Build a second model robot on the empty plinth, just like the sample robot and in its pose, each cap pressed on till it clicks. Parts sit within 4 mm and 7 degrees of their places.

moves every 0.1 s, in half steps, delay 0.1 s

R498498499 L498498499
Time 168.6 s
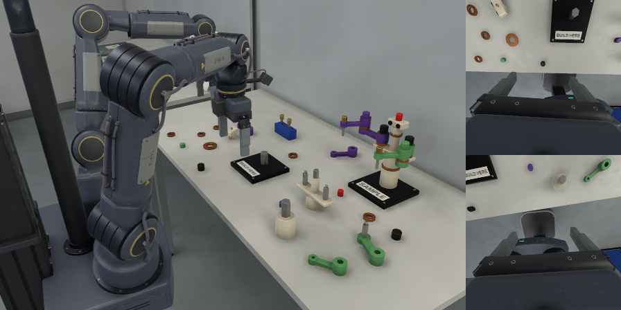C528 R496618471500600500544500410110e461553401 L474623560500600500544500410110e400555536

R498494499 L498494499
R498482499e500484500 L498482499e500484500
R498468499e500466500 L498466499e500466500
R498454499e500456500 L498452499e500456500
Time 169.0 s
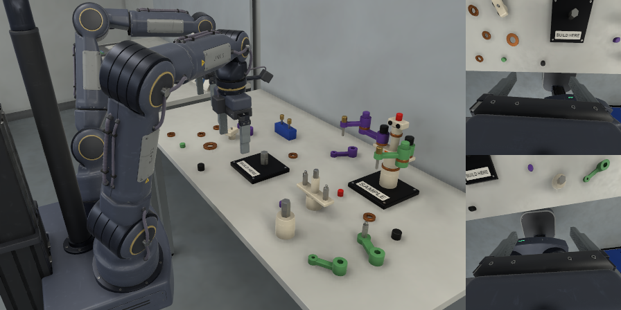C528 R496614471500600500544500410110e461549401 L474619560500600500544500410110e400551536

R497446498e500458500 L498446499e500458500
R498450499e500460500 L500452497e500460500
R498458499e500460500 L500458497e500460500
R498462499e500460500 L497460498e500460500
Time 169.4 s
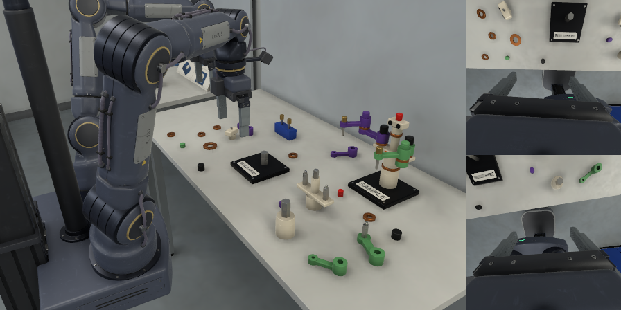C528 R496603471500600500544500410110e461540401 L474609560500600500544500410110e400542536

R498460499e500460500 L498460499e500460500
R498460499e500460500 L498460499e500460500
R500460497e500460500 L498460499e502460501
R500468497e502460501 L498468499e502460501
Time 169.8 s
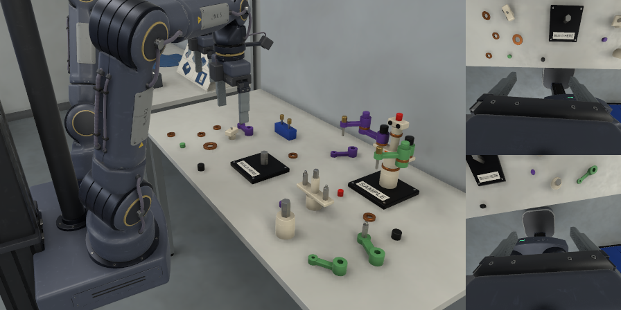C528 R496595471500600500544500410110e461531401 L474600560500600500544500410110e400533536

R497484498e502470501 L497484498e502470501
hold
L498498499
hold
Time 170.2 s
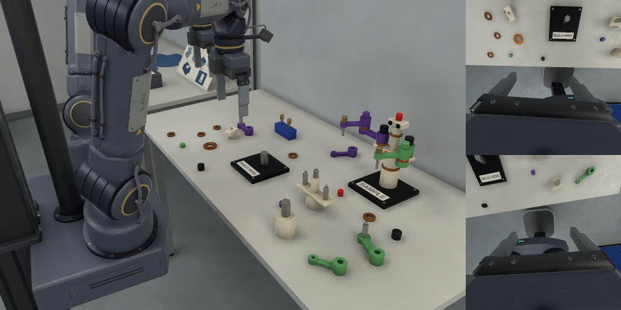C528 R496593471500600500544500410110e461527401 L474598560500600500544500410110e400530536

hold
hold
B503503501
B511510502
R500498503 B521519504
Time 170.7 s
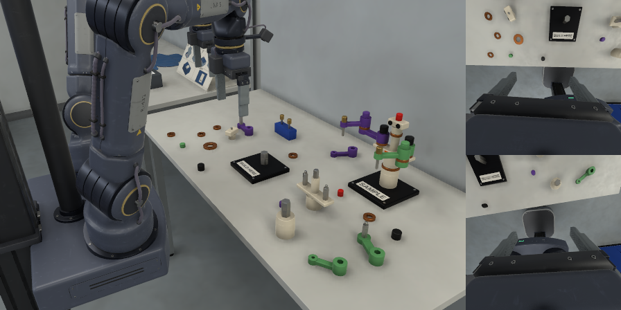C528 R496593472500600500544500410110e462528404 L474598561500600500544500410110e401530538

R502500507 B530527506
B537533508
B542538509
B545541510
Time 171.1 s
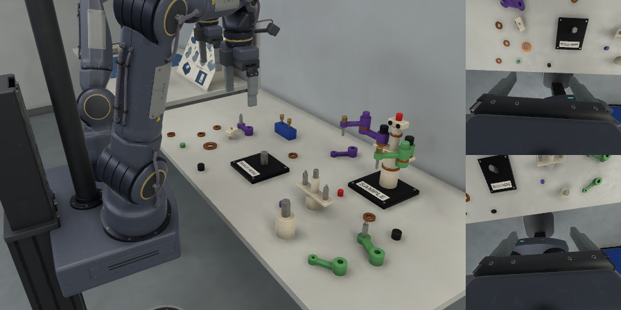C528 R503593491500600500546500411110e471528425 L479598580500600500546500411110e407530558

B545541510
B544540510
B540536509
B534531507
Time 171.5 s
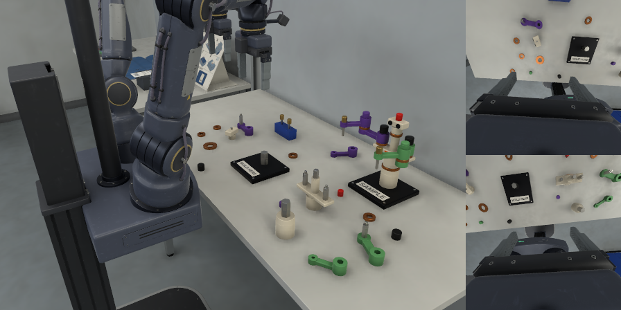C528 R512593519500600500548500412110e482528450 L485598607500600500548500412110e413530581

B526524505
B516514504
B507506502
hold
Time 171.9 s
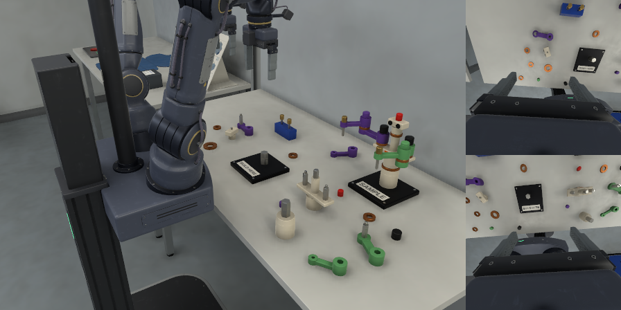C528 R515593533500600500550500413110e485527460 L487598621500600500550500413110e415530591

hold
hold
hold
E492508
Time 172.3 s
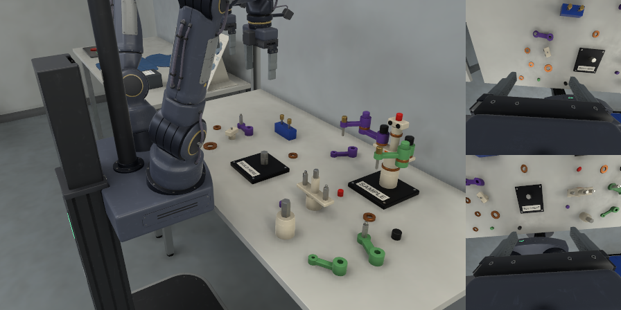C528 R515593533500600500550500413110e486528461 L487598620500600500550500413110e415530591

E473527
E452547
E446552
E460538
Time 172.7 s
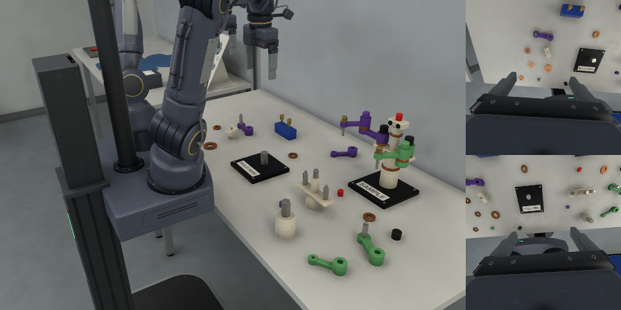C528 R515593533500600500550500413110e485528461 L487598620500600500550500413110e415530591

hold
hold
hold
hold
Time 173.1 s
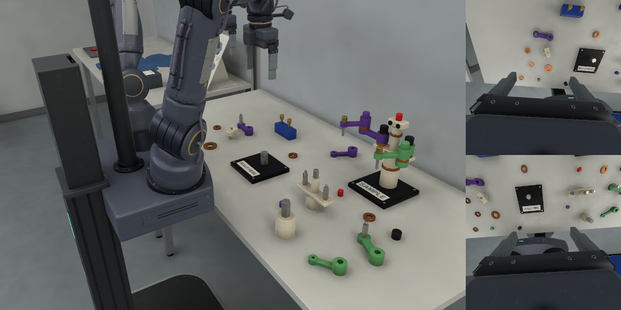C528 R515593533500600500550500413110e485528461 L487598620500600500550500413110e415530591

hold
hold
R503510472500498500460 L489522486500502500462
R507524445500498500460 L481550475
R512538423500498500460 L474572467500502500500
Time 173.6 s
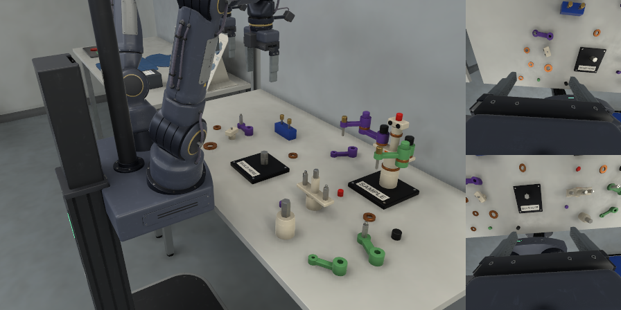C528 R516596527500600500550500414110e483528457 L485604618500600500549500413106e414529591

R515546411500496500500 L470586462500504500500
R517552403500496500460 L468598462
R514554404500496500460 L468598462501502498500
R515556407 L470598462501502498500
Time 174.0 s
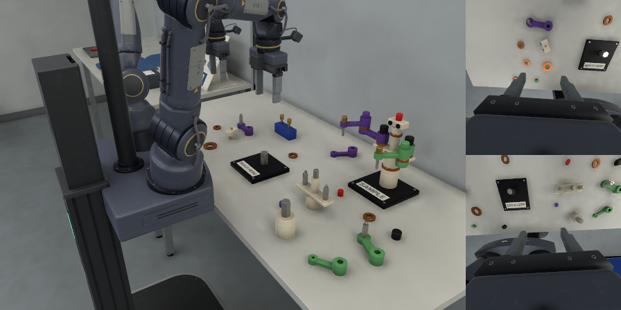C528 R520607507499600500553500415056e476529446 L479624610500600500547500412072e412529591

R516558410 L470598465500502500500
R515560411499498497500 L473598469500502500500
R514562413 L474598471500502500500
R513568415500498500500 L474604471500504500500
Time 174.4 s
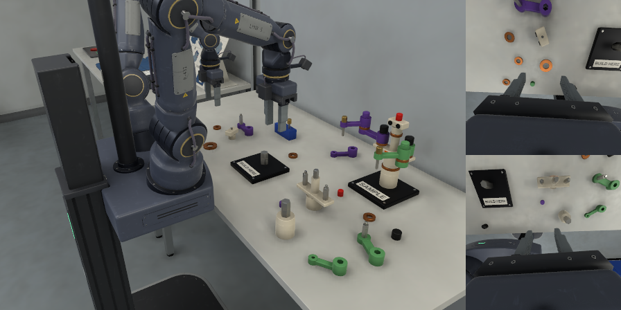C528 R524621488500600500554500416045e470530442 L473646603500600500545500411072e420531594

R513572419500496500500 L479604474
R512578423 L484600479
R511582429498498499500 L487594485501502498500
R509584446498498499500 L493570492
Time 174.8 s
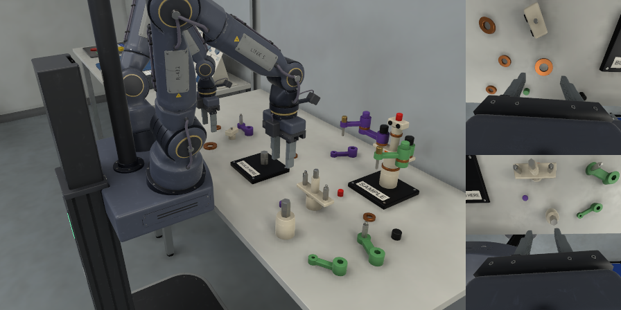C528 R527638471500600500556501417045e473529445 L470669598500600500544500410072e440538599

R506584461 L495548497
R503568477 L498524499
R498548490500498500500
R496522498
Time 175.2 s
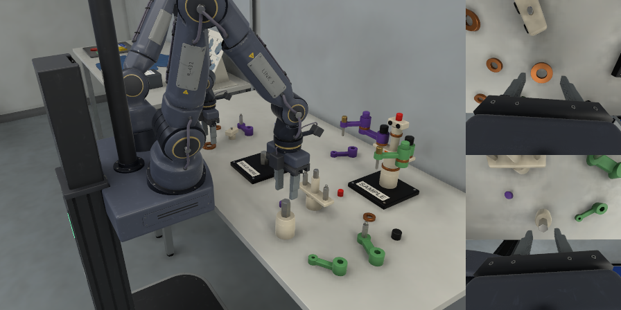C528 R528653466499600500557500418045e487530452 L470676598500600500543500410072e447542599

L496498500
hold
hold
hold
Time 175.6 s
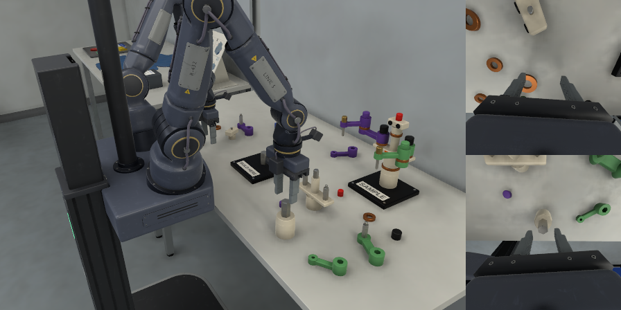C528 R528654466500600500557500418045e488530452 L470676598500600500543500410072e447542599

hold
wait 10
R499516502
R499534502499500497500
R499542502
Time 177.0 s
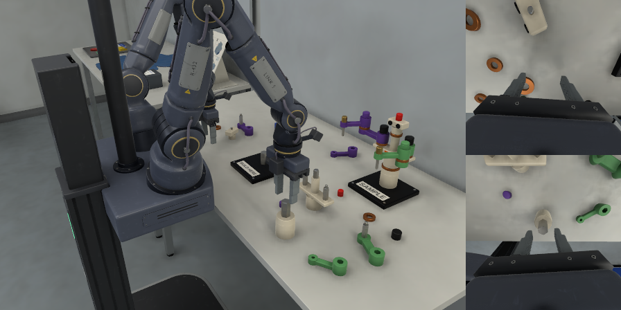C528 R528657466500600500557500418045e492531454 L469676598500600501543500410072e447542599

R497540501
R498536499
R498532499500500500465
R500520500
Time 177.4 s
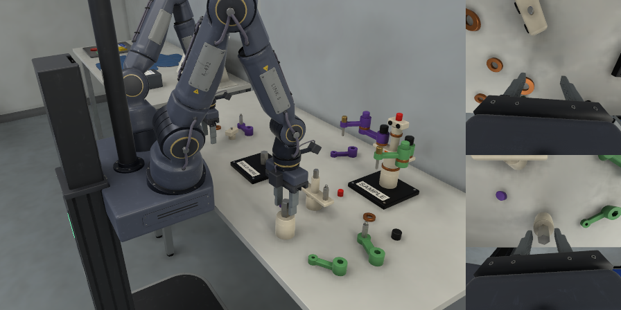C528 R528666466500600500557499418045e501534458 L470676598500600500543500410072e447542599

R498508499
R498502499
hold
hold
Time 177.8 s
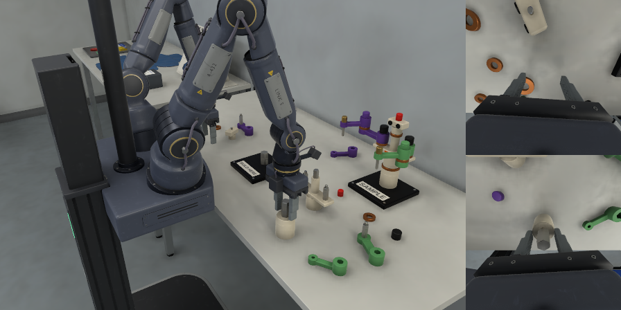C528 R528668466500600500557499418045e503535458 L470676598500600501543500410072e447542599

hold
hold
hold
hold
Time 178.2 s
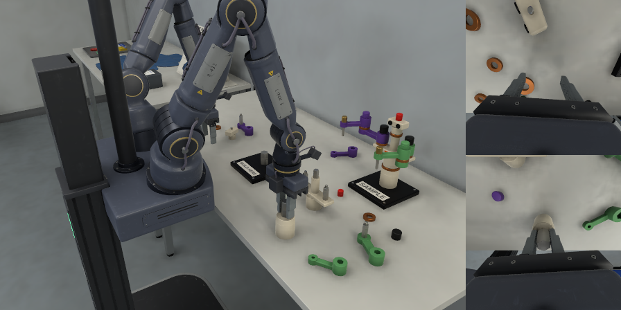C528 R528668466500600500557500418022e503535458 L470676598500600500543500410072e447542599

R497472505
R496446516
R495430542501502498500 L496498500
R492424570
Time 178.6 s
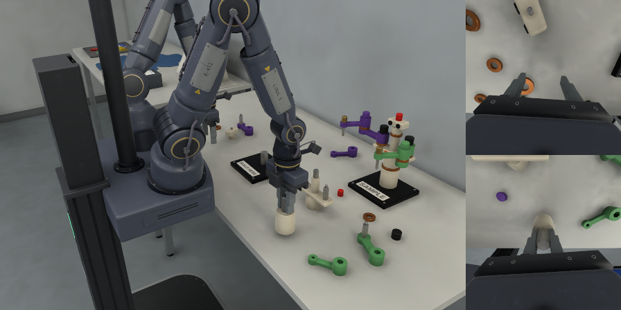C528 R528661469500600500557500418022e493531456 L470676598500600501543500410072e447542599

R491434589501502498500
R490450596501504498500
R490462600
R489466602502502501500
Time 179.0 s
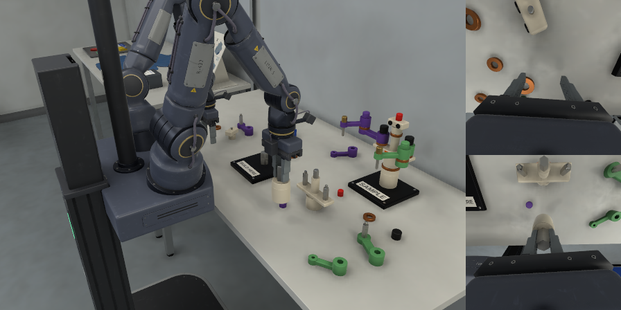C528 R526649488501600500555499416022e488529458 L469676598500600501543500410072e447542599

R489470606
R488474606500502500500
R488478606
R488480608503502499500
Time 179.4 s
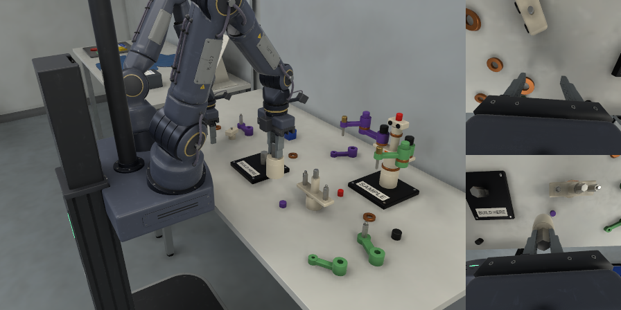C528 R524643511500600499554499416022e492529468 L469676598500600501543500410072e447542599

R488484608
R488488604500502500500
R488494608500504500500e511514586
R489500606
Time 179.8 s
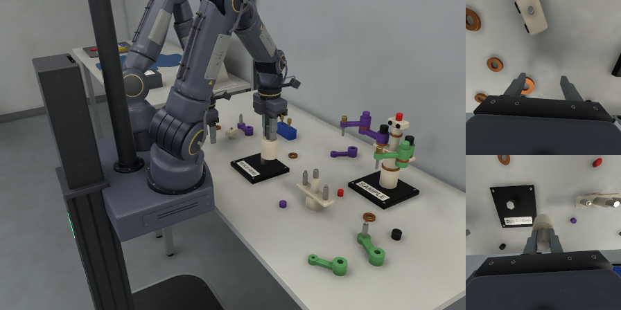C528 R521641534500600499552499415022e495531485 L469676598500600501543500410072e447542599

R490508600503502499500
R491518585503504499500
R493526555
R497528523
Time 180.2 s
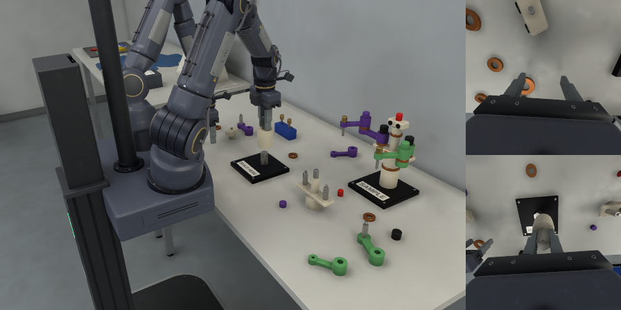C528 R519645555500600500550500413022e497536500 L469676598500600500543500410072e447542599

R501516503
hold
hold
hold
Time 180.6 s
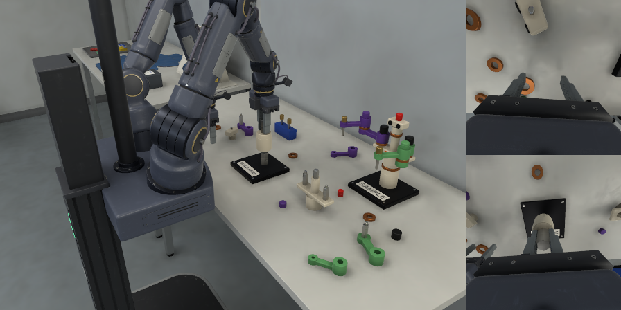C528 R519649557500600501550500413022e498537502 L469676598500600500543500410072e447542599

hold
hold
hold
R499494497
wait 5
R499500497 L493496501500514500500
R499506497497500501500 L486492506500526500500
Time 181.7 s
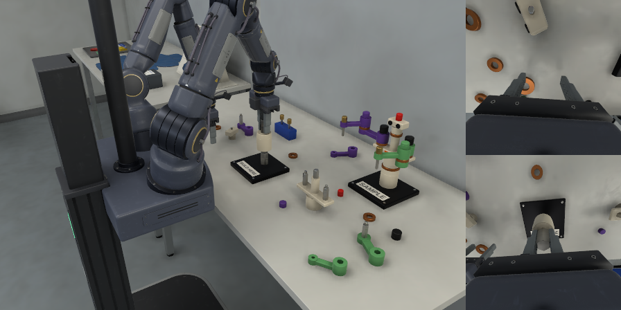C528 R520650556500600501550501413022e498538502 L469675598500600500540500408072e446542600

R497510496 L479488512500534500500
R499510497 L471486513500536500500
R499510497 L464486513500536500500
R499506497 L460488513500538500500
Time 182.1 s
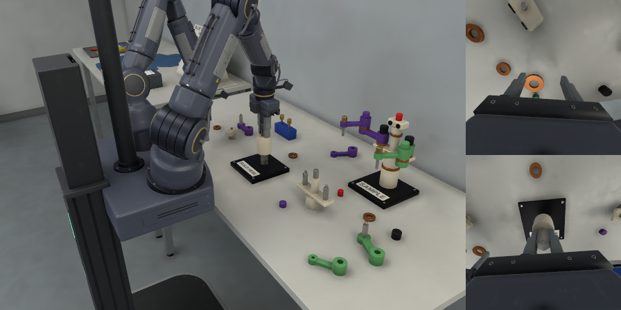C528 R520653556500600499550499413022e499539505 L463673601500600500514500401072e438540603

R498502499 L462496513500538500500
L465504507500538500500
L473520504500536500500
L479534503500532500500
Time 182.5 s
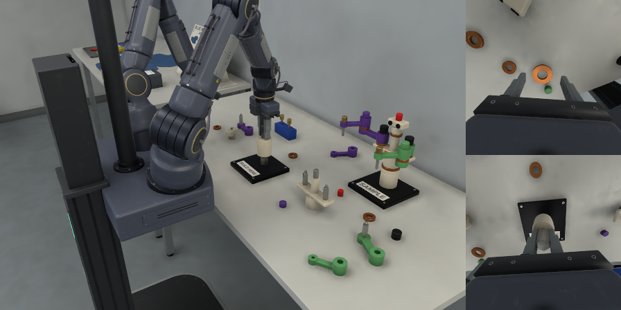C528 R520654556500600500550500413022e499540505 L456674604500600500486500401072e433541606

L489544499500518500500
L495546497500506500468
L499530497
L499510497
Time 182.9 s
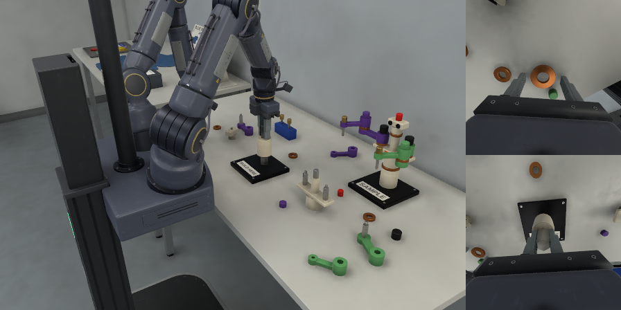C528 R520654556500600499550500413022e499540505 L455683604500600499477499403072e447547606

L498500499
hold
hold
hold
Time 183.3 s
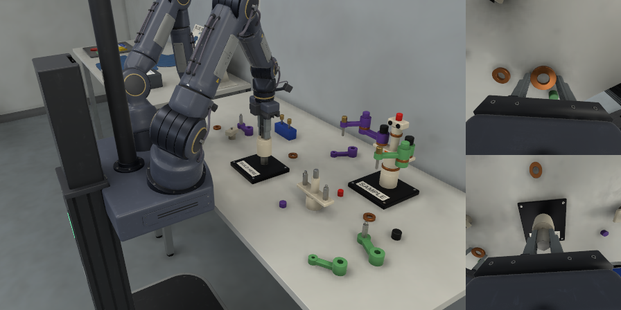C528 R520654556500600500550500413022e499539505 L454683604500600499477499403053e448547606

hold
hold
L499500497
L500500496
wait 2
R499512497
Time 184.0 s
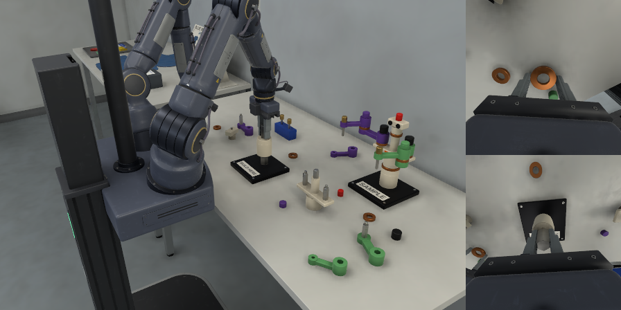C528 R520654556500600500550500413022e499540505 L455683604500600499477499403053e448547606

R499532497 L499496497
R499540497 L501480498
R499538497500500500511 L503460495
R499522497 L512442486500496500500
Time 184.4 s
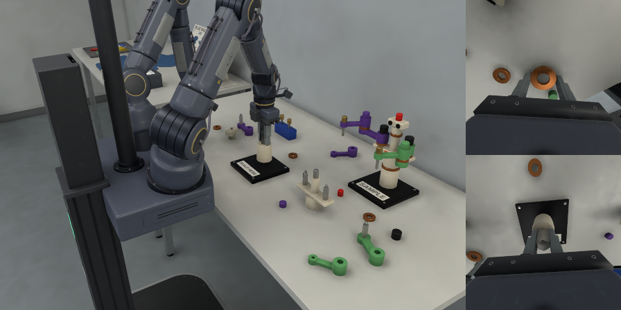C528 R520662556500600500550500413022e502544510 L455681604500600500477500403053e440544607

R499506497 L525432477500494500500
R499502497 L538432470500494500500
L547438463500494500500
R499498497 L555444458500494500500
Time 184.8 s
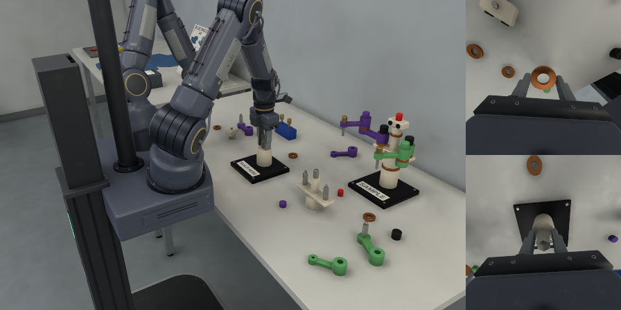C528 R520664556500600500550500413033e502544511 L461667599500600500482500402053e428536602

R497490496 L556450454500496500500
R497466496 L560454452500496500500
R499440497500502500500 L562460453500494500500
R504416491501506498500 L563464451500494500500
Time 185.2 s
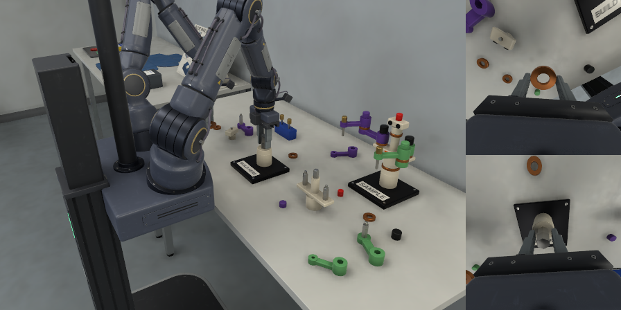C528 R520659556500600500549500413033e500541507 L474656589500600500485500401053e430534597

R511404479500510500511 L565464450500496500500
R522412455500514500500 L563468451500496500500
R535424435500518500500 L565470450500496500500
R544444417500520500500 L566472448500496500500
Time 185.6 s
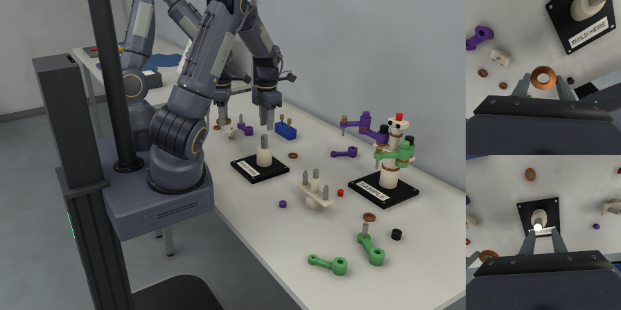C528 R523640550500600500542500409033e496533491 L489649579499600500489500401053e438535594

R547466410500520500500 L565476450499494497500
R550482404498520499500 L566480448499494497500
R550494404497518501500 L568482449500494500500
R552504405500518500500 L568488449500494500500
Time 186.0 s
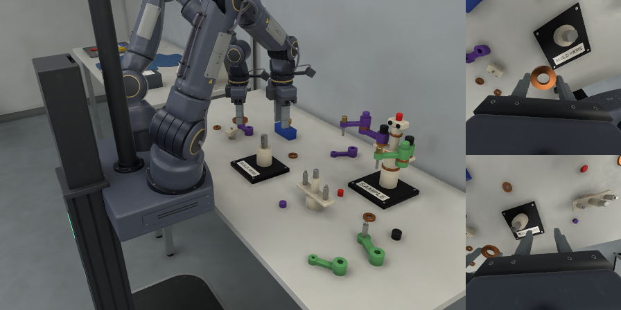C528 R534634530500600500528500404044e495530478 L503644568500600500493500400053e448537589

R551514402500518500500 L567494451500494500500e558524478
R550522404498518499500 L558506455501492498500e555526478
R546530411498518499500 L545516464501492498500
R543540419500522500500 L524524479
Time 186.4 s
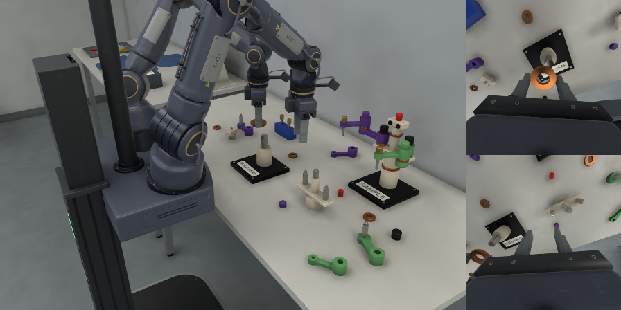C528 R546638509500600500514500401044e497531471 L517645558499600500499500400053e460542584

R535548430500522500500 L508522493
R520548456498516499500 L499514502
R507540481498508499500 L496504503
R500520496
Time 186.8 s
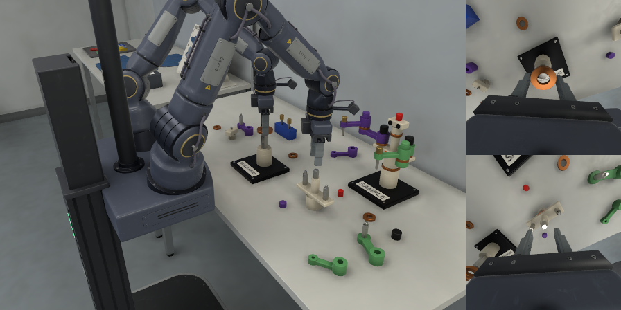C528 R553648497499600500501500400044e504534472 L520649556500600500500500400053e463544583

R498504499
hold
hold
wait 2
R496498503 L497498501
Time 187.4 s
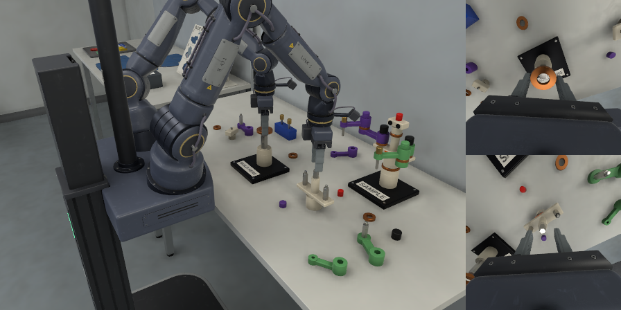C528 R553650497500600499500499400044e504534473 L520649556500600500500500400053e463544583

L496498503
hold
hold
R497498501
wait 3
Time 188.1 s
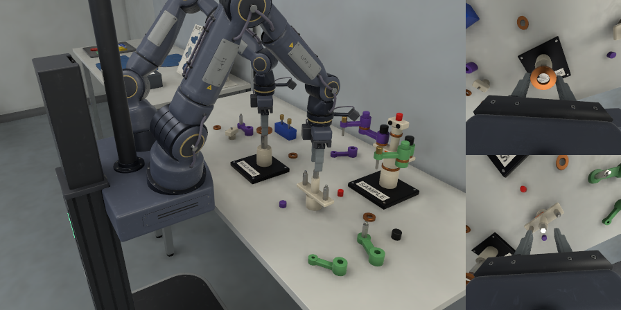C528 R553650497500600499500499400044e504534473 L520649556500600500500500400053e462544583

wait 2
R497518501501500498500 L496504500
R497536501 L496512500
R497542501 L498516499
R497542501 L498514499498498499500
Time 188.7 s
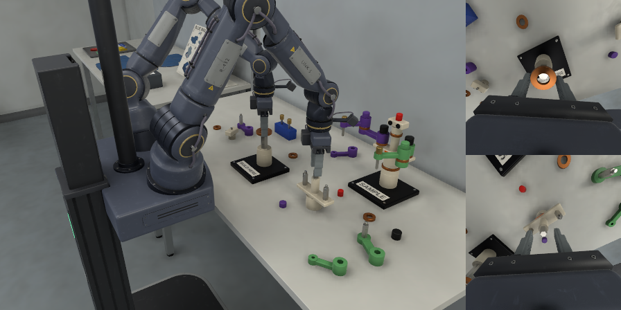C528 R553656497500600500500500400044e508537475 L519651556499600500500500400053e464545583

R496542498 L497512501
R496542498 L497510501500500500500
R497540501 L498506499
R497534501503500499466
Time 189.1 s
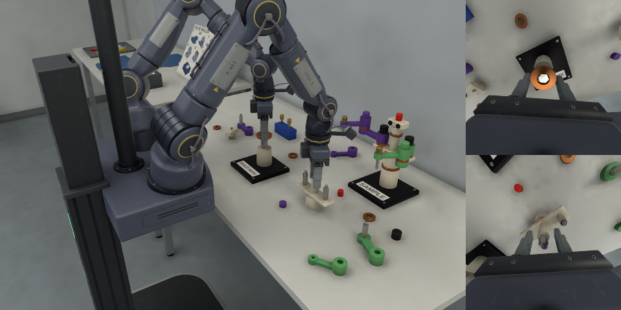C528 R553666497500600500500500400044e514541479 L519654556499600500500500400053e465546583

R497522501
R498508499500500500500
hold
hold
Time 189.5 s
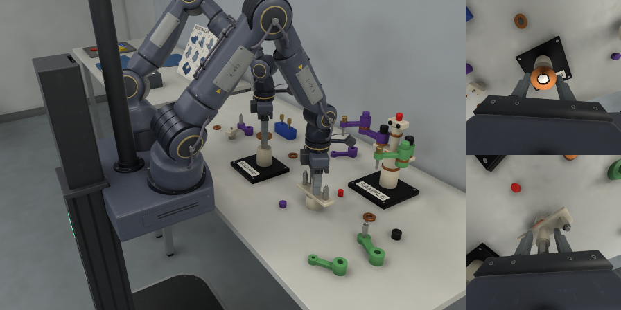C528 R553669497500600500500500400044e516543479 L519654556500600500500500400053e465546583

hold
hold
hold
hold
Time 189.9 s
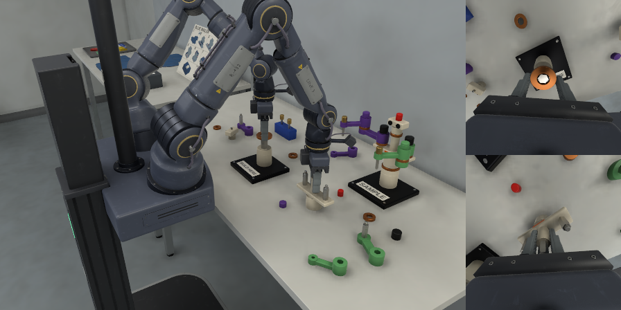C528 R553669497500600500500500400024e516543479 L520654556500600500500500400053e465546583

R496474503500492500500 L497518501
R495450506500482500500 L497538501
R494438513501466498500 L496542500
R489436517501452498500 L496538500500500500512
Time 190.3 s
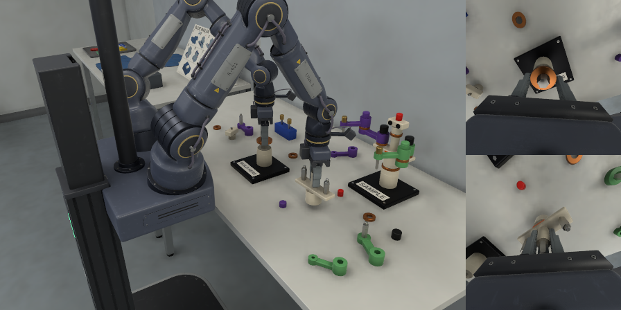C528 R552661498500600500514500401024e511539476 L519661556499600500500500400053e468549582

R486440524501444498500 L497526501
R484450528500444500500
R481454533500444500500
R479454537500444500500
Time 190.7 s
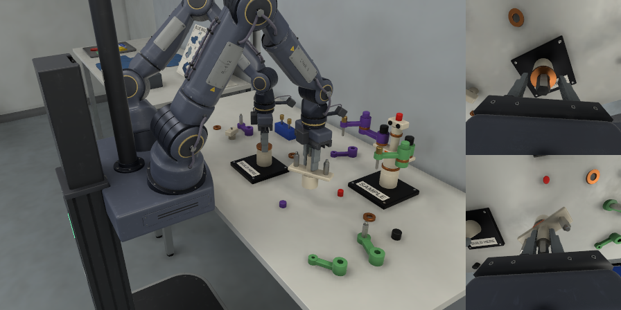C528 R549651504500600500554500416024e505535471 L519664556499600500500500400065e470550582

R476454539500442500500
R474456543501442498500 L496492500
R473460545501444498500 L490474502
R472462547500444500500 L479456507500500500487
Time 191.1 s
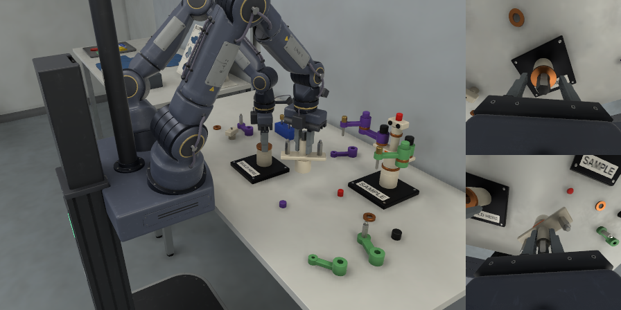C528 R544643513500600500585500447024e502533470 L519662556499600500500500400065e469549582

R471460550500444500500 L450454524
R471462550500444500500 L420462543
R470466552500444500500 L407476556
R469468554500442500500 L406488563500500500500
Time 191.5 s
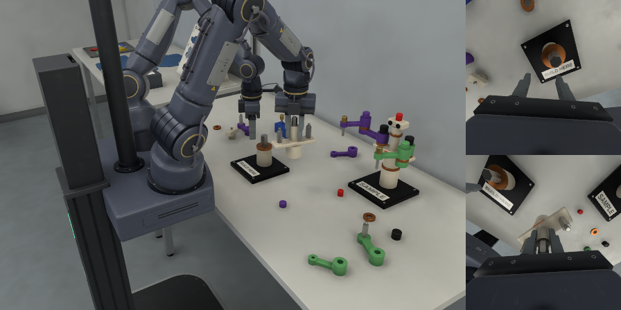C528 R538637523500600500599500487024e501533471 L504654564500600500500500400052e454540588

R470470552500444500500 L411498567
R470472552503444499500 L412504573500500500500
R471474550503442499500 L417508577
R471476548500444500500 L423510578
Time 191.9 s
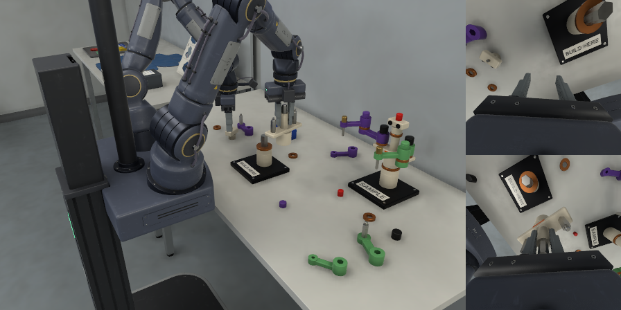C528 R532632535500600501595500531024e502533474 L486655580500600500500500400052e438535594

R472478547500444500500 L429514581
R472482547500444500500 L431518584
R474484543500444500500 L438522588
R475486541500444500500 L441526591
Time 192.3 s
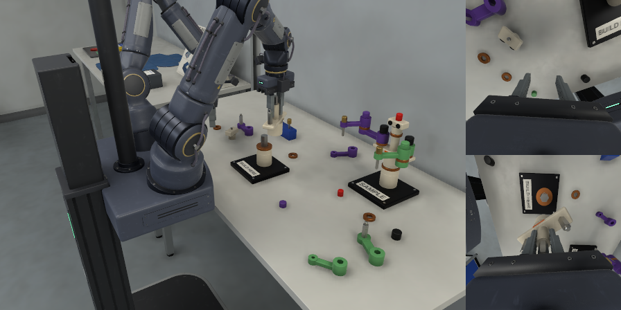C528 R526629545499600500573501568024e504535479 L471659599500600499500499400052e427535600

R478490536503446499500 L448530590
R479492532503444499500 L454536591
R482496527500442500500 L463544587
R483498525500444500500 L471548575
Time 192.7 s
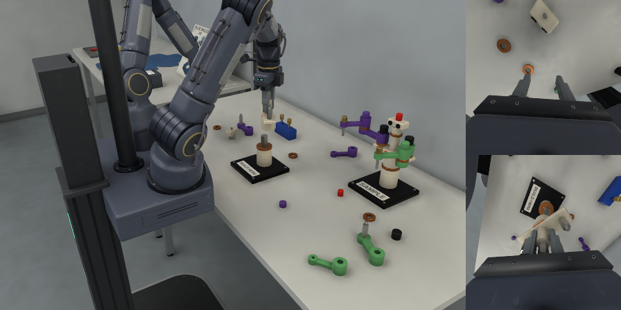C528 R521629552500600500538500592024e507537483 L461667618500600499500499400052e424540608

R487502521500446500500 L483548547
R488506514500450500500 L493540519
R492514507502466501500 L496522503
R496518503502482501500
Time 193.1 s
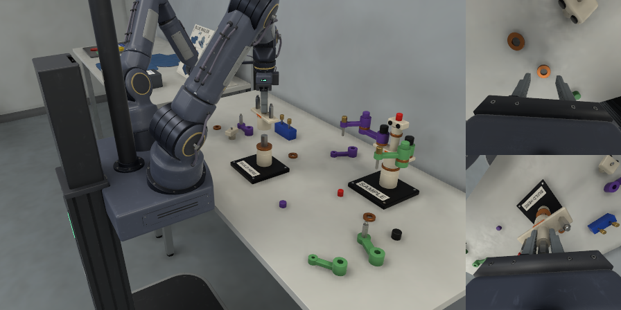C528 R519632557499600500504500600024e510540486 L459676625500600499500499400052e428546614

R496510498 L499498497501500498500
hold
L499498497
hold
hold
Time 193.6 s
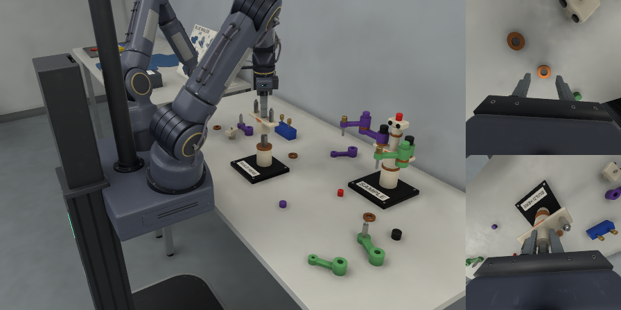C528 R519634557499600500501500600024e511540487 L459676625500600500500500400052e428545614

hold
R500492496 L499498497
L500498496
R500494496
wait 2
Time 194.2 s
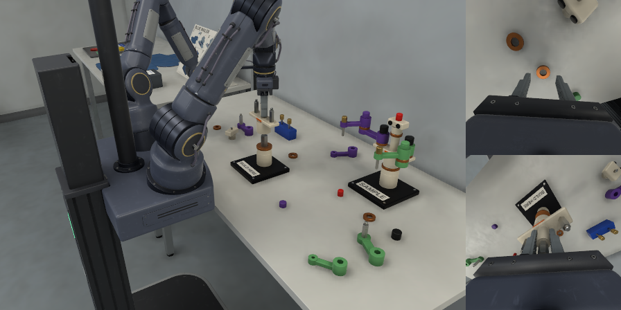C528 R519634556499600500501500600024e511540486 L459676625500600500500500400052e428545614

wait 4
R499498497500498500500 L501512498
R499506497 L501528498
R499510497 L498534499
R499508497 L498528499500500500468
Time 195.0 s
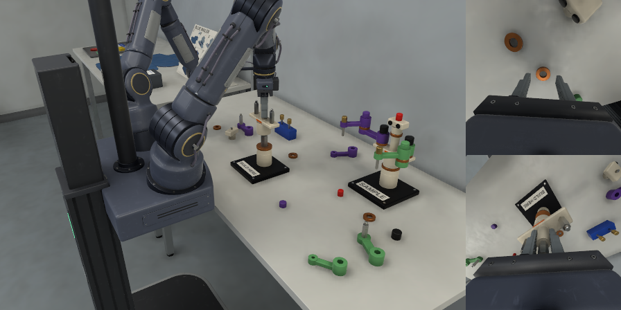C528 R519636556499600500500500600024e512541487 L459680625500600500500500400052e432549617

R499506497 L499518497
R499506497 L499506497
hold
hold
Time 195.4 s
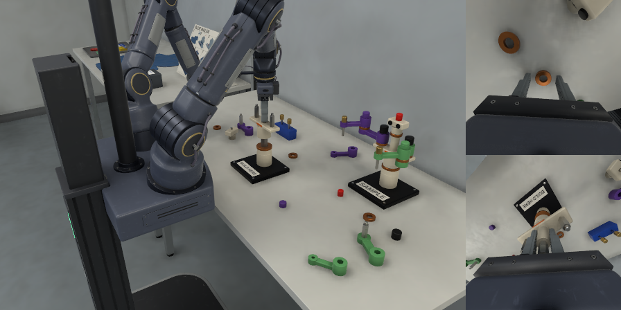C528 R520639556499600500500500600024e512542488 L459683625500600500500500400041e434550618

hold
hold
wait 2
R496510498 L499478497
R498526499 L503456495502502501500e467474486
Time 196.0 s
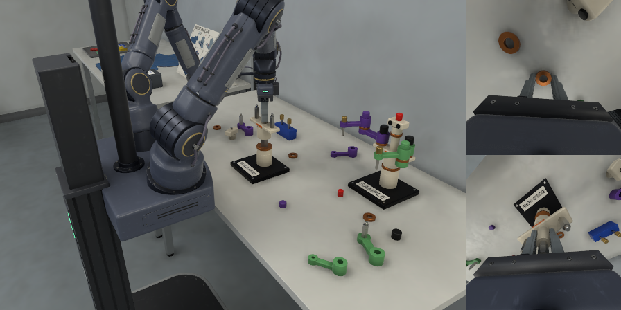C528 R520639556499600500500500600024e513542489 L459683625500600500500500400032e433549617

R499530497 L512436486502504501500e460464473
R499530497500500500511 L519424476500504500500e462458461
R497520496 L529422465500506500500
R499504497 L537428458500506500500
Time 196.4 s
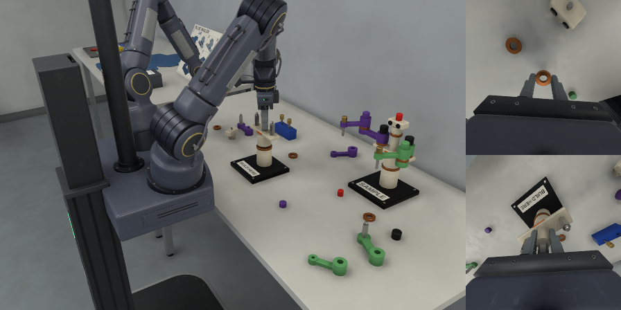C528 R520647556500600500500500600023e515544492 L462668621500600501498501400032e425540609

R499502497 L542434452500506500500
L545438446
R497496496 L547442445497504501500
R497488496 L550446444498506499500
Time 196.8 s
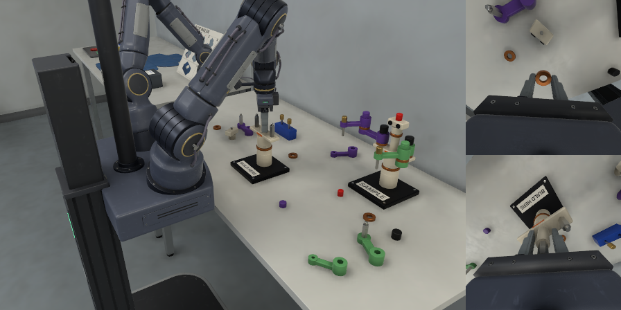C528 R520648556500600500500500600035e515545492 L472654611500600501494501400032e422535601

R499466497 L551450443500506500500
R499442497 L552450441500504500500
R500422496500502500500 L555454440500504500500
R500418491501510503517 L553458439500506500500
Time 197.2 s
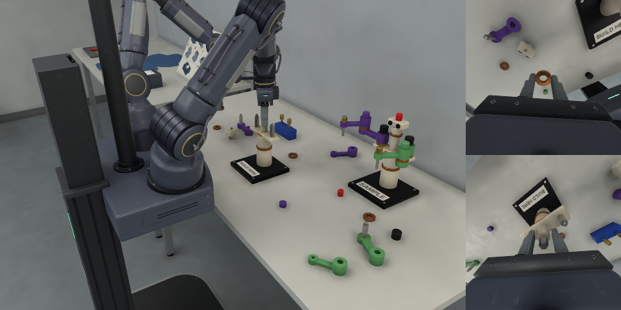C528 R520639556500600500500500600035e511541487 L484643599500600500490500401032e425533598

R504434470502528505500 L554462437500506500500
R511456447501546507500 L556464436500504500500
R519470427500556509500 L556466436500506500500
R528478413502558510500 L556470436498506499500
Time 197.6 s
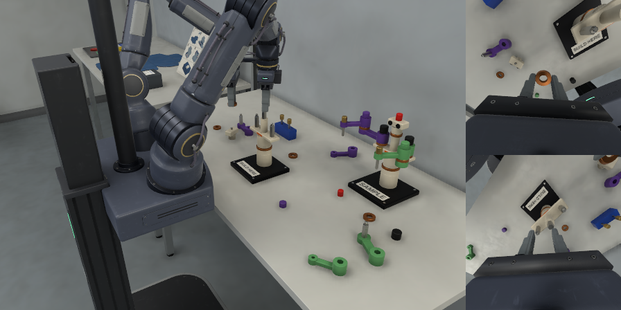C528 R521626548496600501525500597047e506536475 L496635585499600501486501401032e433534595

R537488402503556508500 L558474433498506499500
R545496402504552506500 L557480435500506500500
R552502405504550506500 L551494443501508498500
R556508410504548504500 L541508453501508498500
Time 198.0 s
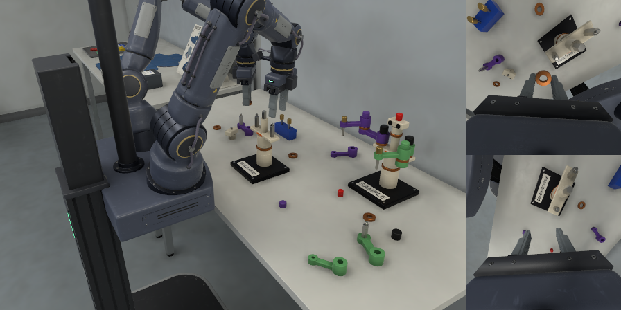C528 R531624527491599507563500578052e499533461 L509630571499600500481500402032e444536591

R561514414504546504500 L523518471500506500500
R563518418504544504500 L507522490
R569522420505544503500 L500516500
R572528424505544503500
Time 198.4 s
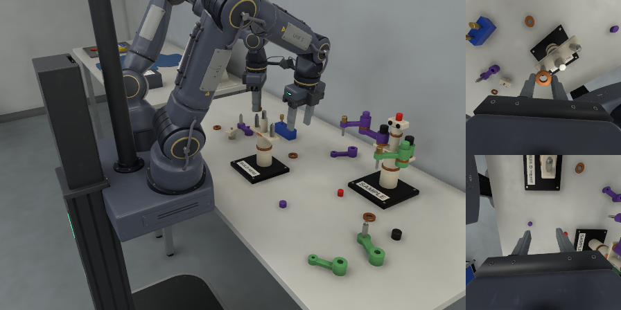C528 R545627509491599514586500551052e498533455 L514635566499600501478500403032e450538590

R572534431505542503500
R576540437506542501500
R579548441507544499500
R578554447507546499500
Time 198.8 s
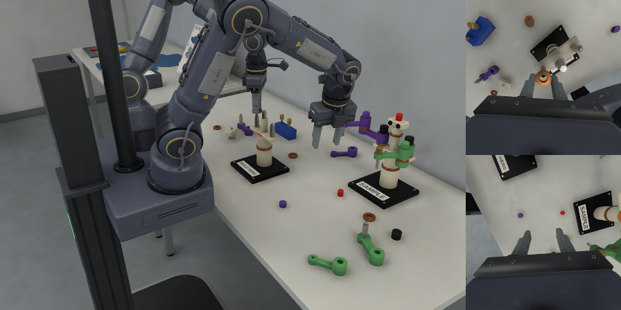C528 R562636494495598522598501520052e506538454 L514635566499600501478500403032e450538590

R576562451505546498500
R572568460505546498500
R568578467507548499500
R560584474508548497500
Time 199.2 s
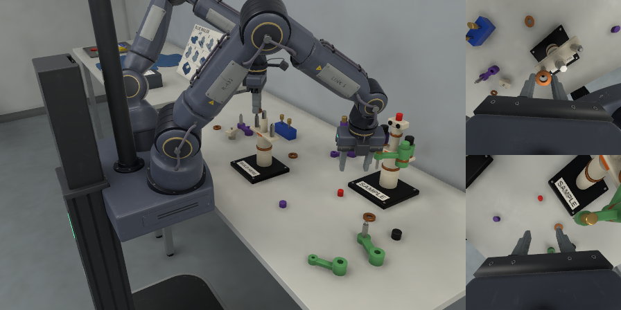C528 R579650484504596527599500485052e518548453 L514635566499600501478500403032e450538590

R546590483506542496500
R529588492504530497500
R513570497502516496500
R504548502501506498500
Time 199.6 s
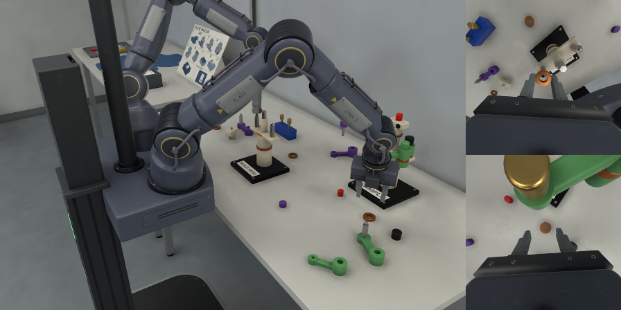C528 R589670480512595528591501459052e528559453 L514635566499600501478500403032e450538590

R498524504 L496498500
hold
hold
R497498501
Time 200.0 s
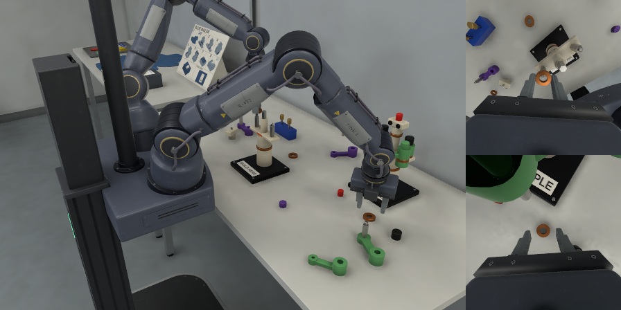C528 R589675480513595528590501457052e530561452 L514635566499600501478500403032e450538590

R497498501
R496498503
R496496504 L496500503
hold
L496498503
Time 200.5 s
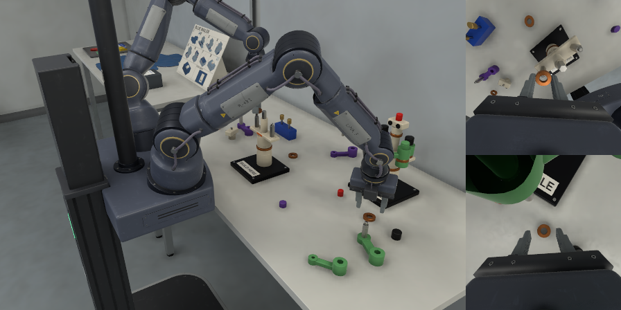C528 R589675481513595528591501457052e530561453 L514635566499600501478500403032e450538590

hold
hold
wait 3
R498514499499502497500 L496508500
R498530499 L496516500498500499500
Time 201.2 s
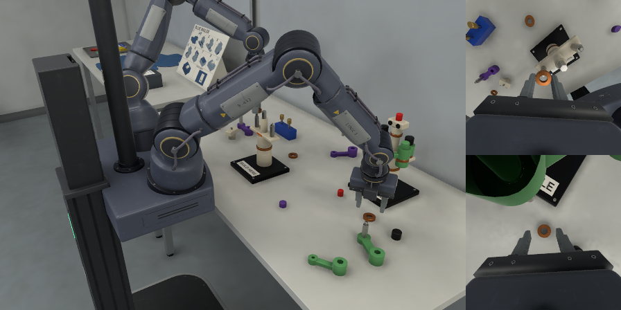C528 R589675481513595528590500457052e530561453 L514635566499600501478500403032e450538590

R498534499 L497518501
R500528500500502500468 L497516501
R498518499 L495514502
R497506501 L496512503
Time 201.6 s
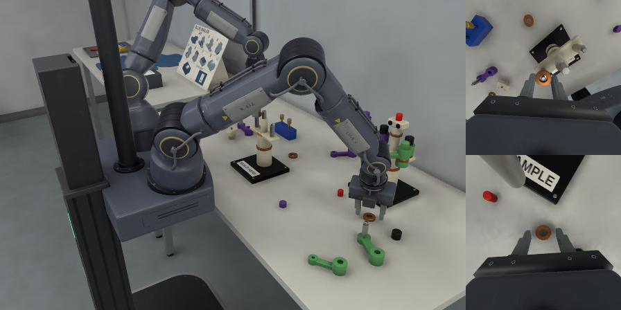C528 R589682480514595528590500456052e533566452 L514639566500600500477500403032e451539590

L497506501
R497498501
hold
hold
hold
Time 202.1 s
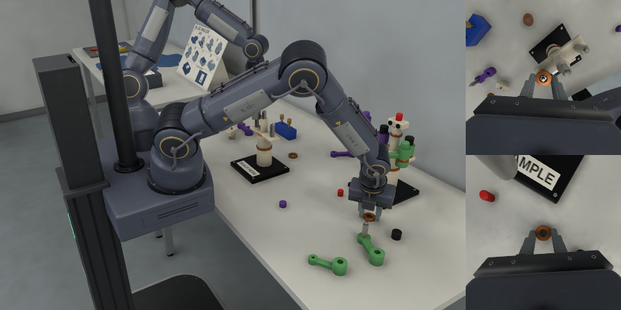C528 R589683480514595528590500456032e533566452 L514641566500600500478500403032e452540590

hold
R495472502 L497516501
R490442506 L497532501
R477420520 L496536503
R461412534 L496532500501500498512
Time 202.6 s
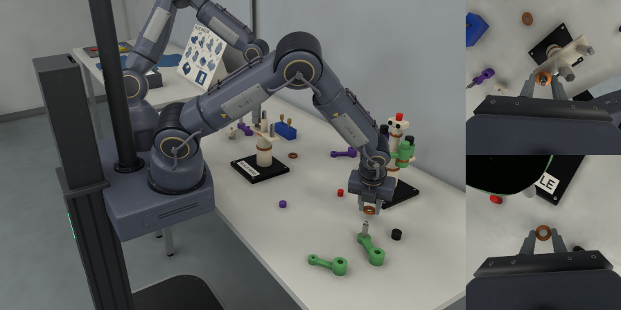C528 R587673482514595528590499456032e528558453 L514646566499600500478500403032e455541590

R449414544 L496520500e513512506
R440420553500498500500 L497508501e507508508
R437430558 Le503504504
R436436562
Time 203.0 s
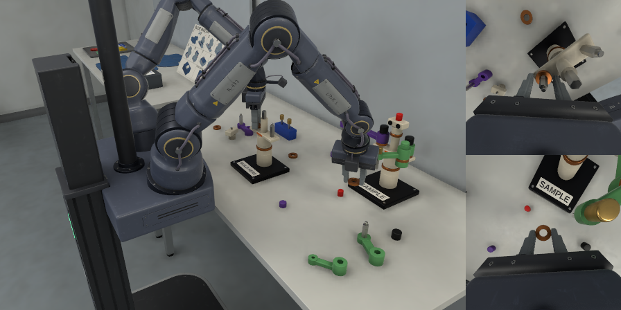C528 R575655493515595528590499456032e515543458 L513649566500600500478500403044e456543591

R432442564 L498496499
R431446566 L498490499
R430450568 L497470501
R429452570 L498448504
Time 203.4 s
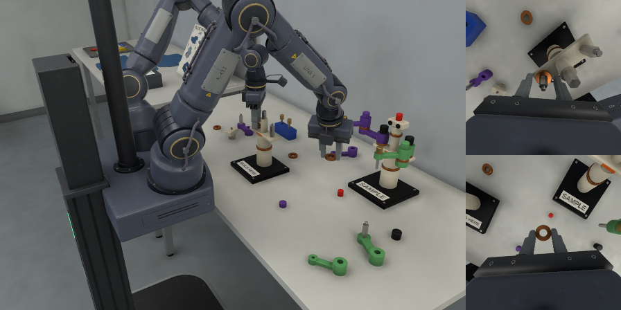C528 R560644507514595528590499456032e503535461 L514646566500600500477500403044e454542591

R428454573 L494434517500508500500
R429458574 L489434535500516500509
R429462576 L486458564500522500500
R429466576 L483492588500524500500
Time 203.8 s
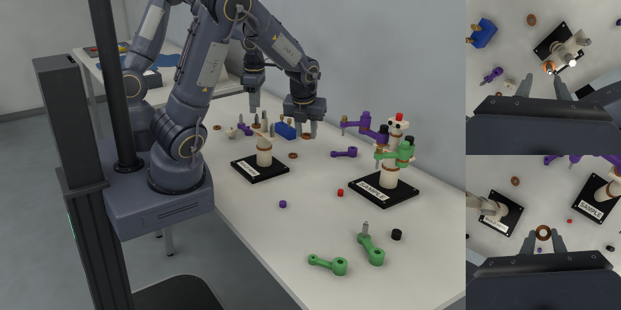C528 R545635523515595528590499456032e494530463 L512634574501600500468500405044e445538594

R429470581 L482520598500524500500
R429476581 L485536598500522500500
R434490574 L488546590500518500500
R442502567502500501500e493496546 L489552589500516500500
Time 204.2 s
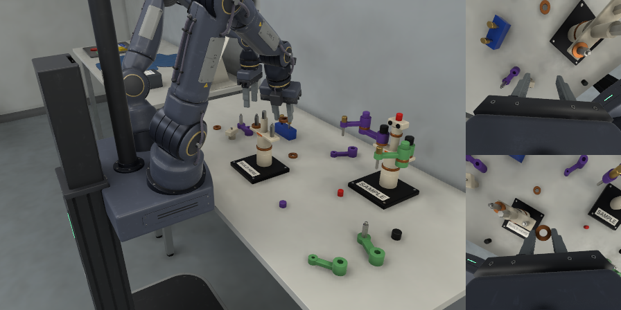C528 R530630540514595528590499456032e490528469 L509641595500600500453500412053e442542603

R462516544 L491558585500516500500
R482524518 L493562581501516498500
R495518502 L496568576501518498500
L497570568501518498500
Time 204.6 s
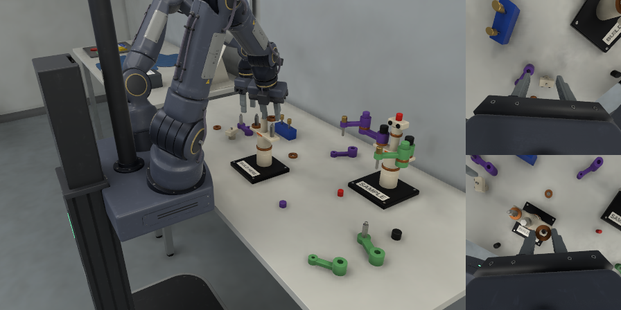C528 R525634547514595528590500457032e491529475 L508655614501600499441500419053e444550612

L498574557502520501500
R498498499 L499574547502518501500
L501560525501512498500
L498540508
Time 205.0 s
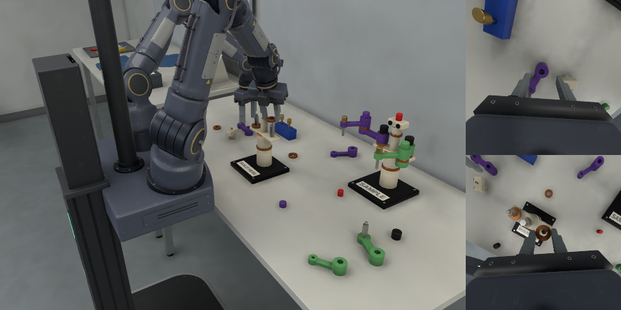C528 R525635547514595528590500457032e491529475 L508671624500600499432500427053e449560619

L498520499
hold
hold
hold
hold
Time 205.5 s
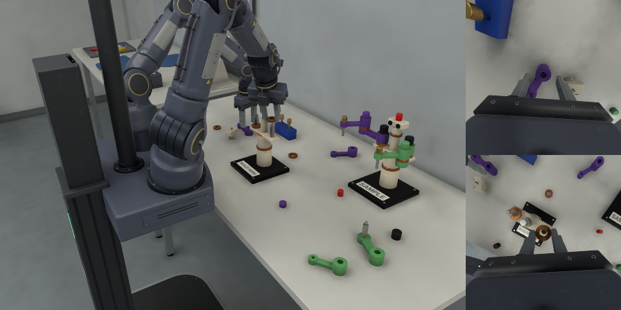C528 R525634547514595528590500457032e491529475 L508673624501600499431500427053e450561619

hold
R500500496 L499498497
hold
L499498497
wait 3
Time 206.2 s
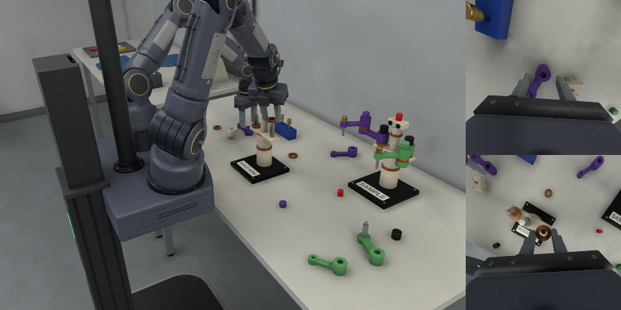C528 R525635546514595528590500457032e491529475 L508673624501600499431500427053e450561619

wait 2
R498506499 L501518498
R499516497499500502500 L501536498502500501500
R499518497 L501544498
R498516499 L501538498500500500468
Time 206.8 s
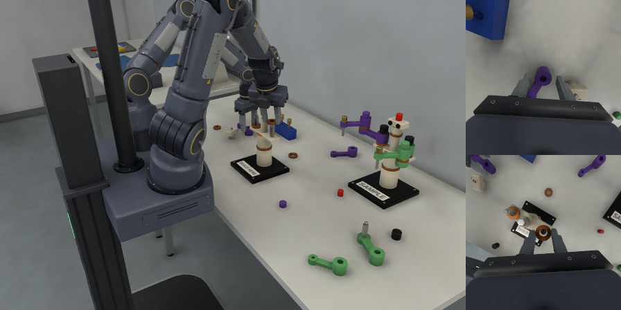C528 R525637546513595528590500457032e492529477 L508680624500600500431500427053e453565620

R499514497 L498524499
R499512497
L498500499
hold
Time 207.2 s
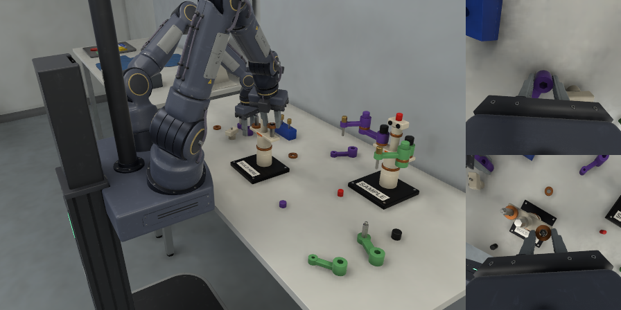C528 R525640546513595528590500457032e493530479 L508683624500600500431500427035e454567621

hold
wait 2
R498516499 L499480497
R498532499 L498460495
R499536497 L501438489
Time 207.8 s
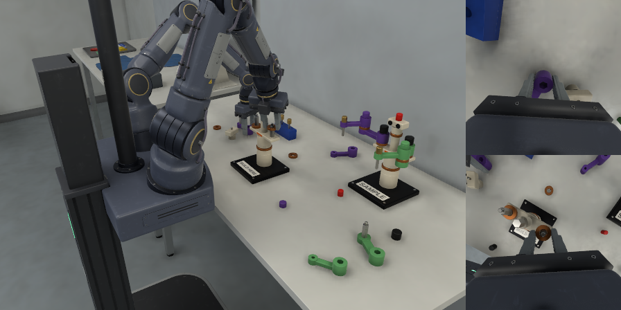C528 R525644546513595528590500457032e494530481 L508680623500600499431500427035e453565620

R499532497501500498513 L502422479502498501500
R499518497 L503418468
R498506499 L503422459500498500500e479460479
L503428450500498500500
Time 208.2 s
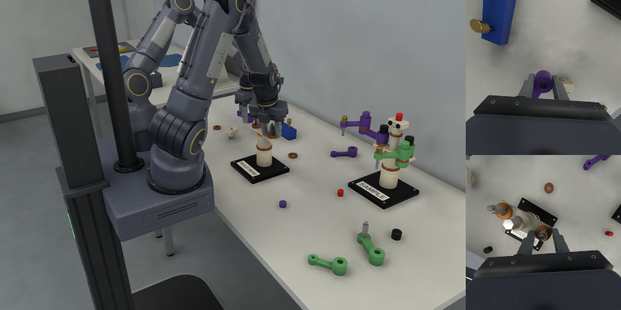C528 R525648546514595528590500457045e496532485 L509664617500600500433500426035e448555615

L504430446502498501500
R497496496 L505434440502498501500
R499490497 L506438438
R499468497 L503444436500498500500
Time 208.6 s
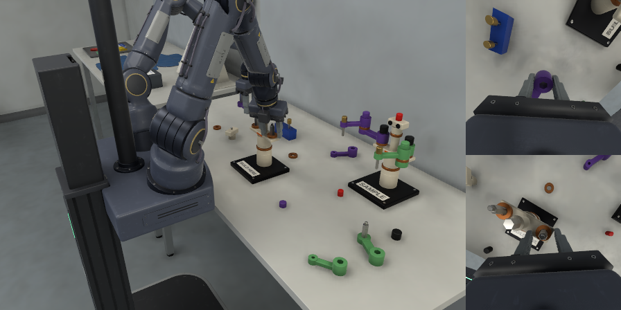C528 R525648546514595528590500457045e496531485 L510650605500600500434500425035e445547608

R500446496500502500500 L504446433500496500500
R506436483497518501500 L506446429
R514442467496538503508 L504452428502498501500
R525456450496550504500 L505454427
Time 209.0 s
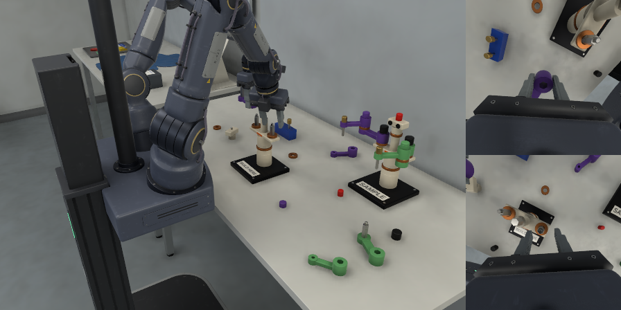C528 R527636543517596525583500444045e489528476 L511639590500600500436500424035e444542602

R533472434493558505500 L506458425500498500500
R541486418493560505500 L507464423500496500500
R546496407495558506500 L507470423502496501500
R547506401496554507500 L504486435502496501500
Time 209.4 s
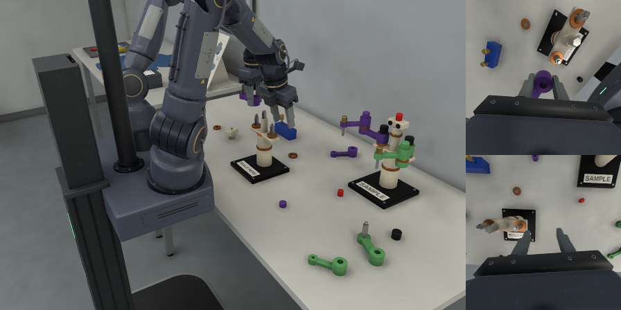C528 R536632526520597512551500414053e486527470 L513632573500600500437500422035e446539595

R547512401497552505500 L503502450500496500500
R547516401497550505500 L501514471
R546520402497546505500 L498518490
R547524401497546505500 L496512498
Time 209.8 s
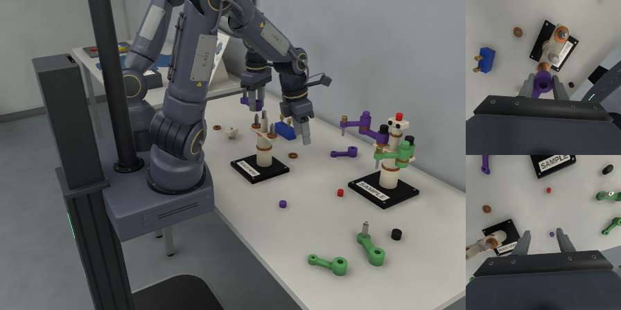C528 R547636504518598503515500401053e488528466 L514634566500600500439500421035e450540593

R546526404497544505500
R546528404500544504500
R546530404500544504500
R545532406500544504500
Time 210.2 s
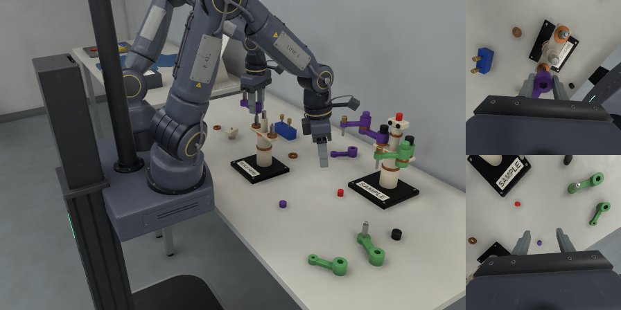C528 R558642483514599497481500402053e495530468 L514635566500600500439500421035e450540593

R545534406502544505500 L497496501502500501500
R544536408502544505500
R544540408503548504500
R544544412503550504500
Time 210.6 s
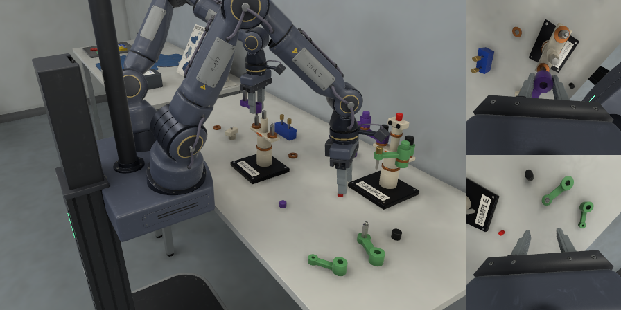C528 R568651462508600495449500414053e508537469 L514635566500600500439500421035e450540593

R540546415503550504500
R539550417504554504500
R534550428505556503500
R529552438505558503500 L497496501
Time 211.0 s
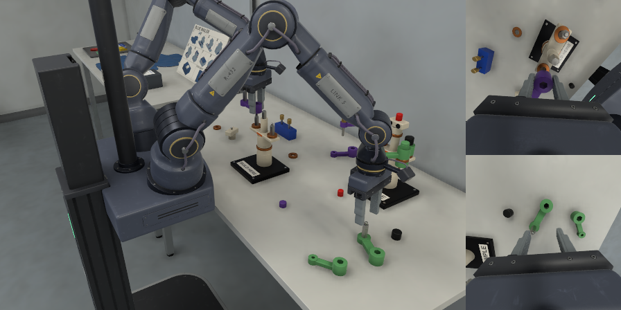C528 R577662444502600497419500442053e523549466 L514635566500600500439500421035e450540593

R521552454505554503500
R511546474504536502500
R504538488503518499500
R501522498501506498500
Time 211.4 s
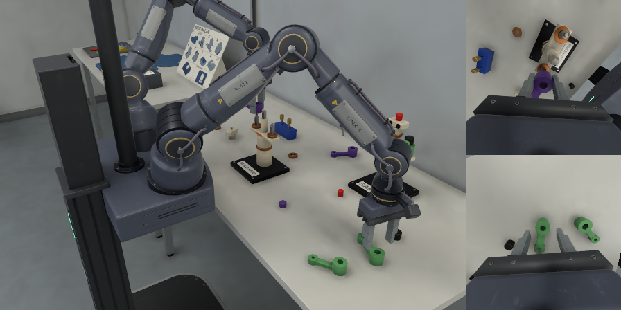C528 R581673438500600500405500467053e531559464 L514635566500600500439500421035e450540593

R498506499
hold
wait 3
R496496503
L496498503
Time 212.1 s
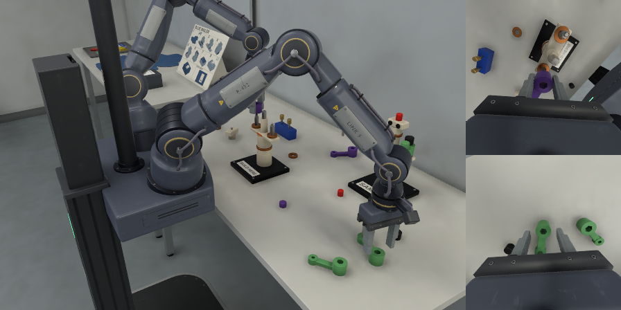C528 R581674437500600500405500468053e531560464 L514635566500600500439500421035e450540593

R496496503
L496496503
hold
hold
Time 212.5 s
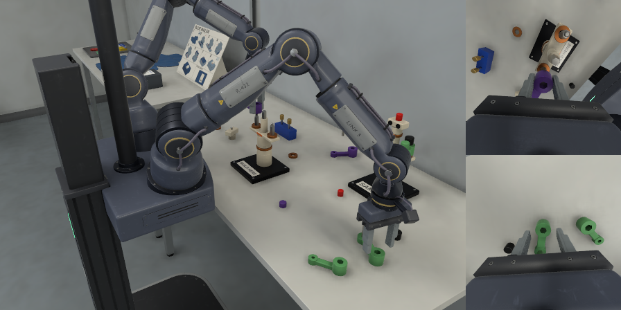C528 R581673438500600500405500468053e531560464 L514635566500600500439500421035e450540593

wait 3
R497518501 L497506501501500498500
R498536499 L497514501499498497500
R498542499 L497516501
R497538501501502498468 L496512500
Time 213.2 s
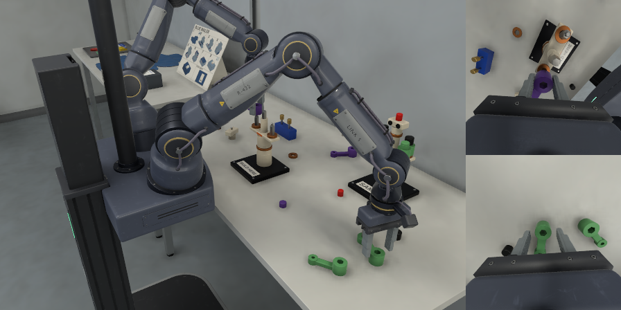C528 R581679438500600500405500467053e534564463 L514638566501600500440500420035e450540593

R497524501 L496510500
R497508501500500500500 L497510501
hold
hold
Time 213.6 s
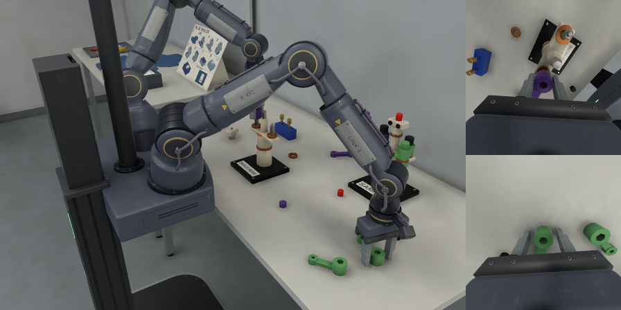C528 R581684438500600500405500468045e535566463 L514641566501600500440500420035e452541593

hold
hold
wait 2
R496470503500494500500 L497508501
R493442510500484500500 L497522501
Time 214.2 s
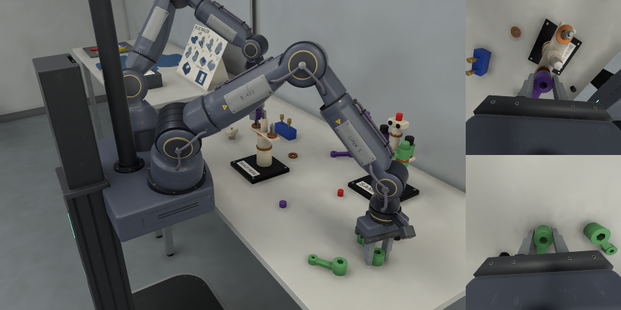C528 R581683438500600500405500468036e534565463 L514641566501600500440500420035e452541593

R486426529501466498500 L496526500
R476424544500450500500 L496524500500500500511
R468422560500442500500 L496516500
R462428572502442501500 L497506501
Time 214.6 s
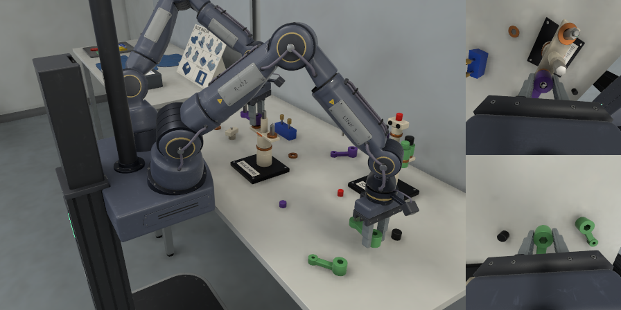C528 R577668445500600499419500441036e524551465 L514647566501600499440500420035e455543594

R458436580502444501500 L497504501
R454440587502446501500
R454444589502450501500 L496496503
R452446592502452501500 L497488501
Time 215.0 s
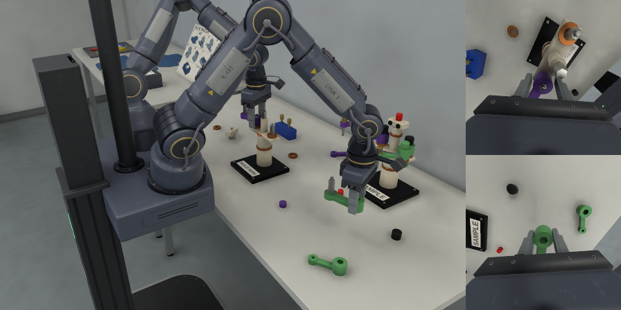C528 R568655462501600500450500413036e511539467 L514648566501600500439500420046e455543594

R452450592499454502500 L497466501
R453456590499454502500 L496446500500502500500
R451458594502454501500 L489440499499514497500
R448458595502456501500 L480446495497528496500
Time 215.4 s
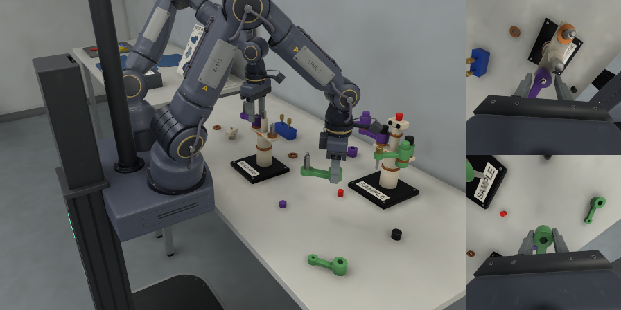C528 R558645482501600500484500401036e501533469 L514639566501600500438500422046e449540594

R449462593502456501500 L460470491496542496500e458490522
R451464594501456503500 L444492488494552495496
R450466596499454502500 L426512483491558496500
R450468596500452500500 L414526479491558496500
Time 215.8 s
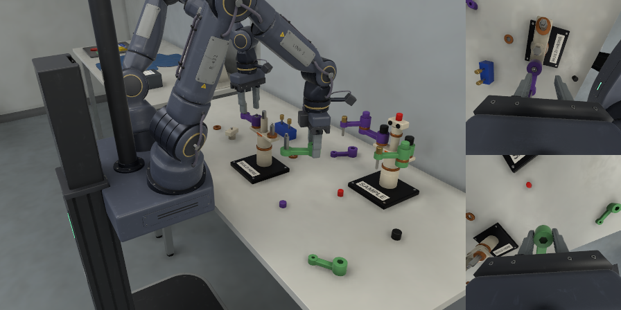C528 R548638503500600500518500402036e495530470 L504634564504600495415501447046e439537598

R450470596502450501500 L408540479493556496500
R449472598502448501500 L405552480492554498500
R451478594499448502500 L413558481491552500500
R451482594499444502500 L413566481491552500500
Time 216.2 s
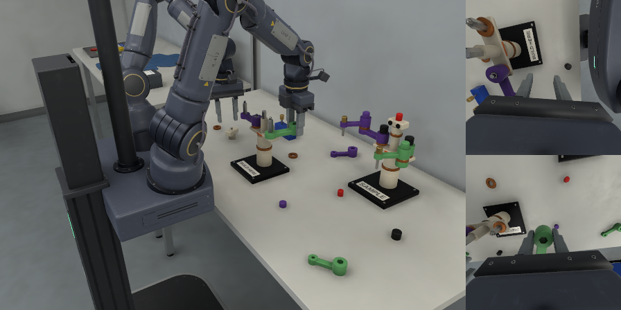C528 R537632524501600500554500416036e494530476 L485644559502599487401501486042e433537602

R455486585502442501500 L419574482491552500500
R462492572502440501500 L427580486493552501500
R470500556499444502500e506508537 L444582488492550503500
R476506544499448502500 L456582489492548503500
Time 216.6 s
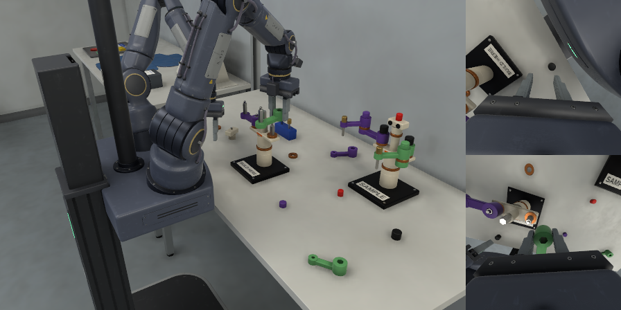C528 R528631541500600500585500447036e495531484 L468661556496598482403501526042e443545607

R485516526500464500500 L476566495495530502500
R490522511500482500500 L488546496500512500500
R496514500500494500500 L496522498
hold
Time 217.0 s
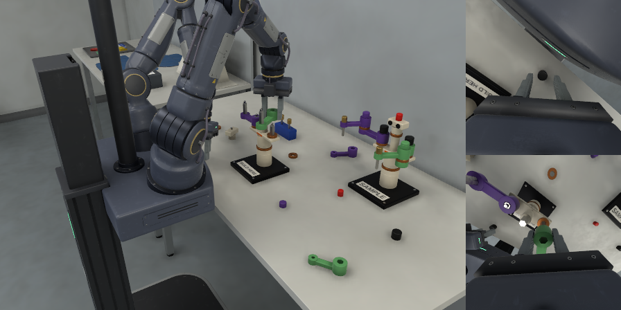C528 R525635547500600500595500468036e497533488 L464674555491597480410501544042e454552607

hold
R496496498499500502500
hold
hold
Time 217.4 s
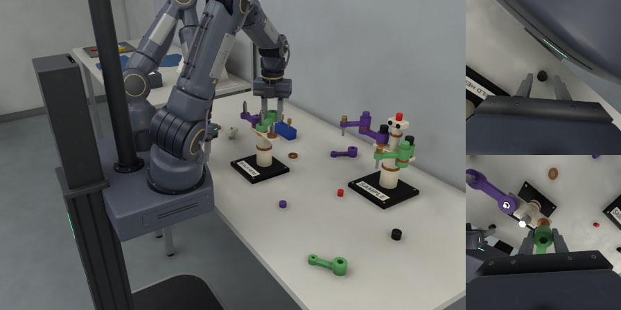C528 R525635547500600501595501468036e497533487 L464674555491598480410501543042e454552607

hold
hold
R499498497 L501500498
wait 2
L499498497
R497496496
hold
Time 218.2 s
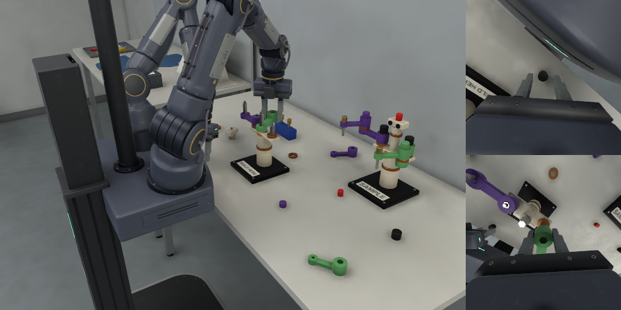C528 R525635546500600501595501468036e497533487 L464674555491598480410501543042e454552607

L498500499
hold
R498496499
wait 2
R498506499 L498514499
R498514499498502499500 L500530500
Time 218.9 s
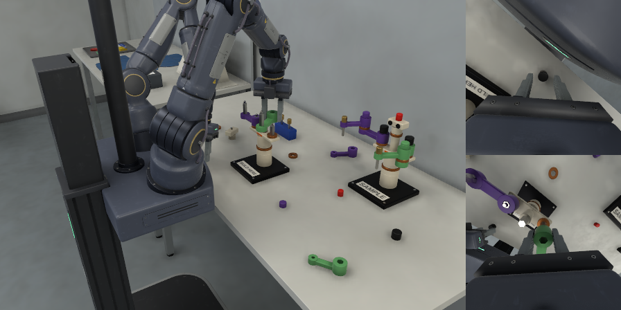C528 R525636546500600501595501468036e497533488 L464676555491598480410501543042e456553607

R498518499 L500536500
R498514499 L498530499500500500468
R499510497 L496518498
R498508499 L498508499
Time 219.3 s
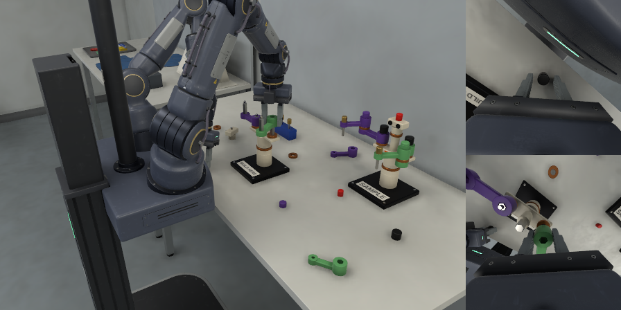C528 R525640546500600500595500467036e498534490 L464682555491598480410500543042e463557604

hold
R498500499
hold
hold
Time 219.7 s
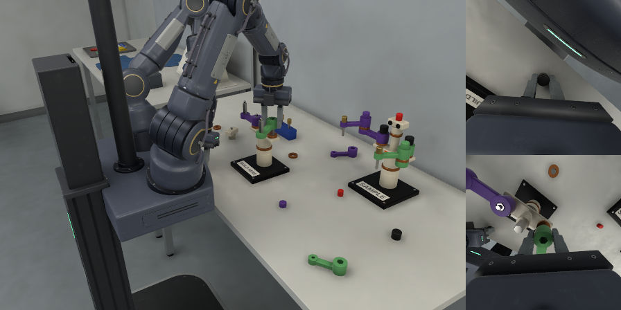C528 R525641546500600500595500467036e499534490 L464682555491598480410500543024e463557604

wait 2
R498508499 L498482499
R498520499 L500462500500496500500
R498526499 L506446501500486500500
R498524499500500500511 L513440500500478500500
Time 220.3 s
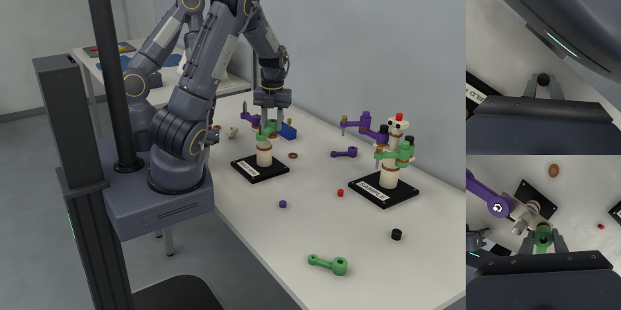C528 R525644546500600500595500467036e500535492 L465677555491598480409500541024e455552607

R498516499 L520440501500474500500
R498506499 L525440504499472502500
R498504499500500500500 L530444506499470502500
L533446505500470500500
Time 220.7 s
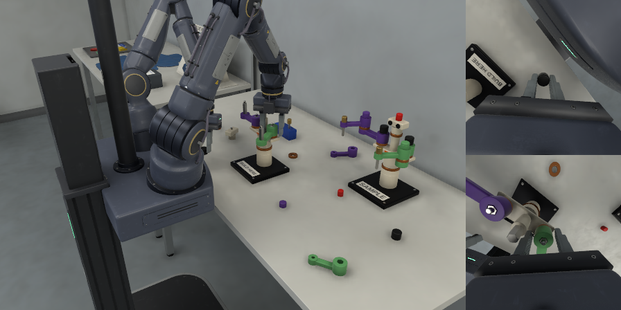C528 R525648546500600500595500467047e501536494 L470664556495598479402500522024e441545608

R499494497 L539446506500470500500
R499486497 L541446507500472500500
R498466499 L545448509500472500500
R500442496500502500500 L547450508500470500500
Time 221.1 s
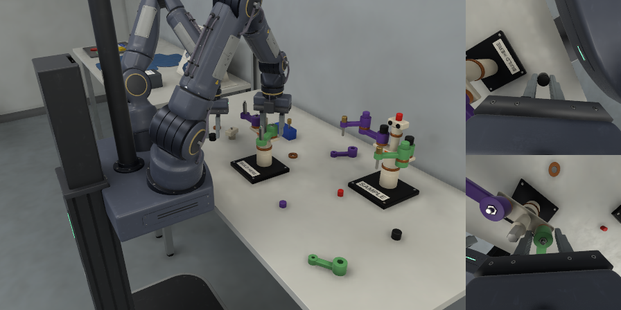C528 R525646546500600500595500467047e500535492 L479652558500598478400500499024e433540606

R513424479500508500500 L547452508500470500500
R529416463500512500496 L549452509500472500500
R547436441500516500500 L549456509500472500500
R563464424500518500500 L551460510501470498500
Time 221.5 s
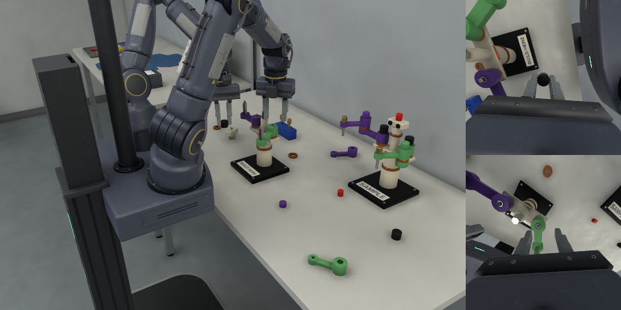C528 R530630541500600501592500461046e496531480 L489641560504598478403499478024e431538603

R570488414500516500500 L548464511500470500500
R569504416500514500500 L547468510500472500500
R570514414498512499500 L545470509500470500500
R568518418498512499500 L540474509500472500500
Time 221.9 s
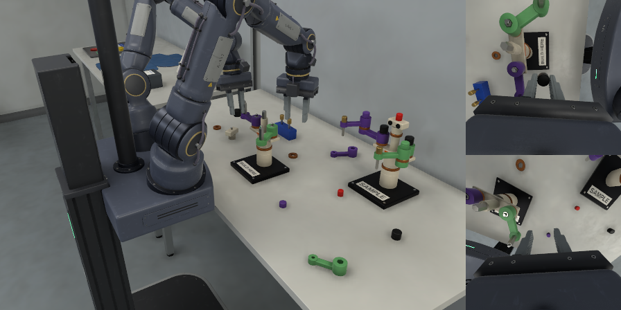C528 R545628523500600501587500450043e498531473 L500634563509598480410499456024e433538601

R569524416498512499500 L539478511501472498500
R567530419500510500500 L536484509501472498500
R568534418500512500500 L532488507500470500500
R563536422498512499500 L527492504500470500500
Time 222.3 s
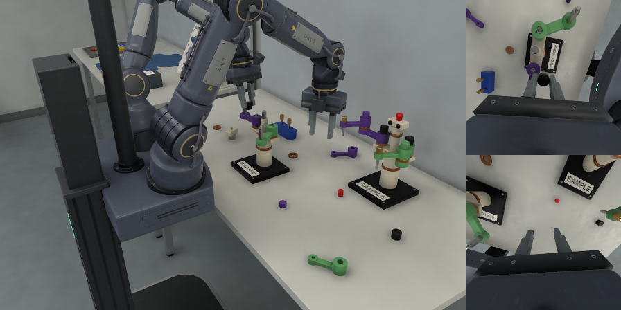C528 R561634505500600501582501443043e505535470 L509630565514598483422500437024e436537600

R563540422498510499500 L521498504500472500500
R563542422501510498500 L515506505500474500500
R563546422501510498500 L507514504500482500500
R563548424498512499500 L502518501
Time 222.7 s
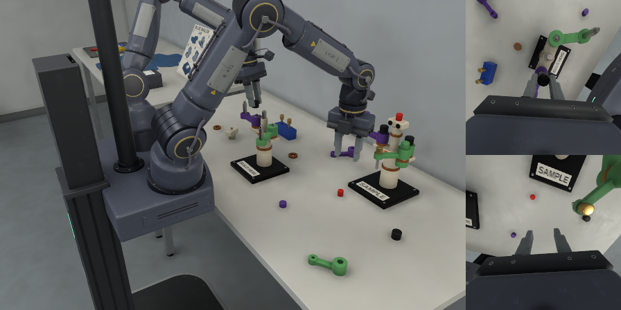C528 R576643488500600500577500437043e515542469 L514630566516598486436499423024e438537598

R562550426498512499500 L498512499
R560552429501512498500 L497504501
R557558430501512498500
R554562433498514499500
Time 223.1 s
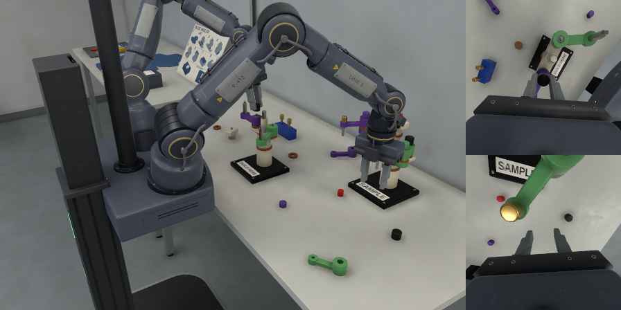C528 R590655472500600500571500430043e527554466 L514633566517598486437499422024e439538598

R547568441498516499500
R539570453499516497500
R523560471501510498500
R509542491500504500500
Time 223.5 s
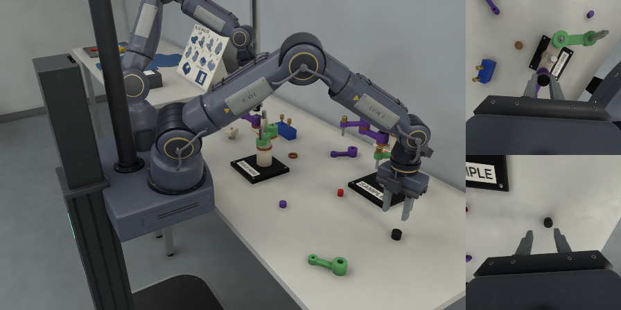C528 R600671460500600500563500423043e536568463 L514633566517598486437499422024e439538598

R501522498
hold
hold
R497498501
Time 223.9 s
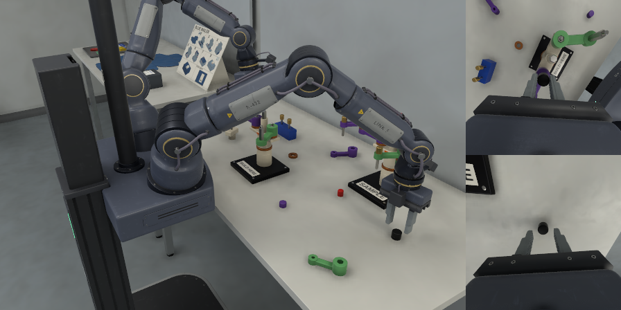C528 R601675459499600500563500422043e537570463 L514633566517598486437499422024e439538598

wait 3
R496496503
L495498502
hold
hold
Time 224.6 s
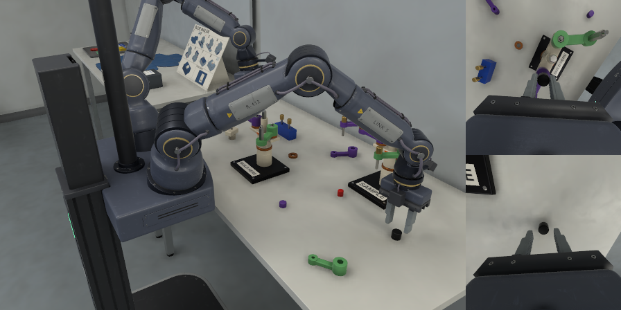C528 R600675459500600500563500422043e537570463 L514633566517598486437499422024e439538598

hold
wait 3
R497514501501500498500 L500506500
R498530499 L500512500501500498500
R498534499 L500514500
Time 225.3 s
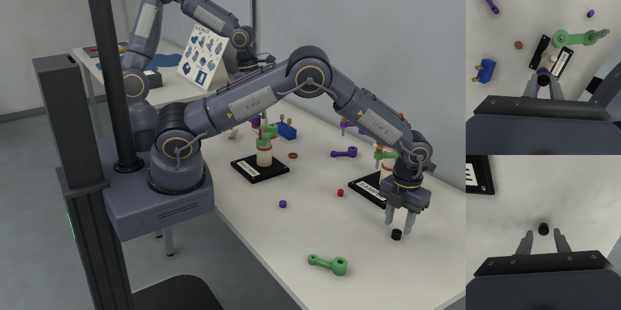C528 R600679459500600500563500422043e538572463 L514634566517598486437500422024e440538598

R500528500501502498468 L498514499
R499518502 L497512501
R497506501498500499500 L497510501
R497498501
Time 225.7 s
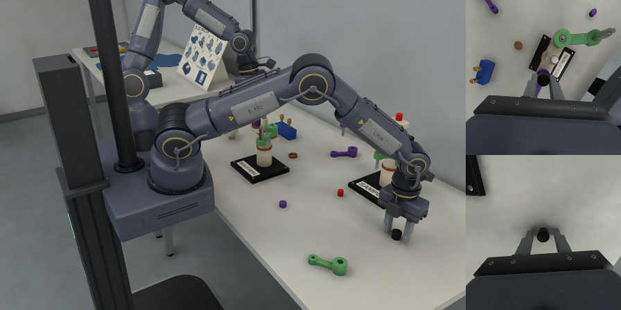C528 R601683459501600500562500422043e539575463 L514636566517598486437500422024e441539598

hold
hold
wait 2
L497506501
hold
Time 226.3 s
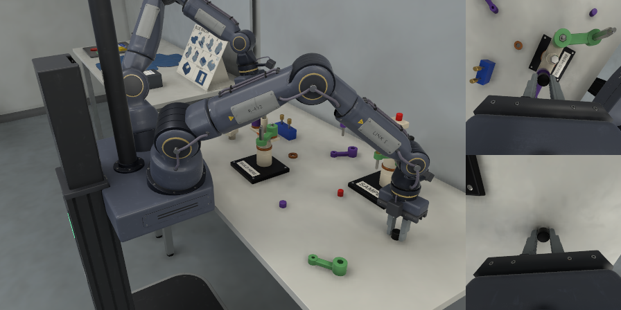C528 R600683459501600500562499422024e539575463 L514636566517598486437500422024e441539598

hold
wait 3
R498498499
hold
hold
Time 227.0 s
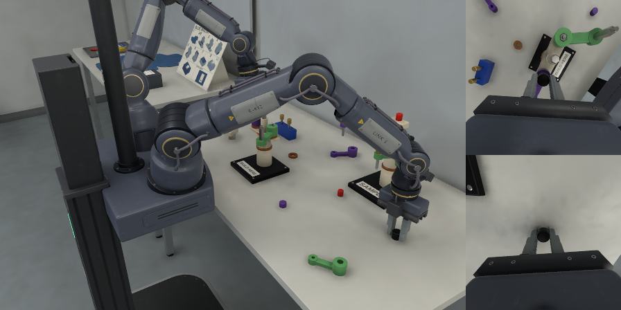C528 R601683459501600500562499422024e539575463 L514637566517598486437500422024e442539598

hold
L497510501
L497518501
L498516499
L498512499
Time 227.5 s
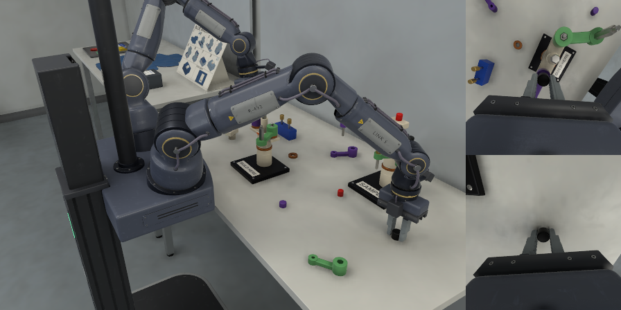C528 R600683459501600500562499422024e539575463 L514638566518597486437500422024e442539598

L498504499
L498494499
L498492499
hold
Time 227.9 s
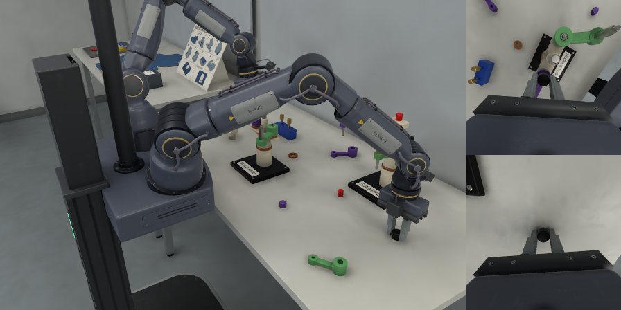C528 R601683459500600500562499422024e539575463 L514638566517598486437500422024e442539598

hold
R495470502 L497496501500498500512
R492442507 L497500501
R481420520
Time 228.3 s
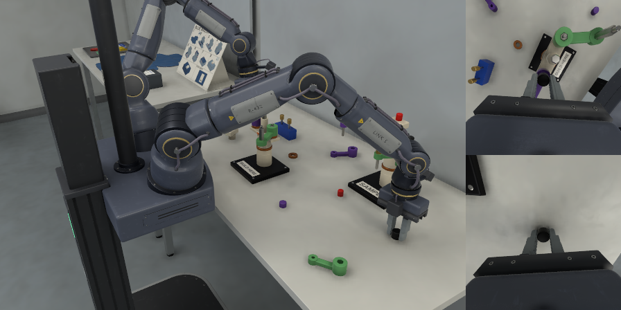C528 R600679460501600500562499422024e537570463 L514638566517598487438500422024e442539598

R471412532
R459412547e454426524
R448418559e451430527 L497494501e500504509
R442428567e448436523 L494472504
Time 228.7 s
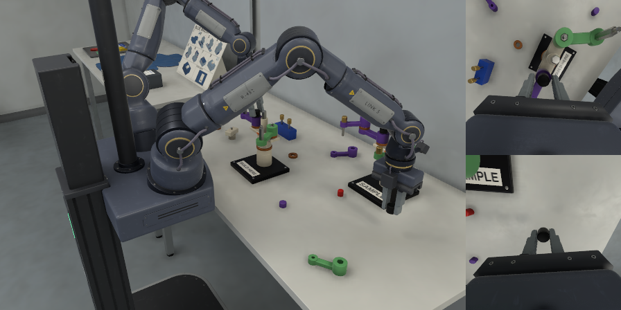C528 R593661468501600500562499422024e527554467 L514638566517598487438500422036e442539599

R440438566e450444520 L483454512503498504500
R437444567502500501500e450450520 L460450527507496508500
R435448572 L435460546511494514516
R436452575 L418480557511492514500
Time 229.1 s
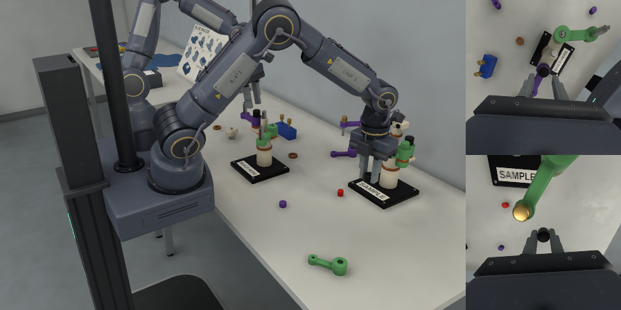C528 R580648482501600500562500422024e515542471 L508629570513599491440501420036e432535598

R435456577 L411498563509492513500
R433460576 L410512564509494513500
R432462578 L410520564509496513500
R431464580 L411526563508496511500
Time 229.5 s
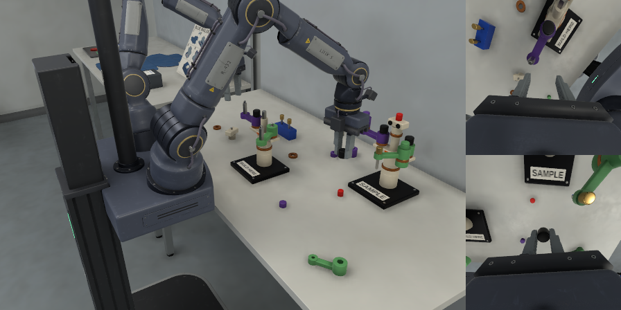C528 R566638499501600500562500422024e505535473 L489629584503600498444500417052e418532596

R432468578 L414530560506494510500
R429472579 L412534559506494510500
R431474580 L415536558506496510500
R429476581 L416538556506496510500
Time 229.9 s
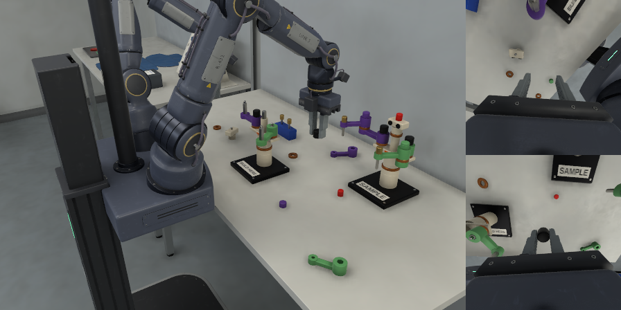C528 R551632517501600500562499422024e497531476 L470636597496600502447500415052e409531593

R429480579 L419540556506496510500
R429486579 L419544556508496511500
R431490580 L421546555508494511500
R433500576 L422550553508494511500
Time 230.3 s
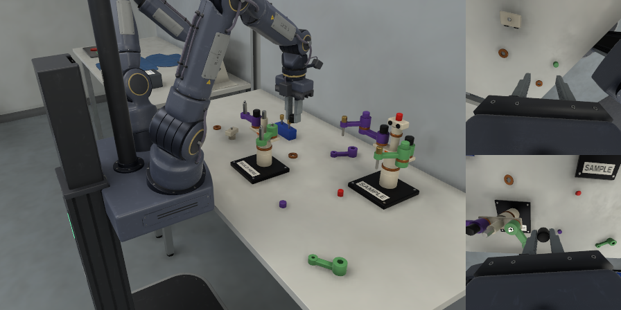C528 R536628534501600500562499422024e493530482 L453646610488599507450500414052e407531594

R439510568 L423554551508496511500
R461522543 L426560550507494513500
R485526517 L432564547507494513500
R496518503 L442570540507494513500
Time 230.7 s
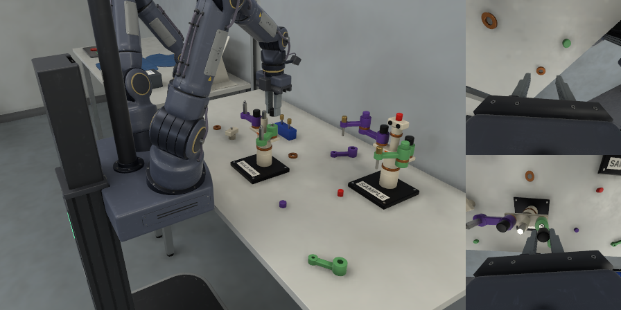C528 R525631547501600500562499422024e493531489 L436659621479597510454500411052e412535602

R499506497 L454570530507494513500
L471558517507496508500
L488544505
L498520499
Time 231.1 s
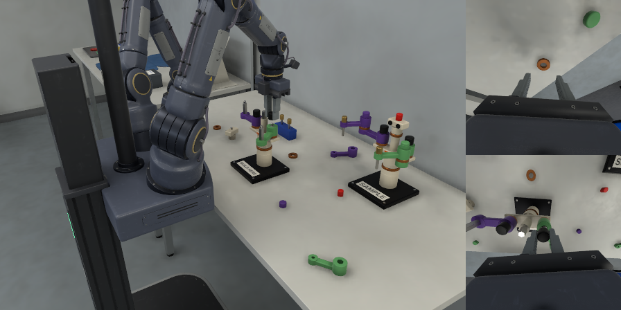C528 R525633547501600500562500422024e493531490 L427673627472595513457500410052e422543613

L501504498
hold
hold
hold
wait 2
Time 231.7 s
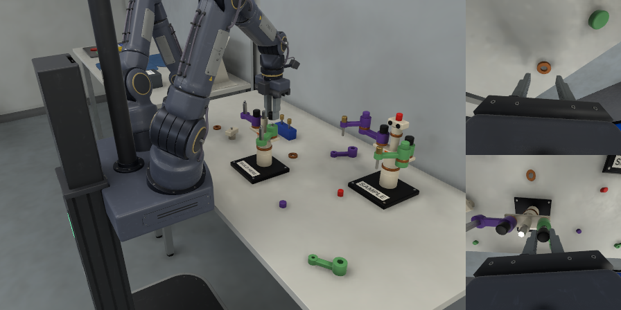C528 R525633547501600500562500422024e493531490 L428675627472595514457501410052e423544613

R500500496 L502498496
hold
hold
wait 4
R499506497 L499514497499500502500
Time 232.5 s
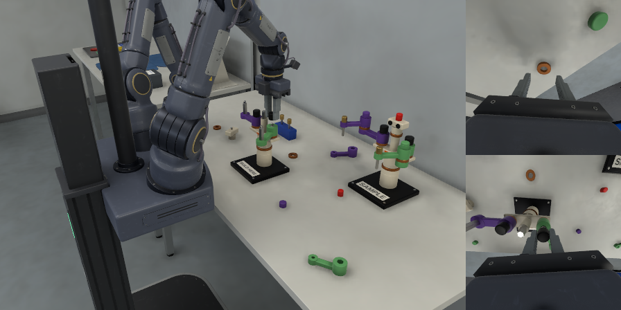C528 R525633547501600500562500422024e493531489 L428675627472595514457501410052e423544613

R499512497501500503500 L497530496
R499516497 L498534499
R499514497 L498530499500500500468
R497512496 L499518497e510518516
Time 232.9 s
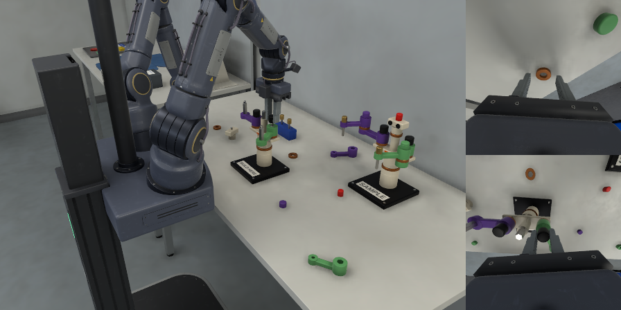C528 R525637547499600500562501422024e494532491 L428682627471595513457499410052e429549618

R497510496 L499508497
hold
hold
hold
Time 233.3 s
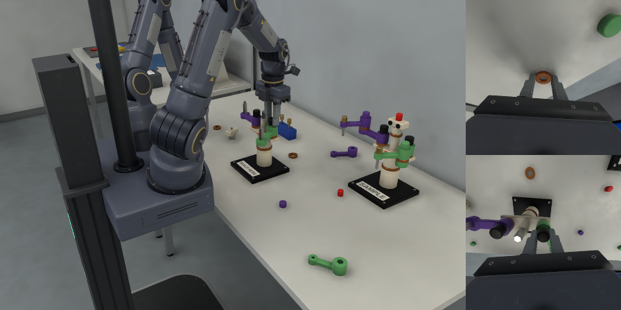C528 R525638546499600500562501422024e494532491 L428683627471595513457499410032e429550619

hold
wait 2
R499510497
R499520497
R499516497
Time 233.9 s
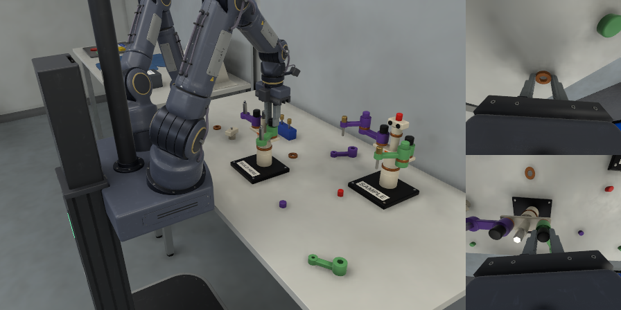C528 R525639546500600501562501422024e495532492 L428683627471595513457500410032e429550619

R499512497
R499504497
R499494497
R499492497
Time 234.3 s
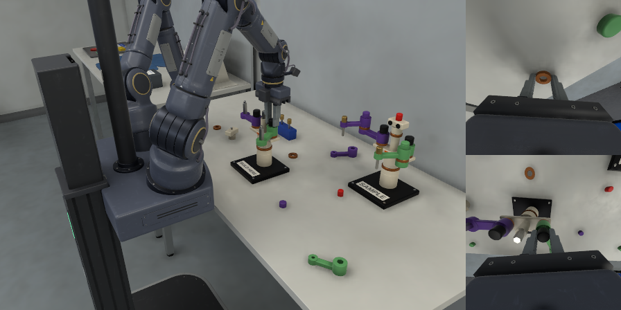C528 R525639546500600500562500422024e495533492 L428683627471595513457499410032e429550619

hold
hold
R499496497500500500512 L501470494
R499500497 L506442487501498498500
L521424472501494498500
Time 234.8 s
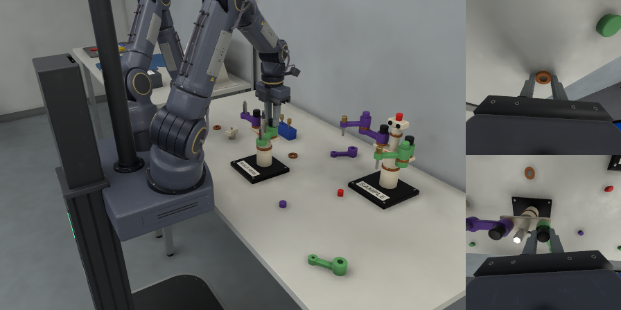C528 R525639546500600500562500422024e495532492 L428679626472595513457500410032e425545615

L537418458500490500500
L549422442499488502500
R499494497 L555430434500488500500
R499474497 L559440431500490500500
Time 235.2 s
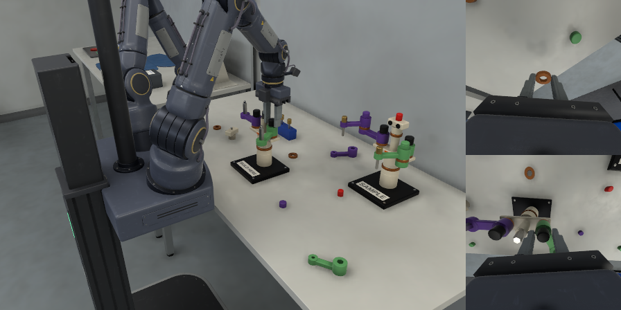C528 R525639546500600500562500422036e495532492 L437662616471595512463501407032e418536603

R500456491501502498500 L561444427500492500500
R505456471501514498500 L563446427500492500500
R511466447500528500515 L564450425500492500500
R519478422500534500500 L568454422500490500500
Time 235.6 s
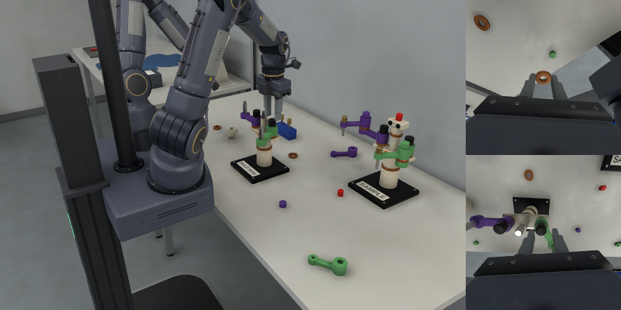C528 R526631542500600501556500417036e491530484 L451650601471595511469501405032e420533597

R522490406500532500500 L567456424498490499500
R524500398500530500500 L568458422498492499500
R524506398500528500500 L566460421500494500500
R526510399499524502500 L568464422500492500500
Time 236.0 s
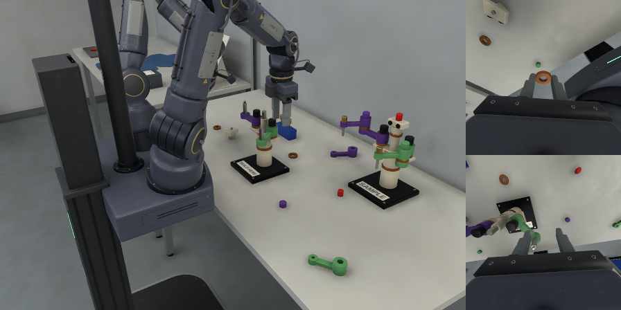C528 R532629522500600501535501406051e488528470 L466640585470595509475501403032e428533595

R527514397499524502500 L568464422500492500500
R526518399498524499500 L568466422500492500500
R522518402498520499500 L565468423500492500500
R523522400498520499500 L569470420498492499500
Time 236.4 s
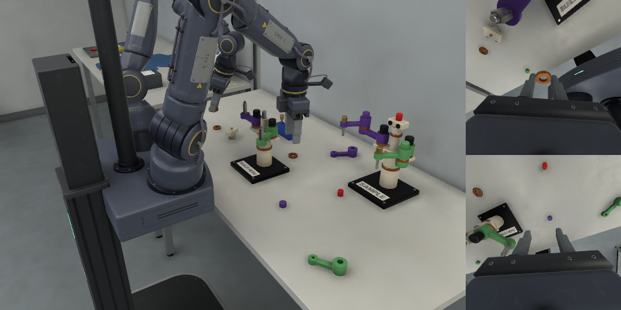C528 R538633501500600501517501402051e487528461 L481633568469595507481502402032e441535591

R525524401500522500500 L570472419499492497500e566520475
R525526401500522500500 L569474420501492498500
R524528402498520499500 L568476422500490500500
R522530406498520499500 L569480420500490500500
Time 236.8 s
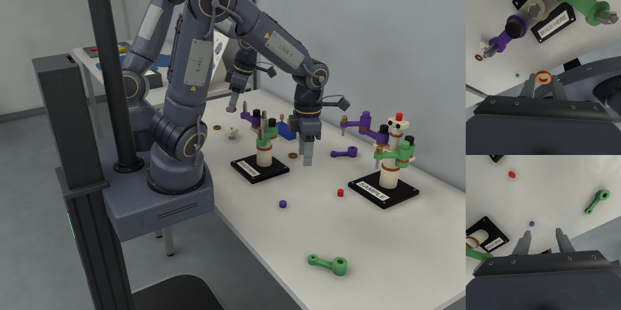C528 R544639479500600501502501400051e488529458 L497627551469595506487502401032e455539583

R524532407498522499500 L569484420501490498500
R524536407500522500500 L565494423499488497500
R522540406500522500500 L558504433499486497500
R520542410498522499500 L536518460500490500500
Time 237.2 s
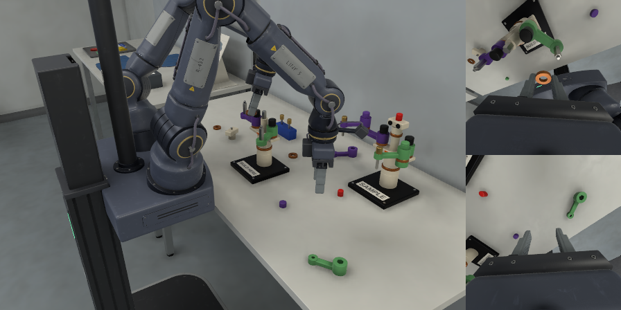C528 R549647458499600501485501401051e497532459 L512624533469595503496502400032e469546572

R522546411499524497500 L516526481500494500500
R521552419499528497500 L502518496
R518558424498528499500
R515566434498528499500
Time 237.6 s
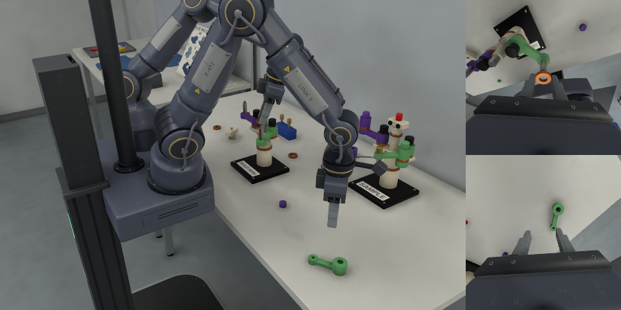C528 R555658439500600500466500406051e510540457 L516629529469595502500502400032e472548570

R512570450500526500500e563554489
R504558473500516500500
R500542491499508497500
R497518501499502497500
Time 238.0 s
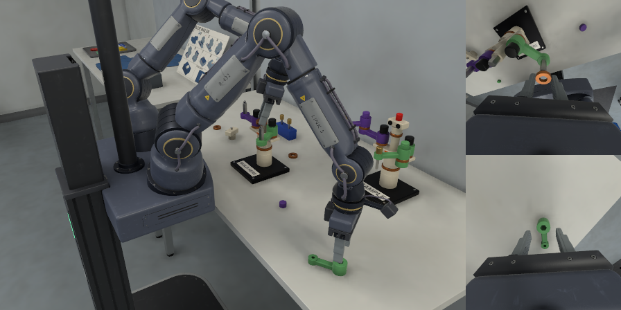C528 R557672430500600500452500412051e520549455 L516629529469595502500502400032e471548570

R497504501
hold
hold
hold
hold
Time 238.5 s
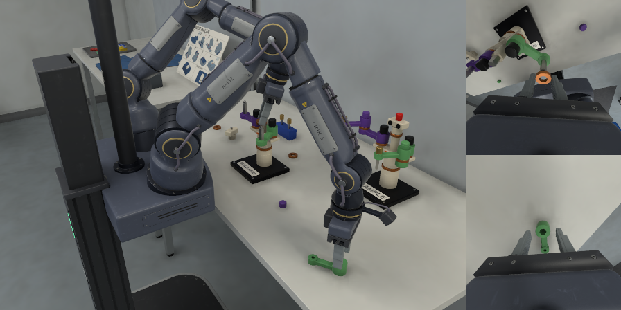C528 R557674430500600500452500412051e521550454 L516628529469595502500502400032e472549570

R496496503 L496498503
R496496504 L494498504
hold
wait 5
R497516501500502500500 L498508499499500497500
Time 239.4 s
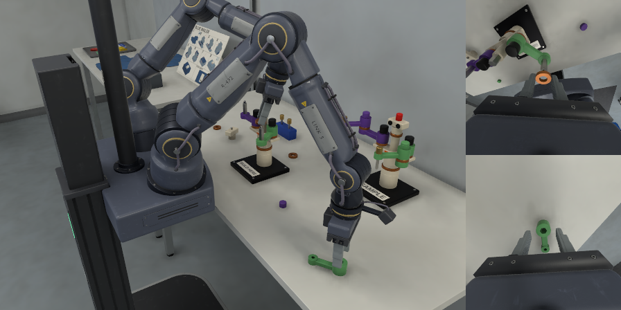C528 R557674430500600500452500412051e521550455 L515628530469595502500502400032e471548570

R497536501 L500518500
R497542501 L500520500
R497538501500500500469 L497516501
R497524501 L497514501
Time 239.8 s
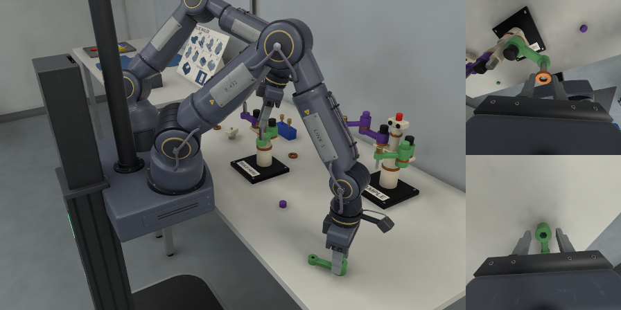C528 R557681430500600500451500413051e525555453 L516632529470595502500502400032e472549570

L497512501
R499500502
L497502501
hold
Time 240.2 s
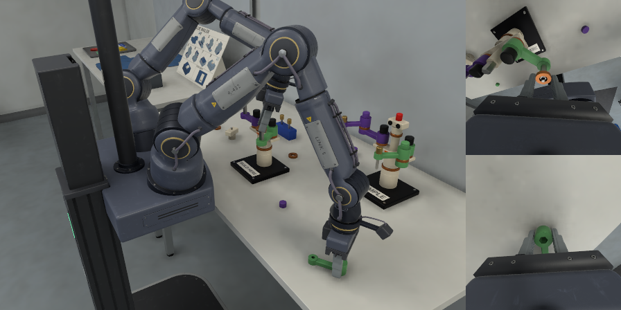C528 R557683430500600500451500413034e526556453 L516634530470595502500502400032e473550570

hold
hold
hold
R496474503 L497514501
R494448508500498500500 L497530501
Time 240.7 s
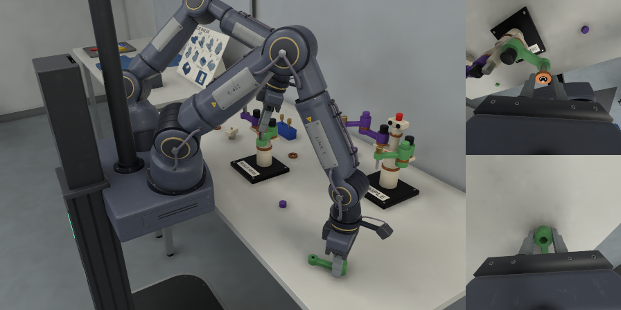C528 R557682430500600500451500413034e525555453 L516636530470595502500502400032e473550570

R487424525500492500500 L496536503
R480414544500488500500 L496532503500500500513
R474416556500488500500 L497520501
R471422568500488500500 L497508501
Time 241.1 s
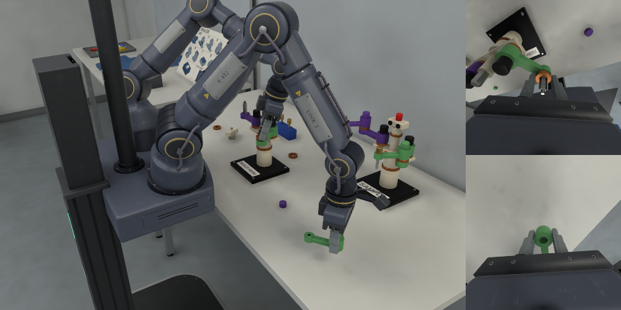C528 R554665439501600500458500409034e513541459 L516643530469595502500502400032e476553570

R468432573500490500500
R465436579500490500500
R464442581502490501500
R463446582502490501500 L497490501
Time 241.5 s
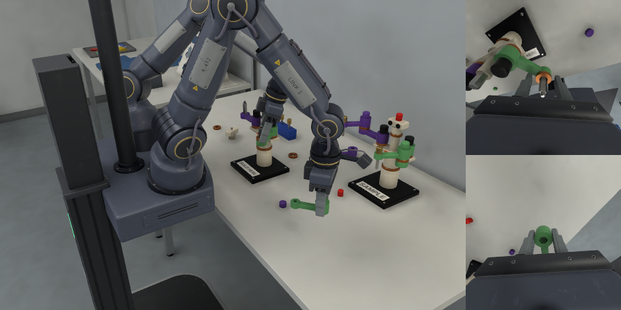C528 R547651455501600500465501406034e497532461 L516643530470595502500502400045e476553570

R463448584500490500500 L497468501
R463450584500490500500 L496444504499498497500
R463452589502490501500 L489424521500494496500
R462454590502490501500 L481414542499492493507
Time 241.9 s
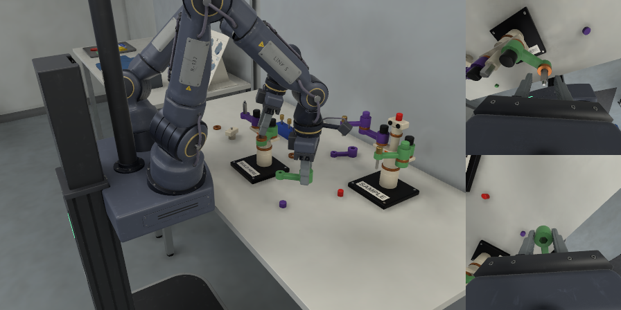C528 R539641474501600501472501404034e484528456 L515632532471596501502502400045e470548571

R461458588500490500500 L474430565499490493500
R463460589500492500500 L467452584499488493500e434464556
R461462592502490501500 L463474596500488491500e432470560
R460464594502490501500 L461492601502488492500
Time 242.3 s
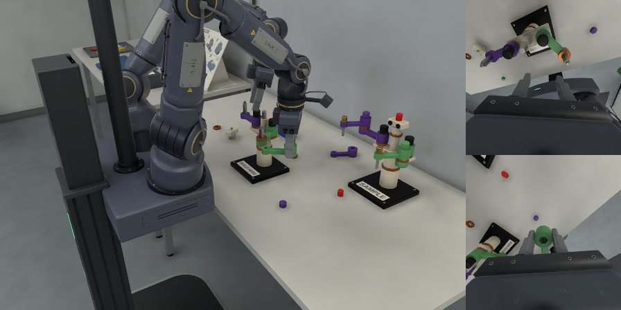C528 R531632493501600501480501402034e480527454 L509621549478597499511501401052e455539583

R461468592500490500500 L460508598501490494500
R461470592500488500500 L462516599501490494500
R460474594502488501500 L462524599501492494500
R461478592503486499500 L463528596501492494500
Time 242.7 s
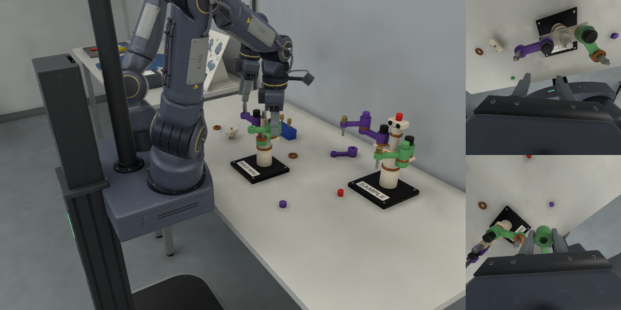C528 R522626514501600500488501401034e481526461 L501624570483598497518501402052e442535592

R461490588503484499500e500494558 L463534596503492495500
R467502575502484501500 L463536593503492495500
R479516546502488501500 L463540591500492496500
R490522520 L464544589500492496500
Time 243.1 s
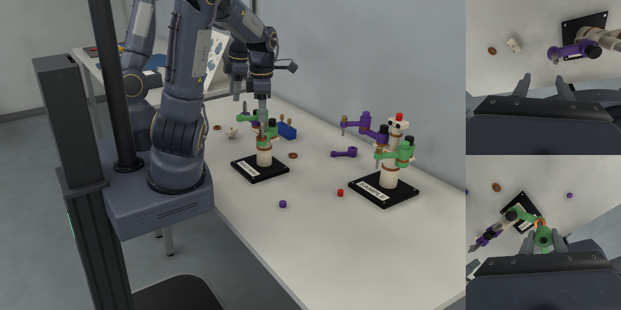C528 R516627529501600501499501400034e481525472 L493632591487599497524500403052e433535597

R496516503 L466546590503492495500
L466546586503492495500
L466550586503492495500
L467556584503492495500
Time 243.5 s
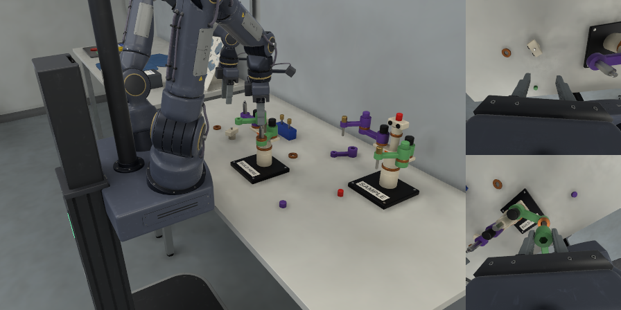C528 R515629530501600502499502400034e481526474 L485644611491600497530500405052e430537603

L469558581504492493500
L468560582504490493500
L471562577504490493500
L472566573504490493500
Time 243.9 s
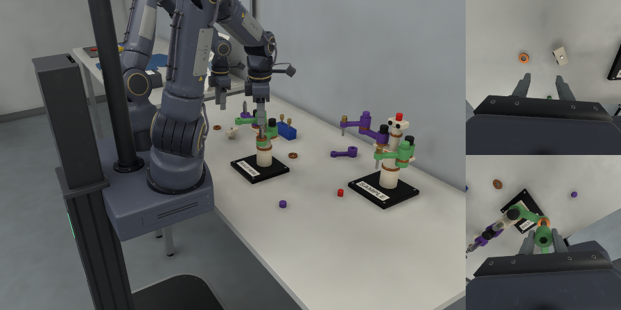C528 R515629530501600502499502400034e481526474 L479657629495600498537500407052e430542610

L477572564504490493500
L479572552504490493500
L488558530503494495500
L495542511502496496500
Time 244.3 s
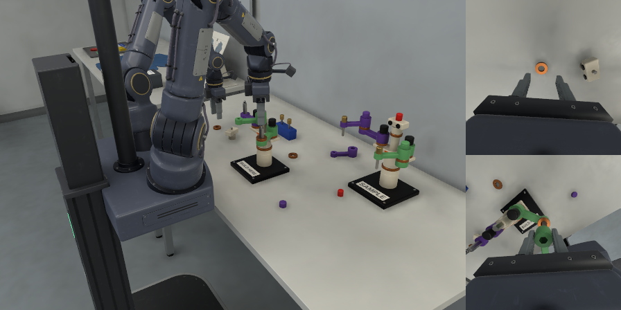C528 R515629530501600502499502400034e481526474 L474673640500600500543500410052e433551619

R499498497 L500520500
hold
L499498497
hold
hold
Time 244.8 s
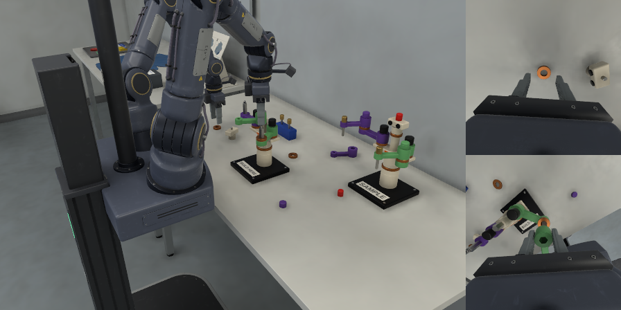C528 R516629530501600502499502400034e481526474 L474676641501600500543500410052e434552620

hold
R500498496 L500498496
R500500496 L502498496
hold
L499498497
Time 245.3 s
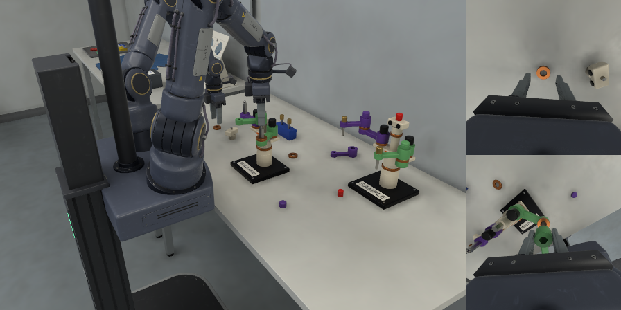C528 R516629530501600502499502400034e481526474 L475676640501600500543500410052e434552620

hold
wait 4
R497506496500498500500 L499514497499500502500
R497514496498498499500 L499528497
R499518497 L498534499e512526517
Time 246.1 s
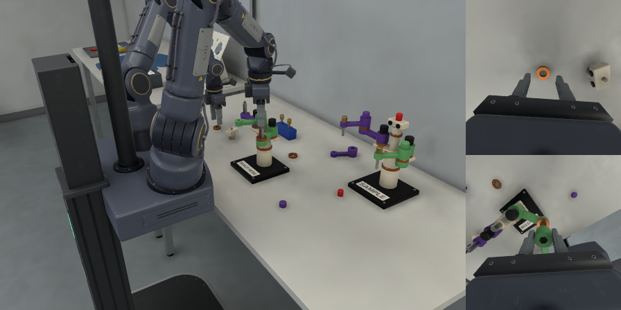C528 R516631530502600501500501400034e482526475 L475679640500600500543500410052e436555621

R499514497 L497530501500500500468
R499512497 L498518499
R498510499 L499506497
hold
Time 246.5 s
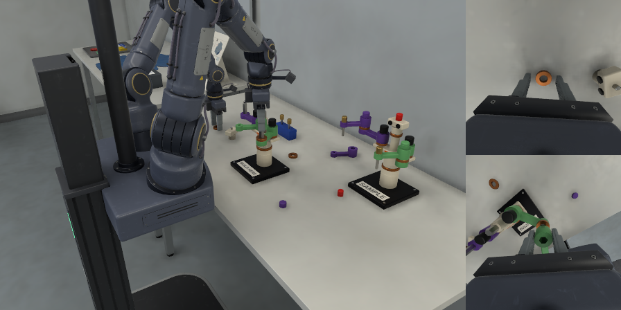C528 R516635530502600501500501400034e483526477 L475683641500600500543500410051e437558623

R499500497
hold
hold
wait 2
R499510497 L499474497
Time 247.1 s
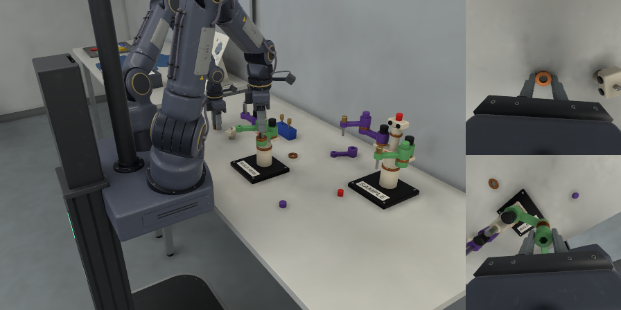C528 R516635530502600501500501400034e483526478 L475683640500600499543500410033e438558623

R499522497 L501446494
R499526497 L507424481
R499526497500500500511 L514412471
R499516497 L521410459
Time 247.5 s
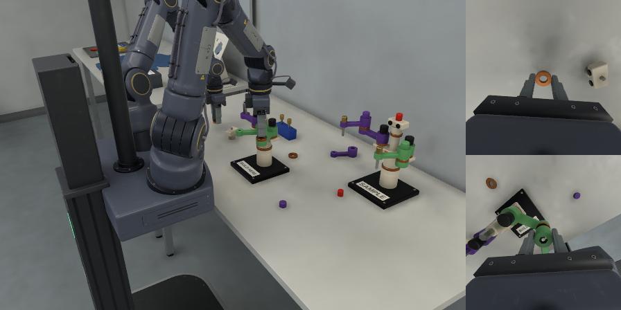C528 R516640530502600501500501400034e484527482 L476671638500600500543500410033e432548616

R497506496 L522416451
L528418440
L530426439
R500496500 L533430434
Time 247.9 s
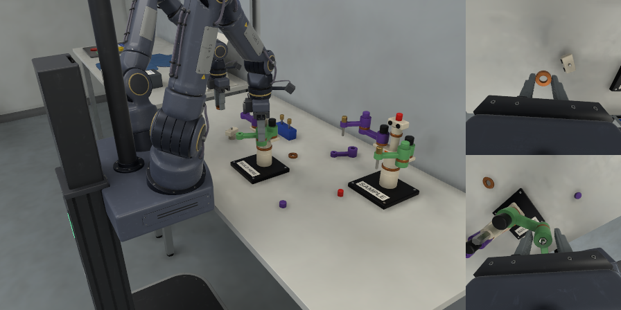C528 R516642530502600501500501400045e485527483 L482653627500600500543500410033e428539606

R500488500 L532434431
R498468499 L534436428
R501448498501500498500 L537440427
R515436505500500496500 L538444423
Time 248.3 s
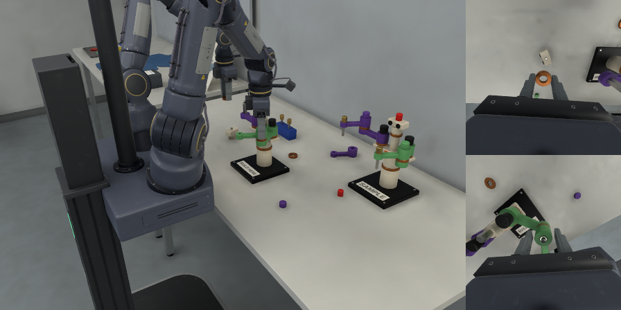C528 R516637530502600501500501400045e483526478 L489639612500600500543500410033e426535599

R535436515499500493506 L537448420499500497500
R562454529500500491500 L540452419
R581482538500500491500 L539460421
R593504546498500490500 L539474421
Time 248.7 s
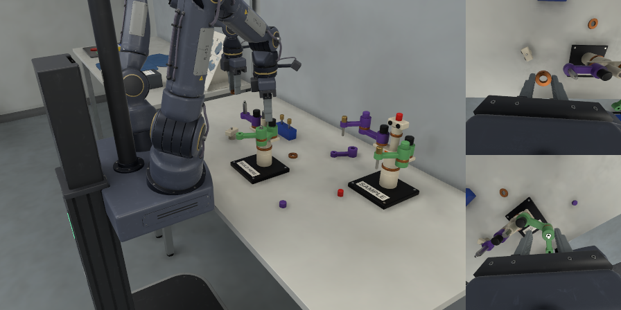C528 R526626535507600501500501400051e484527481 L498628595501600500543499410033e429533595

R593516546498498490500 L534492432
R588524544500498491500 L517512457
R589530545502500492500 L505522480498500499500
R587534546502500492500 L500516496
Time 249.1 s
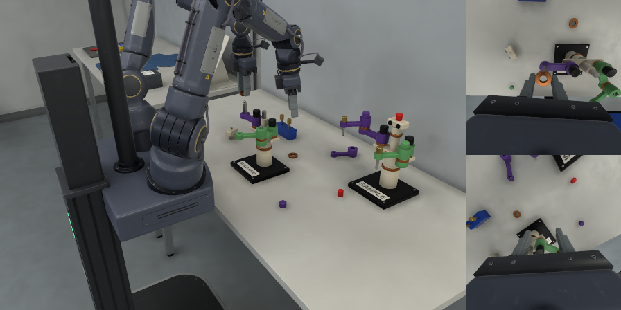C528 R546630545513599500501500400051e494534497 L504628583501600500543499410033e435534593

R586538543502500492500
R586542543500500491500
R584544542500500491500
R582548541502500492500
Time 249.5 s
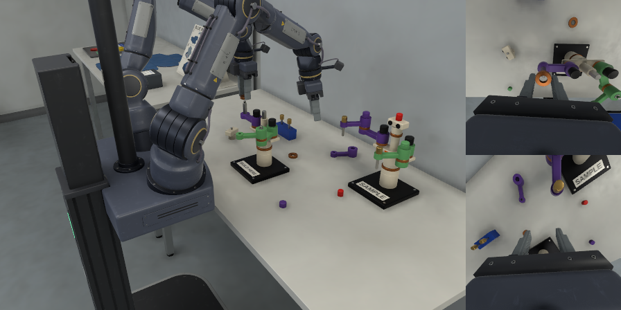C528 R565638555518598500501500400051e505545510 L504629583501600499543499410033e435534593

R582550541502500492500
R581554540502500492500
R577558538500500491500
R573562537500500491500
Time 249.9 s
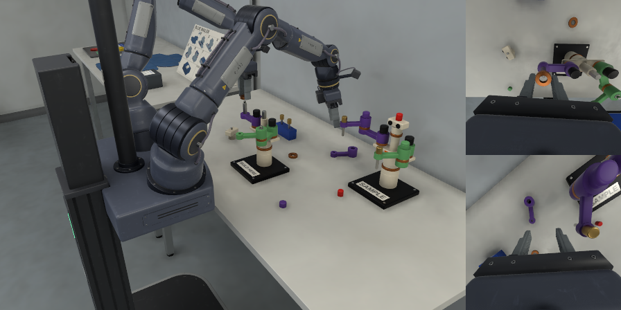C528 R584650564523597500500500400051e516563520 L504629583501600499543499410033e435534593

R569564537501498489500
R561570530501498489500
R548572524500500491500
R528560512501500494500
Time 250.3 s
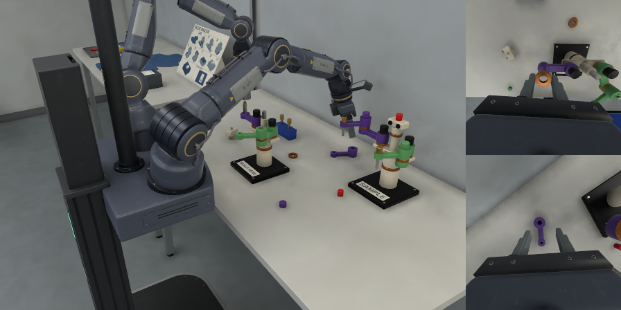C528 R598665571529596499501499400051e523585526 L504629583501600499543499410033e435534593

R509544504
R500520500
R498506499501500498500
hold
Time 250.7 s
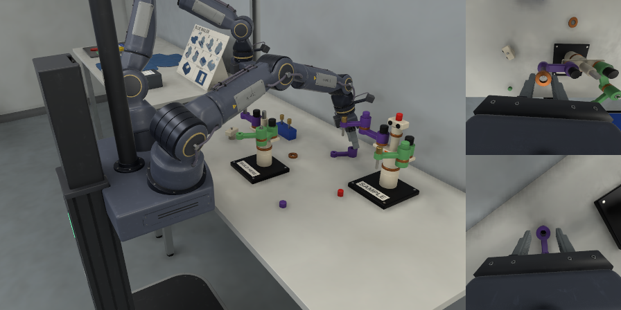C528 R600673573531595500501499400051e524590527 L504629583501600499543499410033e435534593

hold
hold
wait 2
R496516498 L496508498
R496536498503500499500 L497518496499500502500
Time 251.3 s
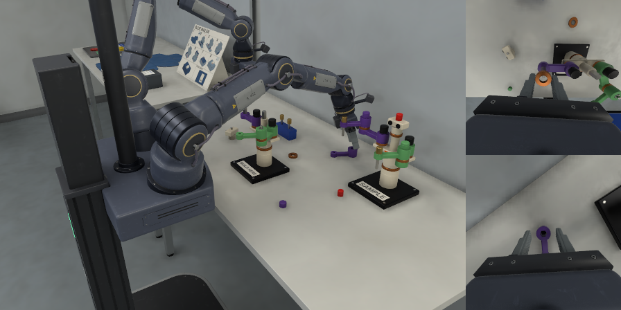C528 R601673573532595500501500400051e524591527 L504629583501600499543499410033e435534593

R499542497 L497520496
R498538499500500500469 L499516497
R498524499 L498512499
R498508499 L498510499
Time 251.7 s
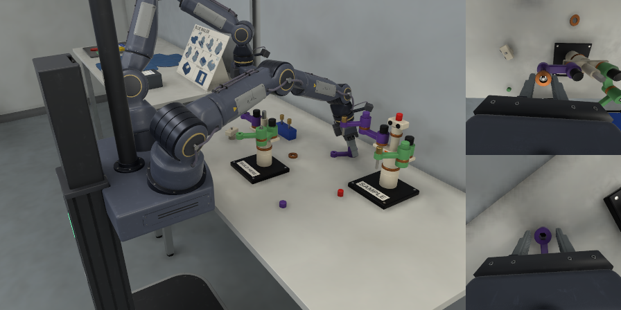C528 R600682573532595500501500400051e525596527 L504634583500600498543499410033e437535594

L498506499
L498502499
hold
hold
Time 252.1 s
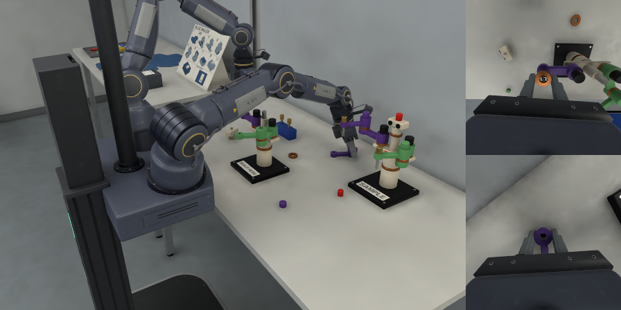C528 R600683573532595500501500400034e525596527 L504635583500600498543498410033e438535594

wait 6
L498516499e511508510
L499532497
L499536497
R496496498 L498532499500500500512
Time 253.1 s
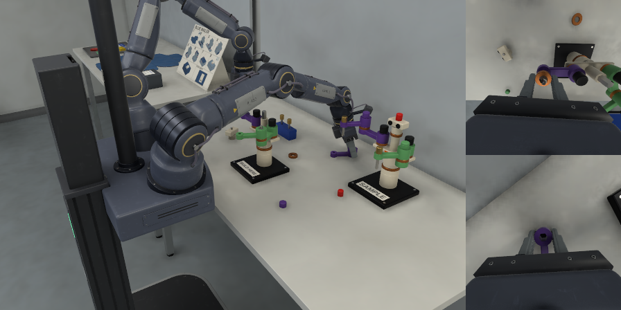C528 R600683573532595500501500400034e525596527 L504640583500600498543499410033e441537595

L498520499
L498506499
hold
hold
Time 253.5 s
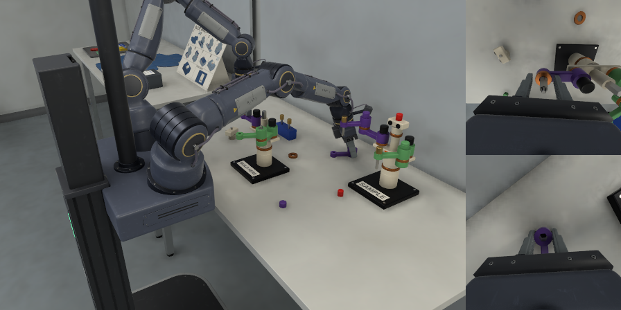C528 R600683573532595500501500400034e525596528 L504643583500600498543499410045e442538596

hold
R498494499
R496474498
R492452498 L499492497
R477430502 L497468496
R461418503500502500500 L496446498501496498500
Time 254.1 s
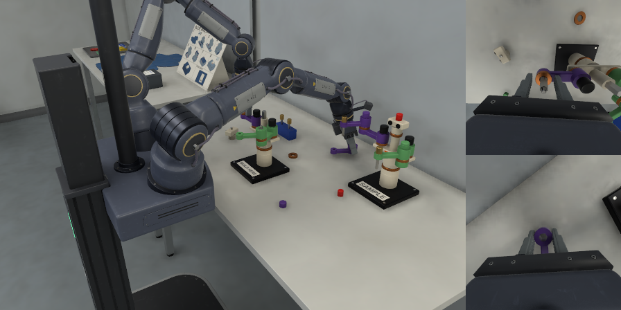C528 R599676573532595500501500400034e523587527 L504642583500600498543499410045e441537595

R446414505 L491436504502480496500
R437424505 L484438510504462497500
R432430506 L474454516504450497500
R425434507 L466474523504444497495
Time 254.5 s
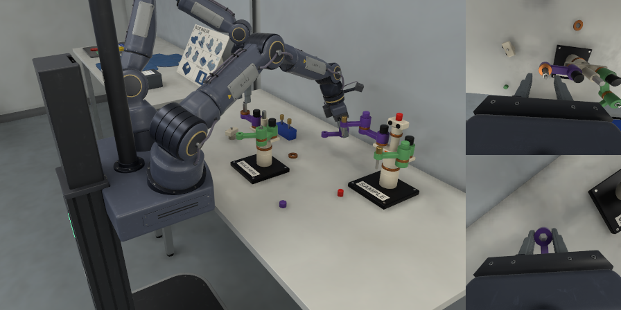C528 R588659574532595500500500400034e513568527 L502629584502600500560499420045e431532592

R422440508 L459492529504442496500
R422444508 L454502530506442496500
R418446508 L445510535505442498500
R416448507 L441518538505444498500
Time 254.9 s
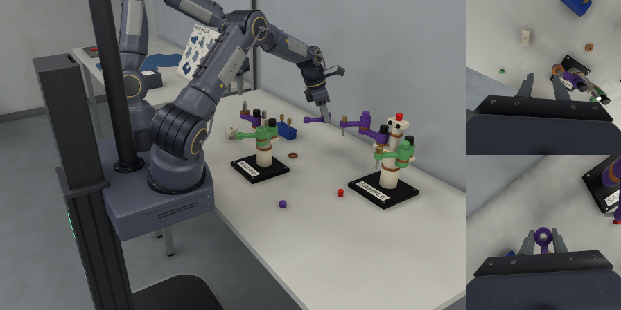C528 R571647576532595500500500400034e501555525 L493628591504600505589499453040e422530590

R413450508 L437526540505442498500
R413454508 L435532541507442499500
R416458507 L434536543506444501500
R413458508 L434540543506444501500
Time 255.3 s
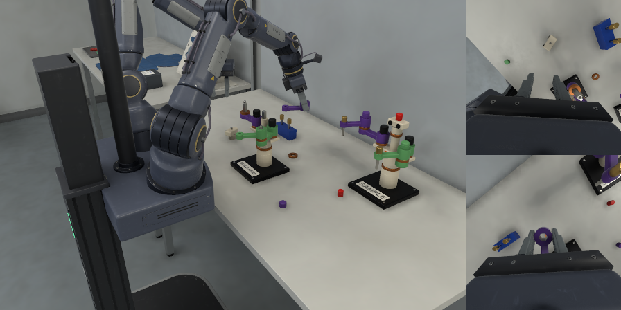C528 R552637578532595500500500400034e488545522 L479634600501599510600499495040e415529589

R409460508498502499500 L432544542506440501500
R411464507 L434544539506442501500
R411466507 L437544536505444503500
R409468508 L441546533506442505500
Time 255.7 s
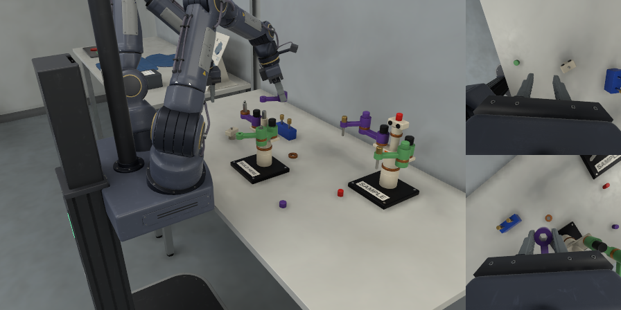C528 R533629581533594499499499400034e476539519 L464644610495599513592499539040e415529590

R405474506 L446544531506442505500
R408480505 L454540526505444503500
R414490506 L461536521504444504500
R428504505 L468532515504448504500
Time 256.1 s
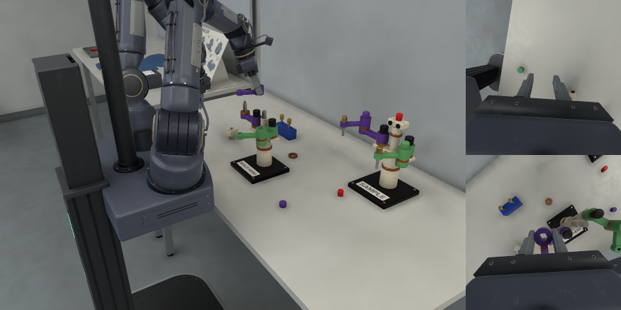C528 R513624582533594499499500400034e465536516 L453654617486598512567500574040e423531594

R457518501 L479526510503460504500
R483524498e487508513 L487520503501472503500
R495516497 L494510499502486501500
L498502499
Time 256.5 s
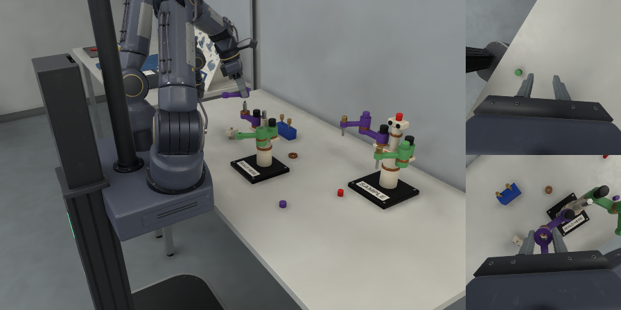C528 R505628583533595499499499400034e461537518 L449660619480598509544501590040e429533596

hold
L499498497500500500500
hold
hold
hold
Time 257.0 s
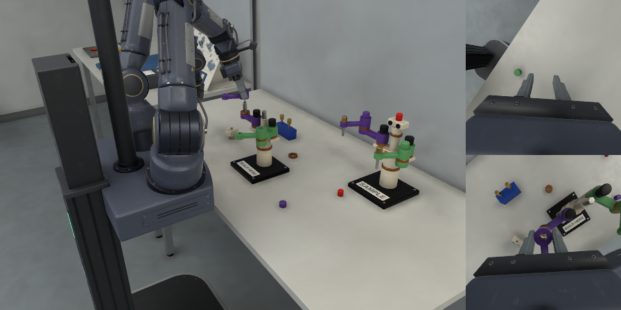C528 R505628583533595499499499400034e461537518 L449660619480598509543500590040e429533596

hold
R501498498
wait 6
R498508495498500499500
R499518493
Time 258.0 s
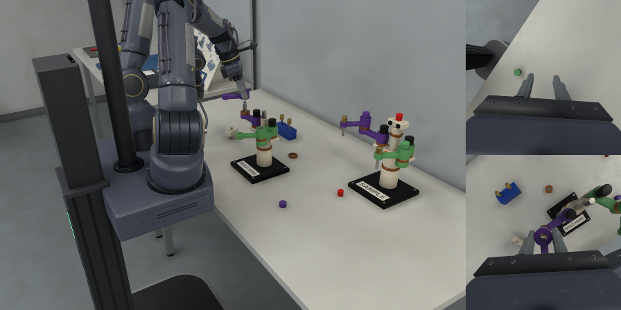C528 R505628583533595499499499400034e461537519 L449660619480598509544500590040e429533596

R500518496
R500514496
R497512496
R497510496
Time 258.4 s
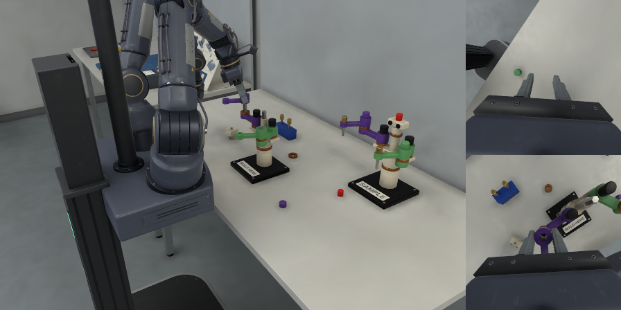C528 R505633583533594498499498400034e461538520 L449660619480598509544500590040e429533596

R499504497
hold
hold
R499510497
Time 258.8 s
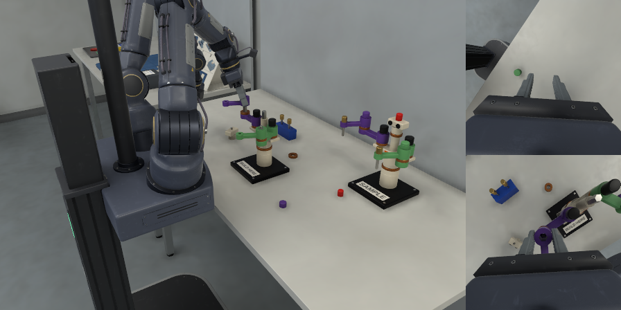C528 R505634583533594498499498400034e461539521 L449660619480598509544500590040e429533596

R499522497
R500526496
R498524495500500500511
R498516495
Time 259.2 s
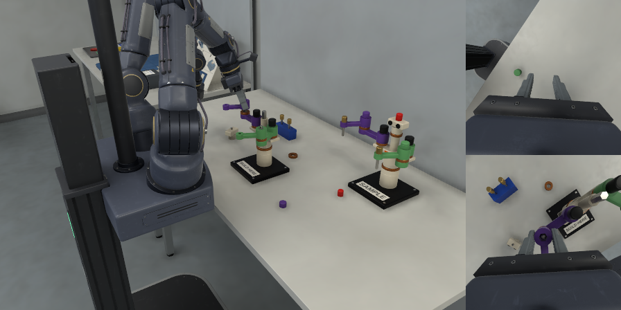C528 R505639583533594498500498400034e461541523 L449660619480598509544500590040e429533596

R500508496
hold
R499500497
R498494499
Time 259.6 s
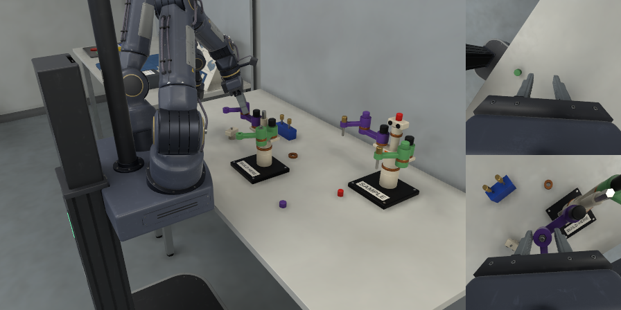C528 R505641582533594498499498400045e461541524 L449660619480598509544500590040e429533596

R498486499 L500498496
R499464497 L496500487
R502442492499498502500 L492504476e497500501
R508430470500494504500 L487508464
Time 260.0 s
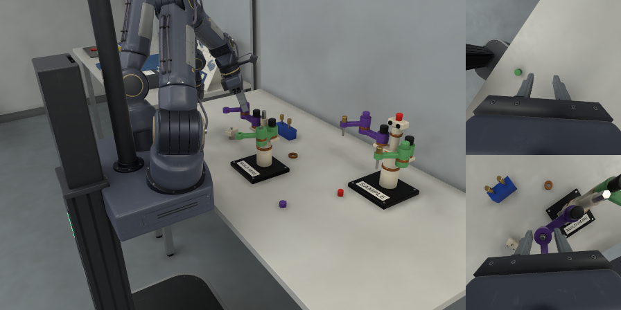C528 R505636582533594498500498400045e462538520 L449660617480598509544500590040e429533596

R518432446500488509496 L485512454
R529448420501484512500 L482518446
R535474403500484513500 L482524446
R537494398499486511500 L484528452
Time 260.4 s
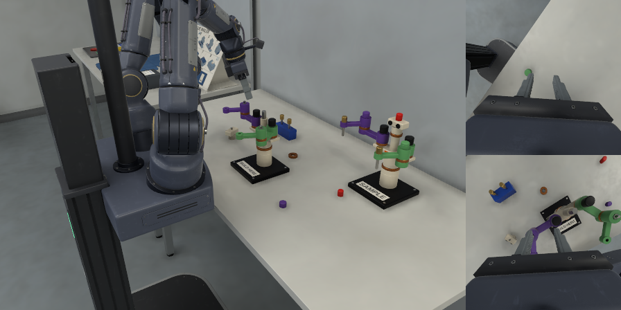C528 R510624570526597501509499400041e469529502 L445664608480598510544500590040e433533594

R539504394498488508500 L486532457e568512476
R538512396498490508500 L490534470e580518470
R538518396498490508500 L495530484e572522476
R538524396498488508500 L496524491e555522485
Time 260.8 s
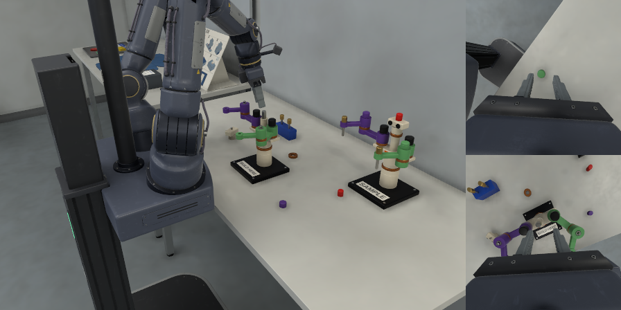C528 R519625547519598503519499402041e477526485 L443671600480598509543500590040e448537589

R537528398498488508500 L497518496e538518492
R536534402496490507500 Le520510496
R536538402496490507500
R535542403498490508500 L498500499
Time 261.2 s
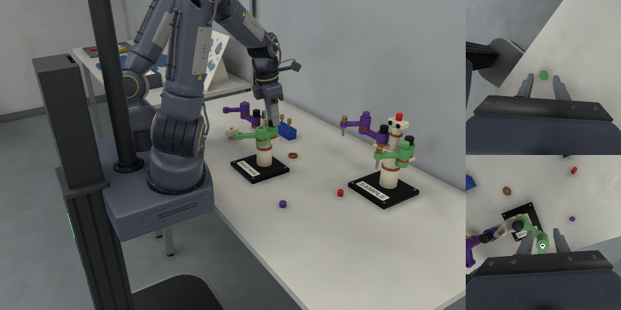C528 R527632526513599503527499404041e483526474 L443675600480598509543500590040e454539587

R536548406498490508500
R534554410496488507500
R529560414496488509500
R526568426496488509500
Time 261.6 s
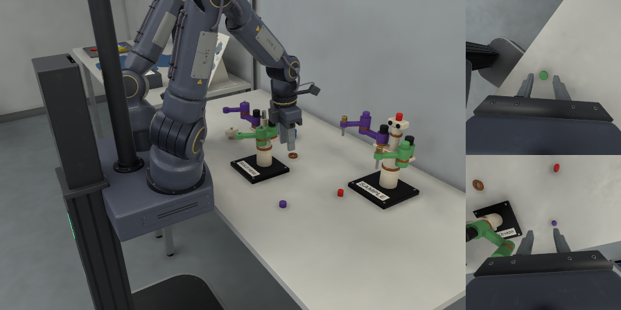C528 R535644506506600502535500406041e491528472 L443675599480598509543500590040e454540587

R522574437496486509500
R513564460497490505500
R504546482499494502500
R499524493
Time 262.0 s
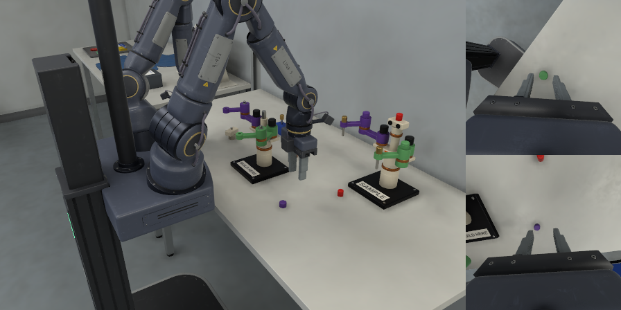C528 R540658494500600500543500410041e503534476 L443675599480598509544500590040e454540587

R496506498
hold
hold
hold
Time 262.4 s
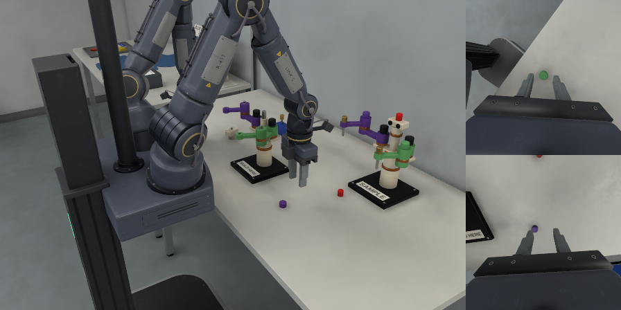C528 R539660494500600500543500410041e503534477 L443675599480598509544500590040e454540587

hold
R499498502
L497500501
hold
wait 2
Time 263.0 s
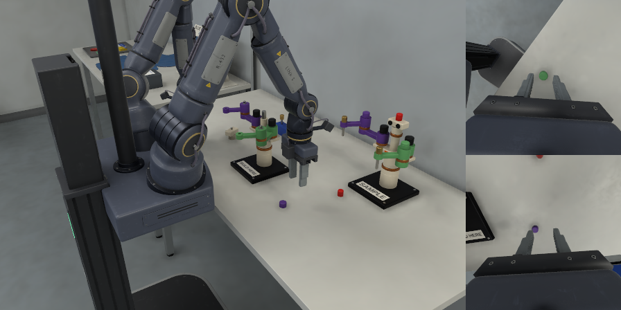C528 R540660494500600500543500410041e503534477 L443675600480598509544500590040e454540587

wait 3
L500514500
L500530500
L500534500
L500530500501500498469
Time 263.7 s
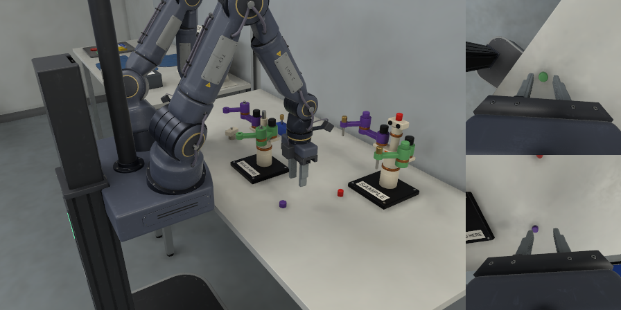C528 R540660494500600500543500410041e503534477 L443680600480598509544500590040e462545587

L498518499
L498508499
hold
hold
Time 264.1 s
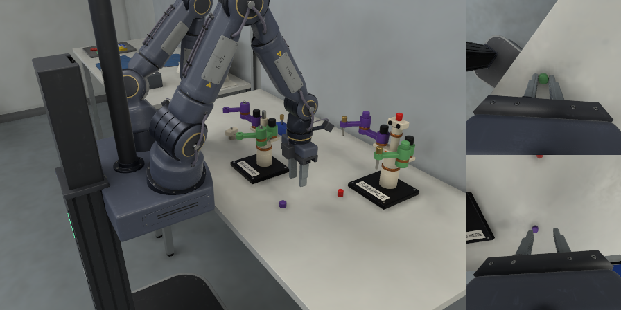C528 R540660494500600500543500410041e503534477 L443683600481598510544500590021e466548586

hold
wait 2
L498472499500502500500
L504444497500510500500e433440482
L515426487500528500500e412426461
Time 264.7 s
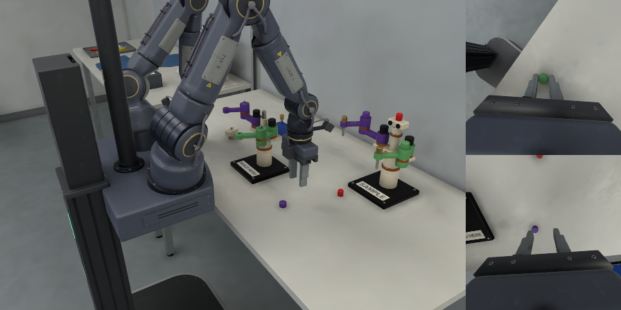C528 R540660494500600500543500410041e503534477 L444677600481598510546500589021e459542585

L529418477502544501500e394428456
L543420468502552501500e390440465
L554422460499558502500
L559426453499556502500
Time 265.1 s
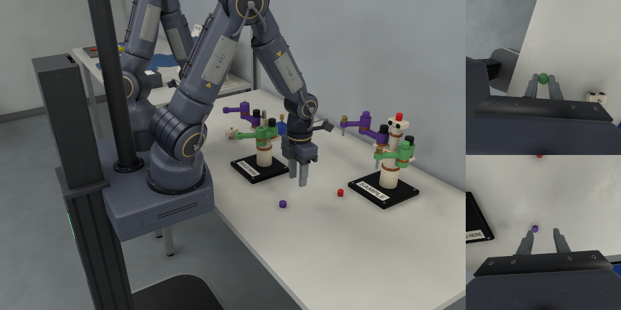C528 R540660494500600500543500410041e503534477 L453659593486598517576500565021e435528577

L563432449502552501500
L566438444502550501500
L570442441500548500500
L571444437500548500500
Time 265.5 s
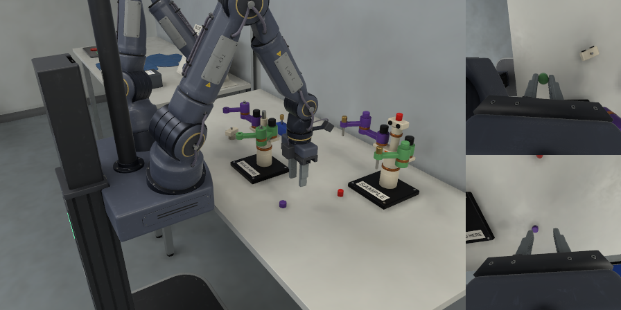C528 R540660494500600500543500410041e503534477 L467645581493597522595500532021e425526575

L571448435500548500500
L567454433500546500500
L569454429500546500500
L569458429500546500500
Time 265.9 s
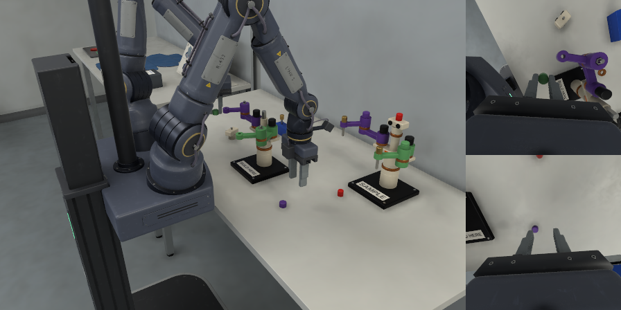C528 R540660494500600500543500410041e503534477 L483635566501597523600500497021e427525571

L569462429500546500500
R497498501 L568464427500548500500
L567466424500552500500
L564470425500556500500
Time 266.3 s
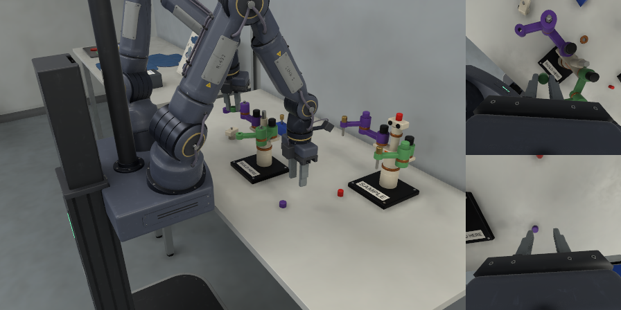C528 R540660494500600500543500410041e503534477 L498627550508597522592501461021e434527566

L563476427498558499500
L556482432498556499500
L546490440500556500500
L536498451501556498500
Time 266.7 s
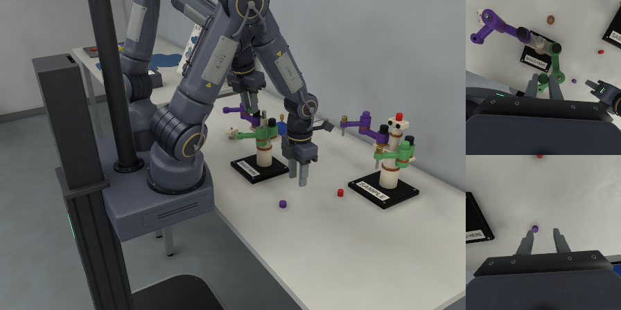C528 R540660494500600500543500410041e503534477 L511623535516597516566502425021e443529562

L525508463499550497500
L513518479498532499500
L504524491500516500500
L500518496
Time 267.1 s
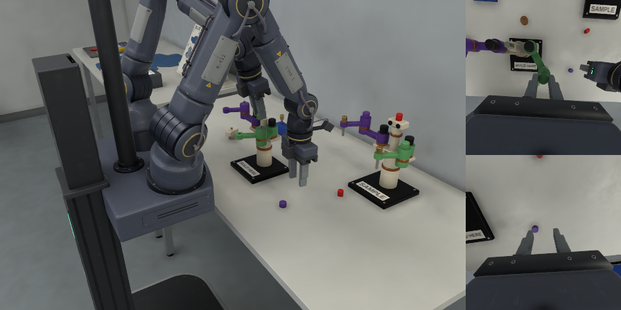C528 R540660494500600500543500410041e503534477 L516626530520597511545501410021e447531562

L498506499500502500500
hold
hold
hold
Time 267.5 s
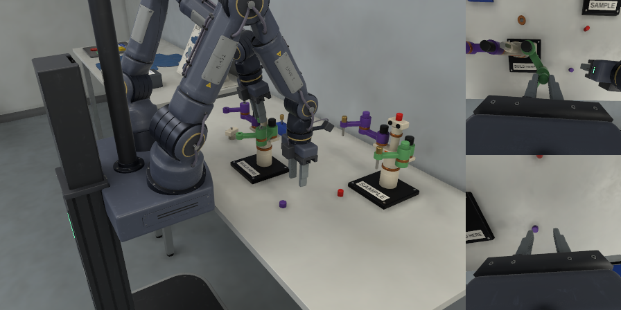C528 R540660494500600500543500410041e503534477 L516627529520597511544501410021e448531562

hold
L495498502
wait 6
L499504502
L500510500
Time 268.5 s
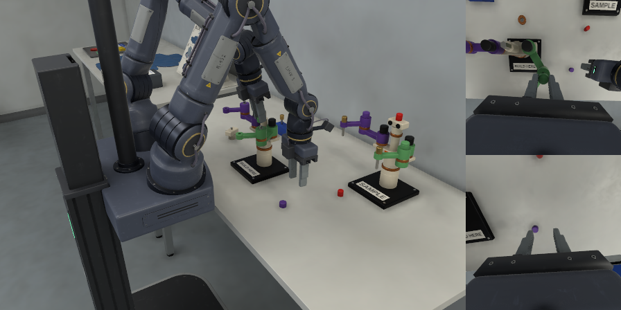C528 R540660494500600500543500410041e503534477 L515627530520597511544501410021e448531562

L500514500
L497514501
L497512501499500497500
L497510501
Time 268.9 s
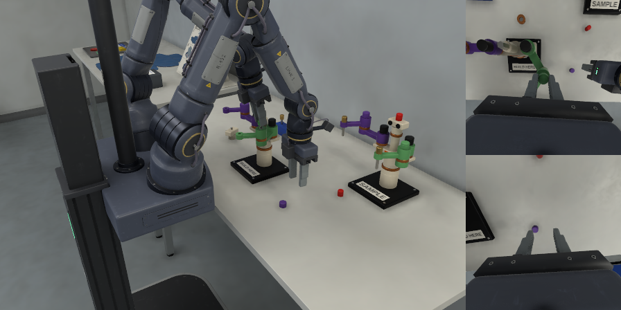C528 R540660494500600500543500410041e503534477 L516631530521597511544501410021e449532561

L496506503500500500500
L497502501
hold
hold
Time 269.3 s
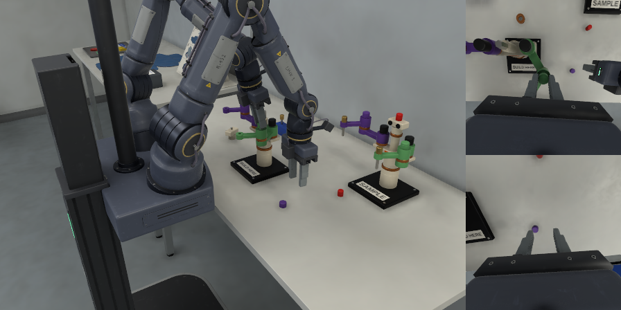C528 R540660494500600500543500410041e503534477 L516632530521597511544501410021e449532561

L497510501
L497520501
L496516503
L497512505
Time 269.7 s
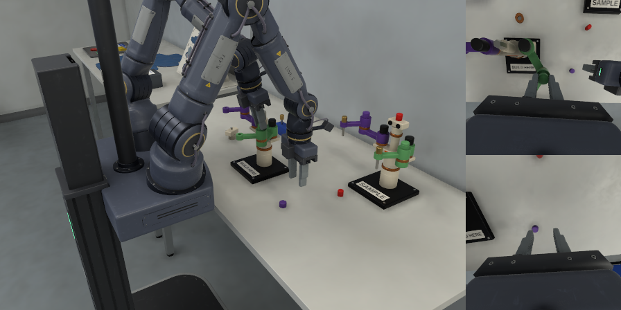C528 R539660494500600500543500410041e503534477 L516633529522597511544500410021e450532560

L497500505
L497490505
L498490504
L497492501
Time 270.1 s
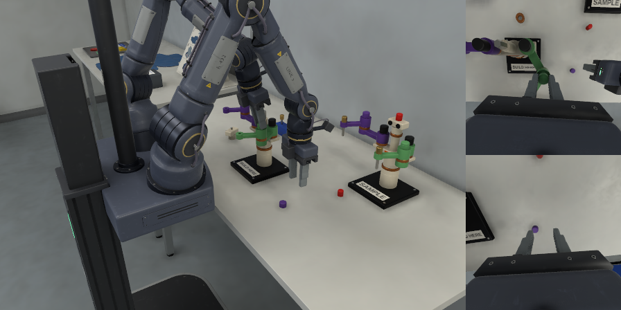C528 R540660494500600500543500410041e503534477 L516632530521597510544500410021e449532561

hold
hold
L498498499501500498512
L498502499
hold
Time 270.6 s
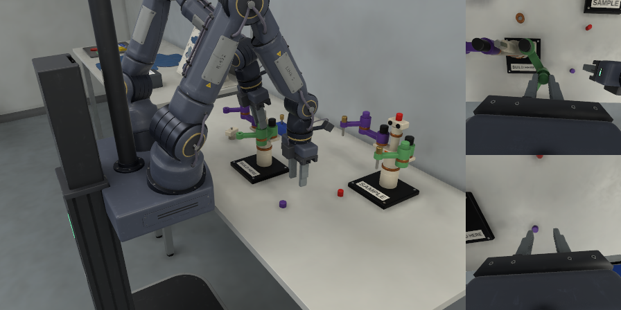C528 R540660494500600500543500410041e503534477 L516633530521597511544500410021e450532561

hold
L496498503
R495500502 L496492503
R481512506 L498472504
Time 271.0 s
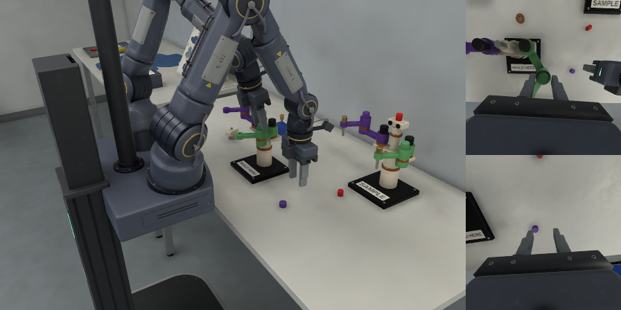C528 R539660494500600500543500410041e503534477 L516632530521597511544500410033e449532561

R464526513 L497452510499500502500
R455544518 L497446537497500505500
R456558516 L499450564497500505500
R472554511 L499472587496500507500
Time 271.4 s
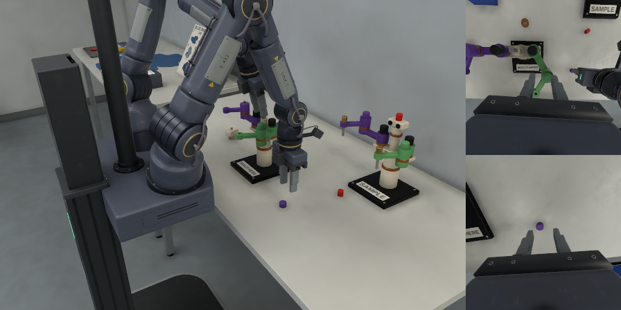C528 R531670497500600500544500410041e507538485 L516621537519598509544500410033e444530567

R487538504 L499494600496500507500
R497518501 L499512600497500505500
R498504499 L498520597498500504500
L497528597498500504500
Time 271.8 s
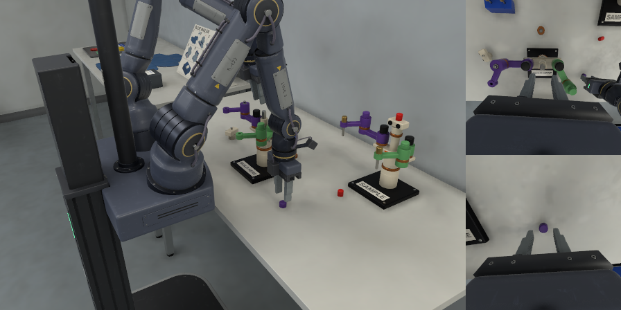C528 R530675498500600500543500410041e512541488 L516623559514599507543500410033e441530578

L497532597500500504500
L497536599500500504500
L497538595498500504500
L496540594498500504500
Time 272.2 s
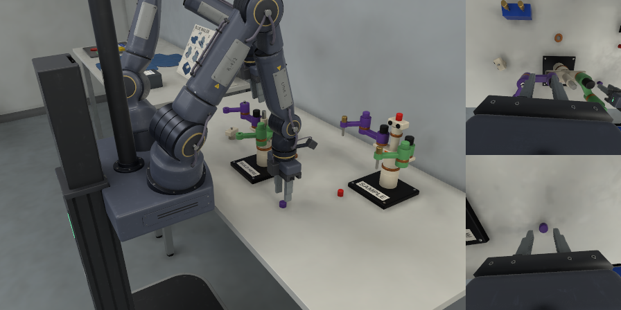C528 R530675498500600500543500410041e512541488 L516631581511599505543500410033e442533586

L496540594498500504500
L496542592498500504500
L495544591498500504500
L494544589498500504500
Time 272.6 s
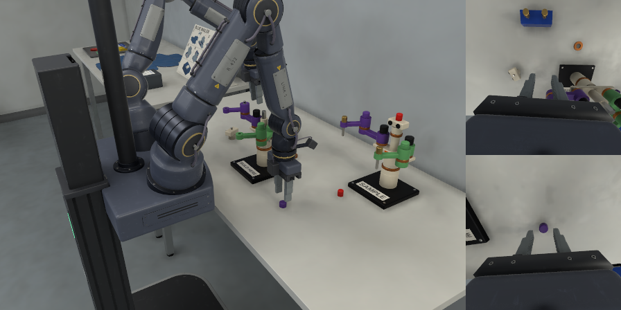C528 R530675498500600500543500410041e512541488 L515641601508600503543500410033e446538594

L493546590498500504500
L493548590498500504500
L495548587498500504500
L493546581498500504500
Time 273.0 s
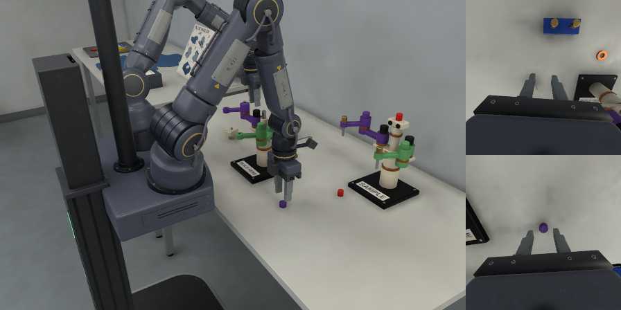C528 R530675498500600500543500410041e511541488 L514651621505600501543499410033e450546604

L491544576499500506500
L495534555
L495524538498500504500
L496510516
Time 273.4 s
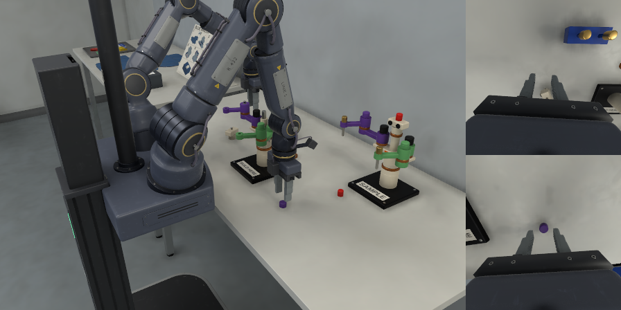C528 R530675498500600500543500410041e511541488 L513659634501600500543499410033e453554610

L498502504
hold
hold
L498498499
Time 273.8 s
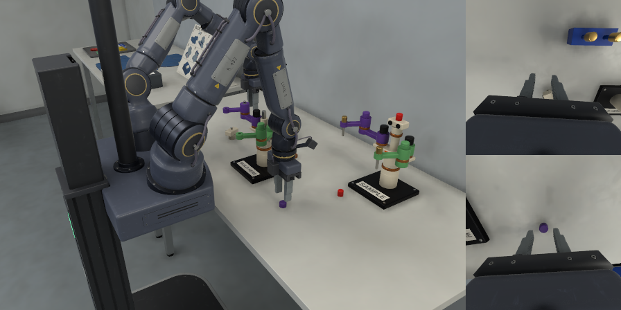C528 R530675498500600500543500410041e511541488 L513660635501600500543499410033e454555611

hold
hold
L499498497
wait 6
R498516499
R499530497
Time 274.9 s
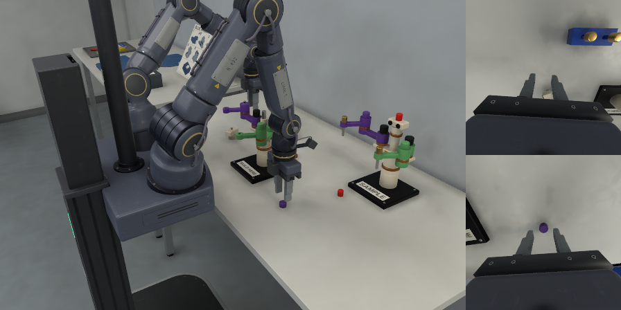C528 R530676498500600500543500410041e513542489 L513660634501600500543499410033e454555611

R499536497
R498530499502500501468
R498520499
hold
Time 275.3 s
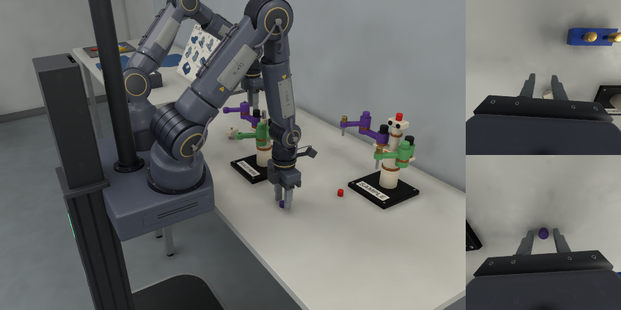C528 R530683498500600500543500410041e518547491 L513660635501600500543499410033e454555611

R498502499
hold
hold
R498498499
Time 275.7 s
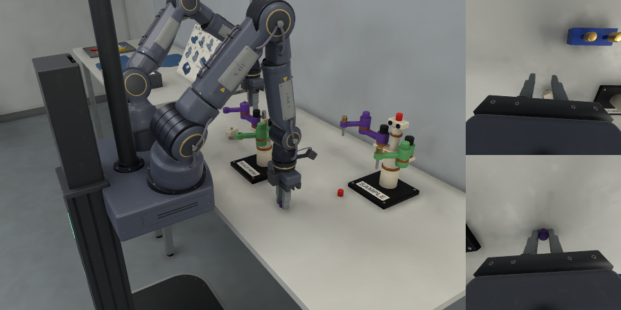C528 R530683498500600500543500410021e519548491 L513660635501600500543499410033e454555611

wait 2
R498472499
R499442502
R500416513500496500500
R501404525498492499500
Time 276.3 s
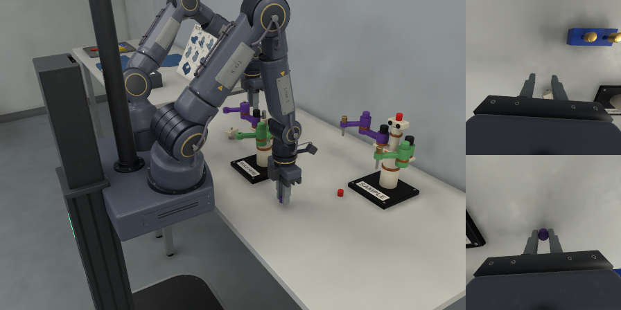C528 R530675498500600500544501410021e509539486 L513660635501600500543499410033e454555611

R501404538498490499500
R501406552500490500500
R500412563499490502500
R496418570499490502500
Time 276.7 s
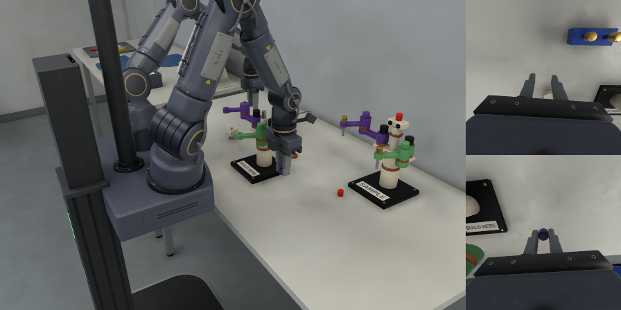C528 R530654508500600500550500413021e495530480 L513660635501600500543499410033e454555611

R493424577500490500500
R490428582500490500500
R488434588498490499500
R483440588498490499500
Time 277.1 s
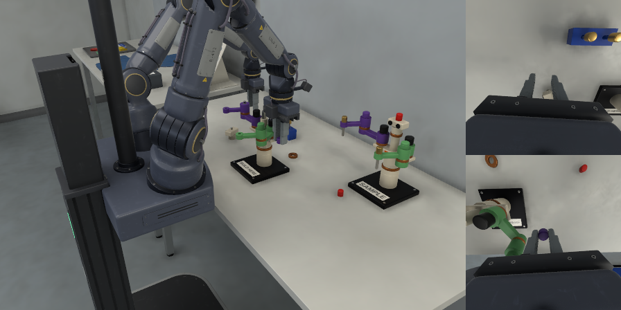C528 R529638525500600499556500417021e489528481 L513660635501600500543499410033e454555611

R478446589500490500500
R474450592502488501500
R471454595500488500500
R465460592500490500500
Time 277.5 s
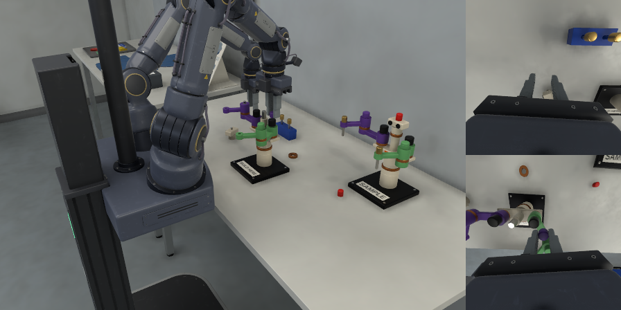C528 R524626545500600499563499423021e487529490 L513660635501600500543499410033e454555611

R461468592500490500500
R455472594500488500500
R451480594500486500500
R447492588503486499500e481522564
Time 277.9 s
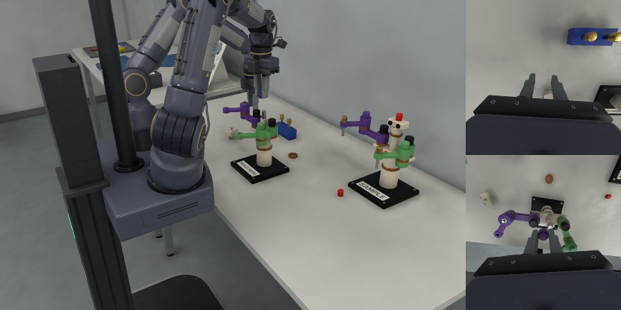C528 R515619566500600498570498428021e484532503 L513660635501600500543499410033e454555611

R447514579501484498500
R452532565500484500500
R471540537502490501500
R487538512502494501500
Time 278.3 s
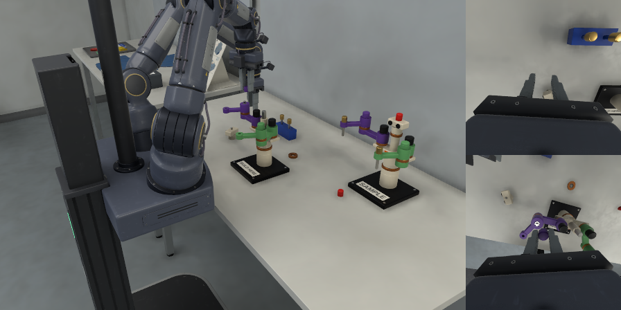C528 R504624583501600498577498436021e481537514 L513660635501600500543499410033e454555611

R496522498
hold
L499498497
hold
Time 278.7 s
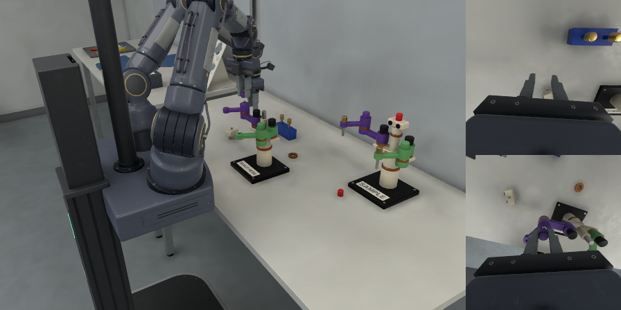C528 R504628583501600498578498438021e482538515 L513660635501600500543499410033e454555611

hold
hold
R500498496
hold
R500498496
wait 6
R500506496501500498500
R500514496
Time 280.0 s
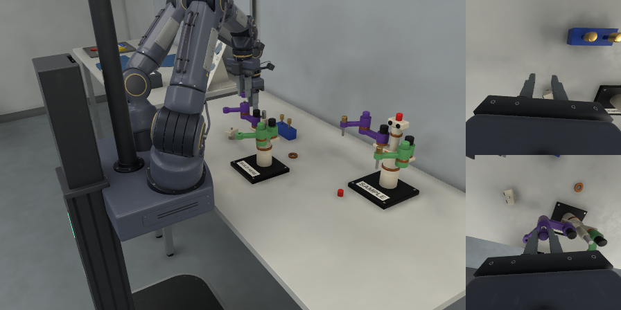C528 R504628583501600498578498438021e482538515 L513660635501600500543499410033e454555611

R500516496
R500514496
R499512497
R499508497
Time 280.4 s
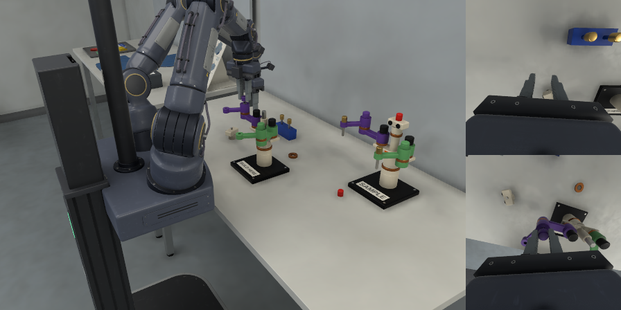C528 R504632583501600499578498438021e482539516 L513660635501600500543499410033e454555611

R500506496
hold
hold
R499498497
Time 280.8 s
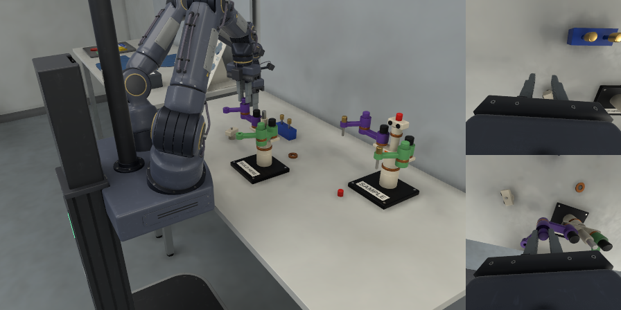C528 R504633583501600498578498438021e482539516 L513660635501600500543499410033e454555611

R499500497
R499510497
R499518497
R500516496
hold
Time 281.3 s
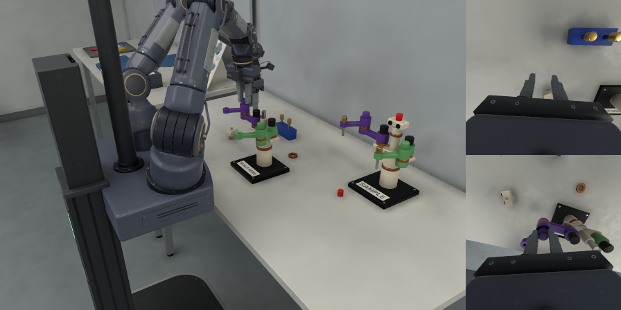C528 R504634583502600499578498438021e482539517 L513660635501600500543499410033e454555611

R499502493
R499492493
R500492496
R500492496
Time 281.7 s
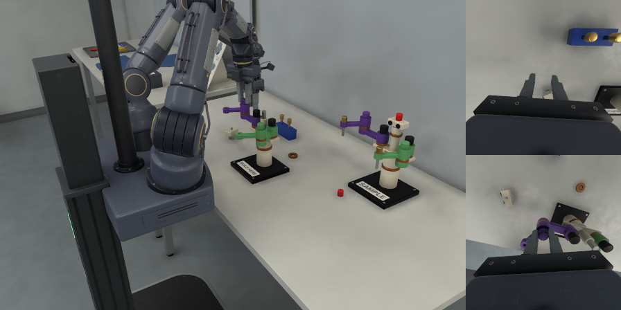C528 R504633583501600499578498438021e482539516 L513660635501600500543499410033e454555611

hold
R499494497
R499494497501500498512
R499498497
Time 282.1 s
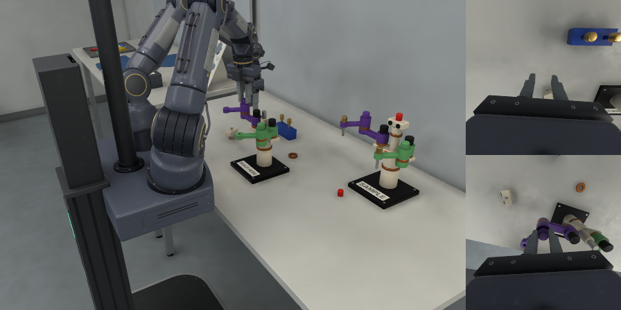C528 R504633583501600499578499438021e482539516 L513660635501600500543499410033e454555611

R499502497
hold
hold
hold
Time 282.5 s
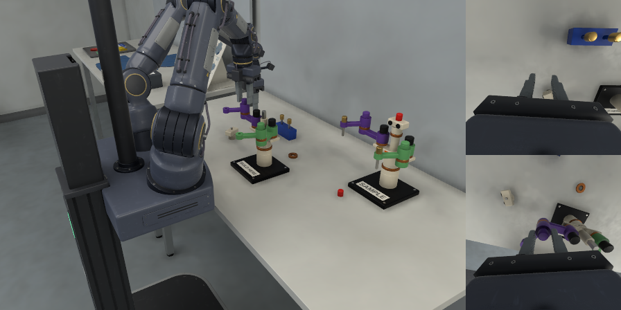C528 R504634583502600499578498438033e482539516 L513660635501600500543499410033e454555611

R499492497 L502498496
R500472496 L513494493
R505454494500496500500 L526490488
R525452490500488500500 L543486481502498501500
R546462487499482502519 L556484477
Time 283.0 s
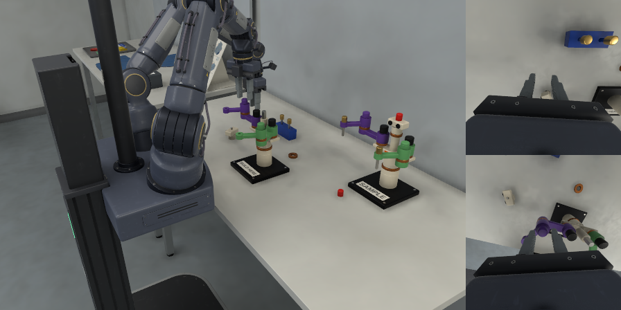C528 R505627582502600499580498440033e483537513 L517659633501600500543499410033e457556609

R569492483501478503500 L564486474
R580526479502478501500 L564486474
R578550478500480500500 L565490472
R572560480500482500500 L563494473
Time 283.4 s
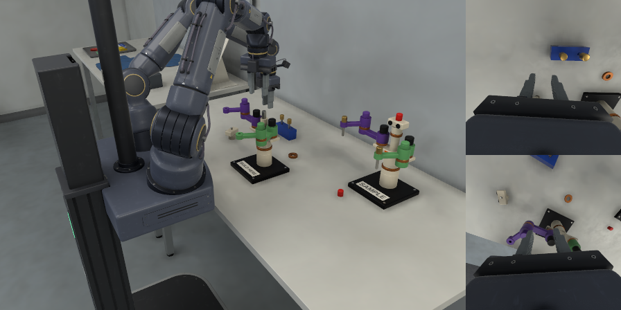C528 R521628579501600500588499453052e492540513 L531656628500600500544500410033e466561605

R568568485501484498500 L548504479
R563574485501486498500 L534514486
R555578487500488500500 L517518493
R551582487502486501500 L504516497
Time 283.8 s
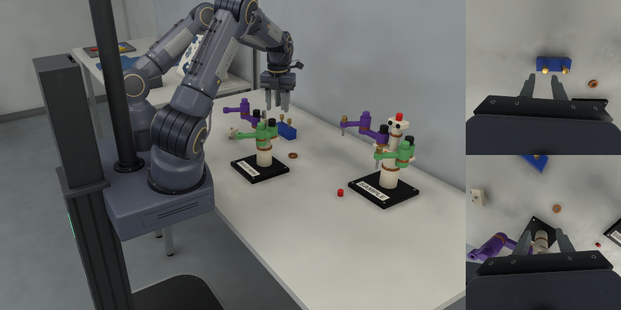C528 R536644576501600499593499464052e503549516 L541658625500600500544500410033e472567603

R544586488502486501500 L498510499
R538588490501486498500
R526588493501488498500
R516580495500490500500
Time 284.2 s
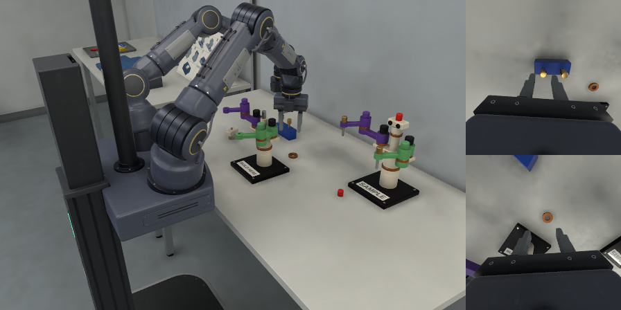C528 R545663574500600500597500474052e512559521 L541660625500600500544500410033e473568603

R508562497
R503542499
R498520499503500499500
hold
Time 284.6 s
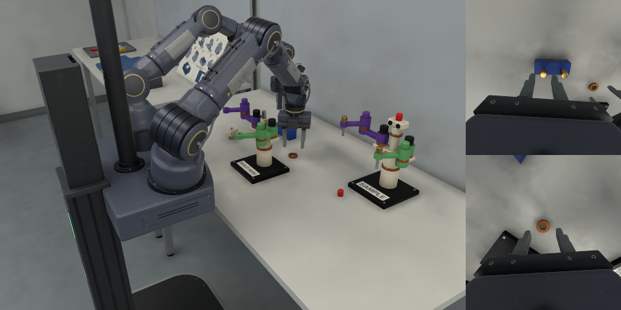C528 R547676574500600500597500477052e515566523 L541660625500600500544500410033e473568603

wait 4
R498498499
hold
hold
hold
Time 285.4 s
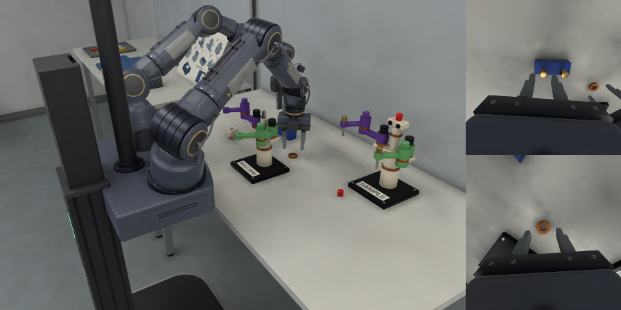C528 R547676574500600500597500477052e515566523 L541660625500600500544500410033e473568603

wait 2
L498514499
L498530499
L498536499
L499530497500500500474
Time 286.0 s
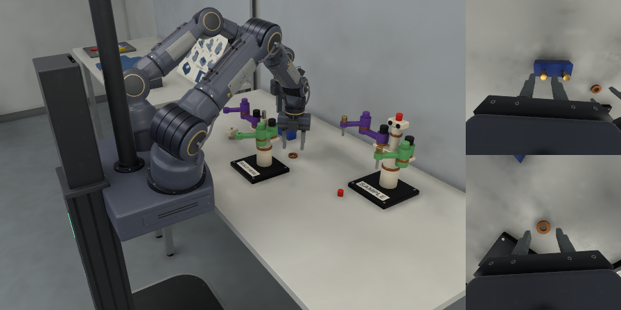C528 R547676574500600500597500477052e515566523 L541665625500600500544500410033e474571604

R498498499 L498520499
L498506499
hold
L499498497
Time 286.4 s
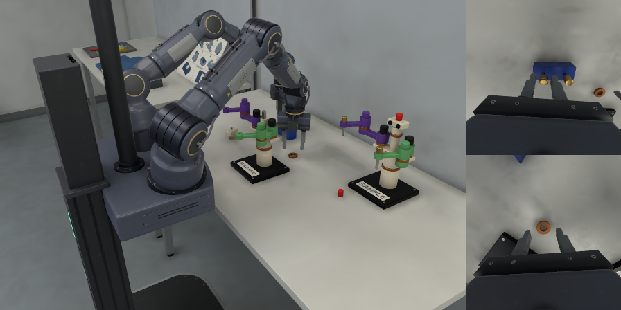C528 R547676574500600500597500477052e515566523 L541668625500600500544500410016e475572604

hold
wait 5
L497500496
hold
hold
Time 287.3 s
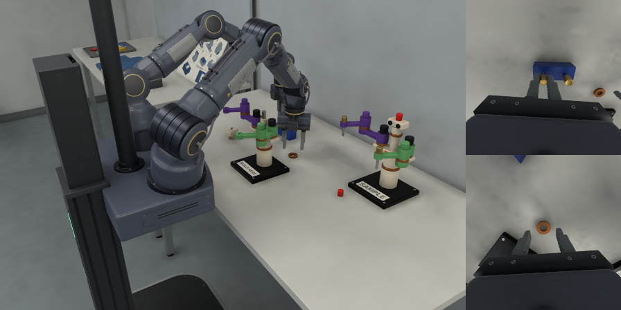C528 R547676574500600500597500477052e515566523 L541668625500600500544500410015e475572604

hold
L499474497
L497446496
L496418496
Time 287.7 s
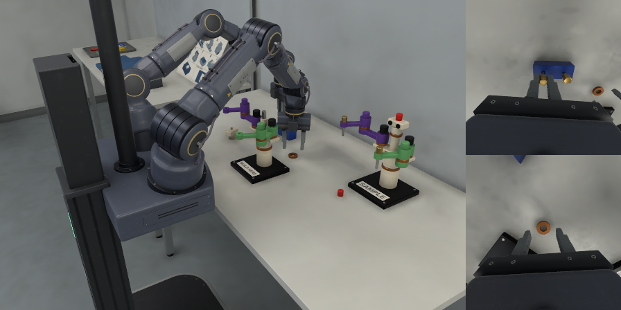C528 R547676574500600500597500477052e515566523 L541663624500600500544500410015e473569603

L491402491e475458496
L476400481
L461410471
L448418461
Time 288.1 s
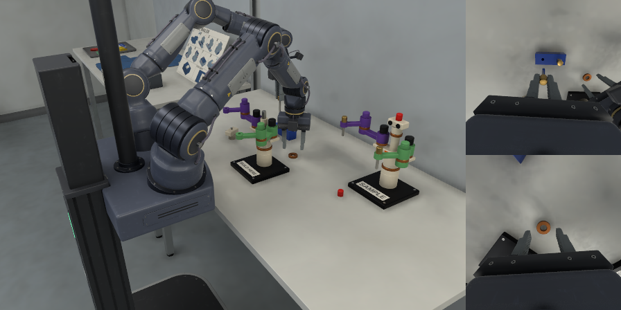C528 R547676574500600500597500477052e515566523 L536642621500600500544500410015e465556601

L441428453
L434436449
L430442447497502501500
L426448443
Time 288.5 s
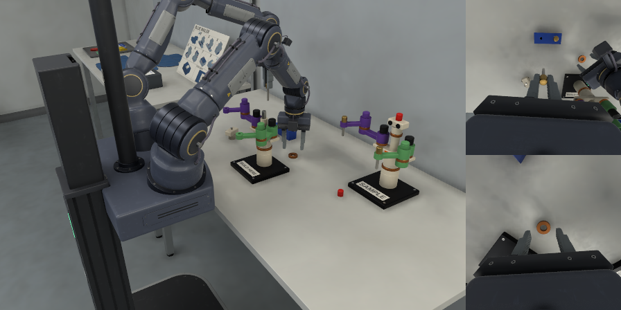C528 R547676574500600500597500477052e515566523 L522628610501600500543500410015e449541597

L424454442498500499500
L421458438
L419464437
L418470437
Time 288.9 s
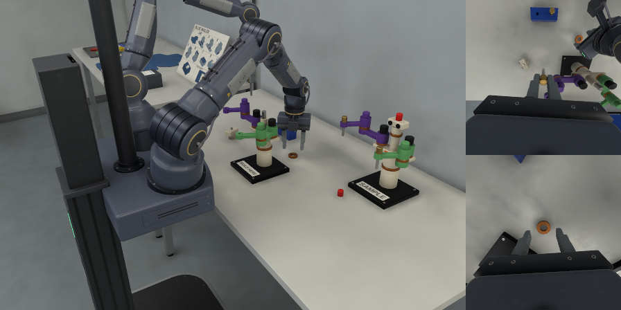C528 R546676574500600500597500477052e515566523 L506619597502600499543499410015e431532591

L419480437
L424494442
L432508448498500499500
L459522466
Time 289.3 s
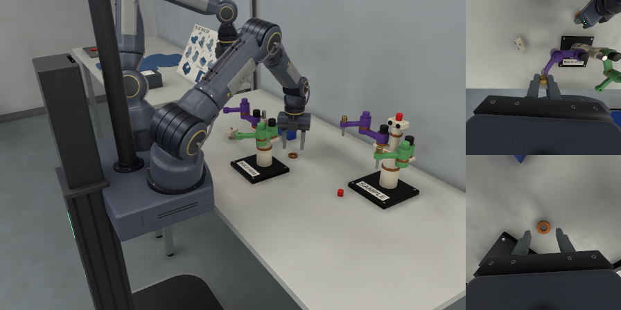C528 R546676574500600500597500477052e515566523 L489618585502600499543498410015e416528588

L481528484
L496518496
L499506497
hold
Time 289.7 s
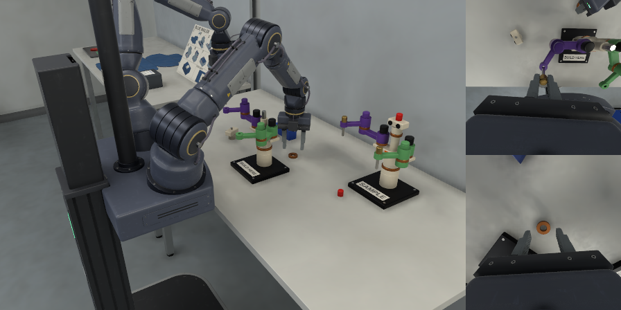C528 R547676574500600500597500477052e515566523 L487622583502600498543498410015e416528588

hold
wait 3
R499514497500498500500 L498504499
R501530498498498499500 L498510499
R500536500 L499514497
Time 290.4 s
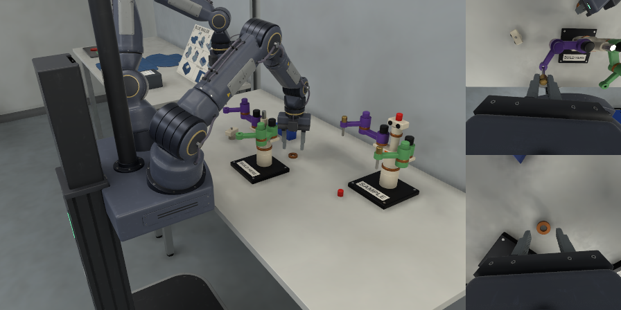C528 R547678574500600500598500478052e515568524 L487623583502600498543498410015e416528588

R498530499500500500468 L499514497
R497518496 L498512499
R499506497 L499512497
hold
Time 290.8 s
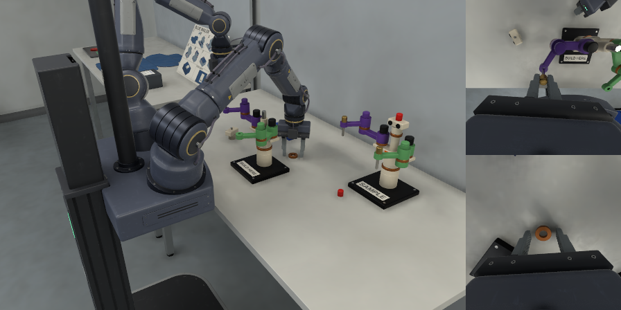C528 R547684574500600500598500478048e516571526 L487626583502600498543498410015e418529588

hold
hold
hold
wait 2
R498474499 L501520498
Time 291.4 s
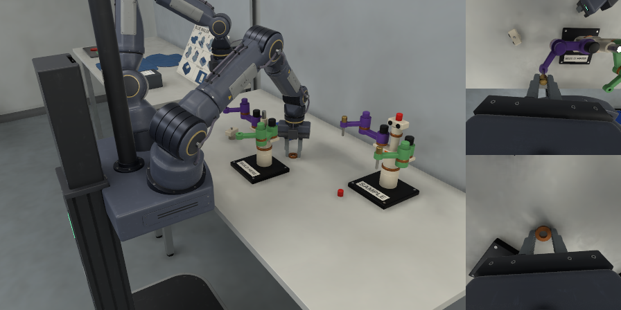C528 R547684574500600500598500478032e516571526 L487626583502600498543498410015e418529588

R496444498 L504540497
R493416496 L504542496
R488402492e472440475 L504534496501500498512
R484396487 L503524495
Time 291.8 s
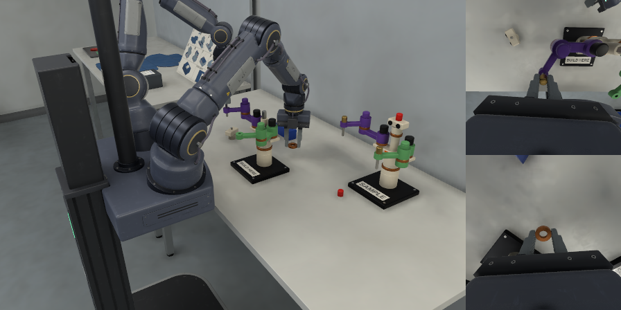C528 R545668574500600500598500478032e512560521 L488635583501600499543498410015e424530589

R479398483 L502516496
R472402479
R465406476
R458408472
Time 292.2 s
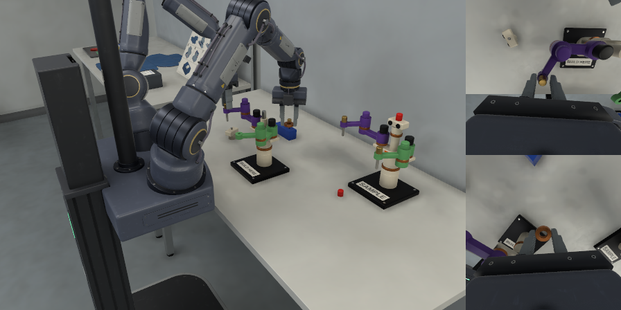C528 R540646569500600500598500478032e505547512 L489637583502600499543498410027e426530589

R452410467 L498494499500502500500
R444420461 L499478502500508500500
R438428458 L499464506500516500500
R436446459 L498462521502532501500
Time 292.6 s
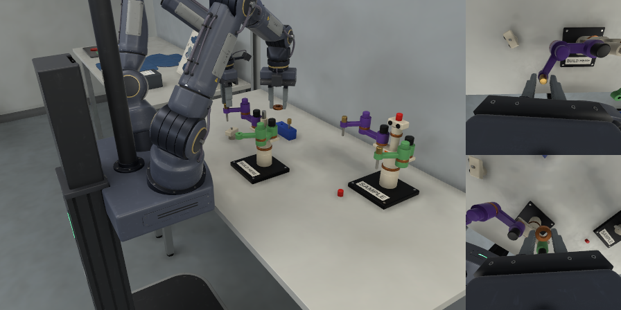C528 R528628562501600500598499478032e495535499 L489633583502600498537498407027e423530589

R441468462 L500470540502546501540
R462496474 L505484558502554501540
R485516490 L505500567502556501540
R496516498 L505522574502556501540
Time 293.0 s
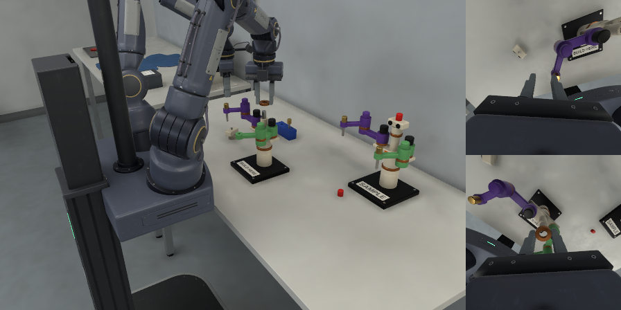C528 R520626556500600500598500478032e491531493 L489630595501600499500499400046e422531592

L503542575502554501526
L502564568502552501500
L503578557502548501500
L502588541503542499500
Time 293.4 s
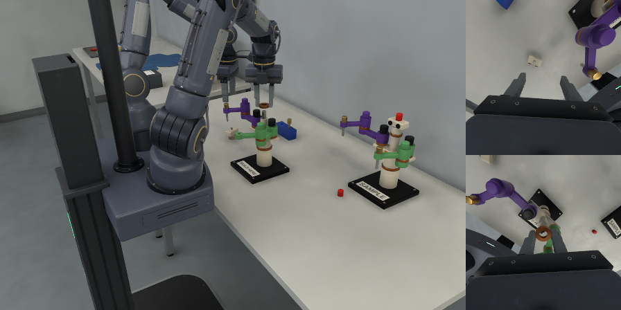C528 R519627556500600500598500478032e492531493 L490643610499600499462499408072e430536600

L501592530501538498500
L501590516501528498500
L500582509503518499500
L499564502503510499500
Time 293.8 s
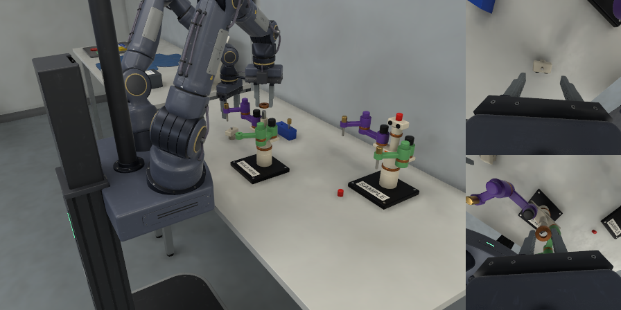C528 R520627556500600500598500478032e492531493 L491663615500600500442500418072e440545608

L498544499500504500500
L499520497
hold
hold
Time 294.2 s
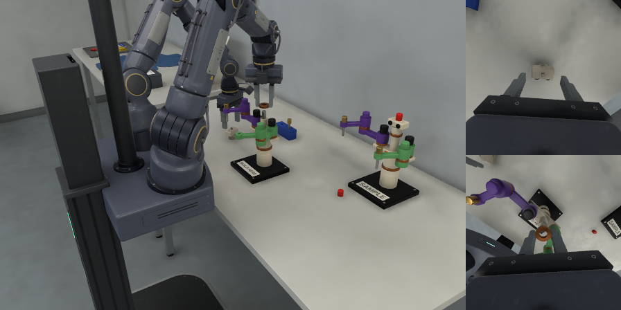C528 R519627556500600500598500478032e492531493 L491669615500600500441499419072e444548610

hold
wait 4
R499506497 L500518500501502498500
R496514498 L500536500
R498516499 L498540499
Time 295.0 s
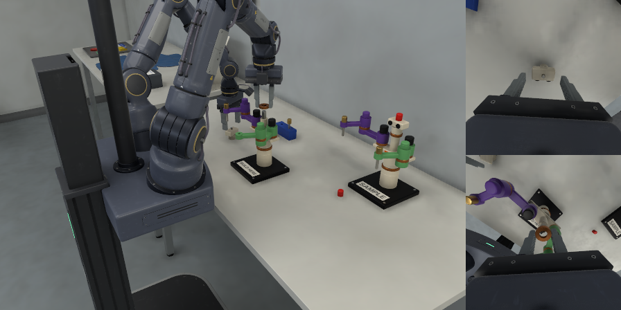C528 R519629556500600500598500478032e492532494 L491673615500600500440500420072e446550611

R499514497 L498534499500500500468
R499512497 L498522499
R499512497 L499510497
hold
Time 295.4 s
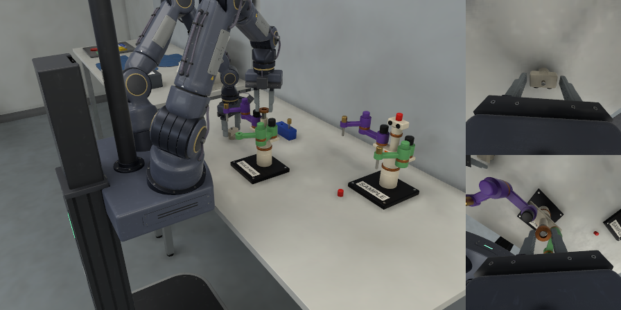C528 R519632556500600500598500478032e493532495 L491678616500600500440500420054e449553612

hold
hold
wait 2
R499518497 L499478497
R499534497500500500513 L501454498501498498500
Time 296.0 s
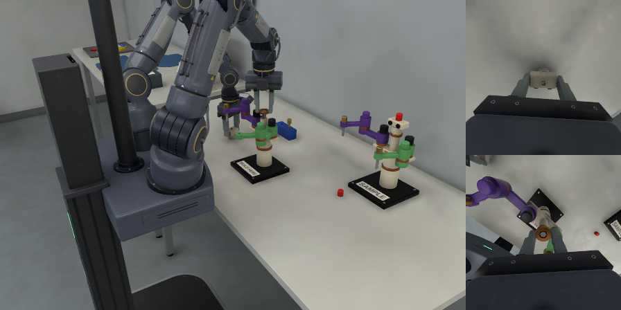C528 R519634556500600500598500478032e493533496 L491677616500600500440500420053e448552612

R499526497 L504428496503494499500
R499508497 L508412493502490501500
L513406487500484500500
L520408483500480500500
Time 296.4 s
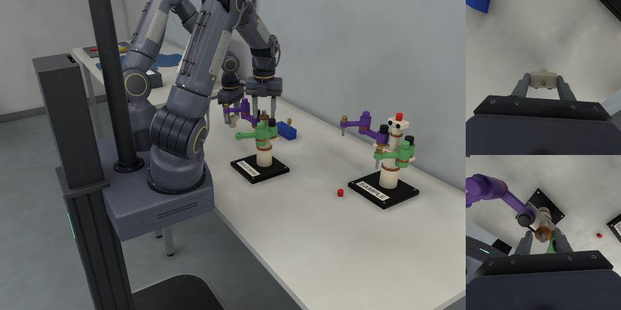C528 R520637556500600500598500478045e494534497 L493660614501600501447501415053e440543606

R498498499 L525412477500478500500
R498492499 L529416472500476500500
R499470497 L535418466500476500500
R501448494500502500500 L537422458500474500500
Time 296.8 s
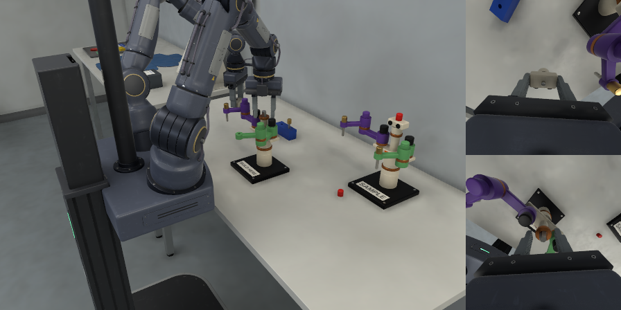C528 R519635556500600499598500478045e493533496 L499642609500600501462501407053e436537600

R518446482500508500500 L538428450500474500500
R538460465500514500491 L539432444500474500500
R560486447500518500500 L541438440500472500500
R571510437500518500500 L539446435500472500500
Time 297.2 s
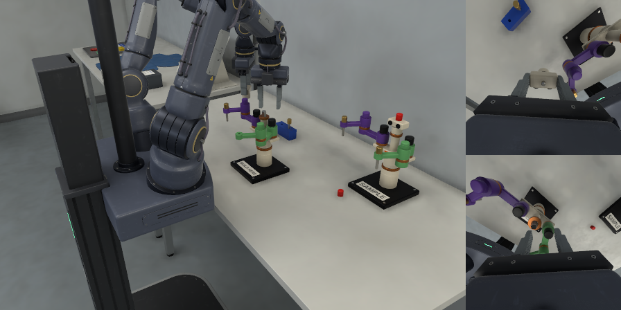C528 R527627550500600500595500469045e493531489 L508627597500600501482501402053e437535594

R577530431500518500500 L536452428500470500500
R576538433501514498500 L533458425500470500500
R572544436501512498500 L528466422500470500500
R572548437500514500500 L524472420498468499500
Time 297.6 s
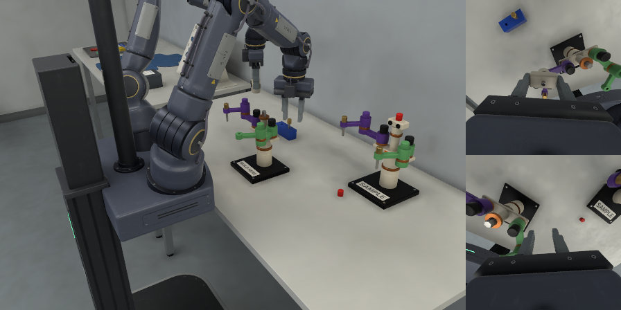C528 R544635535500600500591500459036e500534486 L516618581499600501505501400053e442534587

R571554439500514500500e541524507 L519480422498468499500
R568556440501512498500 L514488427500468500500
R565562441501512498500 L508494430500468500500
R563562444501512498500 L503502441500470500500
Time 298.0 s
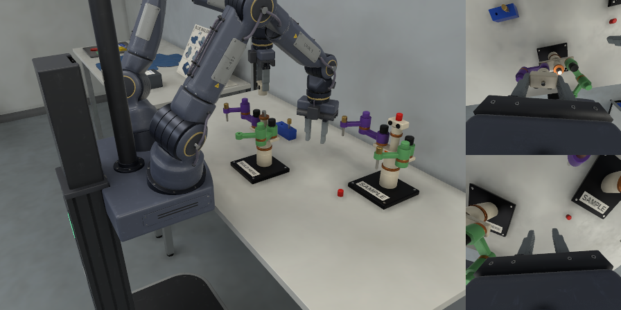C528 R560648522500600500586500450036e510540487 L519616565499600501530501404053e446533580

R559568449500514500500 L499510453500468500500
R555574453498514499500 L497516461500470500500
R545580460499514497500 L495522475498480499500
R533576470501514498500 L496524491
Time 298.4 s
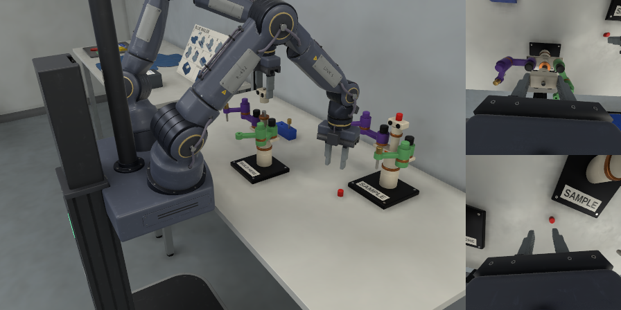C528 R572664512500600500581500441036e522550488 L520620556499600500548501412053e449533575

R518564482501510498500 L496516500500498500500
R507546495 L497504501
R500522500
hold
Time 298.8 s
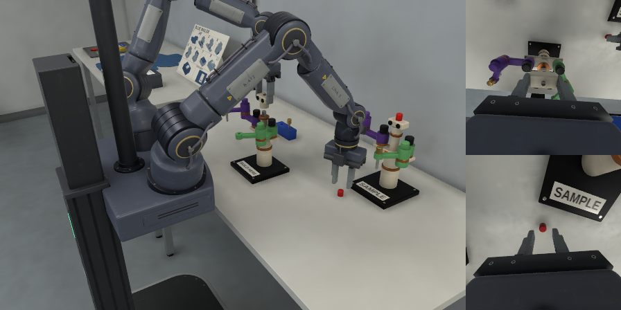C528 R575675510500600500578500438036e528557489 L520622556499600500549501413053e450534575

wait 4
R497498501
L496496503
hold
R497498501
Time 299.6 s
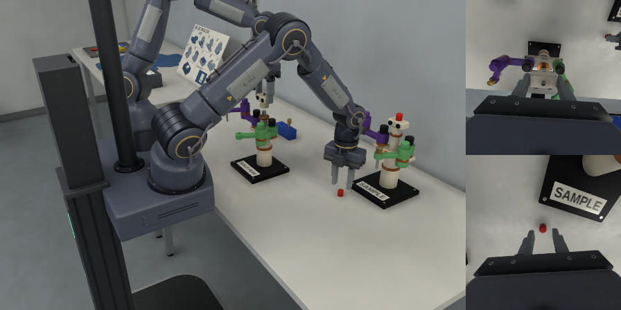C528 R575675510500600500578500438036e528557489 L519622556499600500549501413053e449534575

hold
hold
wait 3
R497514501 L496504498500500496500
R497530501 L495512497501500494500
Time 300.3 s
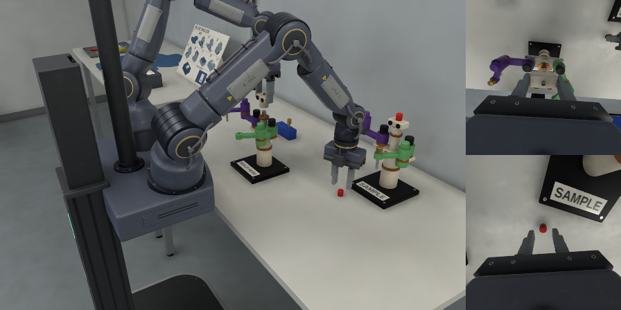C528 R575676510500600500578500438036e528558489 L519622556500600500549500413053e449533575

R497534501 L496514498
R497530501500500500471 L498512499
R497518501 L497512501
R497506501 L497510501
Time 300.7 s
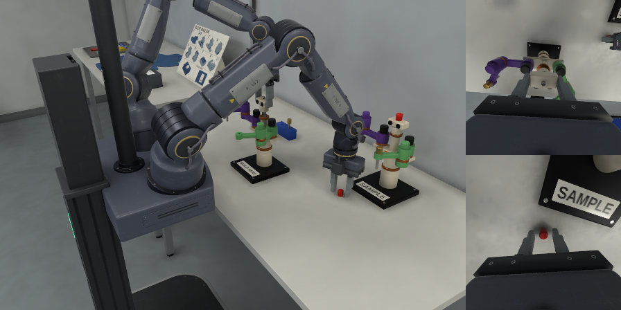C528 R575683510500600500578500438036e531562491 L519626556502600501549500413053e450534575

L496504500
hold
R498498499
hold
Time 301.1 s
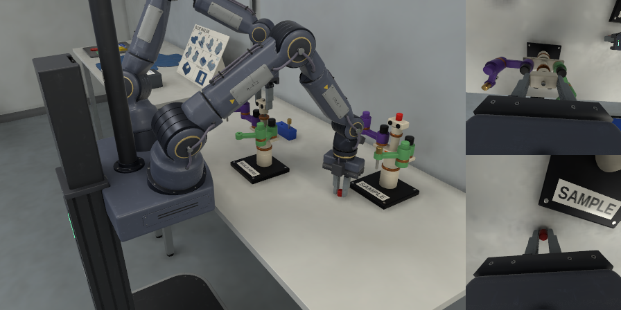C528 R575683510500600500578500438017e531562491 L519627556502600501549500413053e450534575

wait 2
R497480501 L497508501
R495458502 L497520501500500500511
R490436506 L496518500
R482424513 L496508500
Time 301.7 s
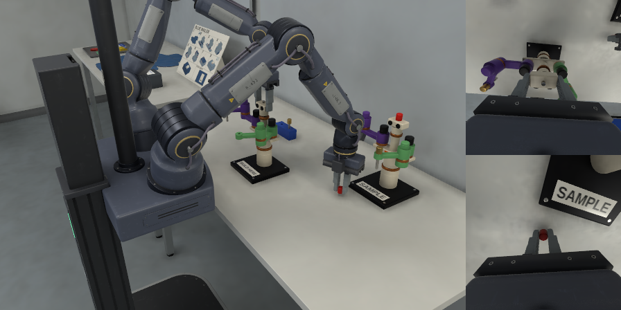C528 R575677510500600500578500438017e527557489 L519630556502600501549500413053e451534575

R474420521
R468422524
R463426529 L499496502
R459428533499500502500 L499488502
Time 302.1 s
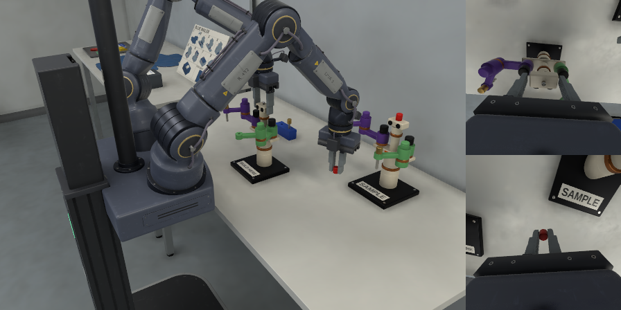C528 R569660515501600500578500438017e517546488 L519631556502600501549500413064e451534575

R455432536 L499470502
R453434537 L501454507
R451436540 L513456531500502500500
R451440540 L527470558500504500469
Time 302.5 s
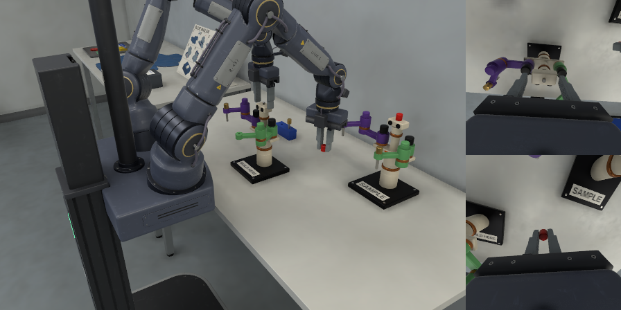C528 R560646523500600500578500438017e507538487 L520624558502600501549500413064e449534576

R450442542e457476505 L539492580
R446442545e457478505 L543512589500502500500
R445448544e464482500 L541526588500502500500
R445448544 L539534587500502500500
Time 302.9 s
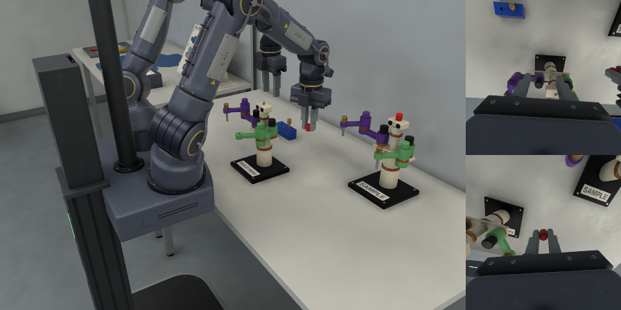C528 R549633532500600500578500438017e498533487 L528623575501600500547500412037e455539582

R444450546 L539542587
R444452546 L539546582501502498500
R441456547 L539552580501502498500
R440458548 L536556576500502500500
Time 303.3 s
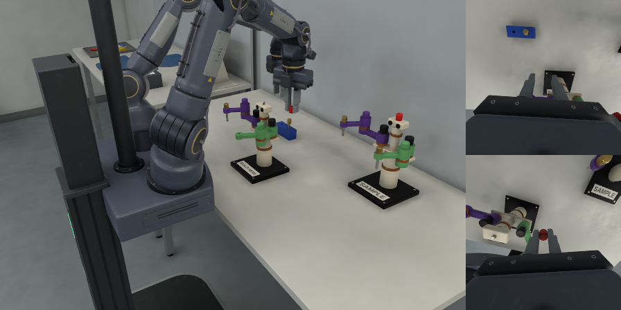C528 R537623542500600500578500437017e492530487 L538633594501600500546500411033e465548589

R437462551 L533564572500502500500
R440470548 L532568565501502498500
R445484544 L526574555501502498500
R457502532 L519572538
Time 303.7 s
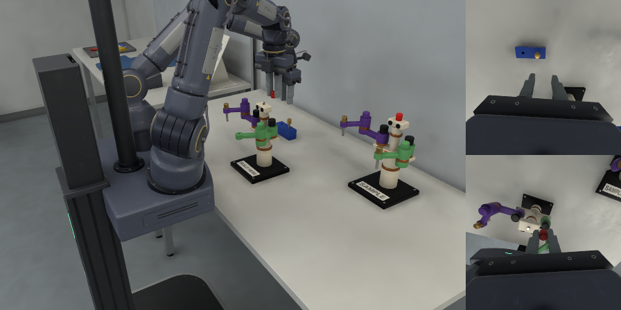C528 R524615553500600500578500438017e487529489 L545648610501600500544500410033e474562596

R476514517500500500500 L510562521
R490520506 L503544508
R496514498 L500518500
hold
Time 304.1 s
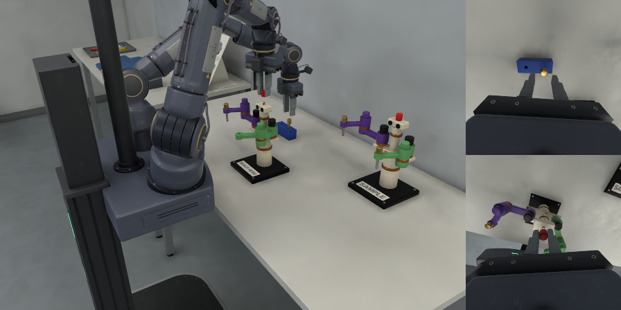C528 R519619557500600500578500438017e487529492 L547660614501600500544499410033e477568597

hold
L496498498500502500500
hold
hold
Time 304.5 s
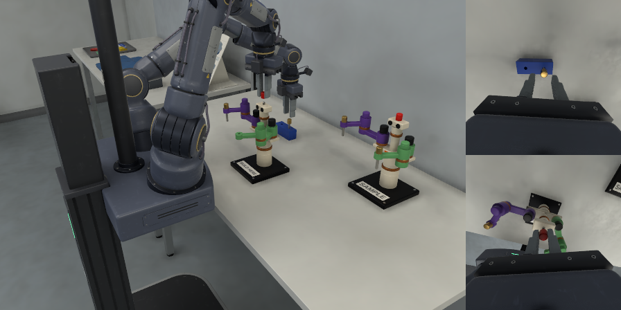C528 R519619556500600500578500438017e487529492 L547660614501600500543499410033e477568598

hold
hold
R498500499 L499498497
R499500497 L500498496
R499500497
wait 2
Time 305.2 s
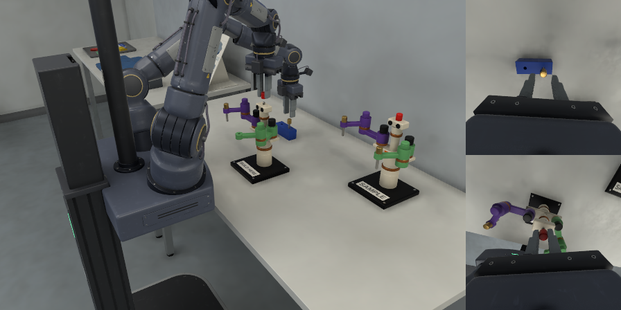C528 R519619556500600500578500438017e487530492 L547660614501600500543499410033e477568597

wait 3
R498506499 L500514500502500501500
R498512499 L500530500501500503500
R498514499 L498536499
R498514499 L498528499500500500473
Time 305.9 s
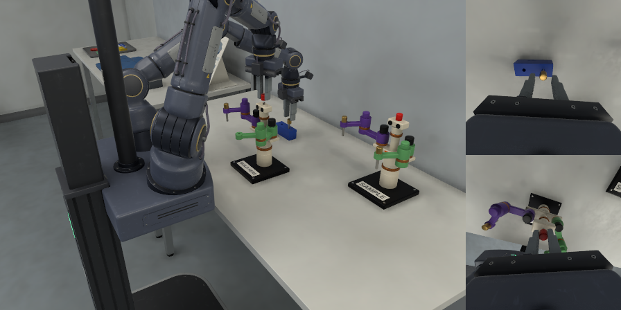C528 R519622556500600500578500438017e487530493 L547665614500600500543500410033e479572597

R496512498 L498516499
R498510499 L498506499
hold
L498500499
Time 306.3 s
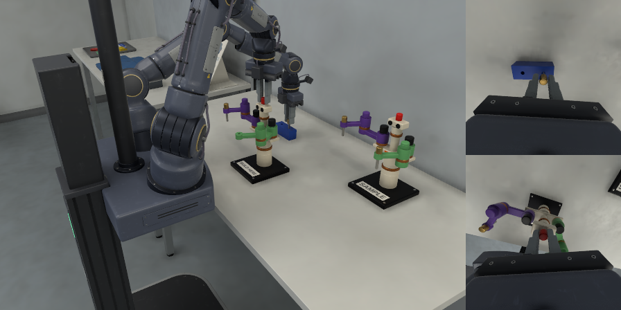C528 R519624556500600500578500438017e488530494 L547668614500600500543500410016e479573598

R498498499501500498500
hold
hold
hold
R498510499
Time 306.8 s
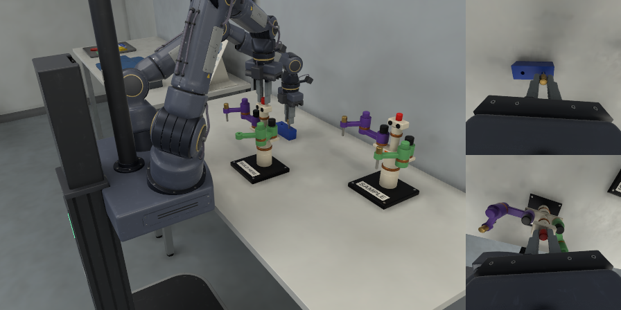C528 R519624557501600500578500438017e487530494 L547668614500600500543500410015e479573598

R496518498
R497516496
R496514498
R496504498
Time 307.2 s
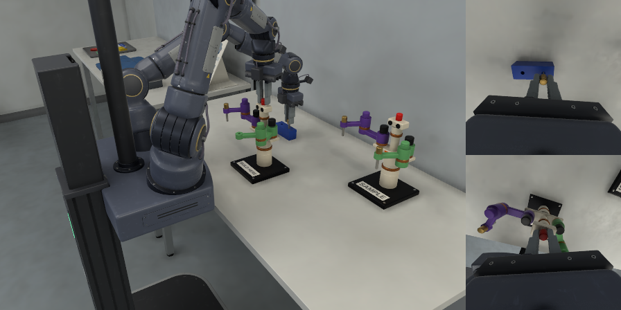C528 R519625556501600500578500438017e487530494 L547668614500600500543500410015e479573598

R496494498
R496492498
hold
hold
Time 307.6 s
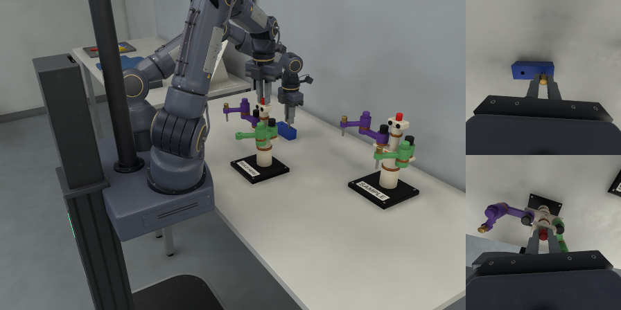C528 R519624556501600500578499438017e487530494 L547668614500600500543500410015e479573598

R498496499
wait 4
R498502499500500500512 L498472499e491490504
R498504499 L498440499
R496502498 L494410495
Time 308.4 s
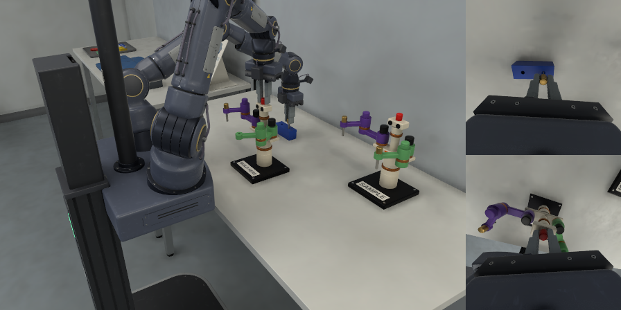C528 R519625557501600500578499438019e487530494 L547664614500600500543500410015e478570598

L485396490
R499498497 L469398478500504500500
R499492497 L453408465500506500500
R499474493 L438418454500506500500
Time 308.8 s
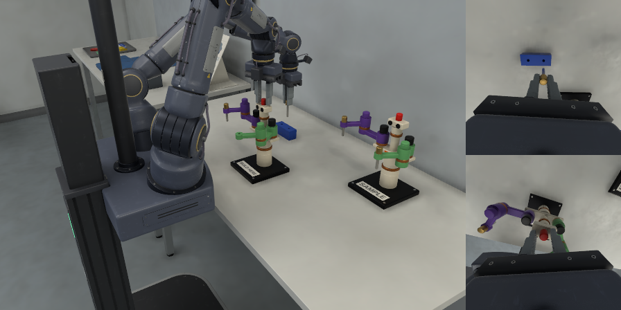C528 R519625556501600500578499438029e487530494 L543643611500600500541500409015e468555595

R503456486 L432428444500506500500
R512456459 L430440434500506500500
R520470429 L431446428500506500500
R526492408 L432452421500506500500
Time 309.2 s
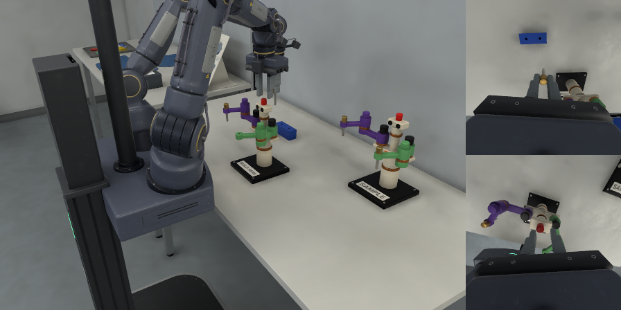C528 R521617550501600500578499438029e486528484 L528628598501600501537500407015e452540590

R526510403 L434460418
R527524402 L438464413500504500500
R527530402 L441468408500506500500
R526534403 L444474405499506502500
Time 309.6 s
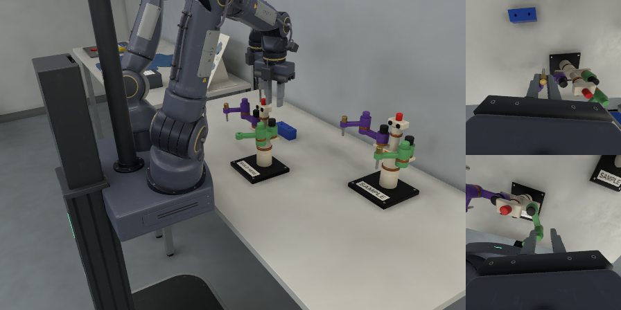C528 R527620529501600500578500438029e486527470 L515620580502600501534500406015e439532585

R524536407 L448478403499506502500
R526538408 L454482399500506500500
R526540408 L458486396500506500500
R525540410 L463492394500506500500
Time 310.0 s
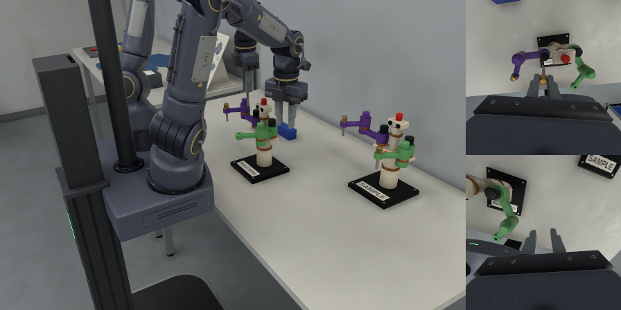C528 R534628509500600500578500438029e486527462 L504615558502600501530501404015e433528580

R525542410 L469498393500506500500
R523542413 L478508397500506500500
R520540420 L486518408500508500500
R515532438 L490528439
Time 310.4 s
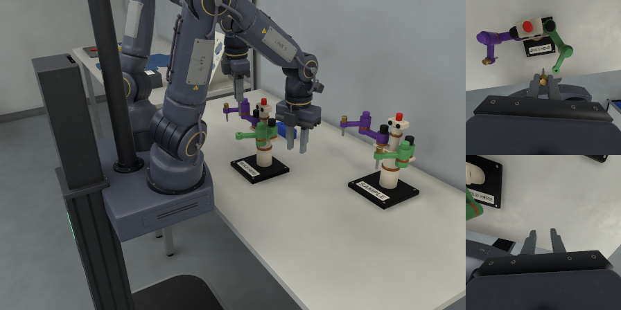C528 R539638490500600500578500438029e488528459 L499616536502600502525501403015e437528572

R511520461 L496530473499504497500
R504508484 L496520494
R497500496
hold
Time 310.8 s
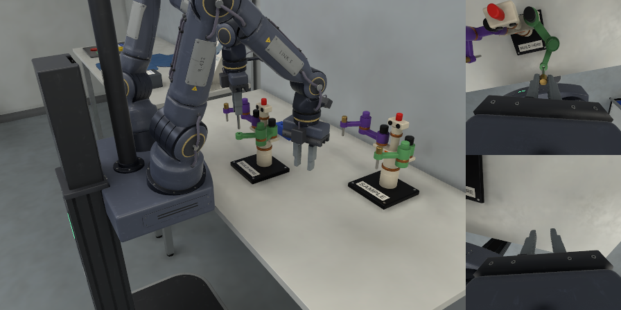C528 R541642482500600500578500438029e489529459 L498622530503600502523501403015e439529570

hold
hold
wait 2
R498498504 L498500504
hold
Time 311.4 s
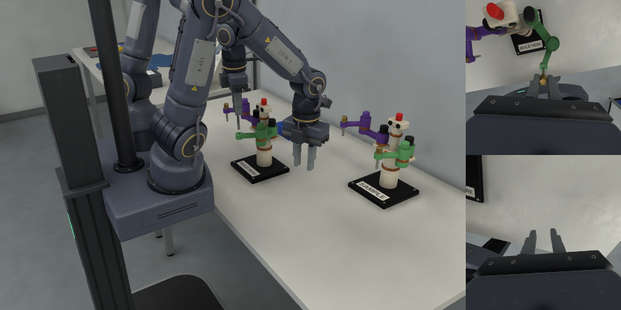C528 R541642482501600500578500438029e489529459 L498621530503600502523501403015e439529570

hold
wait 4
L496504498
L495510497499500502500
L496514498
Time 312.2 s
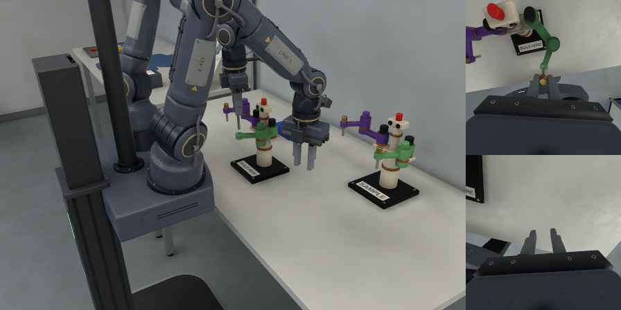C528 R541642483501600500578500438029e489529460 L498622530503600502523501403015e440529570

L498514499
L497512501
L497512501
hold
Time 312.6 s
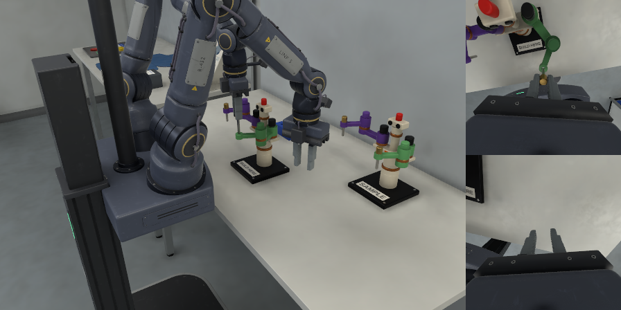C528 R542642483501600500578500438029e489529460 L498625530502600501523501403015e442529569

hold
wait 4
L496498500
hold
hold
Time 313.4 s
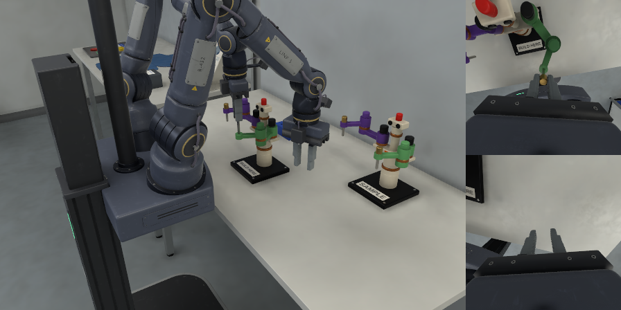C528 R542642483501600500578500438029e489529460 L498626530502600501523501403015e442529569

hold
L497522501
L497544501
L497550501
L497542501500500500512
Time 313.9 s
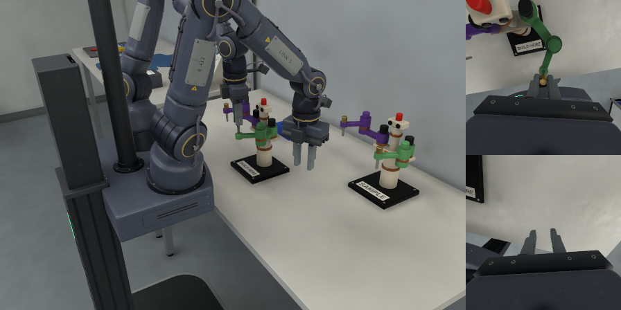C528 R542642483501600500578500438029e489529460 L498632530502600501523501403015e446531568

L497528501
hold
hold
hold
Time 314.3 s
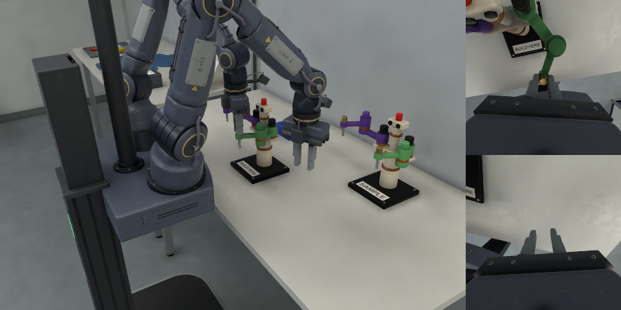C528 R541642483501600500578500438029e489529459 L499637530502600501523501403027e448531567

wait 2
L497500501
hold
L497498501
L497490501
L496470503
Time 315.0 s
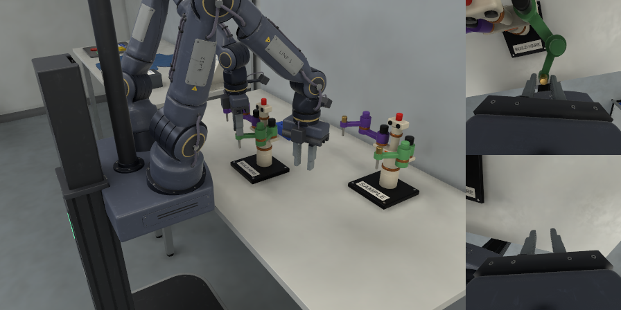C528 R542642483501600500578500438029e489529460 L498637530502600501523501403027e447531567

L494450508
L488434528
L484426550
L479438570
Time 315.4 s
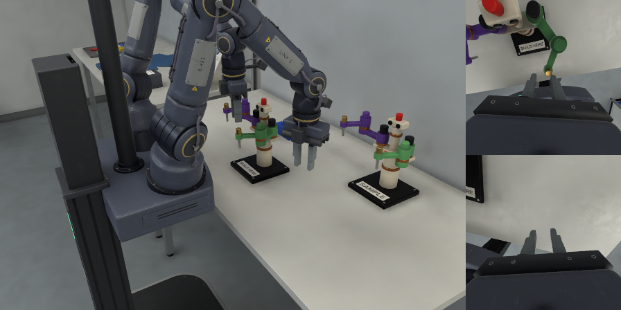C528 R541642483501600500578500438029e489529460 L497623536503600501523501403027e437528573

L476454584
L474470592
L473482594
L472488596
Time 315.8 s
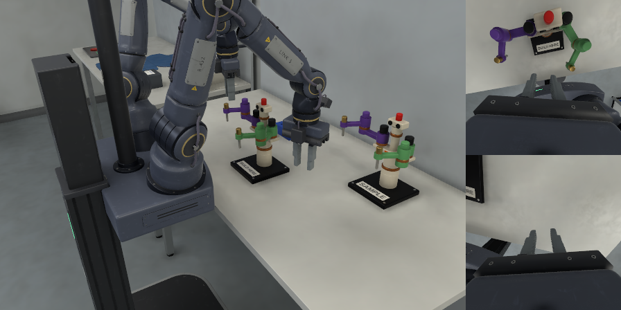C528 R541642483501600500578500438029e489529460 L492616555503600501523500403027e423527581

L472494596
L471498598
L471502598
L471506598
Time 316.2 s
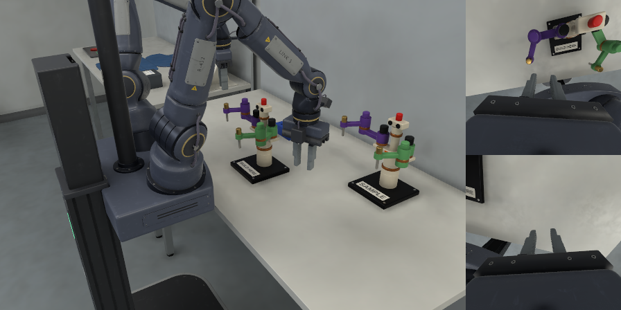C528 R541642483501600500578500438029e489529460 L486616576502600501523500403027e412527585

L471508598
L473508589
L476510584
L483508561
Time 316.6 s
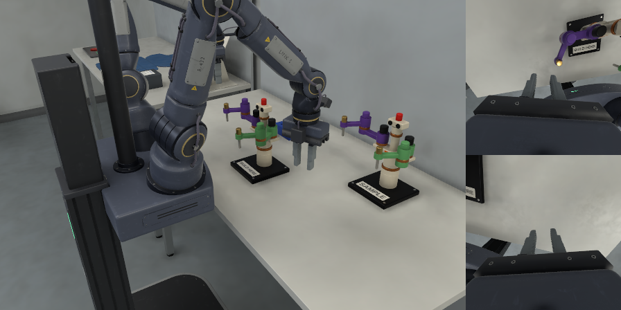C528 R541642483501600500578499438029e489529460 L480618597502600501523500403027e407528587

L488506541
L492502521
L496500504
hold
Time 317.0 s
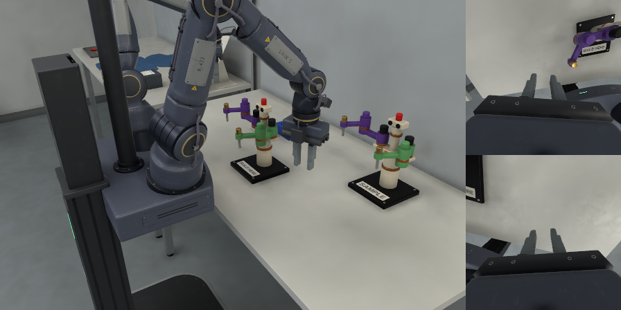C528 R541642483501600500578499438029e489529460 L478619602502600501523501403027e407528587

hold
hold
hold
L499500497
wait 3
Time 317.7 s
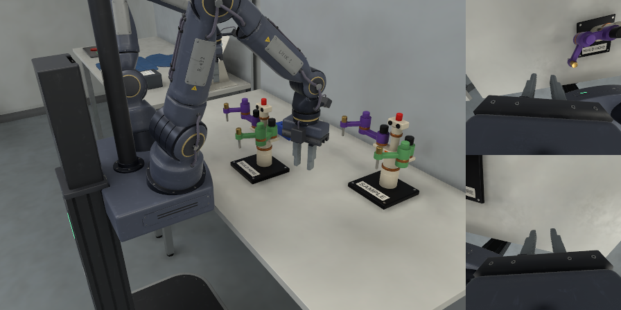C528 R541642483501600500578499438029e489529460 L479619602502600501523501403027e407528587

hold
hold
hold
hold
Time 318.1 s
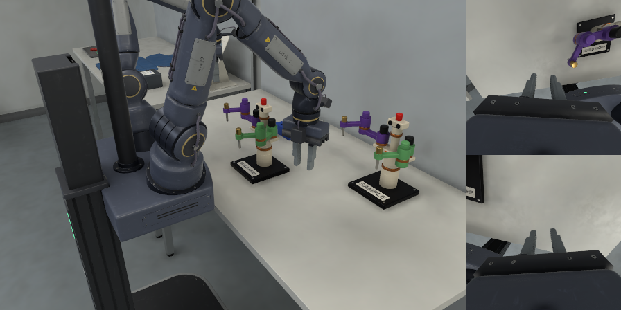C528 R541642483501600500578499438029e489529460 L479619602502600501523501403027e407528587

hold
hold
hold
hold
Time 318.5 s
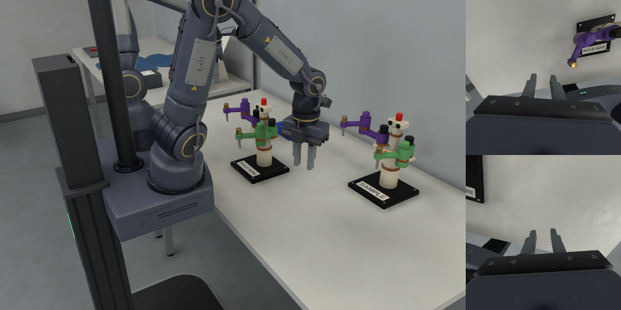C528 R541642483501600500578499438029e489529460 L479619602502600501523501403027e407528587

done
